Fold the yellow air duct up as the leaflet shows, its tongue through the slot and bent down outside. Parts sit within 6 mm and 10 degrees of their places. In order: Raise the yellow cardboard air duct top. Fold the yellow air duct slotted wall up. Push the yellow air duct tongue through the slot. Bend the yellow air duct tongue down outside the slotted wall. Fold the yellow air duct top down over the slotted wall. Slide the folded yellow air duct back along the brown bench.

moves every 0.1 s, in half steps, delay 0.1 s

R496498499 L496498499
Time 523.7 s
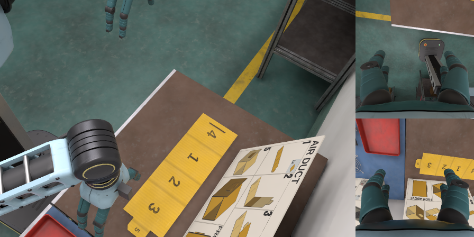C559 R481663299500600499547501588112t519434631i519566631m481566631r481434631e409629282 L483644409499600501452501412112t519566631i519434631m481434631r481566631e443593473

L498498502
L510500508496496499500
L529502520489488496500
R498500500 L551506536480478494500
L571516554472470494500
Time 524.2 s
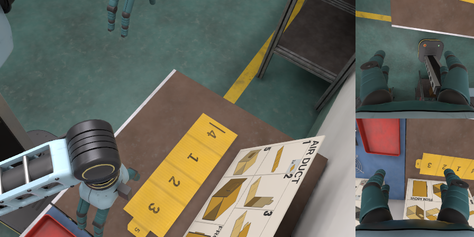C559 R481663298499600499547501588112t519434631i519566631m481566631r481434631e409629282 L486644411500600497456498410112t519566631i519434631m481434631r481566631e443597476

L588534564466464495500e503588551
L599558568464462496500e509610549
L603588559463462500500e522630536
L602622533466466504500e537648518
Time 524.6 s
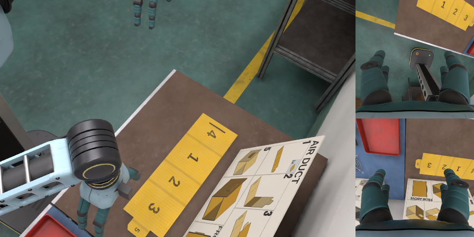C559 R481663299500600499547501588112t519434631i519566631m481566631r481434631e409629282 L501651421505597478474480406112t519566631i519434631m481434631r481566631e444615485

L597652493469472507500
L583674442477484507500e567660460
L567680389485496505500e579644425
L550668337496510501500e590610392
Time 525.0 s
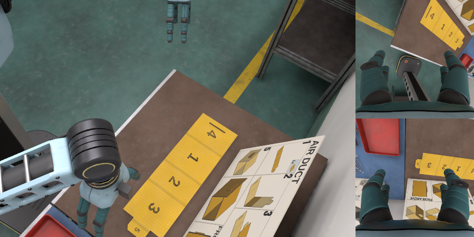C559 R481663299500600499547501588112t519434631i519566631m481566631r481434631e409629282 L516672421504592462489463408112t519566631i519434631m481434631r481566631e451637483

L530646296505522493500e595590364
L513616276515532482500e591560346
L501584274521538473500e581530338
L493552286525542464500e567504340
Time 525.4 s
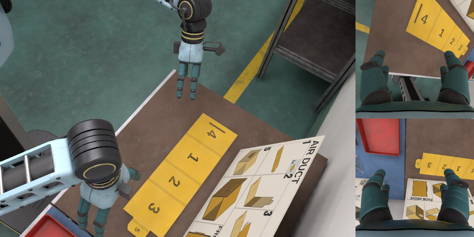C559 R482663299500600499547501588112t519434631i519566631m481566631r481434631e409629282 L524699391500592462480463409112t519566631i519434631m481434631r481566631e466654463

L490524310525540457500e552484347
L493504340524538454500e535474365
L495490370523532456500e522468387
L497484402518526461500e513470411
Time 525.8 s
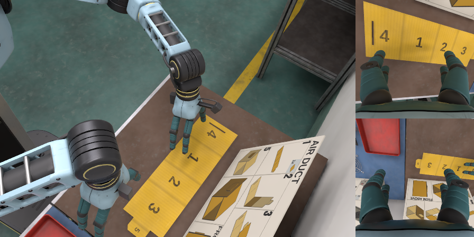C559 R481663298499600499547501588112t519434631i519566631m481566631r481434631e409629282 L524706359512596475453483413112t519566631i519434631m481434631r481566631e476653438

L497484433512518471500e508476435
L498488464506510482500
hold
L499496496
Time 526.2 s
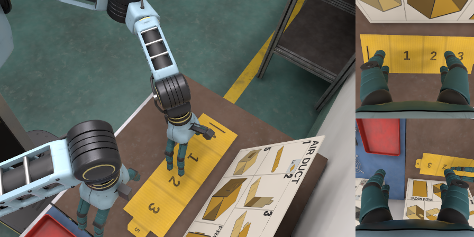C559 R481663298499600499547501588112t519434631i519566631m481566631r481434631e409629282 L524704345526595481441500419112t519566631i519434631m481434631r481566631e478649426

hold
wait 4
L496498501
L494496501
hold
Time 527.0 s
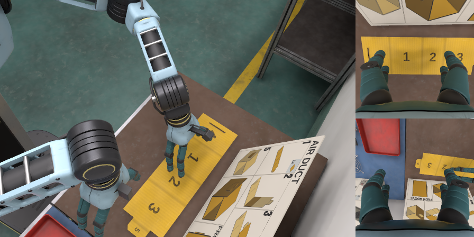C559 R481663299499600499547501588112t519434631i519566631m481566631r481434631e409629282 L524704345527594481441501419112t519566631i519434631m481434631r481566631e478648425

hold
hold
L500504500
L500508500
L502518498
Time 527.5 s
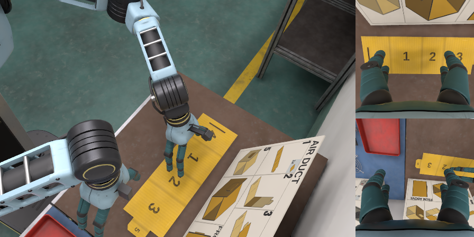C559 R481663299499600499547501588112t519434631i519566631m481566631r481434631e409629282 L524704345527594481441501419112t519566631i519434631m481434631r481566631e478649425

L503524497
L507534494
L509540494
L508544490
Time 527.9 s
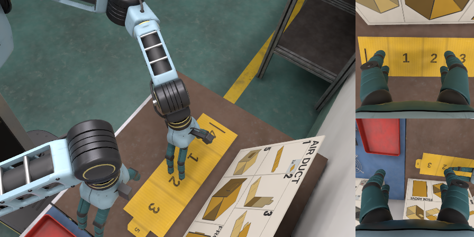C559 R481663299499600499547501588112t519434631i519566631m481566631r481434631e409629282 L525708344527594481441501419112t519566631i519434631m481434631r481566631e477651423

L508544490
L508540492
L507536496
L505526497
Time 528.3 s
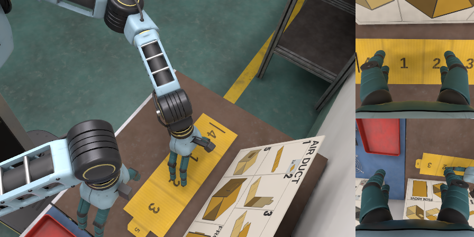C559 R481663298499600499547501588112t519434631i519566631m481566631r481434631e409629282 L527716343527595481441501419112t519566631i519434631m481434631r481566631e476653420

L504516499
hold
hold
hold
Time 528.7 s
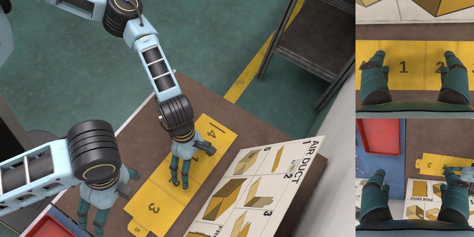C559 R481663299499600499547501588112t519434631i519566631m481566631r481434631e409629282 L528719342527594481441501419112t519566631i519434631m481434631r481566631e476654419

hold
L496500501
L496502501
hold
L498502500
hold
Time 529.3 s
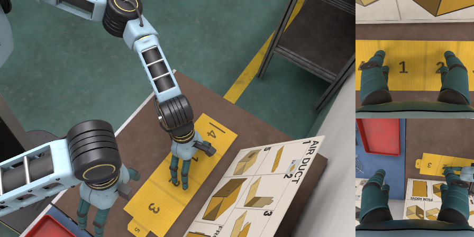C559 R481663299499600499547501588112t519434631i519566631m481566631r481434631e409629282 L528719342527594481441501419112t519566631i519434631m481434631r481566631e476654419

L498502498
hold
hold
L496500501
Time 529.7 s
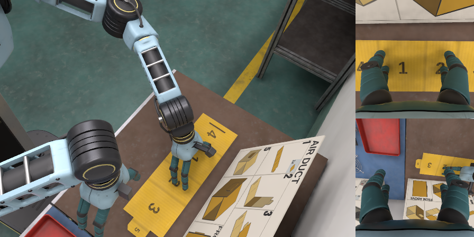C559 R481663299499600499547501588112t519434631i519566631m481566631r481434631e409629282 L528720342527594481441501419112t519566631i519434631m481434631r481566631e476655418

hold
L498502500
L498502500
hold
L497502503
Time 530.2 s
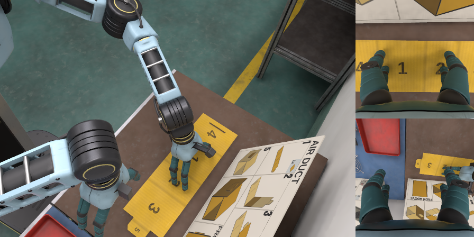C559 R481663299499600499547501588112t519434631i519566631m481566631r481434631e409629282 L528720342527594481441501419112t519566631i519434631m481434631r481566631e476655418

hold
hold
L498502500
hold
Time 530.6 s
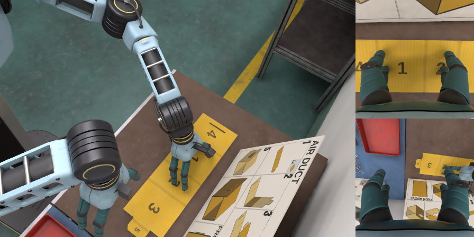C559 R481663299499600499547501588112t519434631i519566631m481566631r481434631e409629282 L528721342527594481441501419112t519566631i519434631m481434631r481566631e476655418

hold
L498502500
L498504500
L498498500
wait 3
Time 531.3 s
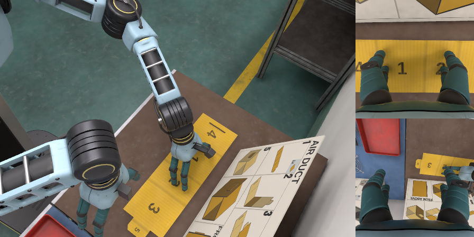C559 R481663299499600499547501588112t519434631i519566631m481566631r481434631e409629282 L528721342527594481441501419112t519566631i519434631m481433631r481566631e475655418

hold
hold
Lm500501500
L496500501
L496502501m500501501
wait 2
L497502503
L495502503
L490502508m500502500
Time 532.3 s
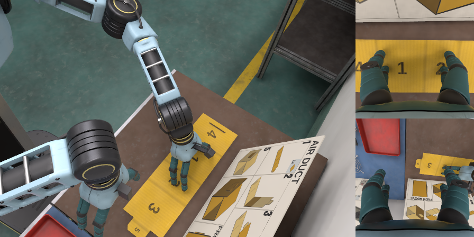C559 R481663298500600499547501588112t519434631i519566631m481566631r481434631e409629282 L528721342527594481441501419112t519566631i519434631m481433631r481566631e476655418

L484502512
L479502515r500499500
L477502517
L475502518
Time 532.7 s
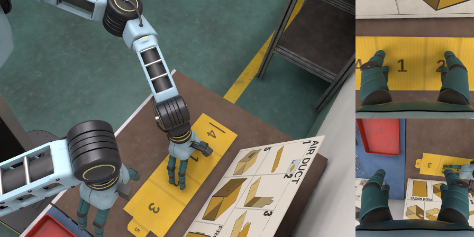C559 R481663298499600499547501588112t519434631i519566631m481566631r481434631e409629282 L526721343527594481441501419112t519566631i519434631m481434631r481567631e476655421

L474502520r500499501
L475502518
L477504517
L480504513
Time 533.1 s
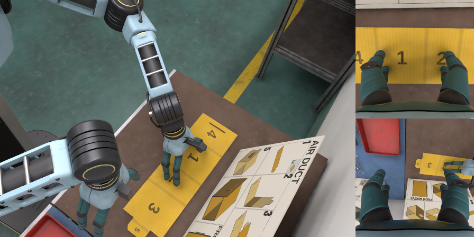C559 R481663298499600499547501588112t519434631i519566631m481566631r481434631e409629282 L522721346528594481441501419112t519566631i519434631m481434631r481567631e476655425

L484504512m500501501
Lr500498501
hold
hold
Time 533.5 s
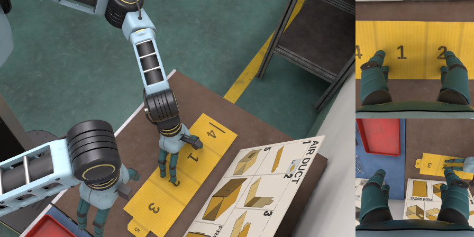C559 R481663298499600499547501588112t519434631i519566631m481566631r481434631e409629282 L520721348527594481441501419112t519566631i519434631m481433631r481567631e476655428

Lm500501500r500499500
Lt500503499i500497499m500498499r500502499
Lt500511495i500489495m500489495r500511495
Lt500521488i500479488m500479488r500520488
Lt500524484i500476484m500475484r500524484
Lt500518487i500481486m500481486r500519486
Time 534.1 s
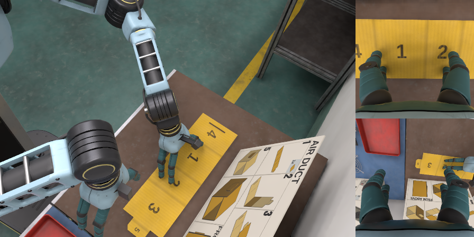C559 R481663299499600499547501588112t519434631i519566631m481566631r481434631e409629282 L520722348527594481441501419112t519581623i519421625m481420625r481579625e476656428

hold
Lr500505495
Lm500498498
hold
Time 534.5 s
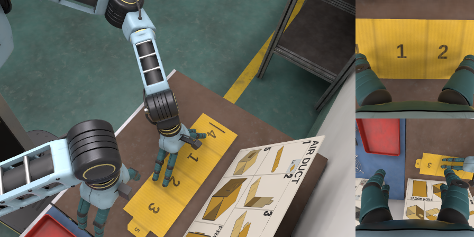C559 R481663299499600499547501588112t519434631i519566631m481566631r481434631e409629282 L520722348527594481441501419112t519594613i519406614m481406614r481594614e476656428

L502498498
L508498492
L518498482
L529498475
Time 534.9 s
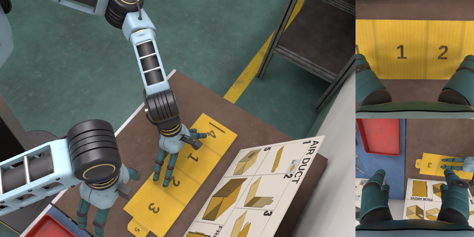C559 R481663299499600499547501588112t519434631i519566631m481566631r481434631e409629282 L521722347527594481441501419112t519595613i519406613m481406613r481593614e476656426

L534500470
L533504472
L526508478
L519510483
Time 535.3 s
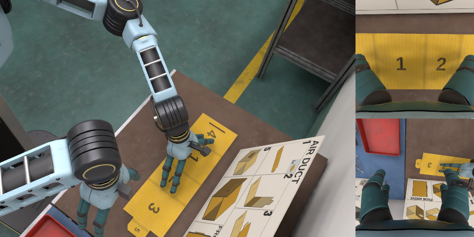C559 R481663298499600499547501588112t519434631i519566631m481566631r481434631e409629282 L526722343527595481441500419112t519595613i519406613m481406613r481593614e476656420

L510508490
L505506495
L502504500
hold
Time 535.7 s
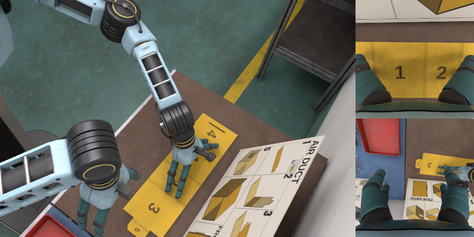C559 R481663299499600499547501588112t519434631i519566631m481566631r481434631e409629282 L529724341527594481441501419112t519594613i519406613m481406613r481593614e475656415

hold
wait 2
L496500501
L496502501
L496504501
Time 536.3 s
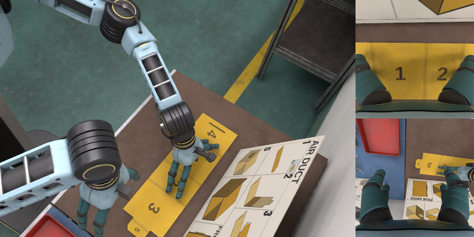C559 R481663299499600499547501588112t519434631i519566631m481566631r481434631e409629282 L529724341527594481441501419112t519594613i519406613m481406613r481593614e475656415

hold
L498504502
L498504502r500502498
Lr500503498
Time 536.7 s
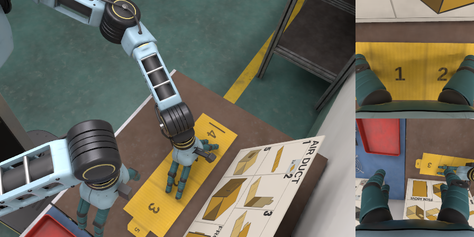C559 R481663299499600499547501588112t519434631i519566631m481566631r481434631e409629282 L529725341527594481441501419112t519594613i519406613m481405613r481593614e474656415

hold
L495502503
L491502506m500501500
L488502509
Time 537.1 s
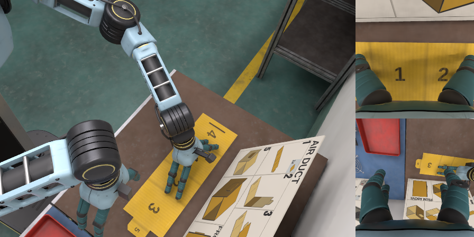C559 R481663298499600499547501588112t519434631i519566631m481566631r481434631e409629282 L529725341527594481441501419112t519594613i519406613m481405612r481596612e474657415

L484502512
L481502515m500501500r500499501
L480502513r500498501
L482504512
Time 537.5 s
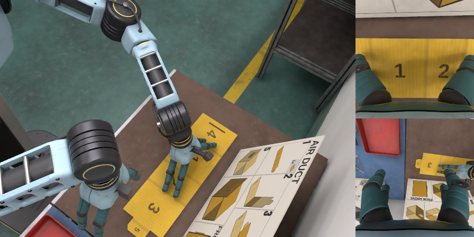C559 R481663299499600499547501588112t519434631i519566631m481566631r481434631e409629282 L527725342528594481441501419112t519594613i519406613m481407614r481596611e475657418

L486504509m500497497r500498501
Lm500496496
hold
Lm500496496r500502498
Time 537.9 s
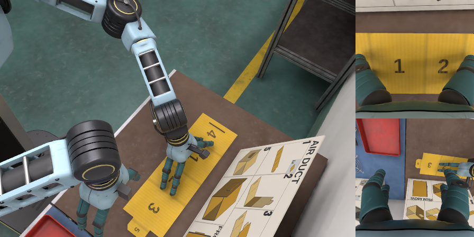C559 R481663298500600499547501588112t519434631i519566631m481566631r481434631e409629282 L525725343527594481441501419112t519594613i519406613m481408615r481592615e475657420

Lm500495495r500503497
hold
L498498502m500495495r500503497
L498500502m500495495
L499500504500500498500m500495495r500504496
L499498504497500495500
L502492502494500491500r500504496
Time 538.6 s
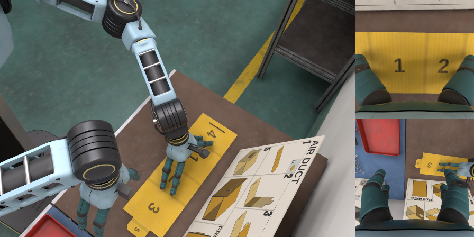C559 R481663299499600499547501588112t519434631i519566631m481566631r481434631e409629282 L525725344528594481441501419112t519594613i519406613m481405612r481594613e475657421

L507486494491502488500m500500499
L516482488491502486500m500501501
L527482482488500484500r500501499
L536482476488500482500
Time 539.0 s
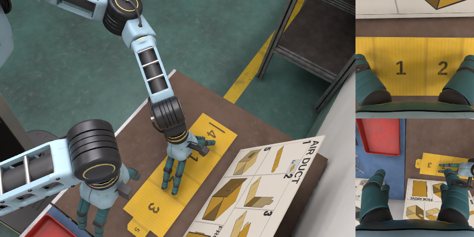C559 R481663299499600499547501588112t519434631i519566631m481566631r481434631e409629282 L528723342534591476441501419112t519594613i519406613m481406613r481594613e475657422

L542484468485500481500
L547488465485500479500
L547492463485500479500
L545496465485500479500
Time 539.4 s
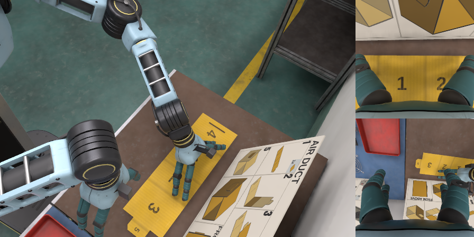C559 R481663299499600499547501588112t519434631i519566631m481566631r481434631e409629282 L536721336544584469441501419112t519594613i519406613m481405612r481594613e475657418

L541500470485500479500
L532504478485500481500
L521508485486500483500
L512508491488500484500
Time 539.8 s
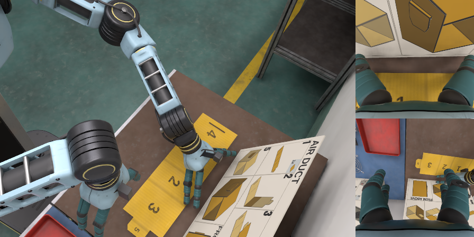C559 R481663298499600499547501588112t519434631i519566631m481566631r481434631e409629282 L543721331552576462441501419112t519594613i519406613m481405612r481594613e473659415

L505508495491500488500
hold
L498502500
hold
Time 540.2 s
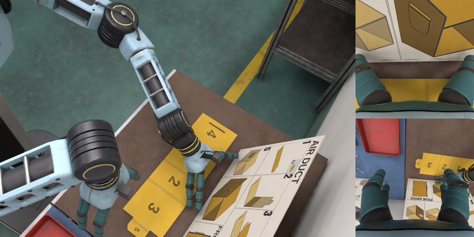C559 R481663299499600499547501588112t519434631i519566631m481566631r481434631e409629282 L544723330556572459441501419112t519594613i519406613m481405612r481594613e473660415

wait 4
L496500501
hold
L496502501500500498500
hold
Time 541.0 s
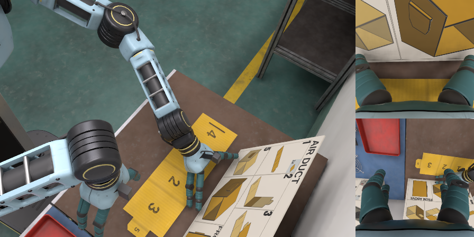C559 R481663299499600499547501588112t519434631i519566631m481566631r481434631e409629282 L544723331556572459441501419112t519594613i519406613m481405612r481594613e473661415

hold
L497500503
L495502503
L493502504
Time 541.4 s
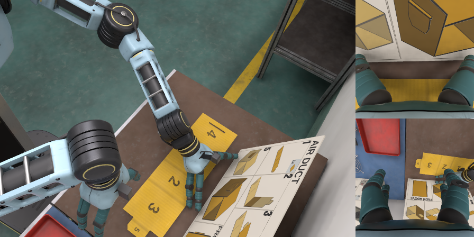C559 R481663299499600499547501588112t519434631i519566631m481566631r481434631e409629282 L544723331557571459441501419112t519594613i519406613m481405612r481594613e473661415

L491502506
L488502509
L486500509500500500500
L484500512
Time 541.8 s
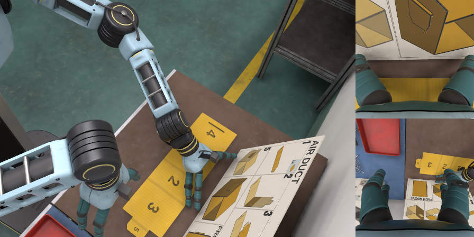C559 R481663298499600499547501588112t519434631i519566631m481566631r481434631e409629282 L543724331557571459441501419112t519594613i519406613m481405612r481594613e473661417

L484500512m500501501
L484500512
L486500509
L486500509
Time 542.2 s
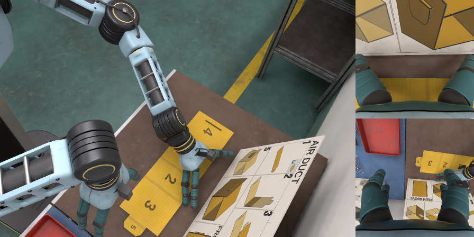C559 R481663298499600499547501588112t519434631i519566631m481566631r481434631e409629282 L541724333557571459441501419112t519594613i519406613m481405613r481594613e473662420

L488500509
hold
L493500506
hold
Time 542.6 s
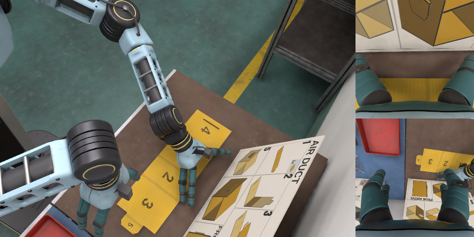C559 R481663299499600499547501588112t519434631i519566631m481566631r481434631e409629282 L539724334557571459441501419112t519594613i519406613m481406613r481594613e473662422

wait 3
L497500503
L495500503500500502500
L491500506
L487500507503500503500
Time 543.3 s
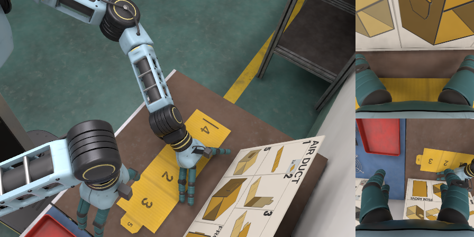C559 R481663298499600499547501588112t519434631i519566631m481566631r481434631e409629282 L539724334557572459441501419112t519594613i519406613m481406613r481594613e473662422

L486502509503500503500
L482502512503500505500
L481502515503500505500
L477504517506500507500
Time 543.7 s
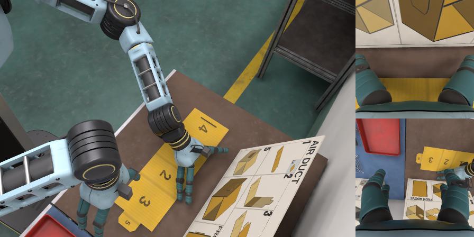C559 R481663299499600499547501588112t519434631i519566631m481566631r481434631e409629282 L537724335555573460441501419112t519594613i519406613m481406613r481594613e474662423

L473504518506500509500
L472504521506500509500
L470504523507500511500m500501500
L468502523508500510500
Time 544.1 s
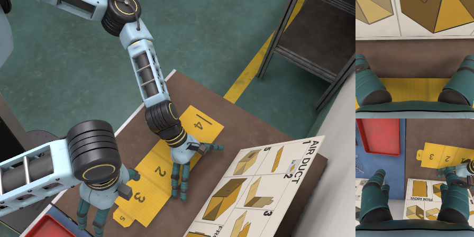C559 R481663298499600499547501588112t519434631i519566631m481566631r481434631e409629282 L533724339552577463441501419112t519594613i519406613m481405613r481595613e474661427

L465502526509500512500m500501500
L463504527509498512500
L461504527507498513500m500497497
L461502527507498515500m500495495
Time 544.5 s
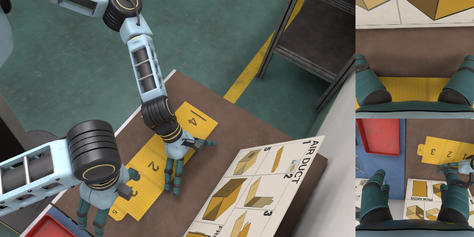C559 R481663298499600499547501588112t519434631i519566631m481566631r481434631e409629282 L527724343547582467441502419112t519594613i519406613m481410616r481595613e475660430

L459502530507498515500m500494495
L459500530509498514500m500494494
L459498530509500514500
L461496527509500514500m500497496r500500501
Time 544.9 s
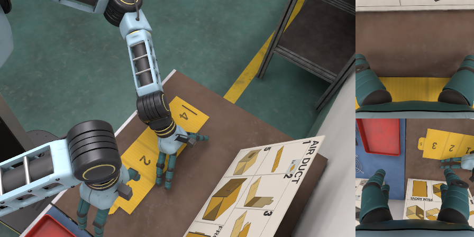C559 R481663299499600499547501588112t519434631i519566631m481566631r481434631e409629282 L521725347541586471441501419112t519594613i519406613m481406613r481595613e475659433

L461496527509500514500m500495495
L461498527509500514500
L463498527509500512500
L463500527509500512500m500497497
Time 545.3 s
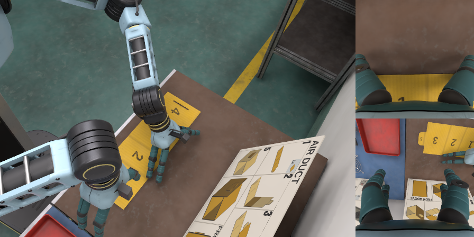C559 R481663299499600499547501588112t519434631i519566631m481566631r481434631e409629282 L515724352534591476441501419112t519594613i519406613m481406613r481595613e475658437

L464502524508500510500m500499500
L466502524506500509500
L468502522m500501501
L470502521503500503500
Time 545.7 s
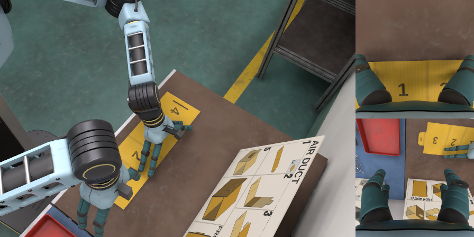C559 R481663299499600499547501588112t519434631i519566631m481566631r481434631e409629282 L509725356529594480441501419112t519594613i519406613m481404612r481594613e474657440

L471502519
L475502518
L477502515r500500499
L480500513r500500499
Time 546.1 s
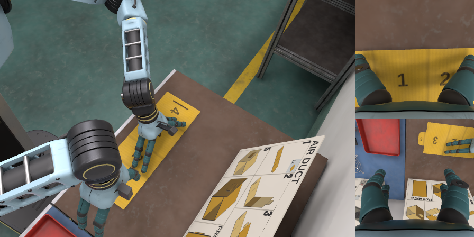C559 R481663299499600499547501588112t519434631i519566631m481566631r481434631e409629282 L505725359527594481441501419112t519594613i519406613m481405613r481595613e474657443

L484498512r500499500
L488498509r500499500
L491498506r500499500
hold
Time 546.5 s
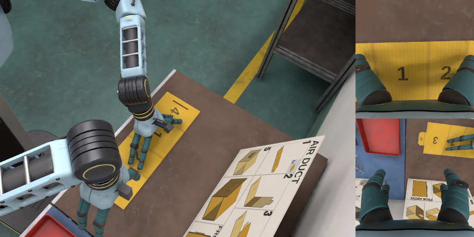C559 R481663299499600499547501588112t519434631i519566631m481566631r481434631e409629282 L502725361527594481441501419112t519594613i519406613m481405612r481593614e473657446

hold
Lr500503496
Lr500504496
Lr500505495
L498500502r500506494
L498498500500500500500r500506494
Lr500506494
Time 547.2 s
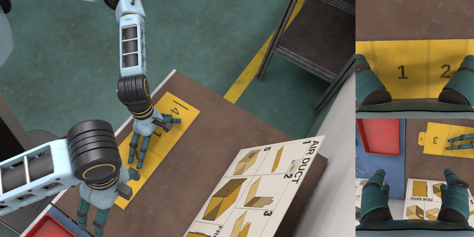C559 R481663299499600499547501588112t519434631i519566631m481566631r481434631e409629282 L501725362527594481441500419112t519594613i519406613m481405613r481592615e473657446

L498496500500500498500r500506493
L500494498499500494500r500507493
L503490495496500493500r500504496
L512486489496500491500r500504497
L521484483493500489500r500500499
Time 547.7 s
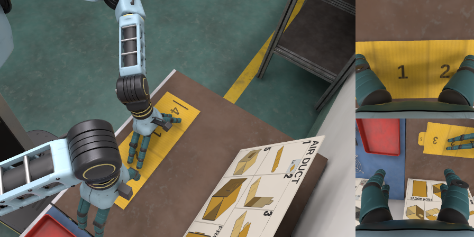C559 R481663299499600499547501588112t519434631i519566631m481566631r481434631e409629282 L502724361528594480441500419112t519594613i519406613m481405613r481595613e473657446

L531484475492500490500r500499500
L540486467491500488500r500499501
L547488461491500488500
L548494458491500486500
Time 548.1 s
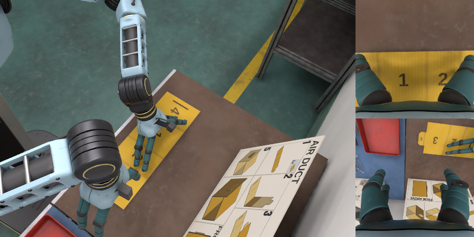C559 R481663299499600499547501588112t519434631i519566631m481566631r481434631e409629282 L508722357535591476441501419112t519594613i519406613m481405613r481593614e474657443

L543498462491500486500
L536504467491500486500
L526506478491500488500
L517510486492500490500
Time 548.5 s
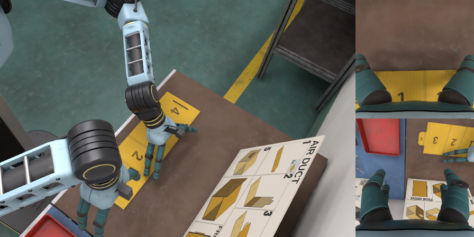C559 R481663299499600499547501588112t519434631i519566631m481566631r481434631e409629282 L516722350541587471442501419112t519594613i519406613m481405613r481595613e474658438

L508508492
L503506497497500495500
L500504500497500497500
L498502500
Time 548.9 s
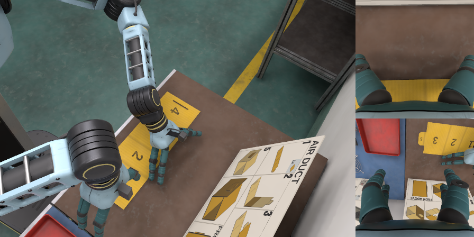C559 R481663299499600499547501588112t519434631i519566631m481566631r481434631e409629282 L517723349544584469441501419112t519594613i519406613m481405613r481595613e474659438

hold
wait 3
L498500500
L498502500
L498504500
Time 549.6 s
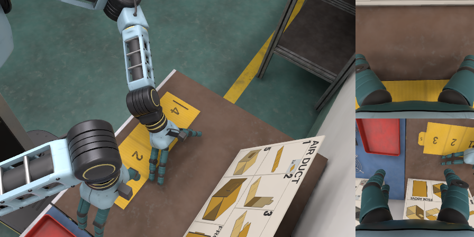C559 R481663299499600499547501588112t519434631i519566631m481566631r481434631e409629282 L518724349545583468441501419112t519594613i519406613m481405613r481595613e474660438

hold
L498502500
L496502501
L496504501
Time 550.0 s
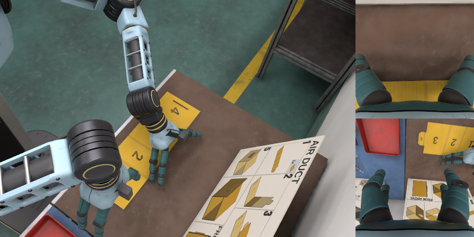C559 R481663299499600499547501588112t519434631i519566631m481566631r481434631e409629282 L518724349545583468441501419112t519594613i519406613m481405613r481595613e474660438

L495504503
L493504504
L491504506
L489502507
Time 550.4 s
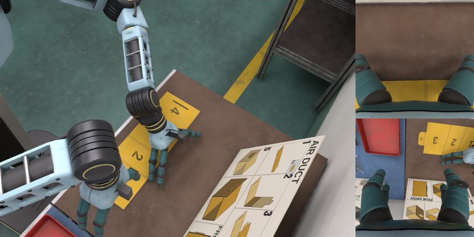C559 R481663299499600499547501588112t519434631i519566631m481566631r481434631e409629282 L517725349545583468441501419112t519594613i519406613m481405612r481595613e473660438

L488502509
L488502509
L488502509
L486502509m500501501
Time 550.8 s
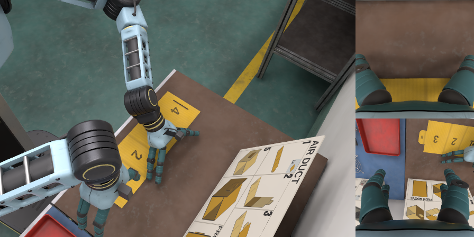C559 R481663299499600499547501588112t519434631i519566631m481566631r481434631e409629282 L516725350545583468441501419112t519594613i519406613m481405612r481595612e473660440

L484502510r500499501
L482502512
L482502512
L482502512m500502501
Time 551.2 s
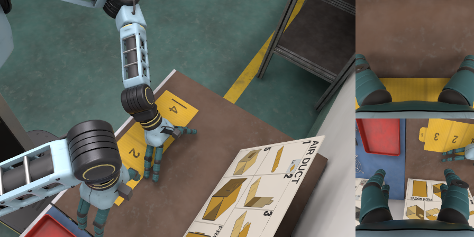C559 R481663299499600499547501588112t519434631i519566631m481566631r481434631e409629282 L513725352545583468441501419112t519594613i519406613m481405612r481595612e473660442

L482502512r500498501
L482502512
L480502513
L481504515m500498498
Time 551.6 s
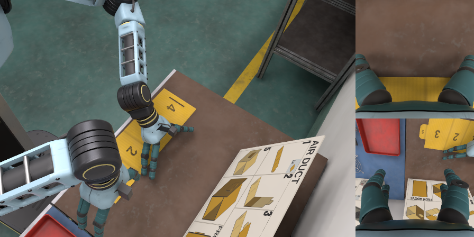C559 R481663298499600499547501588112t519434631i519566631m481566631r481434631e409629282 L511724353545583468441501419112t519594613i519406613m481409615r481592615e472660444

L481504515r500502498
L481504515m500496497r500503497
L481504515m500496496r500504496
L483502514m500497497r500505496
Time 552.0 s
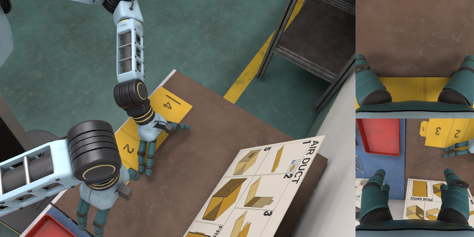C559 R481663299499600499547501588112t519434631i519566631m481566631r481434631e409629282 L508724355545583468442500419112t519594613i519406613m481405613r481591615e472660446

L482502512r500505495
L482500512r500504496
L482500512
L482502512
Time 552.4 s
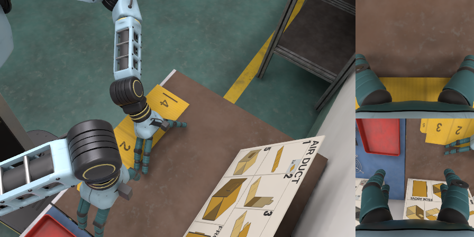C559 R481663299499600499547501588112t519434631i519566631m481566631r481434631e409629282 L506724357545583468441501419112t519594613i519406613m481406613r481594613e471660448

L482502512
L482502512m500497497
L482502512
L482502512
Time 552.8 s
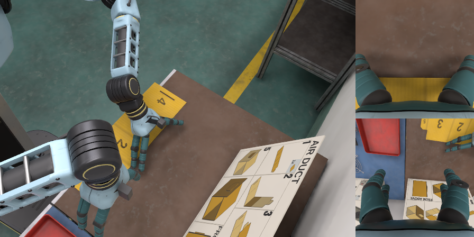C559 R481663299499600499547501588112t519434631i519566631m481566631r481434631e409629282 L504725359545583468441501419112t519594613i519406613m481406613r481594613e471660450

L484502510
L486502509
L488502509r500504497
L490502508m500499499
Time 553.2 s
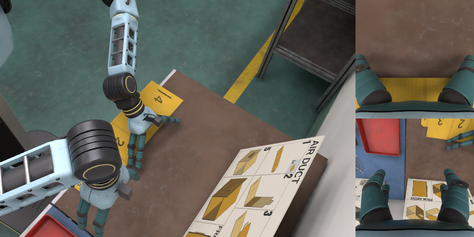C559 R481663299499600499547501588112t519434631i519566631m481566631r481434631e409629282 L501725360545583468442500419112t519594613i519406613m481405612r481595612e470660452

L489500507r500503497
L491500504r500501499
L493502504r500499501
Lr500497503
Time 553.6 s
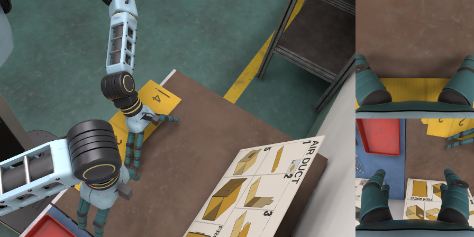C559 R481663299499600499547501588112t519434631i519566631m481566631r481434631e409629282 L500725361545583468441501419112t519594613i519406613m481404611r481598610e469660452

hold
Lm500501501r500497503
Lr500497503
Lr500496503
hold
Rt500502500i500498500m500498500r500502500 Lt500497502i500502502m500504504r500494505
Rt500512500i500488500m500488500r500512500 L498500502t500487508i500513508m500515510r500486509
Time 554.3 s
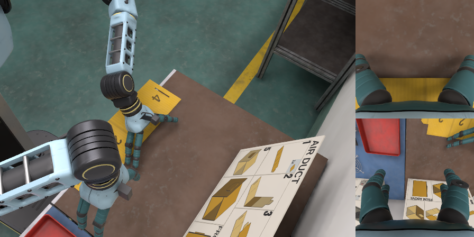C559 R481663299500600499547501588112t519434631i519566631m481566631r481434631e409629282 L500725361545584468441500419112t519594613i519406613m481404611r481594613e469660453

R496500499 L500498502t500487508
R493502497t500511500i500489500m500489500r500511500e492494494 L502494502t500487508r500487509
R488504494t500511499i500490499m500490499r500510499e489490488 L504492499500500498500t500488508i500511507m500513508r500487508
R484504493t500511500i500489500m500489500r500511500e484490483 L503486497t500488508i500512508m500513508r500487508
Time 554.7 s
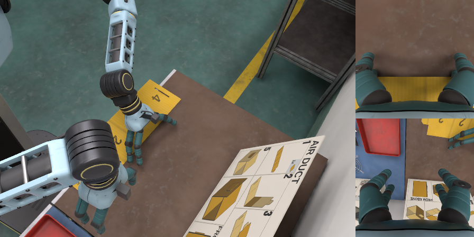C559 R480663298500600499547501588087t519449631i519552631m481552631r481448631e408628281 L500724362545584468441501419112t519578624i519419622m481414619r481586619e470659453

R478504493t500511500i500489500m500489500r500511500e481492480 L503476497497500497500t500488507i500512508m500513508
R472504492t500512500i500488500m500488500r500512500e478494476 L502470500497500495500t500488504i500513506m500511507r500490506
R469506491t500512500i500489500m500489500r500511500e478496476 L501464504497500495500t500488502i500513503m500513507r500487507
R465504489t500512500i500489500m500489500r500511500e476498475 L499462506497500495500t500487501i500512502m500512506r500488506
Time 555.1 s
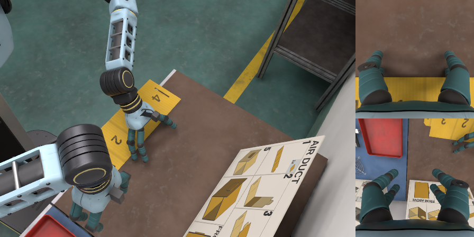C559 R477664297500600499547501588059t519464631i519539631m481539631r481461631e404627277 L501719362546582467441501419111t519562631i519435630m481428627r481573627e470658454

R462506488t500505500i500489500m500489500r500511500 L498462509497500495500t500488500i500514501m500511504r500489504
R462506486t500504500i500495500m500495500r500505500 L497462513497500495500t500488500i500513501m500509502r500490502
R464506486 L494462518497500495500t500489500i500512500m500513501r500487501
R464506487t500508498i500491498m500491498r500509498 L492464520497500495500t500488500i500511500m500512500r500488500
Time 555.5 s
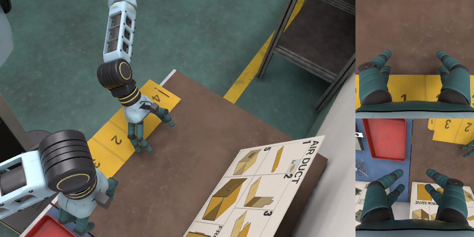C559 R471665295500600499547501588044t519471631i519530631m481530631r481470631e399628272 L500713364549580465441501419081t519547631i519450631m481441632r481559631e469655458

R465508489t500502499i500497499m500497499r500503499 L491466525t500488500i500511500m500511500r500489500
R467508489t500499500i500499500m500499500r500501500 L492470526497500497500t500488500i500511500m500510500r500489500
R471508490 L489472525497500497500t500489500i500511500m500511500r500489500
R475506491 L489478523t500495500i500511500m500510500r500489500
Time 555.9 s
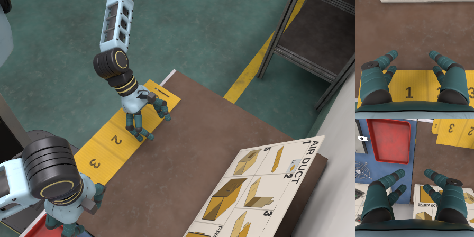C559 R466667293500600499547501588039t519472631i519527631m481527631r481473631e394629268 L499708368551578464441501419055t519532631i519462631m481454632r481546631e467652463

R479506490 L490482521497500497500t500496500i500510500m500510500r500489500
R484504493 L494486518i500505500m500511500r500489500
R487502495 L494490512i500504500m500511500r500489500
L495494507t500497499i500504499m500502499r500498499
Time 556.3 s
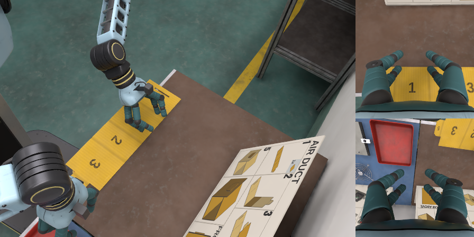C559 R463667291500600499547501588040t519472631i519528631m481528631r481472631e392630267 L498705370552577463441501419043t519529631i519470631m481465632r481535631e466651466

Lt500491498i500514497m500510498r500490498
Lt500499500i500502500m500503500r500498500
Lt500502500i500498500m500504500r500497500
Lt500505501i500494501
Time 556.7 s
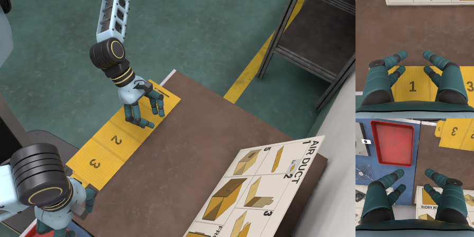C559 R463667291500600499547501588040t519472631i519528631m481528631r481472631e391630266 L498705371552577463441501419034t519526631i519476631m481472631r481528631e465650467

hold
hold
hold
R496498501
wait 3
R496498501 L498496500
R496486501e500486500 L498486500e502486498
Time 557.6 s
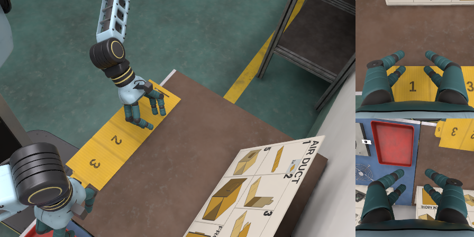C559 R463667291499600499547501588040t519472631i519528631m481528631r481472631e391630266 L498705371552577463441501419040t519528631i519472631m481472631r481528631e465650467

R496468501e500470500 L498468500e502468498
R498450500e502452502 L498452500e502452498
R498442500e502446502 L498442500e502444500
R498444500e502446502 L498444500e502446498
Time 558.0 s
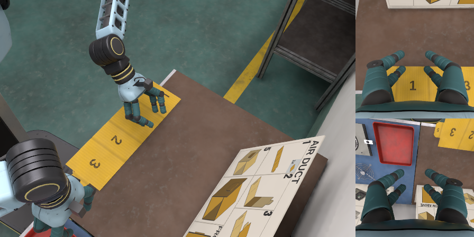C559 R463662291500600499547501588040t519472631i519528631m481528631r481472631e391623266 L498699371552577463441501419040t519528631i519472631m481472631r481528631e465644467

R498456500e500454500 L498454500e502454498
R498474500
hold
hold
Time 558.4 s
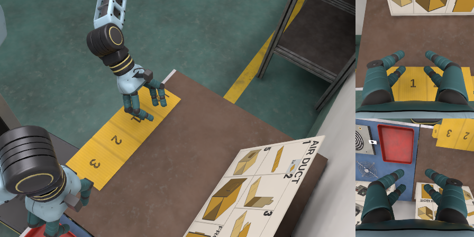C559 R463655291500600499547501588040t519472631i519528631m481528631r481472631e391617266 L498693371552577463441501419040t519528631i519472631m481472631r481528631e465638467

hold
B498503500
B494511500
B488523500
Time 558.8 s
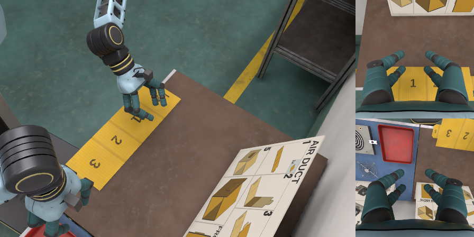C559 R463655291499600499547501588040t519472631i519528631m481528631r481472631e391617267 L498693371552577463441501419040t519528631i519472631m481472631r481528631e465638467

B481535500
R499494515 B475544501
B472551501
B471554501
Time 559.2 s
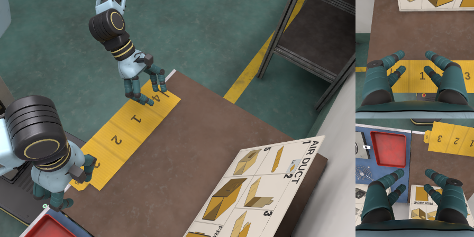C559 R463655310500600499547501588040t519472631i519528631m481528631r481472631e391617288 L498693390552577463442501419040t519528631i519472631m481472631r481528631e465637489

B470555500
B471552501
L498498498 B475546501
B480537501
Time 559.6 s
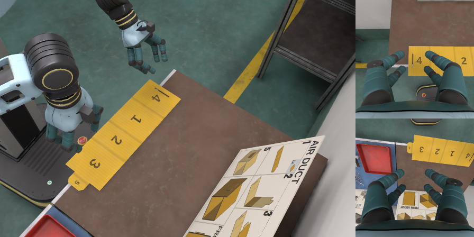C559 R463655337499600499546501589040t519472631i519528631m481528631r481472631e392617313 L498693417552577463442500419040t519528631i519472631m481472631r481528631e465638514

B485527500
B492515500
hold
hold
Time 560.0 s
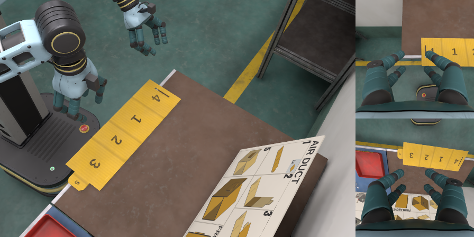C559 R463655348499600498546502589040t519472631i519528631m481528631r481472631e391617322 L498692428552577463442500419040t519528631i519472631m481472631r481528631e465638522

hold
hold
hold
hold
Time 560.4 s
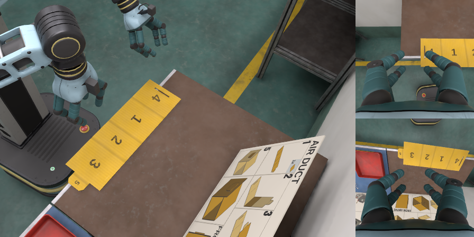C559 R463655347499600499546501589040t519472631i519528631m481528631r481472631e392617322 L498693427552577463442501419040t519528631i519472631m481472631r481528631e465638523

hold
hold
hold
L490504494498502502500
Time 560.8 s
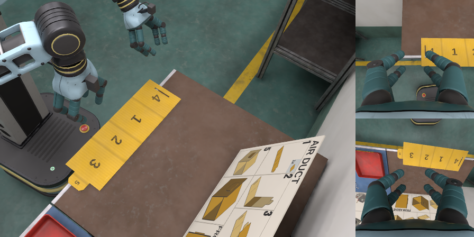C559 R463655347499600499546501589040t519472631i519528631m481528631r481472631e392617322 L498693427552577463442501419040t519528631i519472631m481472631r481528631e465638523

L471518480492510510500
L443536455484520522500e500522490
L410550428471530537500e495540487
L378554404458538548500e488558484
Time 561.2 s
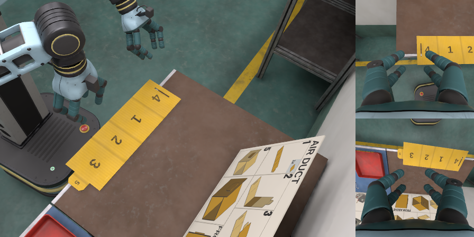C559 R463655347499600499546501589040t519472631i519528631m481528631r481472631e392617322 L492696423543579456437492423040t519528631i519472631m481472631r481528631e464641521

L352546390441538558500e480572484
L341524384425532566500e468582485
L350496388409520570500e454590488
L382468403399500570500e437596492
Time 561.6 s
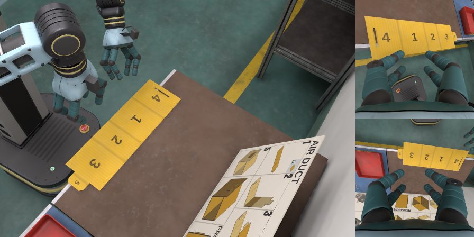C559 R463655347499600499546501589040t519472631i519528631m481528631r481472631e392617322 L471704406511571430432454443040t519528631i519472631m481472631r481528631e462650519

L429454430394474565500
L486456466399446560500e408590502
L533476509411422553500e397580507
L570508554430404546500e390568510
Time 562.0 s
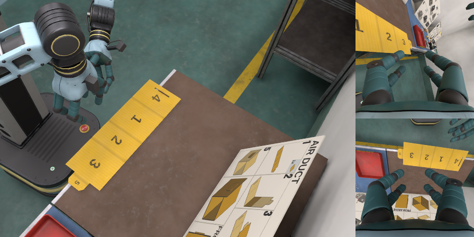C559 R463655347499600499546501589040t519472631i519528631m481528631r481472631e392617322 L455697390499521402461410481040t519528631i519472631m481472631r481528631e450666518

L585544594451396540500
L580572621471396533500
L562584632485404526500
L540580622496418519500e419520506
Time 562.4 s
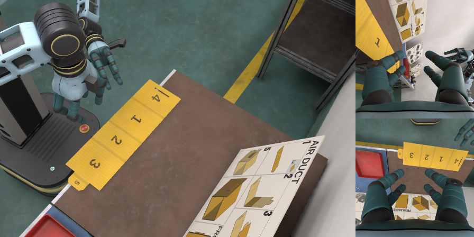C559 R463655347499600499546501589040t519472631i519528631m481528631r481472631e392617322 L470702405555495417492400501040t519528631i519472631m481472631r481528631e428676521

L522562598501440514500
L510538561502462510500
L505518530
hold
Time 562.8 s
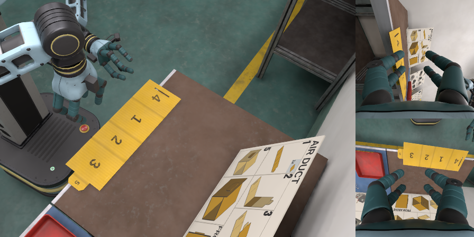C559 R463655347499600499546501589040t519472631i519528631m481528631r481472631e392617322 L475712420579500439500400500040t519528631i519472631m481472631r481528631e421678522

hold
hold
hold
R499502504502500500500
R505512511507500496500
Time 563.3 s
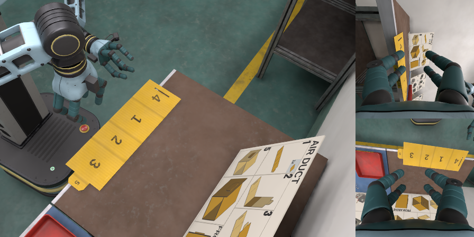C559 R463655347499600499546501589040t519472631i519528631m481528631r481472631e392617322 L475712421580501440501400500040t519528631i519472631m481472631r481528631e421678522

R514528526515498493500
R525546539524498487500
R533562556533498482500
R541576573544498476500
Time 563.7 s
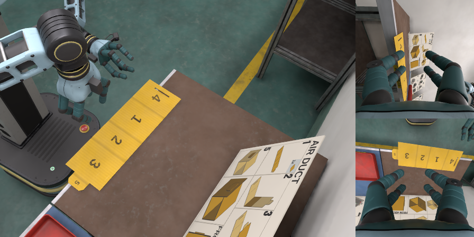C559 R465659351503600506546494589040t519472631i519528631m481528631r481472631e392620322 L475712421580501441501400500040t519528631i519472631m481472631r481528631e421678522

R546582588553502472500e489566498
R549586600562508466500e481576498
R553582607569516462500e476584501
R552576605575524459500e468596505
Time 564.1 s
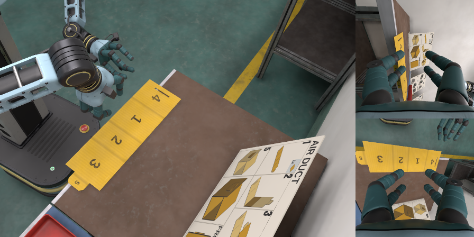C559 R474674368519591537543458580040t519472631i519528631m481528631r481472631e390634322 L475712421580501440501400500040t519528631i519472631m481472631r481528631e421678522

R552568595579534458500e459602509
R550562577581548457500e448606514
R544558552579562460500e437608520
R535558519575574461500e428604524
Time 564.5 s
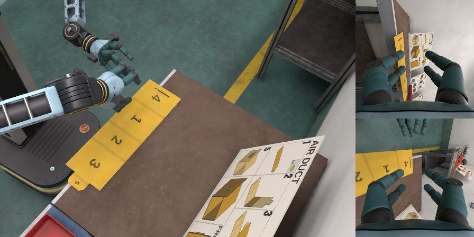C559 R485684384547560564542420544040t519472631i519528631m481528631r481472631e383651324 L475712421580501440501400500040t519528631i519472631m481472631r481528631e421678522

R527560492563580459500e425602533
R517560474545584453500e429598547
R506552470526586451500e439594559
R490546465510592453500e446588570
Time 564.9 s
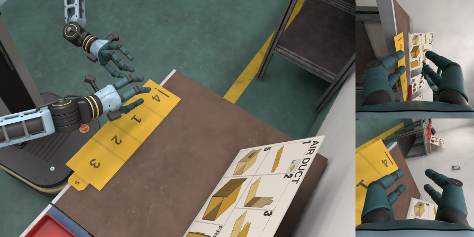C559 R490691383579526555532405500040t519472631i519528631m481528631r481472631e374663328 L475712421580501440501400500040t519528631i519472631m481472631r481528631e421678522

R467536464501592459500
R441532458496594466500
R415536451495596477500
R394538448493596485500e447556582
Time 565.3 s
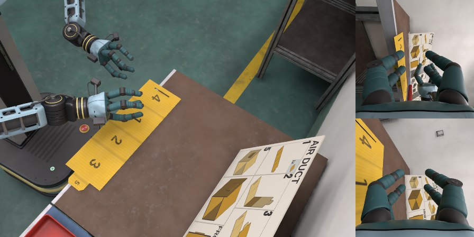C559 R487698375600503508504401487040t519472631i519528631m481528631r481472631e365676339 L475712421580501440501400500040t519528631i519472631m481472631r481528631e421678522

R378540451492594494500e450546579
R367538456492588500500e453536574
R363536465491582506500e454530570
R365532473492574510500e457524565
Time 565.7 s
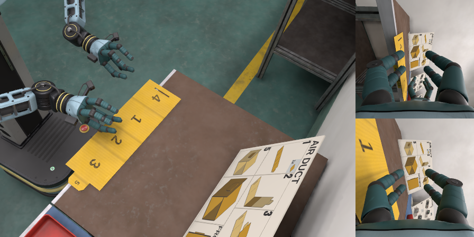C559 R465705364588497452493400493040t519472631i519528631m481528631r481472631e354685354 L475712421580501440501400500040t519528631i519472631m481472631r481528631e421678522

R373526483494566512500e464518557
R389522490494556512500e470514550
R409514496496546511500e478510540
R432510497496534509500
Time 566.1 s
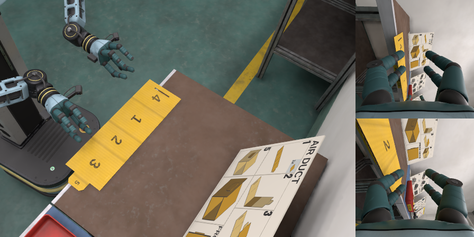C559 R444709361566500424498400499040t519472631i519528631m481528631r481472631e348688362 L475712421580501440501400500040t519528631i519472631m481472631r481528631e421678522

R457506499
R479502499498510502500
R492500500
hold
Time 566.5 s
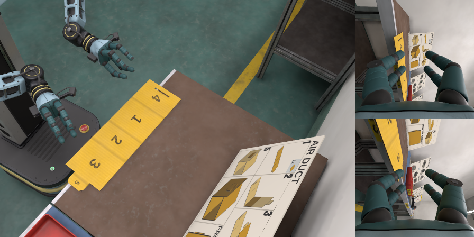C559 R437710360557501418502400500040t519472631i519528631m481528631r481472631e347688364 L475712421580501440501400500040t519528631i519472631m481472631r481528631e421678522

hold
R500502502t500505500i500495500m500495500r500505500 L498504500t500495500i500505500m500505500r500495500
R501508504 L498508498
R504516507t500505500i500495500m500495500r500505500 L499516494t500495500i500505500m500505500
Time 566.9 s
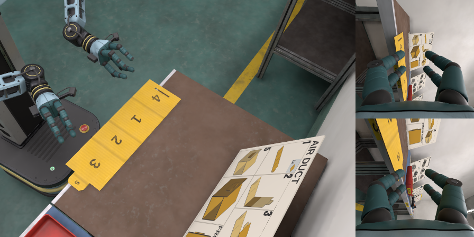C559 R437711360556501417502400500034t519475631i519525631m481525631r481475631e347688364 L475713421580501441501400500034t519525631i519475631m481475631r481525631e421678521

R506522509t500505500i500495500m500495500r500505500 L498522490t500495500i500505500m500505500r500496500
R507530511t500505499i500491498m500491498r500509498 L499528486t500497499i500504499m500504499r500496499
R509536512t500502500i500497500m500497500r500503500 L500534484t500490497i500515496m500515496r500485496
R509538512t500507498i500488496m500488496r500512496 L502536481t500496499i500505499m500505499r500495499
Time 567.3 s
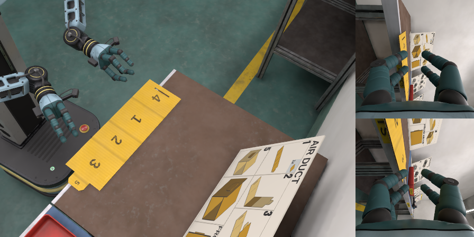C559 R438716362556501417501400500022t519480630i519518630m481518630r481482630e349689367 L475717419580500441501400500021t519519630i519482630m481482630r481519630e421680518

R512538510t500500501i500502501m500502501r500498501 L504536481t500491498i500513496m500513496r500488496
R515534503 L508534480t500504502i500494502m500494502r500506502
R518528496 L512530479
R518522488 L518524478r500508503
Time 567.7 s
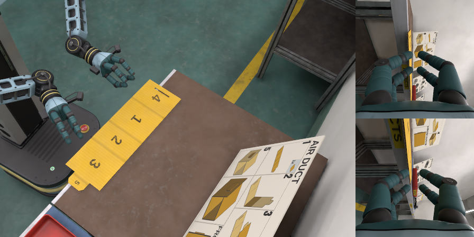C559 R441722363556500417501400500022t519481631i519519631m481519631r481481631e353690370 L477723415580500441500400500017t519517631i519484630m481485630r481516630e421683512

R519516483t500499500 L520518479
R521510477 L524512478t500501500
R523506472 L526506478
R520504469 L526504478
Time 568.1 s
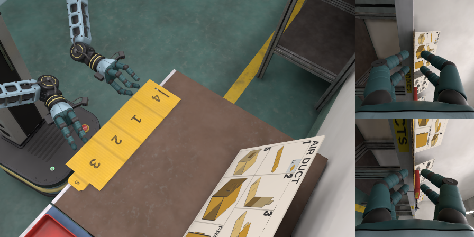C559 R445724359556501417501400500024t519480631i519520631m481520631r481480631e356690370 L481726412580500441500400500023t519520631i519481631m481481631r481520631e423685508

R518502469 L526500478
R516498472 L522500481
R515496474 L521498483
R510498481 L516500488
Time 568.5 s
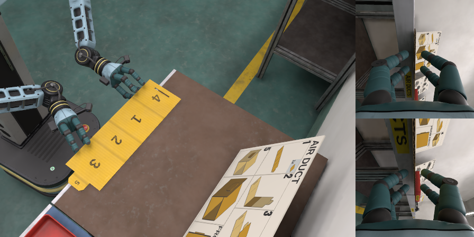C559 R448724355556501417502400500024t519480631i519520631m481520631r481480631e358690368 L485726408580501440501400500023t519520631i519480631m481481631r481520631e425686504

R507498486 L511498493
L505498497
hold
hold
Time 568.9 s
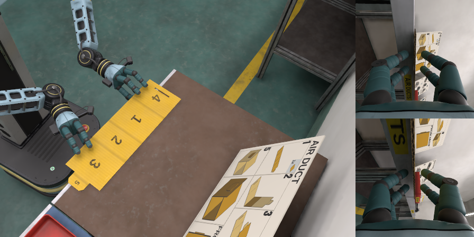C559 R449724353556501417502400500024t519480631i519520631m481520631r481480631e358689367 L487726407580501441501400500023t519520631i519480631m481481631r481520631e426686503

hold
R500502500t500505500i500495500m500495500r500505500 Lt500495500i500505500m500505500r500495500
R500504500 L498500500
Rt500505500i500494500m500494500r500506500 Lt500495500r500495500
Rt500506500i500494500m500494500r500506500 Lt500495500i500505500m500505500r500495500
Rt500505500i500494500m500495500r500506500 Lt500495500i500505500m500505500r500495500
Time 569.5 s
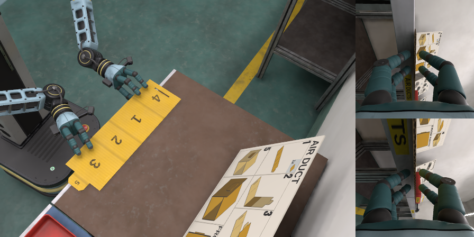C559 R449725353556501417502400500014t519485631i519515631m481515631r481485631e359689368 L487726407580501440501400500014t519515631i519485631m481485631r481515631e426686503

Rt500506500i500494500m500494500r500506500 Lt500495500m500505500r500495500
Rt500506500i500494500m500494500r500506500 Lt500495500i500505500m500505500r500495500
Rt500506500i500494500m500494500r500506500 Lt500495500i500505500m500505500r500495500
Rt500501499i500498499m500498499r500502499 Lt500495500i500505500m500505500r500495500
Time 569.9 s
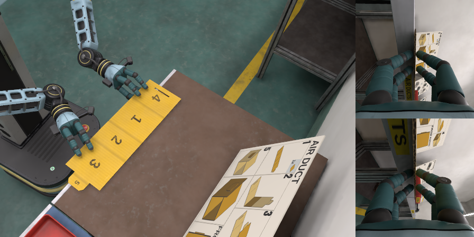C559 R449725353556501417502400500001t519492632i519509632m481509632r481491632e359689368 L487726407580501440501400500002t519509631i519490631m481491631r481510631e426686503

Rt500509495i500486492m500486492r500514492 Lt500500499i500502500m500499500r500495500
Rt500517490i500474484m500475484r500525484 Lt500491496i500512494m500513494r500488494
Rt500521487i500468477m500469478r500532478 Lt500483490i500524485m500525485r500477485
Ri500469478m500470479 Lt500477486i500532477m500533477r500469477
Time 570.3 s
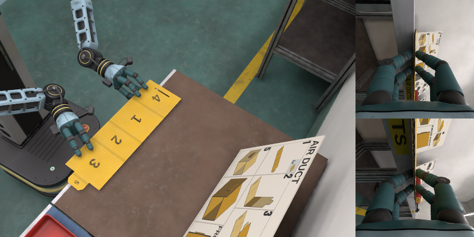C559 R449725353556501417502400500000t519494630i519507631m481506630r481493630e359689368 L487726407580501440501400500000t519507631i519492631m481492631r481507631e426686503

Lt500479487r500470479
Ri500469479 Li500531479m500531478
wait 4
R498496500498500500500
R498494500497500503500
R500488500493500506500 L500498500
R500484502488500509500
R500478502482500512500
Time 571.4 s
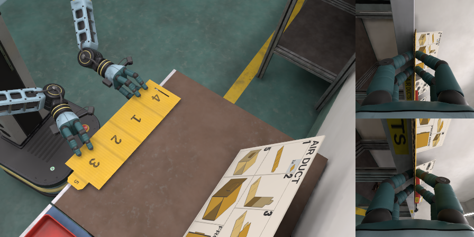C559 R450724353556500417504400502000t519494630i519507630m481506630r481494630e359689367 L487726407580501441501400500000t519506630i519493630m481493630r481506630e426686503

R501472504479500515500
R501468506475500518500
R502466508472500521500
R504464509470500521500
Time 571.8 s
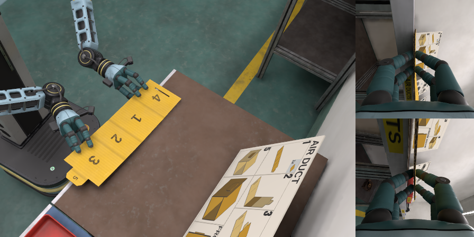C559 R450719353556495417513402515000t519494630i519507630m481506630r481494630e359689366 L487726407580501441501400500000t519506630i519493630m481493630r481506630e426686503

R505462511468500522500
R507462515466500524500
R510462516466500524500
R512462518466498524500
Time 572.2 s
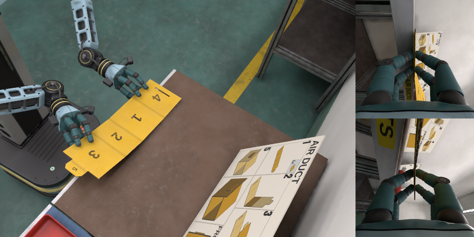C559 R451713355557487419526409532000t519494630i519507630m481506630r481494630e359689365 L487726407581501441501400500000t519506630i519493630m481493630r481506630e426686503

R513466520468498522500 L495500497500500500500
R513470520470498521500e512496491
R511474520473500518500
R510478516479500515500
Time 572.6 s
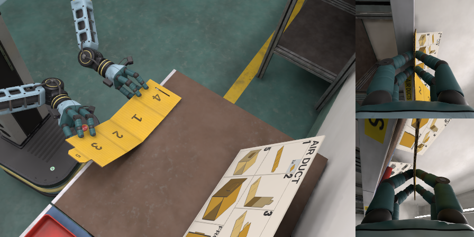C559 R453707358559481422535419546000t518494630i519507630m481506630r481494630e360689364 L487726407581501441501400499000t519506630i519493630m481493630r481506630e426686503

R507482515482500512500
R507488511488498509500
R504492507492498508500
Lt500480488i500531478
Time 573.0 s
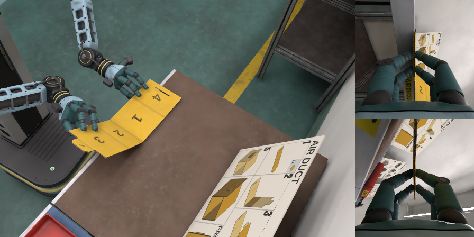C559 R455704360561477424542428556000t518494630i519507630m481506630r481494630e362688364 L487726407581501441501400499000t519506630i519493630m481493630r481506630e426686503

R501498504
hold
hold
hold
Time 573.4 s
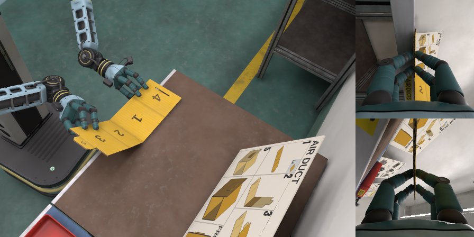C559 R455703360561476425543430557000t518494630i519507630m481506630r481494630e362688363 L487726407581501441501400499000t519506630i519493630m481493630r481506630e426686503

R498498502498500500500
R499494504497500503500
R502490508491498506500
R505488511486498511500
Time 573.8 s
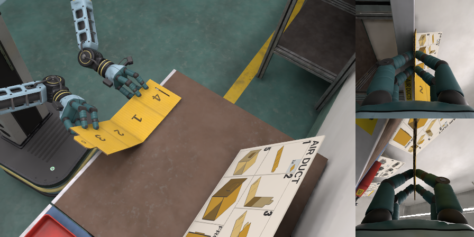C559 R455703361561476425544431558000t519494630i519507630m481506630r481494630e362688364 L487726407581501441501400499000t519506630i519493630m481493630r481506630e426686503

R509484514481498515500
R513482520475500518500
R518480525470500521500
R521478530466500524500
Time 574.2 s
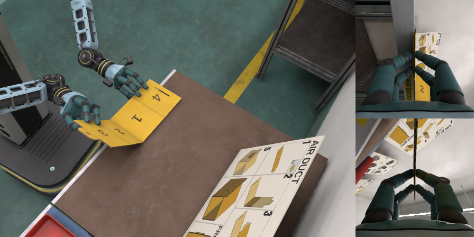C559 R458700364564472429550445567000t519494630i519507630m481506630r481494630e363688363 L487726407581501441501400499000t519506630i519493630m481493630r481506630e426686503

R522478532465498526500
R522480534465498526500 Lt500481489m500531478
R522484534465500526500
R522488534465500526500t500519489r500531478
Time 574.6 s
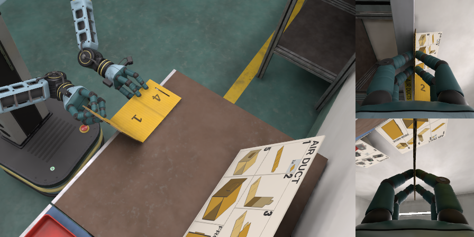C559 R462697370569467435557468576000t519494630i519507630m481506630r481494630e365688364 L487726407581501441501400500000t519506630i519493630m481493630r481506630e426686503

R522490532466500524500
R519492531470498523500
R518494527476498520500
R513496522479500517500
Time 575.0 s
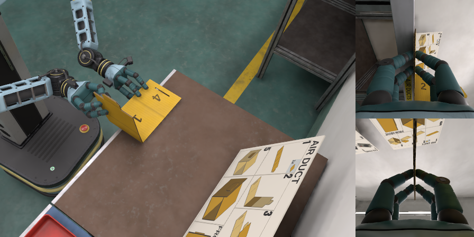C559 R466695376573466441560491580000t519494630i519506630m481506630r481494630e367688364 L487726407581501441501400500000t519506630i519493630m481493630r481506630e426686503

R510498516484500512500
R505498511490500508500
hold
hold
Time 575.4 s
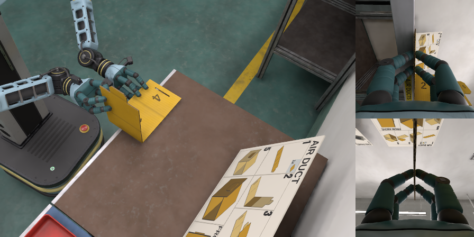C559 R468695378575465444560500580000t519494630i519506630m481506630r481494630e368688365 L487726407581501441501400500000t519506630i519493630m481493630r481506630e426686503

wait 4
R498500500498498502500
R500500502495500505500
R500500502491500506500
R501500504490500508500
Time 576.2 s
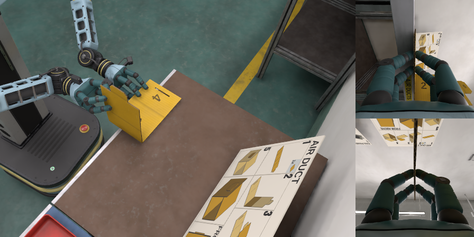C559 R468695378576465445560503580000t519494630i519507630m481506630r481494630e368687365 L487726407581501441501400500000t519506630i519493630m481493630r481506630e426686503

R501500504486500511500
R501500506485500514500
R503500505481500515500
R504502507477500517500
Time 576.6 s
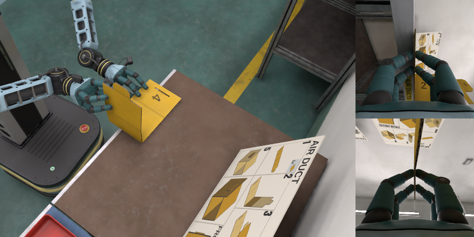C559 R469695379578466447559513579000t519494630i519507630m481506630r481494630e367687364 L487726407581501441501400500000t519506630i519493630m481493630r481506630e426686503

R504502509473500518500
R504502509472500521500
R507502511470500523500
R506504509468500523500e500496482
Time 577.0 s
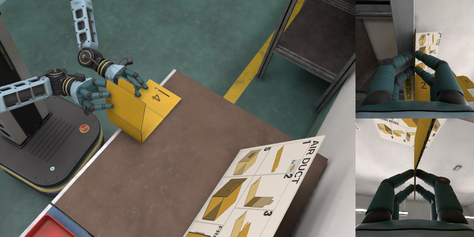C559 R470696381582466453557531576000t519494630i519507631m481506630r481494630e367687362 L487726407581501441501400500000t519506630i519493630m481493630r481506630e426686503

R507506511465500526500
R506506509465500526500
R506508509463500527500
R504508509461500527500
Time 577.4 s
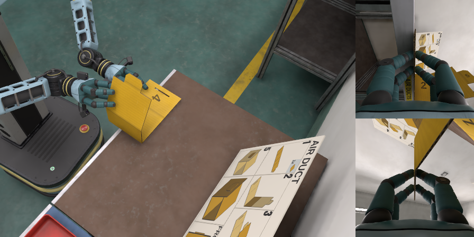C559 R471697383586470459551554567000t519494630i519507631m481506630r481494630e366686359 L487726407581501441501400500000t519506630i519493630m481493630r481506630e426686503

R504510509461500529500
R504510509461500529500
R504510507461500529500
R504512507461500529500t500518490i500469478
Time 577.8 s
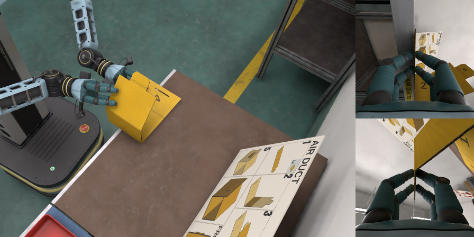C559 R472700385591476465540575553000t519494630i519507631m481506630r481494630e365686357 L487726407581501441501400500000t519506630i519493630m481493630r481506630e426686503

R504512507463500527500
R504512507463500527500
R503512505465500526500
R503512505465500526500
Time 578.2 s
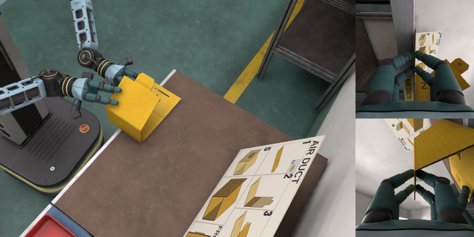C559 R473702386594483470527590535000t519494630i519507630m481506630r481494630e364686356 L487726407581501441501400500000t519506630i519493630m481493630r481506630e426686503

R501512504466500524500
R500512502468500523500
R500510502472500521500
R500510502474500520500
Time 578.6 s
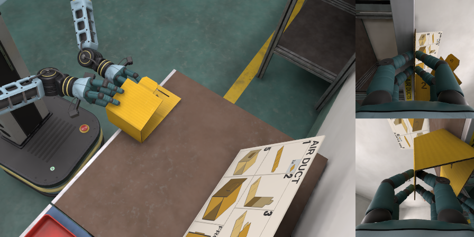C559 R474705386596491472514598516000t519494630i519507630m481506630r481494630e363686355 L487726407581501441501400500000t519506630i519493630m481493630r481506630e426686503

R500508500475500518500 Lt500482490r500470479
R500508500479500515500
R500508500482500512500
R498506500486500509500
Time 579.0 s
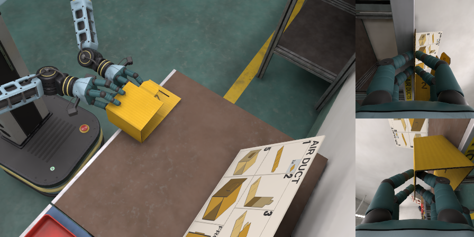C559 R474706386596497473505600504000t519494630i519507630m481506630r481494630e363686355 L487726407581501441501400500000t519506630i519493630m481493630r481506630e425686503

R498506500488500509500
R498504500491500506500
R500502500493500506500
R500500500497500503500
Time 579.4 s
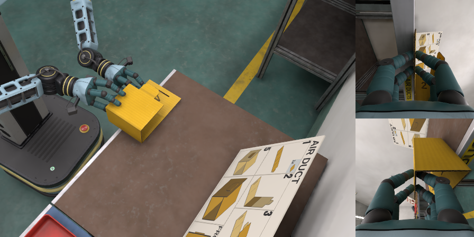C559 R474708386596500473499600496000t519494630i519507630m481506630r481494630e363686355 L487726407581501441501400500000t519506630i519493630m481493630r481506630e425686503

hold
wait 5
L498498500502500498500
hold
R498500498 L498496500505500497500
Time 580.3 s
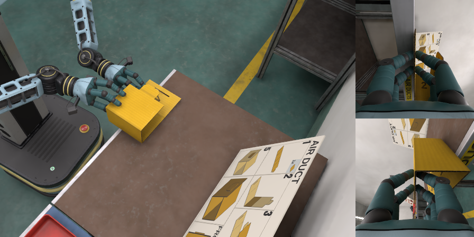C559 R474708386596500473498600495000t519494630i519507630m481506630r481494630e363686355 L487726407581501441500400499000t519506630i519493630m481493630r481506630e425686503

L498496500507500494500
L498496500511500493500
L498494500512500491500
L498494498514502489500
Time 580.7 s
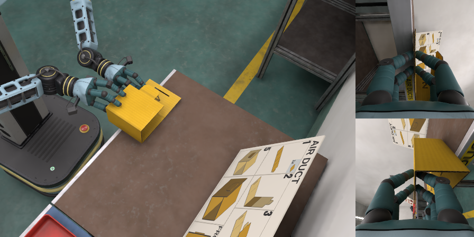C559 R474708386596500473498600495000t519494630i519507630m481506630r481494630e363686355 L487726407581501441498400496000t519506630i519493630m481493630r481506630e425686503

R498500498 L498492498517502486500
R498502498 L498492498519500485500
L498490498521500485500
R496502499 L498490498523500483500
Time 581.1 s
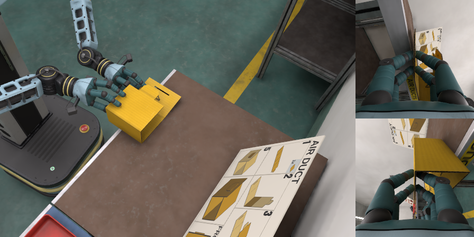C559 R474708386596500473498600495000t519494630i519507630m481506630r481494630e363686355 L487725407581501441490402485000t519506630i519493630m481493630r481506630e425686503

R496500499502500500500 L498490498525500482500
L496490499526500480500
R496500499 L495490497528500479500
R496502499 L495490497530500479500t500482491i500531477r500469478
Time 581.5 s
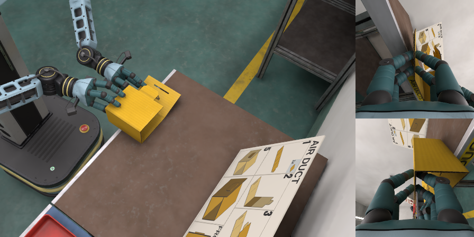C559 R474708386596500473498600496000t519494630i519507630m481506630r481494630e362685355 L487723407581501441482405473000t519506630i519493630m481493630r481506630e424686504

L495490497530502479500
R498502498 L495490497530502479500
R498502498 L495490495530502477500
L495492495530500477500
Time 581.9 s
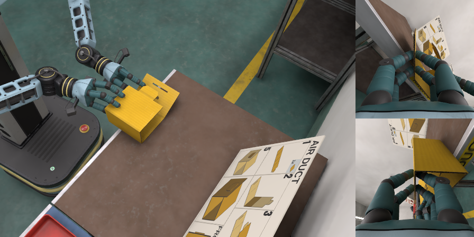C559 R473708386596500473499600496000t519494630i519506630m481506630r481494630e362685355 L486722406581502441469416456000t519506630i519493630m481493630r481506630e423686504

R496502499 L495492495528500479500
L495492495528500479500
R496502499502500498500 L495492495527500482500
L495492495527502482500
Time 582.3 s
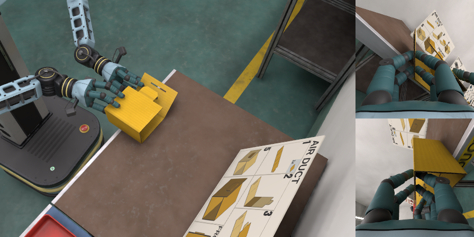C559 R473709385596500473499600496000t519494630i519506630m481506630r481494630e362685354 L486720405581501442460428443000t519506630i519493630m481493630r481506630e422687504

L495494495525502482500
L495494495523502485500
R498502500 L495496495521500485500
L495496495518500488500
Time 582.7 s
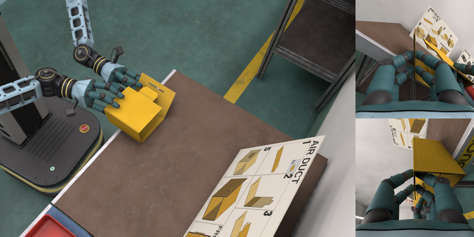C559 R473709385596499473499600496000t519493630i519506630m481506630r481494630e362685354 L485719405581501442453441434000t519506630i519493630m481493630r481506630e421687503

L495496495516500488500
R498500500 L495498497514502491500
L495498497511502493500
L496498499509500494500
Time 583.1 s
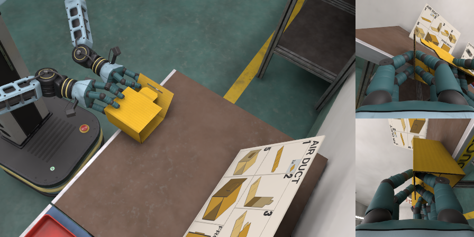C559 R473709385596499473499600496000t518493630i519506630m481506630r481494630e362685354 L485719404581501442450450429000t519506630i519493630m481493630r481506630e421687503

L498498498505500497500
hold
R498500500
hold
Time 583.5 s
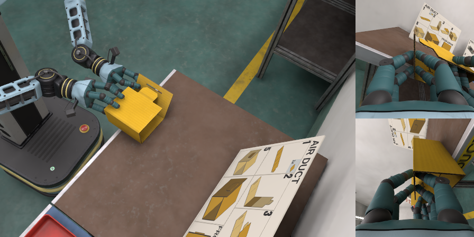C559 R473709385596499473499600496000t518493630i519506630m481506630r481494630e362685354 L485719404581501442449453428000t519506630i519493630m481493630r481506630e420687503

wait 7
L498500498
hold
hold
L498500500502500500500
L498500500503500497500
L498500498505500497500
R498498500 L498498498507500496500
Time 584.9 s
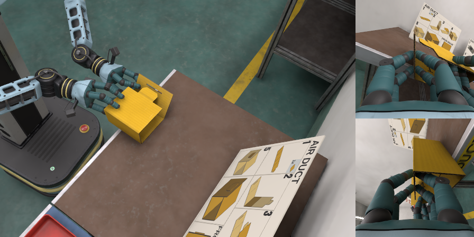C559 R473709385596499473499600496000t518493630i519506630m481506630r481494630e362685354 L485719404581501442449454427000t519506630i519493630m481493630r481506630e420687503

L498498498509502494500
L498498498509502494500
R498498502 L498498500507500494500
L498498500505500497500
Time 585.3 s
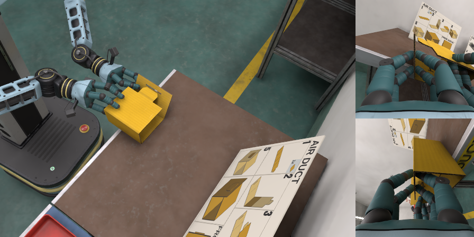C559 R473709385596500473499600496000t519493630i519506630m481506630r481494630e362685354 L485718403581501442447459426000t519506630i519493630m481493630r481506630e420687503

Rr500531477
hold
L500500500502500500500
hold
Lm501531478r501469477
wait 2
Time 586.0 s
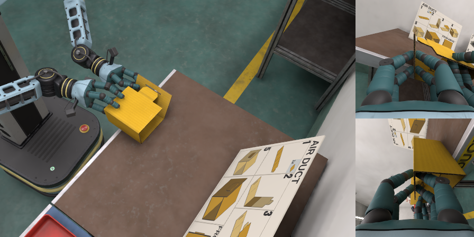C559 R473708385596500473499600496000t519493630i519506630m481506630r481494630e362685354 L485718403581501442447461425000t519506630i519493630m481493630r481506630e420687503

L498498500502500500500
L498498500503500497500
L498498500505500497500
L498498500505500497500
L498498500505500497500
L498498498505500497500
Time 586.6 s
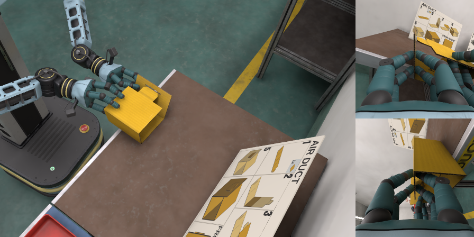C559 R473708385596500473499600497000t519493630i519506630m481506630r481494630e362685354 L484718403581501442446464424000t519506630i519493630m481494630r481506630e420687503

L498498498505500497500
L498498498505500497500
L498498498505500497500
L498498498505500497500
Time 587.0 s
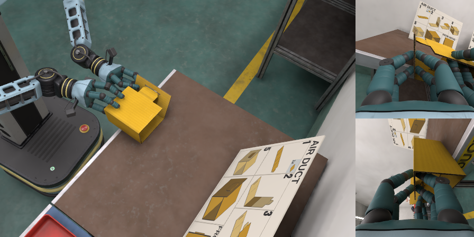C559 R473708385596500473499600496000t519493630i519506630m481506630r481494630e362685354 L484718403582501442446467423000t519506630i519493630m481493630r481506630e419687502

L498500498507500494500
hold
L498498498505502497500
L498498498505502497500
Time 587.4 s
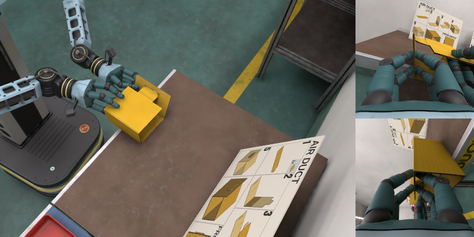C559 R473708385596500473499600497000t519493630i519506630m481506630r481494630e362685354 L484718403582501442445470422000t519505630i519493630m481494630r481506630e419687502

R497498503 L498498498507500496500
L495498497507500494500t499484491i501532477m501531478r501469476
R498498502502498500500
L495500497505500497500
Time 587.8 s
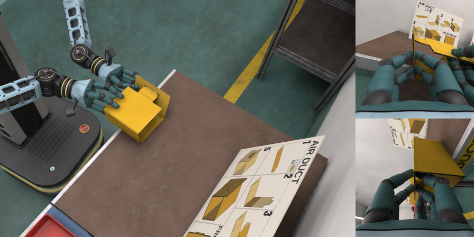C559 R473708385596500472499600497000t519493630i519506630m481506630r481494630e362685354 L484718403582501442445473421000t518505630i519492630m481494630r481506630e419687502

L497500497505500497500
hold
hold
hold
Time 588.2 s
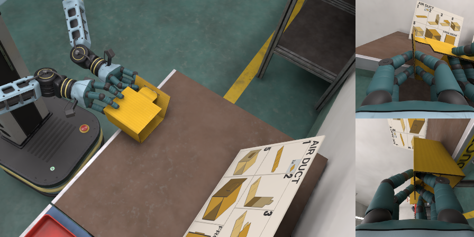C559 R473708385596500473500600498000t519493630i519506630m481506630r481494630e361685354 L484718403582501442444475421000t518505630i519492630m481494630r481507630e419687502

hold
L497498497500502500500
L498498498498502502500
R499500504 L498500500497502503500
L498500500493500506500
L498500502493500506500
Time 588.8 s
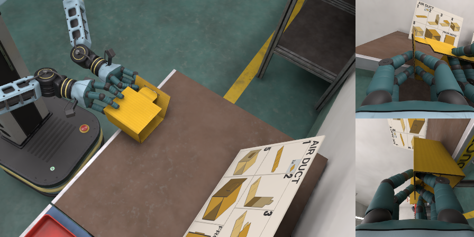C559 R473708385596500473500600498000t519493630i519506630m481506630r481494630e362685354 L484718403581501442444473421000t518505630i519492630m481494630r481506630e419687502

L498500502491500506500
L498500502493500506500
L500500502493500506500
hold
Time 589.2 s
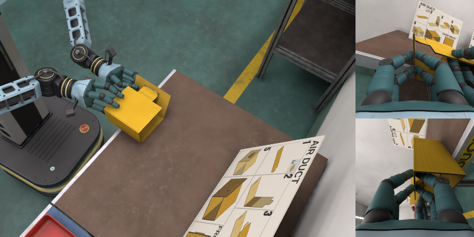C559 R473708385596500473500600497000t519493630i519506630m481506630r481494630e362685354 L484718403582501442446467423000t518505630i519493630m481494630r481506630e419687503

L500500502497500503500
hold
hold
hold
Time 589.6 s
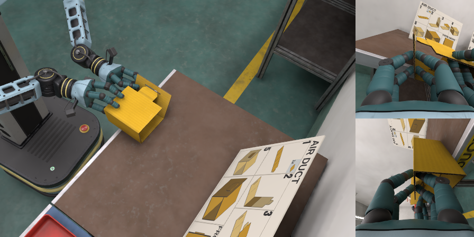C559 R473708385596500473500600497000t519493630i519506630m481506630r481494630e362685354 L484718403582501442446464424000t518505630i519493630m481494630r481506630e420687503

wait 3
L498498498
R498498500502500498500 L500498498503502497500
hold
L498498498505500497500
hold
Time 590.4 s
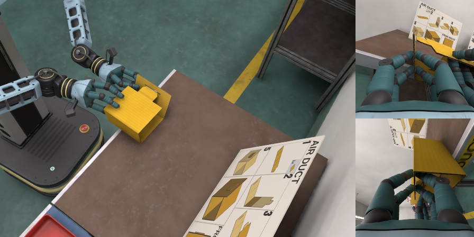C559 R473708385596499473500600498000t519493630i519506630m481506630r481494630e362685354 L484718403581501442445466423000t518505630i519493630m481494630r481506630e420687503

L498498498503500497500
hold
hold
hold
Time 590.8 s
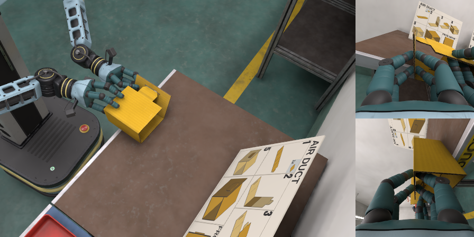C559 R473708385596499473501600498000t519493630i519506630m481506630r481494630e362685354 L484718403581501442445468423000t518505630i519493630m481494630r481506630e420687502

L498500498502500500500
hold
R498500500 L498500498504500499500
L498498498503500497500
L498498498505500497500
Ri500470479r500532476
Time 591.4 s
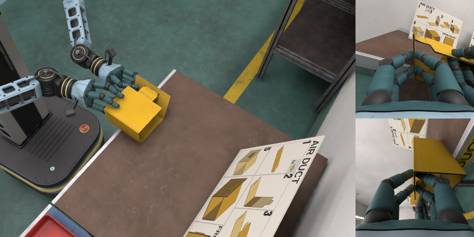C559 R473708385596499473501600498000t519493630i519506630m481506630r481494630e362685354 L484718403581501442445469422000t518505630i519493630m481494630r481506630e419687502

R498498500502500500500 L498500498503500497500
L498500498503500497500
L498500498505500497500
L498498498505500497500t500484492i500532477
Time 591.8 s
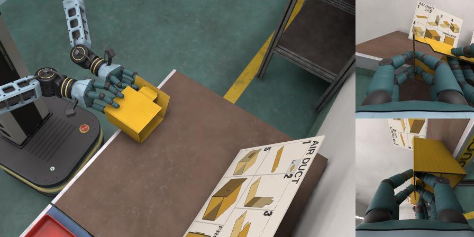C559 R473708385596499473501600499000t519493630i519506630m481506630r481494630e362685354 L484718403582501442445472422000t518505630i519493630m481494630r481506630e419687502

L498498498505500497500
L498498498505500497500
R498498500502498498500 L498498498505500497500
L498498498505500497500
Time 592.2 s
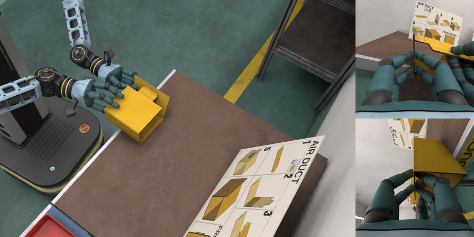C559 R473708385596499472501600499000t519493630i519506630m481506630r481494630e362685354 L484718403582501442444475421000t518506630i519493630m481494630r481506630e419688502

L500498498505500497500
L500500498505500497500
hold
hold
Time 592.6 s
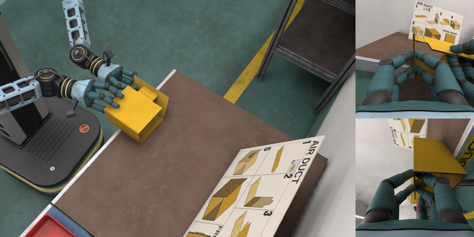C559 R473708385596498473502600500000t519493630i519506630m481506630r481494630e362685354 L484718402582501442444479420000t518506630i519493630m481494630r481506630e419688502

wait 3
R498500502
R499500504498500500500
hold
R501500504 L500498500502502500500
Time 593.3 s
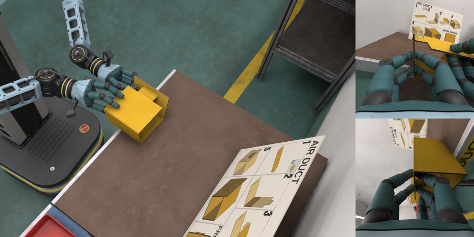C559 R473708385596498473501600499000t519493630i519506630m481506630r481494630e362686355 L484718402582501442444479420000t518506630i519493630m481494630r481506630e419688502

R501500504 L498498498503502497500
R501498506 L498498498503500497500
Re507496494 L498498498505500497500
R501500504 L498498498507500496500
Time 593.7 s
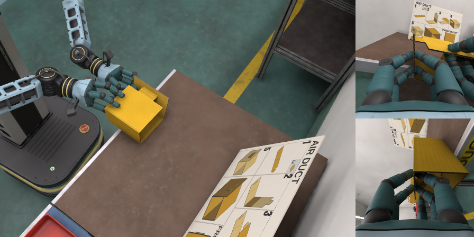C559 R473708386596498472501600499000t519493630i519506630m481506630r481494630e362686355 L484718402581501442443481420000t518506630i519493630m481494630r481506630e419688502

L497498497509500494500
R498500500 L495498497510500492500
R498498500 L495498497512500491500
R498498500502498500500 L497498497512500491500
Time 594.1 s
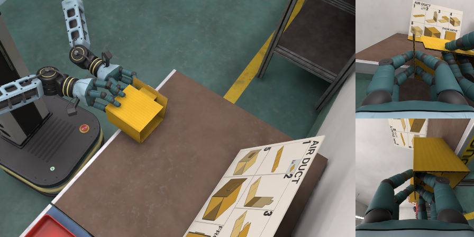C559 R474708386596498472501600499000t519493630i519506630m481506630r481494630e363685355 L483717402582501442443487419000t518506630i519493630m481494630r481506630e418688501

L497500497512500491500
L497500497512500491500
L497500497512500491500
L497500497512500491500
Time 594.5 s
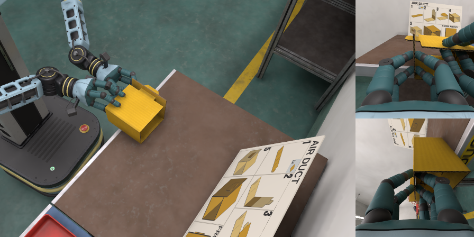C559 R474708386596499473501600500000t519493630i519506630m481506630r481494630e363685354 L483717401582501442442494419000t518506630i519493630m481494630r481506630e418688501

L498500498512500491500
L498500498511500493500
L498500498511500493500
L498500498509500494500
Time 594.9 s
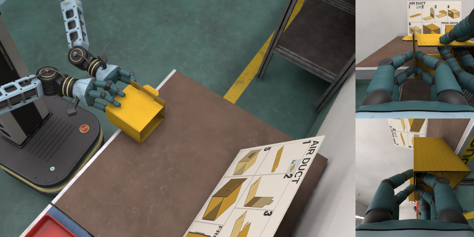C559 R474708386596499473501600500000t519493630i519506630m481506630r481494630e363685354 L483717401582501442442503418000t518505630i519493630m481494630r481507630e417688500

L498500498
R498500500 L498498498505500497500
hold
hold
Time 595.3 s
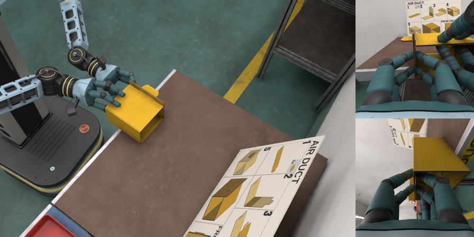C559 R474708386596499473501600500000t519493630i519506630m481506630r481494630e363685354 L482717401582501442442507419000t518506630i519493630m481494630r481507630e417688500

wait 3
Lt500492496i500518490m500517491r500482490
Lt500499500i500499500m500499500r500499500
Lt500502500i500498500m500498500r500502500
Lt500504500i500496500m500496500r500504500
Lt500507500i500495500m500495500r500506500
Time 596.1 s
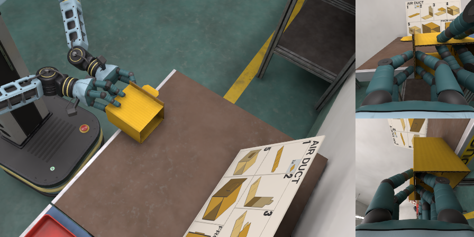C559 R474708386596499473501600500000t519493630i519506630m481506630r481494630e363685354 L482717400582501442442508419001t518507631i519490631m481492631r481509631e417688500

Lt500508500i500494500m500494500r500507500
Lt500505500i500497500r500504500
Lr500501500
hold
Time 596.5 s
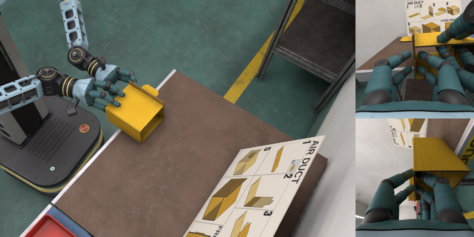C559 R474708386596499473501600500000t519493630i519506630m481506630r481494630e363685354 L482717400582501442442508419014t518515631i519485630m481486631r481515631e417688500

hold
Rt500518491 L500500502
Li500500501
L501500504
L499498506
L495498507
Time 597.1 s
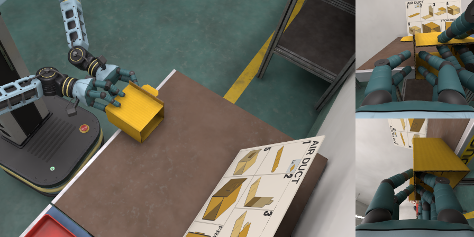C559 R474708386596499473501600500000t518493630i519506630m481506630r481494630e363685354 L483717401582501442442508419014t518515631i519485631m481485631r481514631e417688500

L490500508
L486500509
L480500513
L480500513
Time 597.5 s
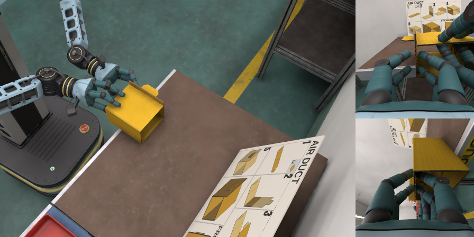C559 R474708386596499473501600500000t518493630i519506630m481506630r481494630e363685354 L481717402582501442442508419014t518515631i519485631m481485631r481514631e416688502

L483500514
L485500516
L489500515
L492500512
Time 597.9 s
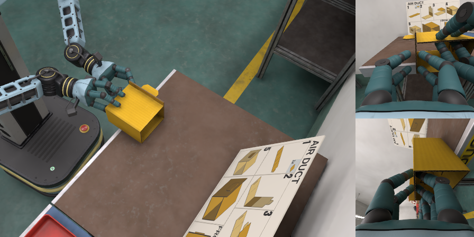C559 R474708386596499473501600500000t518493630i519506630m481506630r481494630e363685354 L479717404582501442442508419014t518515631i519485631m481485631r481514631e415687504

hold
L497500503
hold
hold
L500498502t500513501i500487500m500487501r500513501
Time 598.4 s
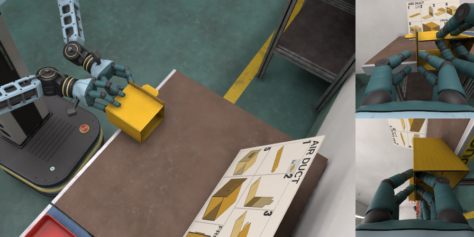C559 R474708386596499473501600500000t518493630i519506630m481506630r481494630e363685354 L478718406582501442442508419014t518515631i519485631m481485631r481514631e415687505

Ri499471480m499470479 L503498505t500524501i500476500m500475501r500525501
L507496511498502500500t500533500i500466499m500465500r500535500
L507498515t500537499i500461499m500461499r500539499
L511496520498504502500t500528499i500470499m500470499r500531499
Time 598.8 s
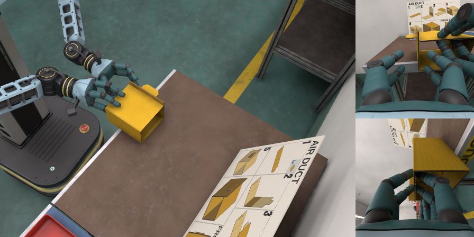C559 R474708386596499473501600500000t518493630i519506630m481506630r481494630e363685354 L479717407581501442442508419067t518543632i519460632m481459632r481540632e416686507

L513494522498504502500i500480499m500481499r500520499
L516494525498506502500t500512498m500491499
L520492526496506501500t501509498
L523490528497508503500
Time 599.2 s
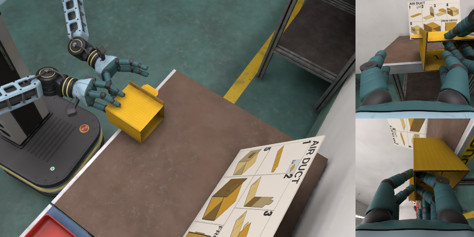C559 R474708386596499473501600500000t518493630i519506630m481506630r481494630e363685354 L481717410580502440440506420112t518564632i519435631m481435631r481565631e417685510

L525486529497508503500t501500500
L525480529497508503500t500498501
L524476525497508503500
L528474523497508503500t499498500
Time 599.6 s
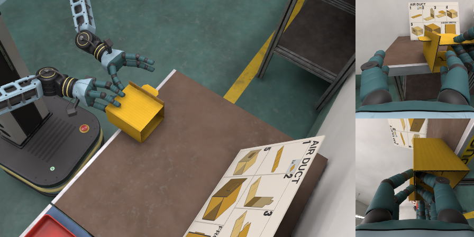C559 R474708386596499473501600500000t518493630i519506630m481506630r481494630e363685354 L485715414577502436436504423112t519568631i519434631m481434631r481566631e421682515

L528472516497510503500
L529470512495510503500
L530468508495510503500
L531468503495510503500
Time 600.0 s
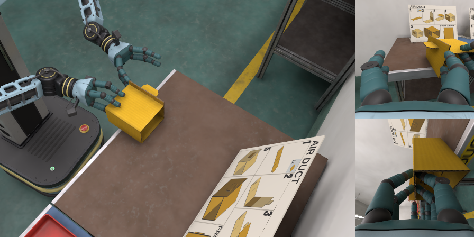C559 R474708386596499473501600500000t518493630i519506630m481506630r481494630e363685354 L491710418573502432432500427112t518566631i519434631m481434631r481566631e427677521

L530470497495510505500
L529472493497510505500
L528472490497510503500
L530474487497510503500
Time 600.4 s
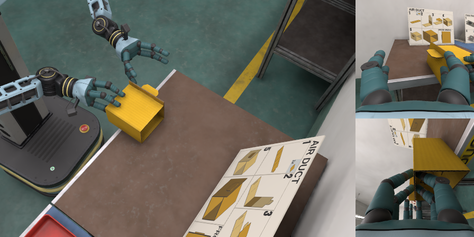C559 R474708386596499473501600500000t518493630i519506630m481506630r481494630e363685354 L496705417569502428428497431112t518566631i519434631m481434631r481566631e431675522

L531476483497510503500
L531480481497510503500
L529484481497508503500
L526488480497508503500
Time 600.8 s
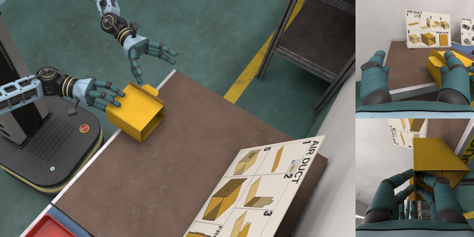C559 R474708386596499473501600500000t518493630i519506630m481506630r481494630e363685354 L501701414565501424424494435112t518566631i519434631m481434631r481566631e436673521

L524490480497506503500
L520494481497506503500
L519496483498506502500
L515500486498504502500
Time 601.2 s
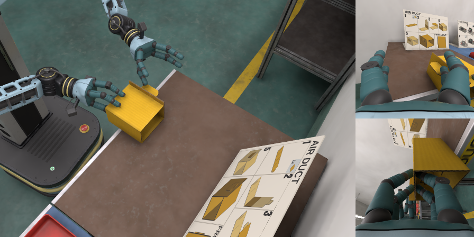C559 R474708386596499473501600500000t518493630i519506630m481506630r481494630e363685354 L506700411562501421422491439112t518566631i519434631m481434631r481566631e440673518

L514500489498504502500
L508502492
L507500494
hold
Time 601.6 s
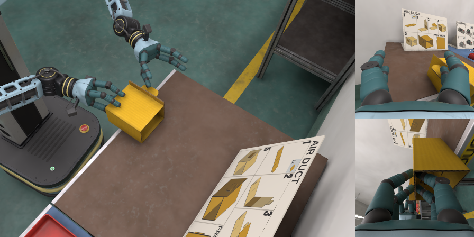C559 R474708386596499473501600500000t518493630i519506630m481506630r481494630e363685354 L508700409560501420420490440112t518566631i519434631m481434631r481566631e442673517

hold
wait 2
L498502498
L498506498
L498508498
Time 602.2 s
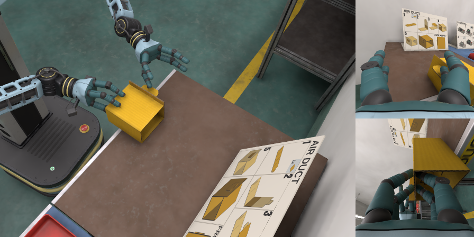C559 R474708386596499473501600500000t518493630i519506630m481506630r481494630e363685354 L508701408560501420420490440112t518566631i519434631m481434631r481566631e443673516

L498510500
L498510500
L500512502
L500512502
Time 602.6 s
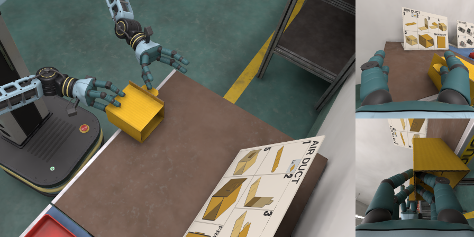C559 R474708386596499473501600500000t518493630i519506630m481506630r481494630e363685354 L509702408560501420420490440112t518566631i519434631m481434631r481566631e443673516

L500514500
L498514500
L496514499r500499500
L496514499
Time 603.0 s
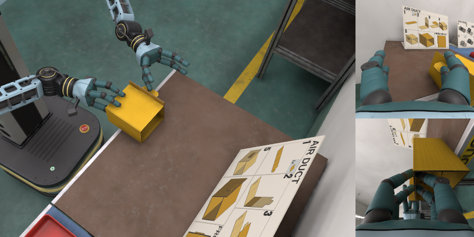C559 R474708386596499473501600500000t518493630i519506630m481506630r481494630e363685354 L509704408560501420420489440112t518566631i519434631m481434631r481567631e444673515

L493516497
L493516495r500499500
L492514494
L492512492
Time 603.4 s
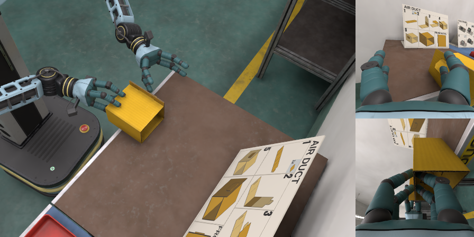C559 R474708386596499473501600500000t518493630i519506630m481506630r481494630e363685354 L508707408560501420421489440112t518566631i519434631m481434631r481565631e444673514

L492510492r500502499
L492508492r500503499
L492504492r500504499
L492502492
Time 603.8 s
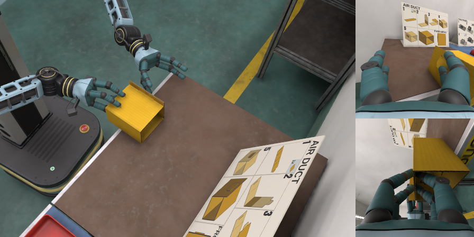C559 R474708386596499473501600500000t518493630i519506630m481506630r481494630e363685354 L508709407560501420420489440112t518566631i519434631m481434631r481563632e444674513

L492502494r500505498
L494502493r500505498
Lr500506498
L495500495r500507497
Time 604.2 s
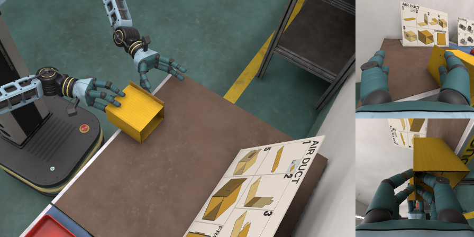C559 R474708386596499473501600500000t518493630i519506630m481506630r481494630e363685354 L507709406560501420420489440112t518566631i519434631m481434631r481562632e443675512

Lr500508497
Lr500509496
Lr500510496
Lr500511496
Lr500512495
hold
Lr500513495
Lr500513494
Lr500514494
hold
Lr500515493
Lr500515493
L495500497r500516493
L496500499
L496500501r500516492
L497500505
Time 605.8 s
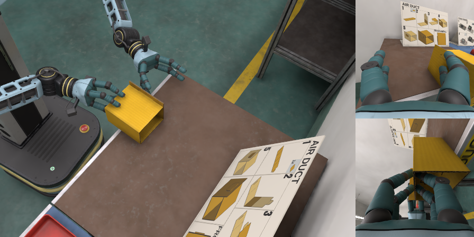C559 R473708386596499473501600500000t519493630i519506630m481506630r481494630e363685354 L507709406560501420421490440112t518566631i519434631m481434631r481564632e443675512

Rt501519490i499472481m499469478r499532476 L496500511r500516491
L493500516
L486500522
L481498525r500510495
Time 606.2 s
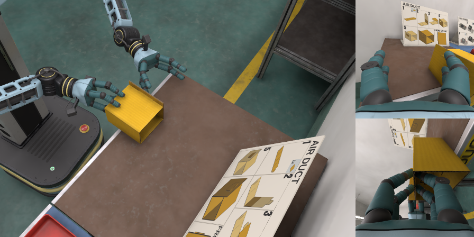C559 R473708386596499473501600500000t519493630i519506630m481506630r481494630e363685354 L507709408560501420421490440112t518566631i519434631m481434631r481570629e443675513

L474498528r500507496
L470498529r500504498
L464498531r500500501
L459496530r500492504
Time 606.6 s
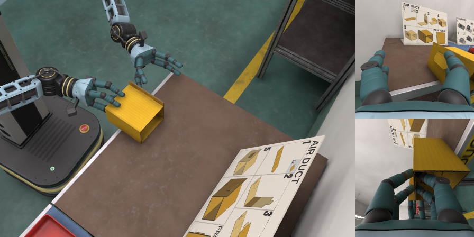C559 R474708386596499473501600500000t519493630i519506630m481506630r481494630e363685354 L503710412560501420420490440112t518566631i519434631m481434631r481577625e441673517

L457496528r500490505
L459498526r500491504
L464498522
L471500515r500497501
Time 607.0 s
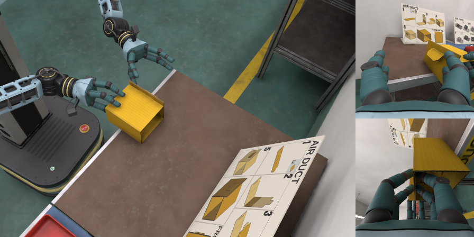C559 R474708386596499473501600500000t519493630i519506630m481506630r481494630e363685354 L496709418560501420421490440112t518566631i519434631m481434631r481568630e438670524

L479498509
L489500505
hold
hold
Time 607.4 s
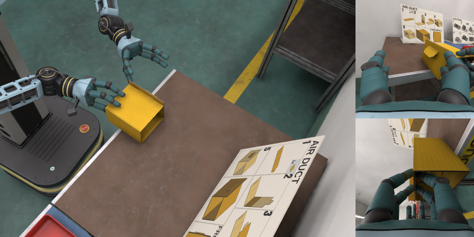C559 R474708386596499473501600500000t519493630i519506630m481506630r481494630e363685354 L493709419560501420420490440112t518566631i519434631m481434631r481566631e437670525

hold
L500496500
L503494497
L507490496
L509488494
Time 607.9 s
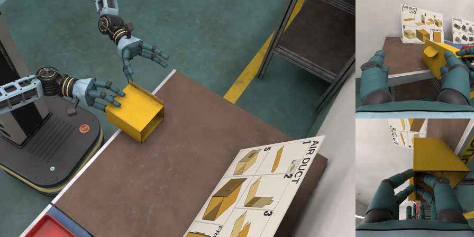C559 R474708386596499473501600500000t519493630i519506630m481506630r481494630e363685354 L493709419560501420420490440112t518566631i519434631m481434631r481566631e437670525

L512486491
L518484488
L523484485
L525486482
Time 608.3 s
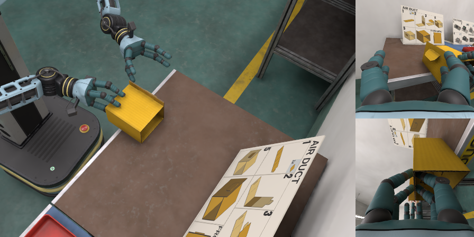C559 R474708386596499473501600500000t519493630i519506630m481506630r481494630e363685354 L496707418560501420420490440112t518566631i519434631m481434631r481566631e438670524

L528488479
L530492477
L529494475
L529494475
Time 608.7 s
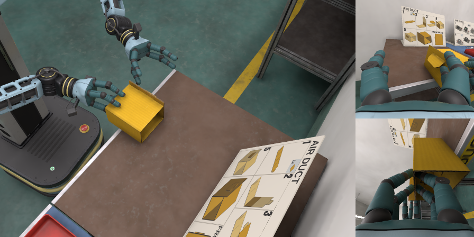C559 R474708386596499473501600500000t519493630i519506630m481506630r481494630e363685354 L501705415560501420420490440112t518566631i519434631m481434631r481566631e440671521

L526496478
L520498481
L515498484
L508500490
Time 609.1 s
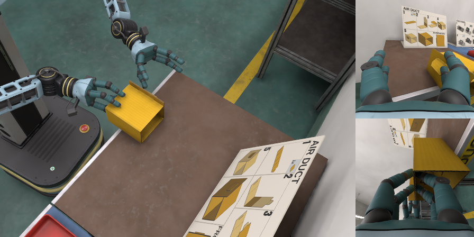C559 R474708386596499473501600500000t519493630i519506630m481506630r481494630e363685354 L506705410560501420420490441112t518566631i519434631m481434631r481566631e442673517

L503502493
L499506496
L497508497
L497510497
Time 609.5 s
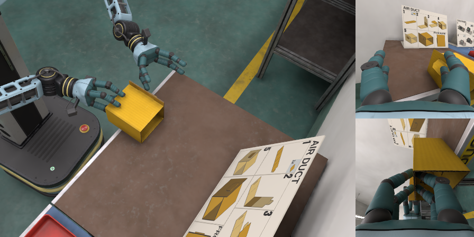C559 R474708386596499473501600500000t519493630i519506630m481506630r481494630e363685354 L507705409560501420420490440112t518566631i519434631m481434631r481566631e443673516

L497510495
L495508495
L495506495
L495506495r500501500
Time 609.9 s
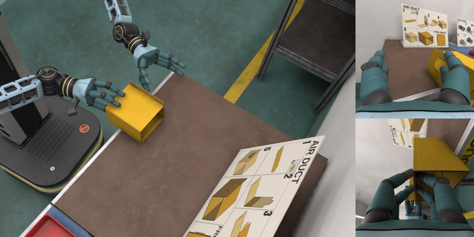C559 R474708386596499473501600500000t519493630i519506630m481506630r481494630e363685354 L507707409560501420420489440112t518566631i519434631m481434631r481565631e443674515

hold
hold
Lr500503499
hold
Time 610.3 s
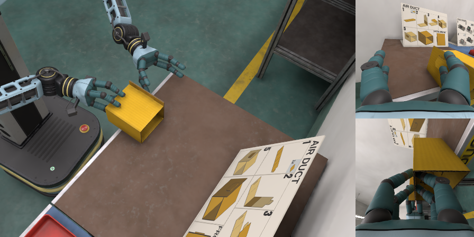C559 R474708386596499473501600500000t519493630i519506630m481506630r481494630e363685354 L506708408560501420420489440112t518566631i519434631m481434631r481564632e443674514

hold
Lr500504499
hold
Lr500504498
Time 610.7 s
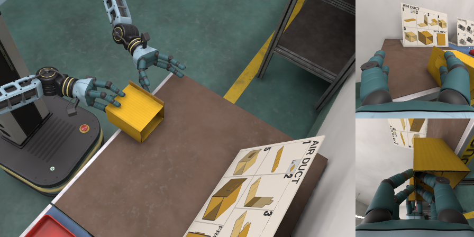C559 R474708386596499473501600500000t519493630i519506630m481506630r481494630e363685354 L506708408560501420420489440112t518566631i519434631m481434631r481565632e443674514

hold
Lr500504498
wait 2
Lr500505498
hold
Rt499519489
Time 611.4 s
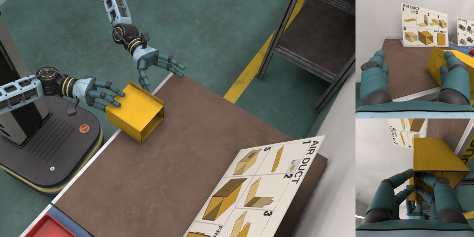C559 R474708386596499473501600500000t519493630i519506630m481506630r481494630e363685354 L506708408560501420420490440112t518566631i519434631m481434631r481565631e443674514

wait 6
Lr500505497
hold
hold
Lr500505498
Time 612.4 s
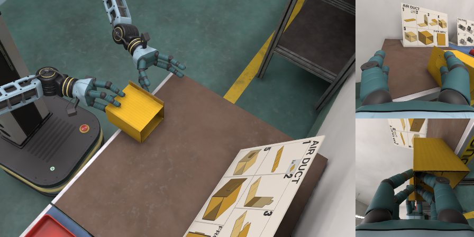C559 R474708386596499473501600500000t518493630i519506630m481506630r481494630e363685354 L506708408560501420420490440112t518566631i519434631m481434631r481566631e443674514

hold
hold
hold
hold
hold
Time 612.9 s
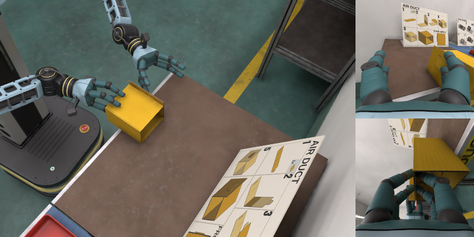C559 R474708386596499473501600500000t518493630i519506630m481506630r481494630e363685354 L506708408560501420420490440112t518566631i519434631m481434631r481566631e443674514

hold
Lr500505499
hold
hold
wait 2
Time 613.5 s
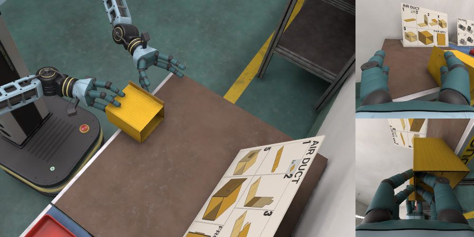C559 R474708386596499473501600500000t518493630i519506630m481506630r481494630e363685354 L506708408560501420420490440112t518566631i519434631m481434631r481566632e443674514

hold
hold
hold
Lr500504497
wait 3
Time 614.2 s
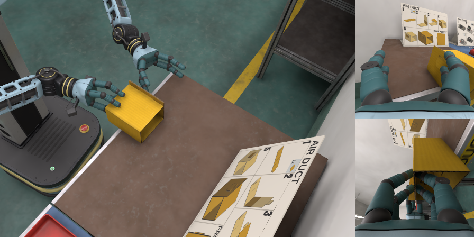C559 R474708386596499473501600500000t518493630i519506630m481506630r481494630e363685354 L506708408560501420420490440112t518566631i519434631m481434631r481566631e443674514

L498498500
hold
hold
hold
Lr500503499
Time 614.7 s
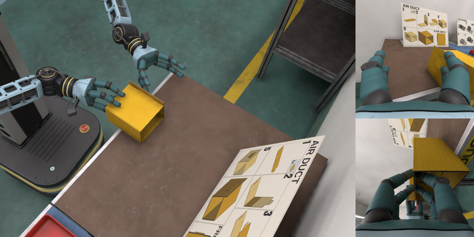C559 R474708386596499473501600500000t518493630i519506630m481506630r481494630e363685354 L506708408560501420420490440112t518566631i519434631m481434631r481567630e443674514

hold
hold
hold
Lr500503499
hold
hold
hold
Lr500503499
hold
hold
hold
Lr500503499
hold
hold
Lr500502499
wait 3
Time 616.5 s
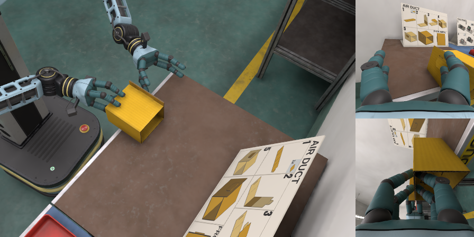C559 R474708386596499473501600500000t518493630i519506630m481506630r481494630e363685354 L506708408560501420420490440112t518566631i519434631m481434631r481566631e443674514

hold
L496500499
L495502497
L493504495
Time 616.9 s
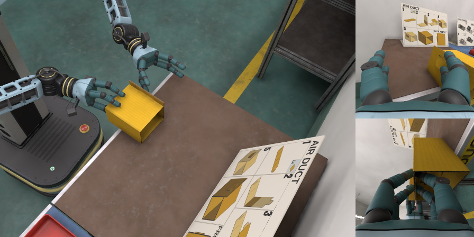C559 R474708386596499473501600500000t518493630i519506630m481506630r481494630e363685354 L506708408560501420420489440112t518566631i519434631m481434631r481566631e443674514

L495504495
Rt501518490 L494502493r500503499
L492500494
L492498492r500504499
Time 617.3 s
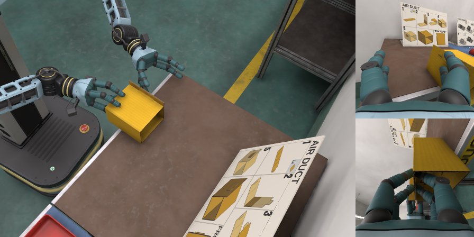C559 R474708386596499473501600499000t519493630i519506630m481506630r481494630e363685354 L506708407560501420420489440112t518566631i519434631m481434631r481564632e442675514

L492498492r500505498
L492498492r500507497
L492500492r500508497
Lr500510496
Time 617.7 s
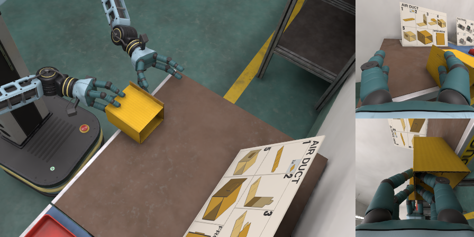C559 R474708386596499473501600499000t519493630i519506630m481506630r481494630e363685354 L505708407560501420420490441112t518566631i519434631m481434631r481561633e442675513

L494500493r500511496
L494500493r500512495
L494498491r500513494
Lr500515494
Lr500516493
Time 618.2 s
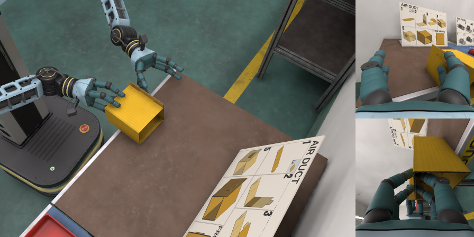C559 R474708386596499472501600499000t519493630i519506630m481506630r481494630e363685354 L505708406560501420420490441112t518566631i519434631m481434631r481560633e442675513

L495500495500500500500r500517493
Lr500518492
hold
Lr500519491
Lr500520490
Lr500521490
Lr500521489
Lr500522489
hold
Lr500523488
hold
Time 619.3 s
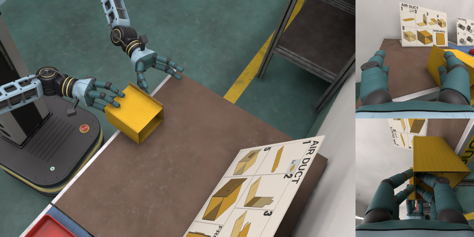C559 R473708386596499472501600499000t519493630i519506630m481506630r481494630e363685354 L505708406560501420421490440112t518566631i519434631m481434631r481563632e442675513

Lr500524487
hold
Lr500524487
Lr500525486
hold
Lr500526486
hold
Lr500526485
hold
Lr500526484
hold
Lr500527484
Rt499518491i500472482m500468477
Lr500527483
Lr500527483
hold
Lr500528483
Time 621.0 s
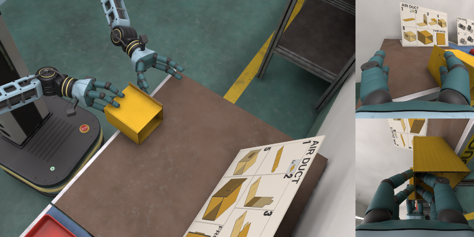C559 R473708385596499472501600499000t519493630i519506630m481506630r481494630e363685354 L505708406560501420421490440112t518566631i519434631m481434631r481565631e442675513

hold
hold
hold
Lr500528483
hold
hold
hold
Lr500528483
hold
hold
Lr500529482
Lr500528483
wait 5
Lr500528482
hold
hold
hold
Lr500528481
hold
hold
Lr500529482
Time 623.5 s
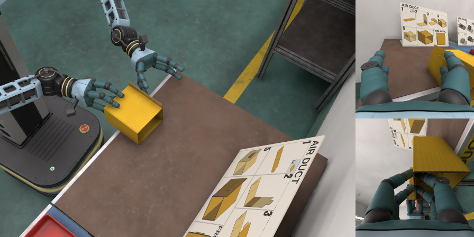C559 R473708385596499472501600499000t519493630i519506630m481506630r481494630e363685354 L505708406560501420421490440112t518566631i519434631m481434631r481565631e442676513

hold
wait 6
Lr500528481
hold
hold
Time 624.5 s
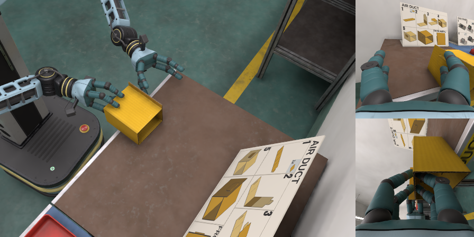C559 R473708385596499472501600499000t519493630i519506630m481506630r481494630e363685354 L505708406560501420421491440112t518566631i519434631m481434631r481566631e442675513

hold
hold
Lr500529482
Ri500473483m500468476r500532475
hold
hold
hold
hold
hold
hold
hold
hold
hold
hold
hold
hold
hold
hold
hold
hold
hold
hold
hold
hold
hold
Lr500528482
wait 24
Lr500527482
hold
hold
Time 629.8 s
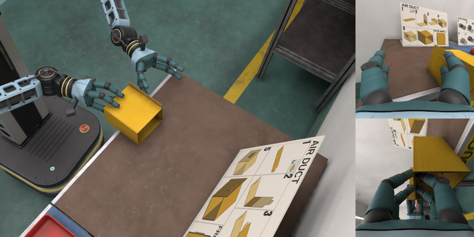C559 R473708385596499472501600499000t519493630i519506630m481506630r481494630e363685354 L505708406560501420421491440112t518566631i519434631m481434631r481566631e442676513

Lr500528483
hold
hold
hold
hold
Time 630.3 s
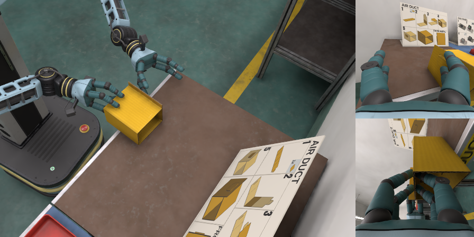C559 R473708385596499472501600499000t519493630i519506630m481506630r481494630e363685354 L505708406560501420421491440112t518566631i519434631m481434631r481566631e442675513

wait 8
L491500496
L494500499
L497500505
L500500508
L503498512
L507498513r500522485
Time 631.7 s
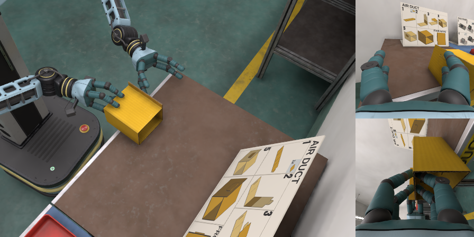C559 R473708385596499472501600499000t519493630i519506630m481506630r481494630e363685354 L506708407560501420421490440112t518566631i519434631m481434631r481571629e442675513

L507498515r500519486
L507498513r500515489
L505498511r500509493
L504498509r500504497
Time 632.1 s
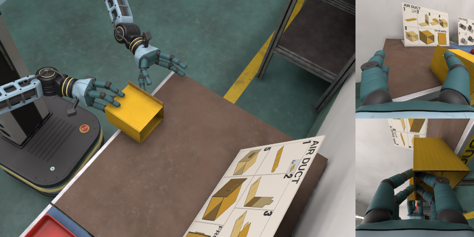C559 R473708386596499473501600500000t518493630i519506630m481506630r481494630e363685354 L508708410560501420420490440112t518566631i519434631m481434631r481583622e444673515

L502498508r500500501
Lr500495504
Lr500492506
Lr500489507
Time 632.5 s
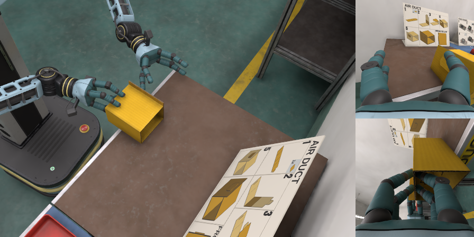C559 R474708386596499473501600500000t518493630i519506630m481506630r481494630e363685354 L508708411560501420420490441112t518566631i519434631m481434631r481582623e444672516

Lr500488506
Lr500489505
Lr500492503
hold
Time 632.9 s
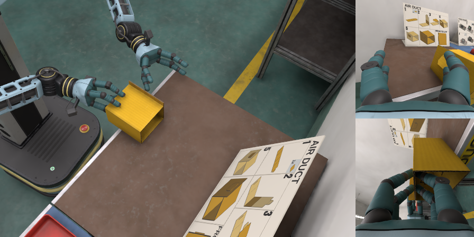C559 R474708386596499473501600500000t518493630i519506630m481506630r481494630e363685354 L508708411560501420420490441112t518566631i519434631m481434631r481569630e444672516

hold
hold
L497500497
L497500495
L494500493
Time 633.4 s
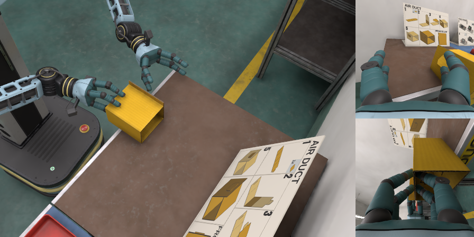C559 R474708386596499473501600500000t518493630i519506630m481506630r481494630e363685354 L508708411560501420420490441112t518566631i519434631m481434631r481566631e444672515

L492498492
L490498490
L487498487
L487500487
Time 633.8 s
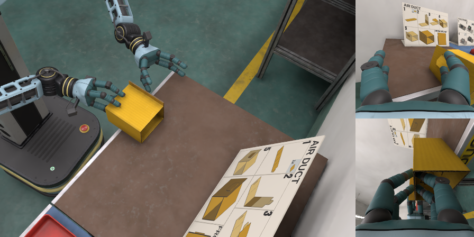C559 R474708386596499473501600500000t518493630i519506630m481506630r481494630e363685354 L507708409560501420420490440112t518566631i519434631m481434631r481565631e443673515

L486500485r500501500
L487500487
L489500488
L490498490r500503499
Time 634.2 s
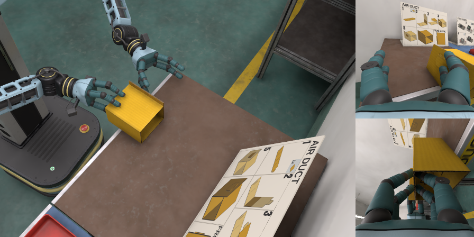C559 R474708386596499473501600500000t518493630i519506630m481506630r481494630e363685354 L505709407560501420420490440112t518566631i519434631m481434631r481563632e442675514

L492498492
Lr500506498
L495500495
Lr500509497
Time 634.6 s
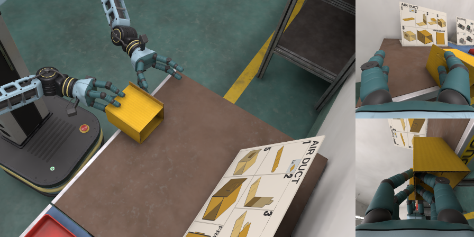C559 R474708386596499473501600499000t518493630i519506630m481506630r481494630e363685354 L505709407560501420420490441112t518566631i519434631m481434631r481561633e442675513

Lr500510496
Lr500511495
Lr500512495
Lr500513494
hold
Lr500514494
Lr500515493
Lr500516493
hold
Lr500517492
Lr500517492
Lr500518492
hold
Lr500519491
hold
Lr500519490
hold
Lr500520490
Rt500518491m500467475r500532476
Lr500521489
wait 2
Lr500521488
hold
Lr500522488
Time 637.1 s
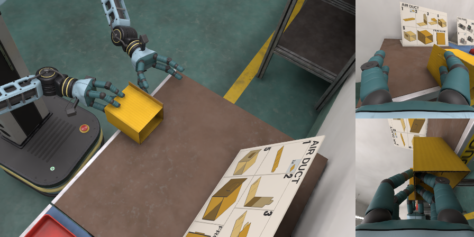C559 R473708386596499472501600499000t519493630i519506630m481506630r481494630e363685354 L505709407560501420421490440112t518566631i519434631m481434631r481565631e442675513

hold
hold
Lr500522488
Lr500522488
Lr500523488
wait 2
Lr500523486
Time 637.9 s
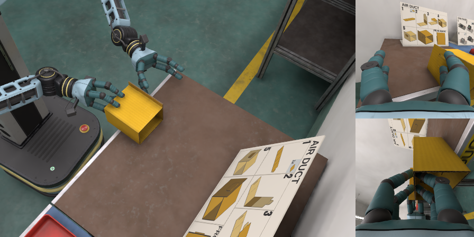C559 R473708386596499472501600499000t519493630i519506630m481506630r481494630e363685354 L505709407560501420421490440112t518566631i519434631m481434631r481565633e442675513

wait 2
Lr500523486
hold
Lr500524486
hold
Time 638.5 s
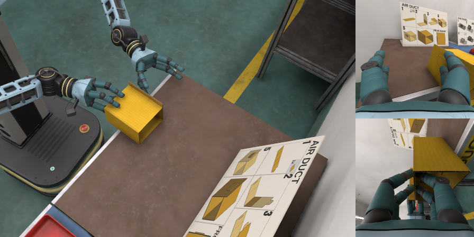C559 R473708386596499472501600499000t519493630i519506630m481506630r481494630e363685354 L505709407560501420421490440112t518566631i519434631m481434631r481565631e442675513

hold
Lr500524486
hold
hold
hold
hold
hold
Lr500524485
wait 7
Lr500525487
hold
hold
hold
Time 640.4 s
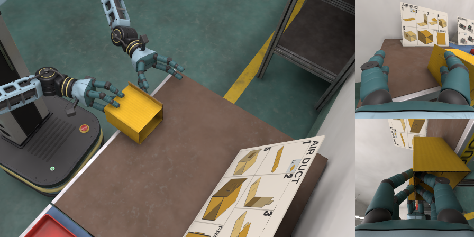C559 R473708386596499472501600499000t519493630i519506630m481506630r481494630e363685354 L505709407560501420421490440112t518566631i519434631m481434631r481566632e442675513

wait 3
Lr500524484
Lr500524484
Lr500524484
hold
Lr500524483
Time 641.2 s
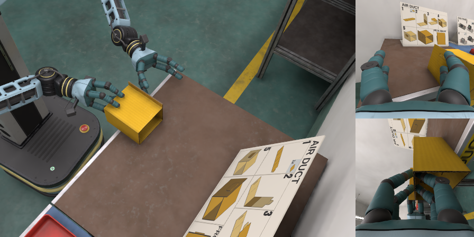C559 R473708386596499472501600499000t519493630i519506630m481506630r481494630e363685354 L505709407560501420421491440112t518566631i519434631m481434631r481566632e442675513

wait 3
Lr500524486
Lr500524487
hold
hold
Lr500524487
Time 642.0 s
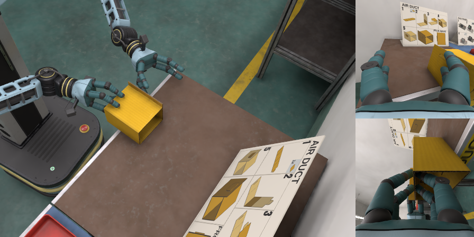C559 R473708386596499472501600499000t519493630i519506630m481506630r481494630e363685354 L505709407560501420421490440112t518566631i519434631m481434631r481566630e442675513

hold
Lr500524487
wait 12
Lr500523485
hold
hold
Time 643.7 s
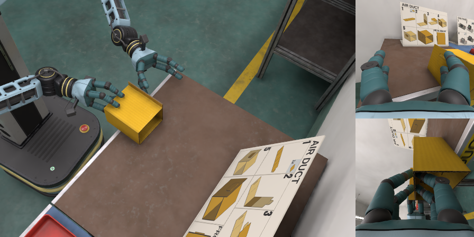C559 R473708386596499472501600499000t519493630i519506630m481506630r481494630e363685354 L505709407560501420421491440112t518566631i519434631m481434631r481566631e442675513

hold
hold
Lr500524487
hold
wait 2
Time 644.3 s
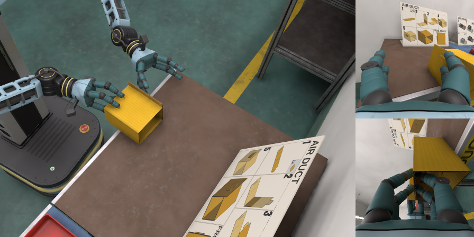C559 R473708386596499472501600499000t519493630i519506630m481506630r481494630e363685354 L505709407560501420421490440112t518566631i519434631m481434631r481566631e442675513

hold
hold
Lr500523486
hold
hold
hold
hold
hold
hold
Lr500524485
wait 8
Lr500523486
hold
hold
Lr500524487
hold
hold
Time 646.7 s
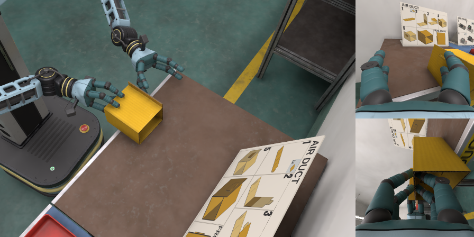C559 R473708386596499472501600499000t519493630i519506630m481506630r481494630e363685354 L505709407560501420421490440112t518566631i519434631m481434631r481566631e442675513

hold
Lr500523486
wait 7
Lr500524485
hold
hold
hold
hold
hold
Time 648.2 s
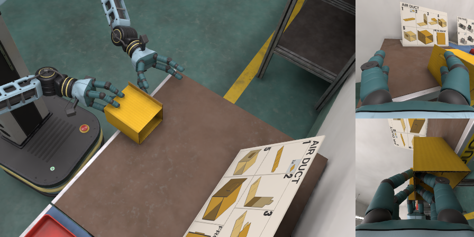C559 R473708386596499472501600499000t519493630i519506630m481506630r481494630e363685354 L505709407560501420421490440112t518566631i519434631m481434631r481566630e442675513

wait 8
Rm500467474r500531477
Lr500523486
hold
hold
hold
hold
hold
Lr500523487
hold
hold
hold
hold
Lr500523488
hold
Lr500522488
hold
hold
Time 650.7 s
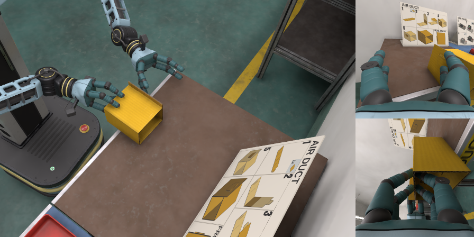C559 R473708386596499472501600499000t519493630i519506630m481506630r481494630e363685354 L505709407560501420420490440112t518566631i519434631m481434631r481566632e442675513

hold
hold
hold
hold
Lr500523486
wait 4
Lr500523485
hold
hold
hold
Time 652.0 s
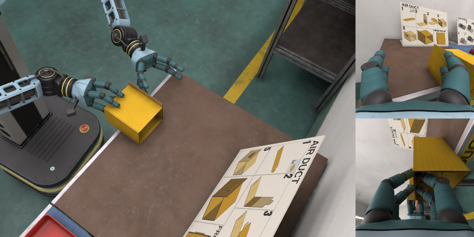C559 R473708386596499472501600499000t519493630i519506630m481506630r481494630e363685354 L505709407560501420421490440112t518566631i519434631m481434631r481566630e442675513

hold
Lr500523487
hold
hold
hold
Lr500523488
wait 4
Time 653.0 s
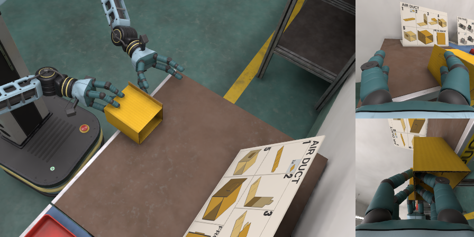C559 R473708386596499472501600499000t519493630i519506630m481506630r481494630e363685354 L505709407560501420421490440112t518566631i519434631m481434631r481566631e442675513

hold
hold
hold
hold
hold
hold
hold
hold
hold
hold
hold
hold
Lr500523486
hold
hold
hold
Lr500523486
hold
hold
hold
hold
hold
hold
hold
hold
hold
hold
hold
Lr500523487
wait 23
Lr500522488
hold
hold
hold
hold
hold
hold
hold
hold
hold
hold
hold
Lr500522486
hold
hold
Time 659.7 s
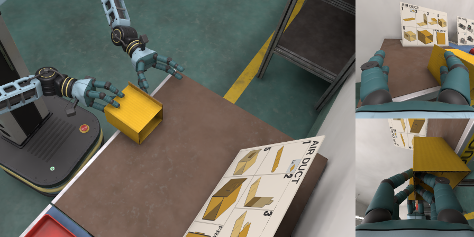C559 R473708386596499472501600499000t519493630i519506630m481506630r481494630e363685354 L505709407560501420421490440112t518566631i519434631m481434631r481566631e442675513

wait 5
Lr500523488
hold
hold
hold
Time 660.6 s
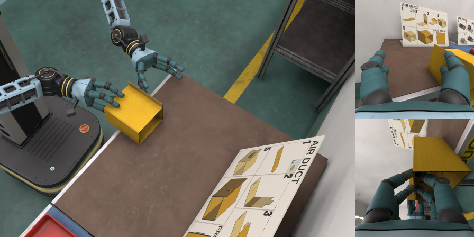C559 R473708386596499472501600499000t519493630i519506630m481506630r481494630e363685354 L505709407560501420421490440112t518566631i519434631m481434631r481566632e442675513

Rt500519490m500468475
hold
Lr500523485
hold
Lr500522485
hold
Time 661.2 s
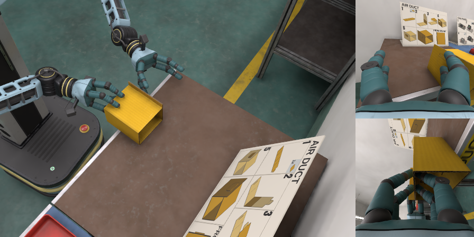C559 R473708386596499472501600499000t519493630i519506630m481506630r481494630e363685354 L505709407560501420421490440112t518566631i519434631m481434631r481566631e442675513

Lr500523486
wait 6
Lr500523488
hold
hold
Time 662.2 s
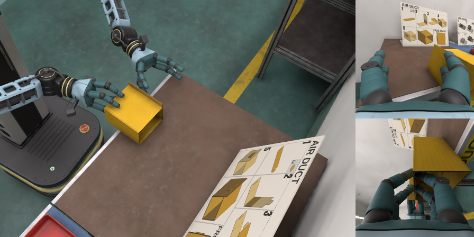C559 R473708386596499472501600499000t519493630i519506630m481506630r481494630e363685354 L505709407560501420421490440112t518566631i519434631m481434631r481566631e442675513

hold
hold
hold
hold
hold
hold
hold
hold
hold
hold
hold
hold
hold
hold
hold
Lr500523486
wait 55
Lr500523487
hold
hold
hold
hold
hold
hold
hold
hold
hold
hold
hold
hold
hold
hold
hold
hold
Lr500523486
hold
hold
hold
Lr500523486
hold
hold
hold
hold
hold
hold
hold
hold
hold
hold
hold
hold
hold
hold
hold
hold
Lr500523487
hold
hold
hold
hold
hold
hold
hold
hold
hold
hold
hold
hold
hold
hold
hold
hold
hold
hold
hold
hold
hold
hold
hold
hold
hold
hold
hold
Lr500522486
hold
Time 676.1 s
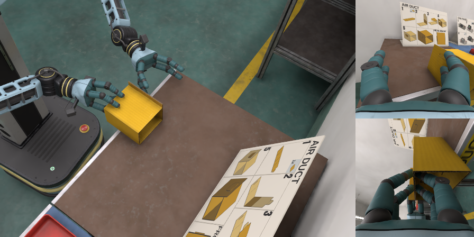C559 R473708386596499472501600499000t519493630i519506630m481506630r481494630e363685354 L505709407560501420421490440112t518566631i519434631m481434631r481566631e442675513

hold
hold
hold
Lr500523488
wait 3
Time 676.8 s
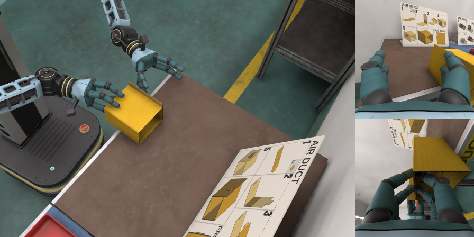C559 R473708386596499472501600499000t519493630i519506630m481506630r481494630e363685354 L505709407560501420421490440112t518566631i519434631m481434631r481566631e442675513

hold
hold
hold
hold
hold
hold
hold
hold
hold
hold
Lr500522487
hold
hold
hold
hold
hold
hold
hold
hold
hold
hold
hold
hold
Lr500523486
hold
hold
hold
Lr500523487
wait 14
Lr500522488
hold
hold
hold
hold
hold
hold
hold
hold
hold
Lr500523486
hold
hold
hold
hold
hold
hold
hold
Rt499519489i501473483m501468476
hold
hold
hold
hold
hold
hold
Lr500522485
hold
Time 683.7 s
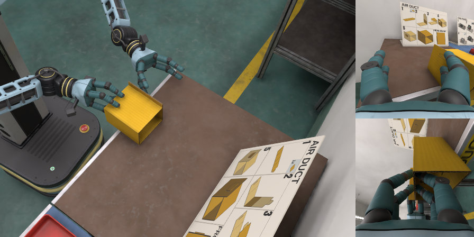C559 R473708386596499472501600499000t518493630i519506630m481506630r481494630e363685354 L505709407560501420421490440112t518566631i519434631m481434631r481566631e442675513

hold
Lr500523487
hold
Lr500523488
hold
Lr500522488
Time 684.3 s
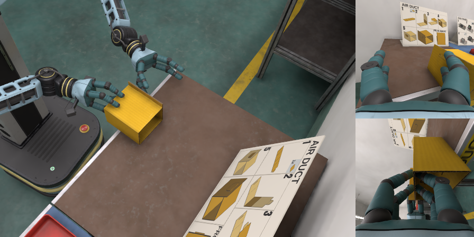C559 R473708386596499472501600499000t518493630i519506630m481506630r481494630e363685354 L505709407560501420421490440112t518566631i519434631m481434631r481566630e442675513

Lr500522488
hold
Lr500522489
hold
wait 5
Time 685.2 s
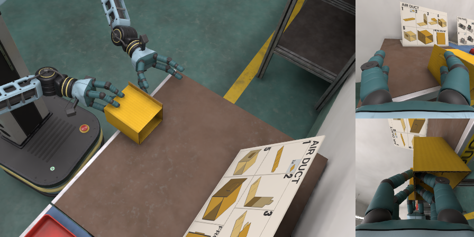C559 R473708386596499472501600499000t518493630i519506630m481506630r481494630e363685354 L505709407560501420420490440112t518566631i519434631m481434631r481566632e442675513

hold
hold
hold
hold
hold
hold
hold
hold
Rt500519490 Lr500521487
hold
hold
Lr500522487
hold
hold
hold
hold
hold
Lr500522488
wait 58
Lr500521487
hold
Ri500473482
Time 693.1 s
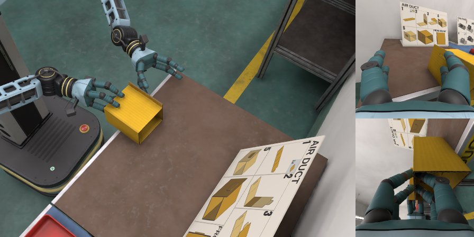C559 R473708386596499472501600499000t518493630i519506630m481506630r481494630e363685354 L505709407560501420421490440112t518566631i519434631m481434631r481566631e442675513

hold
Lr500522488
Rt500518491
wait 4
Lr500522489
hold
hold
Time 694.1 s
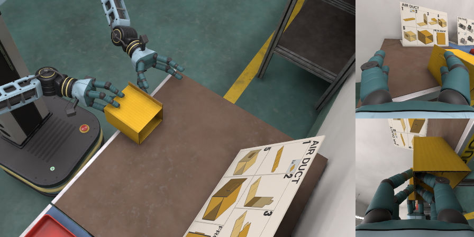C559 R473708386596499472501600499000t519493630i519506630m481506630r481494630e363685354 L505709407560501420421490440112t518566631i519434631m481434631r481566632e442675513

hold
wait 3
Lr500521486
hold
hold
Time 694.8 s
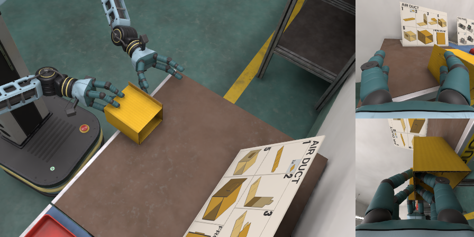C559 R473708386596499472501600499000t519493630i519506630m481506630r481494630e363685354 L505709407560501420420490440112t518566631i519434631m481434631r481566632e442675513

Lr500522486
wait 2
L493498497r500522488
L496498501
L497498505
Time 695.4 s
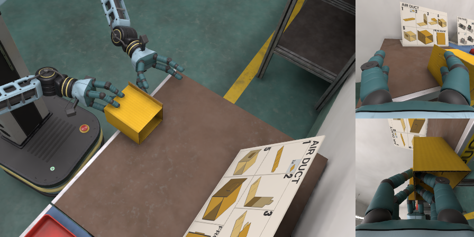C559 R473708386596499472501600499000t519493630i519506630m481506630r481494630e363685354 L505709407560501420421490440112t518566631i519434631m481434631r481566630e442675513

L500500508r500521489
L502500510
L505500511
L507500513r500515492
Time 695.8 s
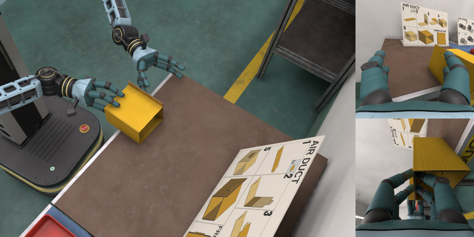C559 R473708386596499473501600499000t519493630i519506630m481506630r481494630e363685354 L506709409560501420420490440112t518566631i519434631m481434631r481574627e443674514

L507500513r500511494
L507498511r500507496
L506498509r500502499
L504498507r500498501
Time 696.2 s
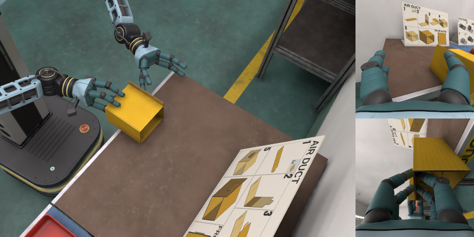C559 R474708386596499473501600500000t518493630i519506630m481506630r481494630e363685354 L508709410560501420420490441112t518566631i519434631m481434631r481581624e444673515

L501500506r500495503
Lr500492504
Lr500491504
Lr500491504
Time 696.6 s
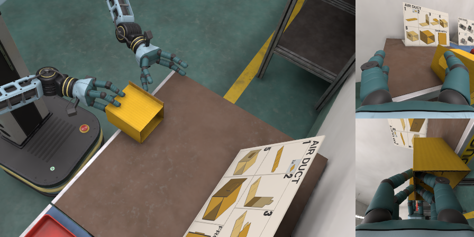C559 R474708386596499473501600500000t518493630i519506630m481506630r481494630e363685354 L508709411560501420420490441112t518566631i519434631m481434631r481575627e444672515

Lr500493503
Lr500495502
hold
hold
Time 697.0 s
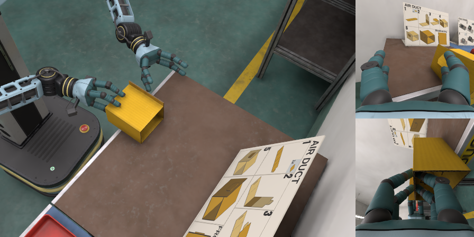C559 R474708386596499473501600500000t518493630i519506630m481506630r481494630e363685354 L508709411560501420420490441112t518566631i519434631m481434631r481567630e444672515

Lr500499501
hold
L496498499
L493496497
L490494494
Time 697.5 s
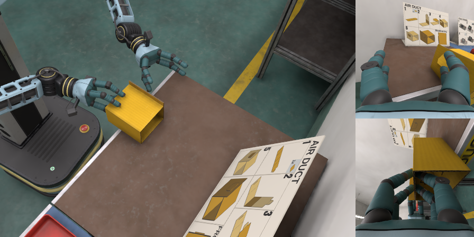C559 R474708386596499473501600500000t518493630i519506630m481506630r481494630e363685354 L508709411560501420420490441112t518566631i519434631m481434631r481566631e444673515

L486490491
L483488489
L483488487
L483490489r500501499
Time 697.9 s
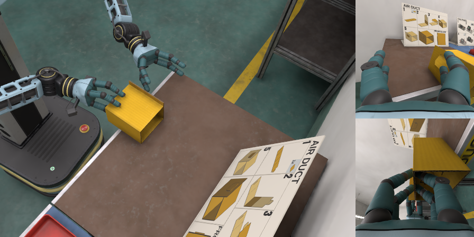C559 R474708386596499473501600500000t518493630i519506630m481506630r481494630e363685354 L506707410560501420420490440112t518566631i519434631m481434631r481565632e442673516

L486492491r500502499
L488492492
L490494492r500505498
L492496492
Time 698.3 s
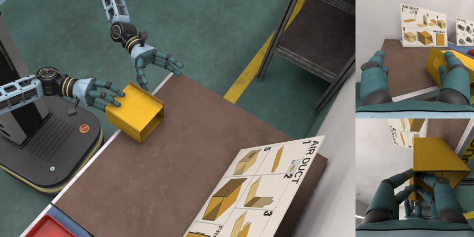C559 R474708386596499473501600500000t518493630i519506630m481506630r481494630e363685354 L504707408560501420420490440112t518566631i519434631m481434631r481563632e441674516

L492496490r500506497
L492498490r500507497
L492498490r500509496
L490498490r500511496
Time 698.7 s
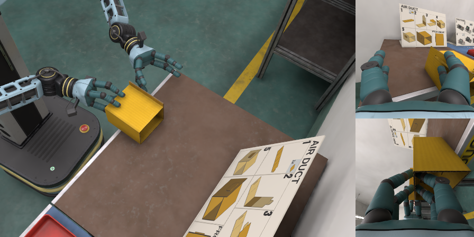C559 R474708386596499473501600500000t519493630i519506630m481506630r481494630e363685354 L503706407560501420420490441112t518566631i519434631m481434631r481560633e441675515

L490496490r500513495
L490496490r500514495
L492498490r500517494
Lr500519493
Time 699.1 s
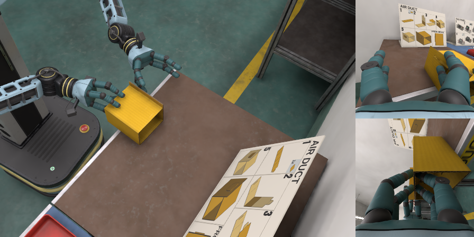C559 R473708385596499472501600499000t519493630i519506630m481506630r481494630e363685354 L503706406560501420420490440112t518566631i519434631m481434631r481557633e440675514

Lr500521492
Lr500522490
Lr500524489
Lr500525488
Lr500527487
Lr500528487
L492498494r500529486
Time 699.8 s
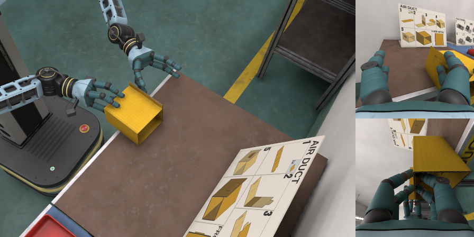C559 R473708385596499472501600499000t519493630i519506630m481506630r481494630e363685354 L503706406560501420420491440112t518566631i519434631m481434631r481559634e440676514

Lr500529485
Lr500530483
Lr500530482
Lr500531481
Lr500532480
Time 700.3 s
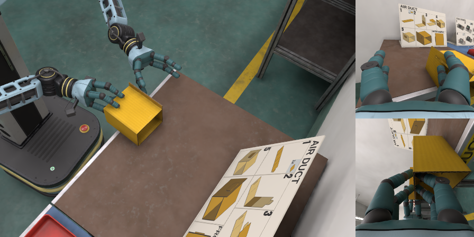C559 R473708385596499471501600499000t519493630i519506630m481506630r481494630e363685354 L503706406560501420420491440112t518566631i519434631m481434631r481560634e440676514

Lr500533480
Lr500533480
Lr500534480
Lr500534479
Rt500519490i500474483 Lr500535479
Lr500535478
Lr500536478
hold
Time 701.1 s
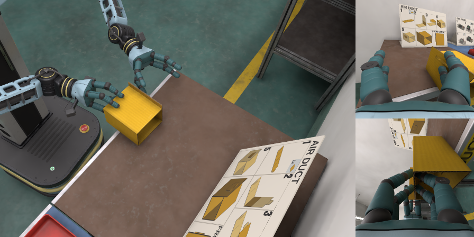C559 R473708385596499472501600499000t519493630i519506630m481506630r481494630e363685354 L503706406560501420421491440112t518566631i519434631m481434631r481562632e440676514

hold
Rt500521488i500470479m500470479r500530479
L488502492r500535476
L488504492
L488506492r500536475
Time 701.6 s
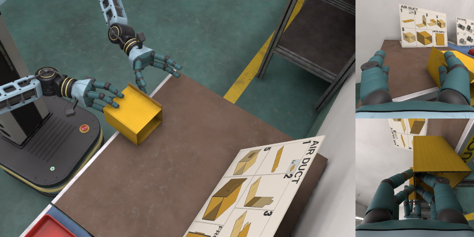C559 R473708385596499472501600499000t519493630i519506630m481506630r481494630e363685354 L503706406560501420421491440112t518566631i519434631m481434631r481563632e440676514

L490508492
L488508492r500537475
L488510492r500537474
L488512492r500537474
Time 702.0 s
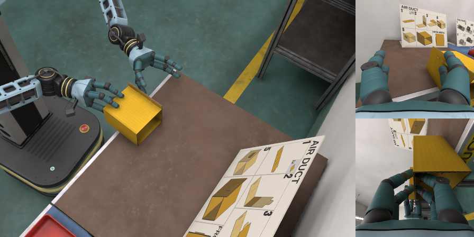C559 R473708385596499472501600499000t519493630i519506630m481506630r481494630e363685354 L504707406561500420421490440112t518566631i519434631m481434631r481564632e440676514

L488512490r500537473
Lr500537472
L487508489r500537472
L487508489r500538471
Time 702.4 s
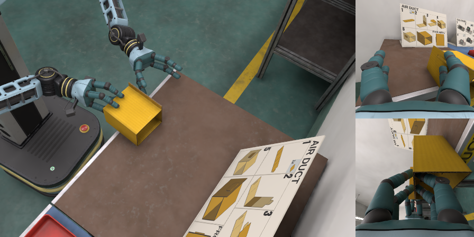C559 R473708385596499471501600499000t519493630i519506630m481506630r481494630e363685354 L504708407560500420421489440112t518566631i519434631m481434631r481564633e441676513

Lr500537472
Lr500536473
hold
Lr500534475
Lr500533476
Lr500532477
Lr500531478
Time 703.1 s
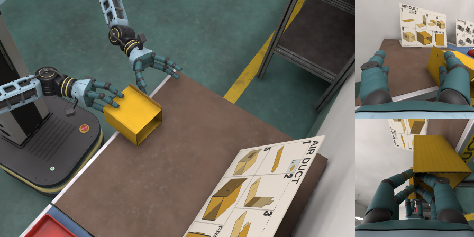C559 R473708385596499471501600499000t519493630i519506630m481506630r481494630e363685354 L503708406560500420421489440112t518566631i519434631m481434631r481563632e441676513

Lr500532479
hold
Lr500533480
Lr500534479
hold
Lr500535479
hold
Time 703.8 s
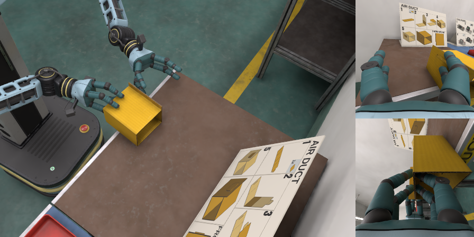C559 R473708385596499471501600499000t519493630i519506630m481506630r481494630e363685354 L503708406560501420421489440112t518566631i519434631m481434631r481563630e441676513

hold
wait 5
L488506492r500535477
L490506494
L491506496r500535476
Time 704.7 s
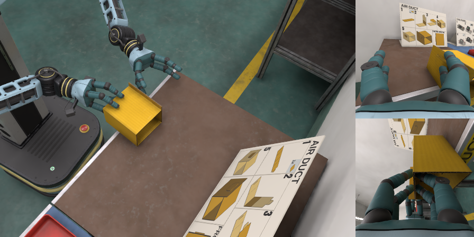C559 R473708385596499471501600499000t519493630i519506630m481506630r481494630e363685354 L504708406560500420421489440112t518566631i519434631m481434631r481564632e441676513

L491506498
L494506501
L497506505r500534475
L499504506r500533476
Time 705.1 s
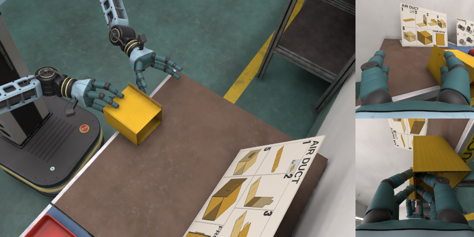C559 R473708385596499472501600499000t519493630i519505630m481506630r481494630e363685354 L504708407560501420421489440112t518566631i519434631m481434631r481568631e441675514

L500502510
L501502512r500528478
L503500514r500525480
L503500514r500522482
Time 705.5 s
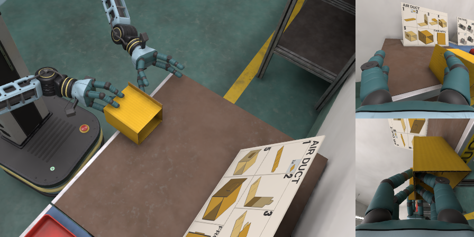C559 R473708385596499472501600499000t519493630i519506630m481506630r481494630e363685354 L505709409560501420421490440112t518566631i519434631m481434631r481577626e442674515

L502498510r500517486
L504498509r500509493
L504498507r500503498
L504500507r500498502
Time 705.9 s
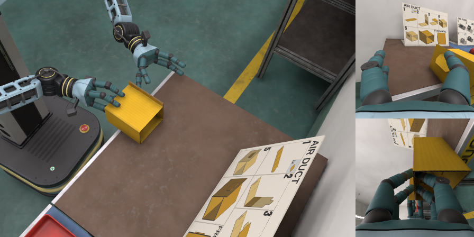C559 R473708386596499473501600499000t519493630i519506630m481506630r481494630e363685354 L507709411560501420420490441112t518566631i519434631m481434631r481588617e443673516

Lr500492506
Lr500483511
Lr500481511
Lr500481510
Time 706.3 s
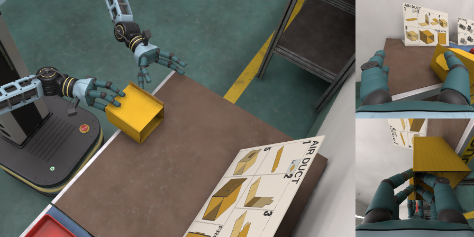C559 R474708386596499473501600500000t519493630i519506630m481506630r481494630e363685354 L507709412560501420420490441112t518566631i519434631m481434631r481581623e443672516

L500498500r500483508
Lr500485507
Lr500484506
L500498500r500484506
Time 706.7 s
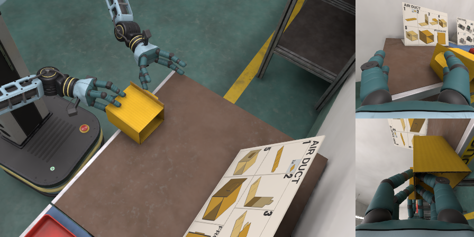C559 R474708386596499472501600500000t519493630i519506630m481506630r481494630e363685355 L507709412559501419420489441112t518566631i519434631m481434631r481567631e444672517

L498498500r500488504
L493498504r500502499
L489498507r500507497
L485498507r500508497
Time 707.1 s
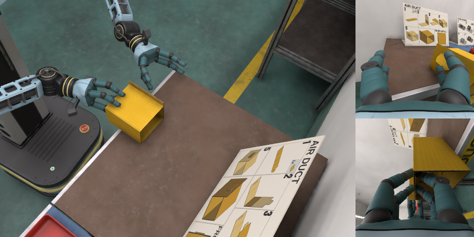C559 R474708386596499473501600500000t519493630i519506630m481506630r481494630e363685354 L507709412560501420420490441112t518566631i519434631m481434631r481559633e443672517

L484500510
L486500509
L487498507
L491498504r500501500
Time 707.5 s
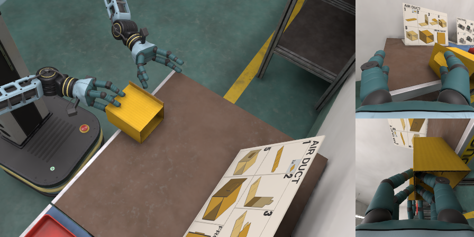C559 R474708386596499473501600500000t519493630i519506630m481506630r481494630e363685354 L505709414560501420420490441112t518566631i519434631m481434631r481565631e442672519

hold
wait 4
L500498500
L502498500
L506496499
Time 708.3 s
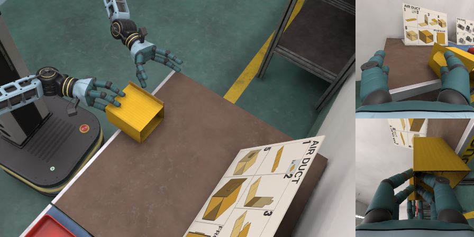C559 R474708386596499473501600500000t519493630i519506630m481506630r481494630e363685354 L504709414560501420420490441112t518566631i519434631m481434631r481566631e442671519

L509496496
L513496493
L517496492
L516496490
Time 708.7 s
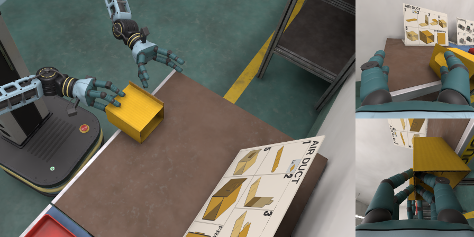C559 R474708386596499473501600500000t519493630i519506630m481506630r481494630e363685354 L506708414560501420420490441112t518566631i519434631m481434631r481566631e443671518

L514496489
L511498485
L507498484
L502500483
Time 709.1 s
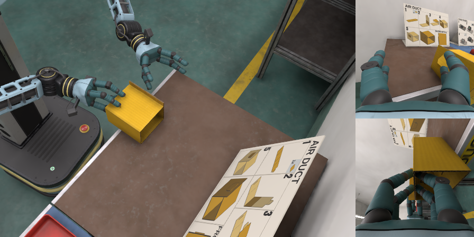C559 R474708386596499473501600500000t519493630i519506630m481506630r481494630e363685354 L509708412560501420420490441112t518566631i519434631m481434631r481566631e444672516

L498500482
L494502483
L492502481
L487502480
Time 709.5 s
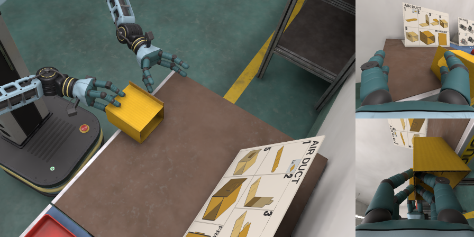C559 R474708386596499473501600500000t519493630i519506630m481506630r481494630e363685354 L509708409560501420420490441112t518566631i519434631m481434631r481566631e444673514

L487502480
L486502483
L488500484
L489500488r500502499
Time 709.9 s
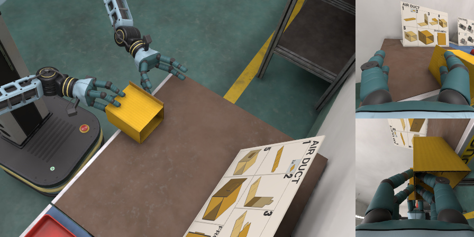C559 R474708386596499473501600500000t519493630i519506630m481506630r481494630e363685354 L507709406560501420420490441112t518566631i519434631m481434631r481564632e443675512

hold
Lr500505498
Lr500507497
Lr500508497
Lr500509497
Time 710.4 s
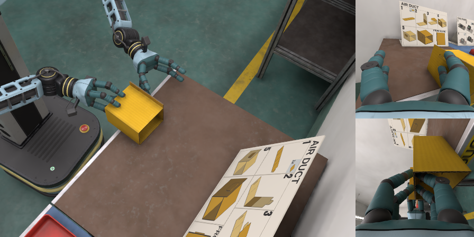C559 R474708386596499472501600499000t519493630i519506630m481506630r481494630e363685354 L507709405560501420420490441112t518566631i519434631m481434631r481562632e443676511

Lr500510496
hold
Lr500511495
Lr500512495
hold
Lr500513495
Lr500513495
Lr500514494
Lr500514494
hold
Lr500515493
Lr500515493
hold
Lr500516492
hold
Lr500517492
hold
L495498497r500517491
L496498501r500517491
L501496504r500518491
L504494509r500517491
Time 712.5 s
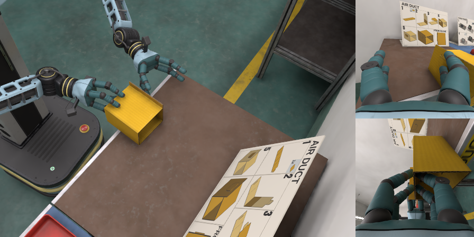C559 R473708386596499472501600499000t519493630i519506630m481506630r481494630e363685354 L507709405560501420420490440112t518566631i519434631m481434631r481565631e443675511

L507494515
L510494518
L513494520r500510494
L513494524r500505497
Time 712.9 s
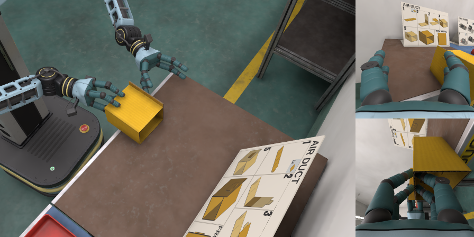C559 R473708386596499473501600500000t519493630i519506630m481506630r481494630e363685354 L509708408560501420420490440112t518566631i519434631m481434631r481576626e444674513

L512492526r500501500
L509492529r500497502
L505492532r500490505
L501494533r500488506
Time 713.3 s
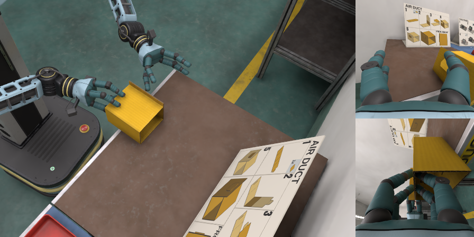C559 R474708386596499473501600500000t519493630i519506630m481506630r481494630e363685354 L511707412560501420420490441112t518566631i519434631m481434631r481578626e445671517

L495494534
L487496534
L477496536r500497501
L472496539
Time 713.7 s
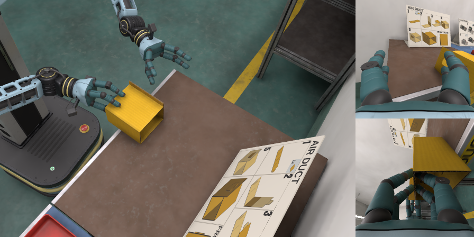C559 R474708386596499473501600500000t519493630i519506630m481506630r481494630e363685354 L510707418560501420420490441112t518566631i519434631m481434631r481567631e445668521

L466496538
L460496540
L455498539
L453498537
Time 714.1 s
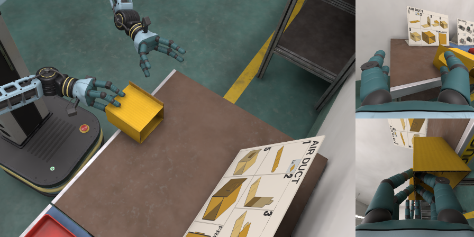C559 R474708386596499473501600500000t519493630i519506630m481506630r481494630e363685354 L505706424560501420420490440112t518566631i519434631m481434631r481566631e443665526

L453498535
L456496530
L459498528
L468498522
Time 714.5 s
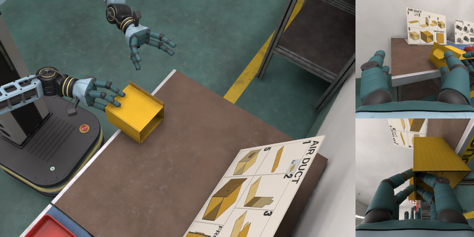C559 R474708386596499473501600500000t519493630i519506630m481506630r481494630e363685354 L497706431560501420420490440112t518566631i519434631m481434631r481566631e440660533

L475500516
L483500508
hold
hold
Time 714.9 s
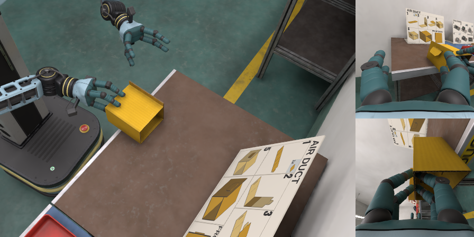C559 R474708386596499473501600500000t519493630i519506630m481506630r481494630e363685354 L493706433560501420420490441112t518566631i519434631m481434631r481566631e439658534

hold
R500496498
R502492498
R505488495
R508486492
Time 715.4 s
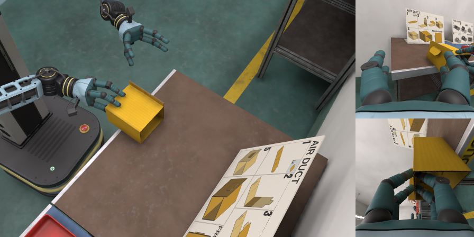C559 R474708386596499473501600500000t519493630i519506630m481506630r481494630e363685354 L493706433560501420420490441112t518566631i519434631m481434631r481566631e439658534

R513488487
R519490483
R524492480
R528492477
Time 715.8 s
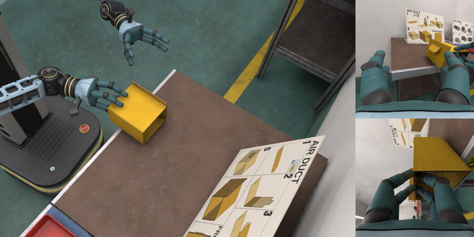C559 R477706384596499473501600500000t519493630i519506630m481506630r481494630e365684353 L493706433560501420420490441112t518566631i519434631m481434631r481566631e439658534

R531494475
R533496472
R536498469
R538498469i499470479m499470479r499530480
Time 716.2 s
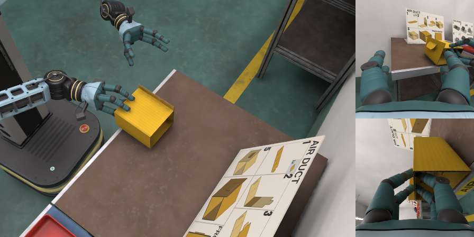C559 R483705380596499473501600500000t519493630i519506630m481506630r481494630e369683353 L493706433560501420420490441112t518566631i519434631m481434631r481566631e439658534

R542500468
R544500466
R545500463i499470478m499470478r499530479
R547498463i499470478m499470478r499530479
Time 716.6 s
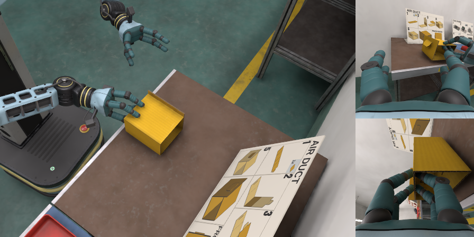C559 R489705375596498473502600500000t519493630i519506630m481506630r481494630e372682353 L493706433560501420420490441112t518566631i519434631m481434631r481566631e439658534

R547498465i499470479m499470479r499530480
R547496465i499470478m499470479r499530479
R547496463t501520488i499470478m499470479r499530479
R545496463i499470478m499470479r499530479
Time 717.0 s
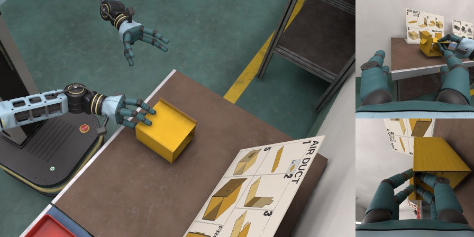C559 R499705368596498473502600500000t519493630i519506630m481506630r481494630e380680353 L493706433560501420420490441112t518566631i519434631m481434631r481566631e439658534

R543498464i499470478m499470479r499530479
R542498466i499470478m499470479r499530479
R540498468i499470478m499470479r499530479
R538498469i499470478m499470479r499530479
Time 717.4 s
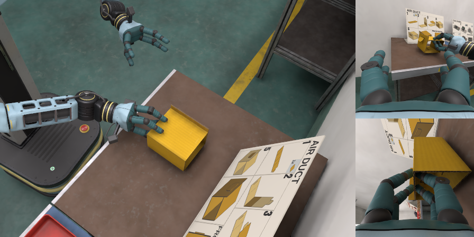C559 R507705362596498473502600500000t519493630i519506630m481506630r481494630e386677354 L493706433560501420420490441112t518566631i519434631m481434631r481566631e439658534

R535500474i499470478m499470479r499530479
R532502477
R527504482
R523506483
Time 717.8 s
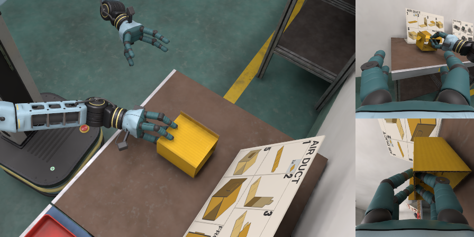C559 R513705358596498473502600500000t519493630i519506630m481506630r481494630e392674355 L493706433560501420420490441112t518566631i519434631m481434631r481566631e439658534

R519506485
R515508484
R510508490
R505510493
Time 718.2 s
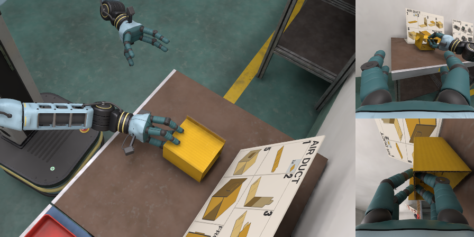C559 R517706356596498473502600500000t519493630i519506630m481506630r481494630e395673357 L493706433560501420420490441112t518566631i519434631m481434631r481566631e439658534

R502506498
hold
hold
hold
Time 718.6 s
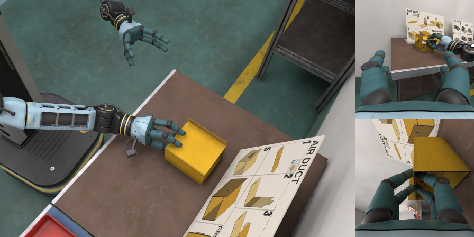C559 R518708355596499473501600500000t519493630i519506630m481506630r481494630e397672358 L493706433560501420420490441112t518566631i519434631m481434631r481566631e439658534

hold
R496500499t500511495i499483491m499484491r499517491
R496502499t500501500i500501500m500501500r500501500
Rt500498500i500502500m500502500r500498500
Rt500496500i500504500m500504500r500496500
Rt500491500i500509500m500509500r500491500
Rt500490500i500509500r500490499
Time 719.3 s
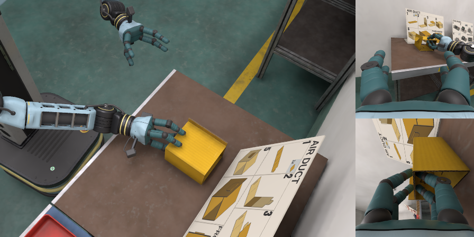C559 R518708355596499473501600500002t519490630i519508630m481509630r481490631e397672359 L493706434560501420420490441112t518566631i519434631m481434631r481566631e439658534

R498498498t500493500r500492500
Rt500498500r500497500
R496496501i500502501
R493498504
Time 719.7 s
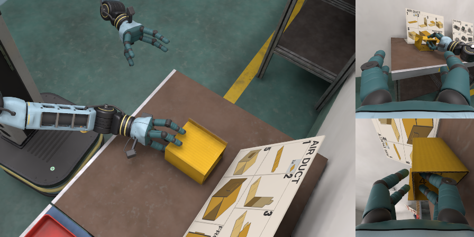C559 R518708355596499473501600500020t519481630i519517630m481517631r481482631e397672359 L493706433560501420420490441112t518566631i519434631m481434631r481566631e439658534

R487498507m500501500
R482498510
R478498513
R475498516
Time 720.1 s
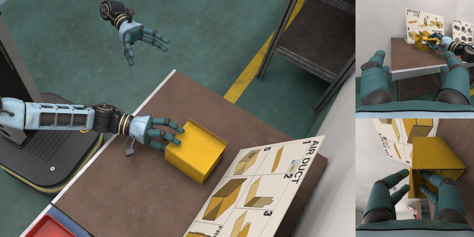C559 R516708356596499473501600500020t519482631i519518631m481518631r481482631e394673358 L493706433560501420420490441112t518566631i519434631m481434631r481566631e439658534

R471498519
R469498519
R472500521
R473498516
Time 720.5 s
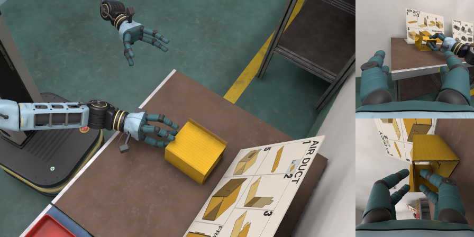C559 R512708359596499473501600500020t519482631i519518631m481518631r481482631e391675356 L493706433560501420420490441112t518566631i519434631m481434631r481566631e439658534

R482498512
R489498505
hold
hold
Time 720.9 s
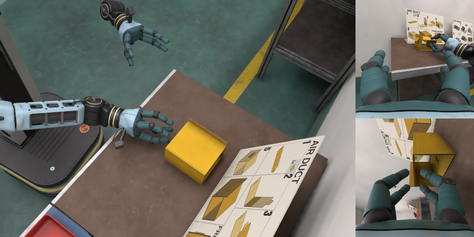C559 R509708362596499473501600500020t519482631i519518631m481518631r481482631e388677356 L493706433560501420420490441112t518566631i519434631m481434631r481566631e439658534

hold
R496498501t499487500i500513499m500513500r500487500
R496496501t499475500i500525499m500525500r500475500
R492492502t500466500i500535499m500535500r500465500
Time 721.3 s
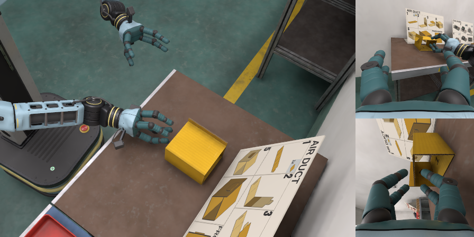C559 R509708362596499473501600500032t519475631i519524631m481523631r481477631e388677356 L493706433560501420420490441112t518566631i519434631m481434631r481566631e439658534

R490490500t500464500i500538500m500538500r500462500
R486486503t500475500
R482484504r500484499
R479482507
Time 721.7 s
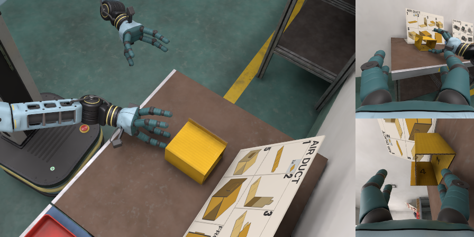C559 R507706362596499473501600500112t518435631i519564632m481564631r481436632e386678354 L493706433560501420420490441112t518566631i519434631m481434631r481566631e439658534

R477480505
R475478508
R473476508
R469476509
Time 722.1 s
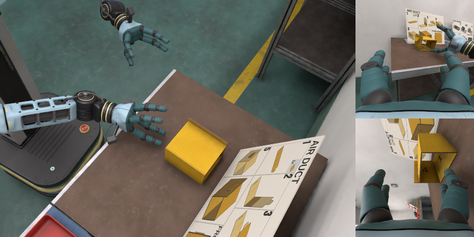C559 R504704363596499473501600500112t518434631i519566631m481566631r481434631e383678353 L493706433560501420420490441112t518566631i519434631m481434631r481566631e439658534

R467476509
R465474510
R463476510
R461474509
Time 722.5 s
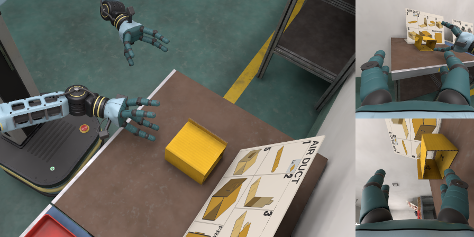C559 R498699365596499473501600500112t518434631i519566631m481566631r481434631e376680349 L493706433560501420420490441112t518566631i519434631m481434631r481566631e439658534

R459476507
R461476507e473498479
R460478505
R460482505
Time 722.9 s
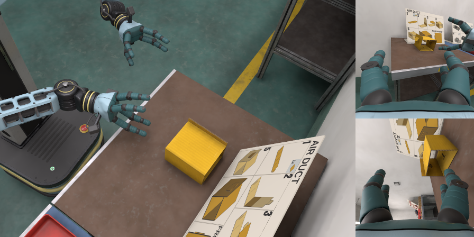C559 R492696366596499473501600500112t518434631i519566631m481566631r481434631e372680347 L493706433560501420420490441112t518566631i519434631m481434631r481566631e439658534

R462482504
R464484504
R468484503
R470486505
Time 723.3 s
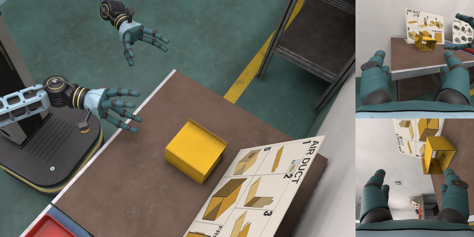C559 R486693367596499473501600500112t518434631i519566631m481566631r481434631e367679344 L493706433560501420420490441112t518566631i519434631m481434631r481566631e439658534

R474488504
R476490503
R480492502
R484494502
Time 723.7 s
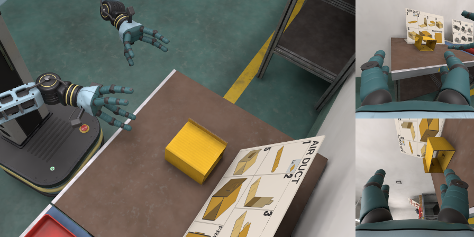C559 R482691368596499473501600500112t518434631i519566631m481566631r481434631e364679343 L493706433560501420420490441112t518566631i519434631m481434631r481566631e439658534

R488496501
hold
hold
hold
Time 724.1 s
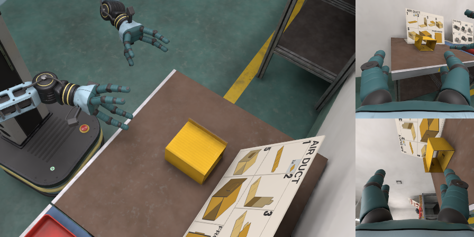C559 R481691368596499473501600500112t518434631i519566631m481566631r481434631e363679342 L493706433560501420420490441112t518566631i519434631m481434631r481566631e439658534

hold
hold
hold
hold
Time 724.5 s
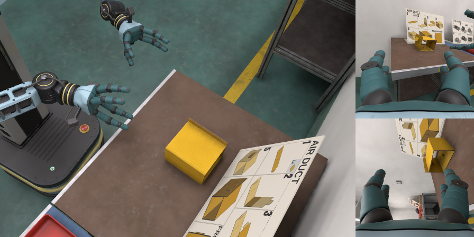C559 R481691368596499473501600500112t518434631i519566631m481566631r481434631e363679342 L493706433560501420420490441112t518566631i519434631m481434631r481566631e439658534

hold
hold
hold
hold
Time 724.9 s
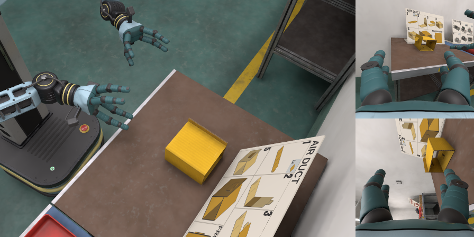C559 R481691368596499473501600500112t518434631i519566631m481566631r481434631e363679342 L493706433560501420420490441112t518566631i519434631m481434631r481566631e439658534

done
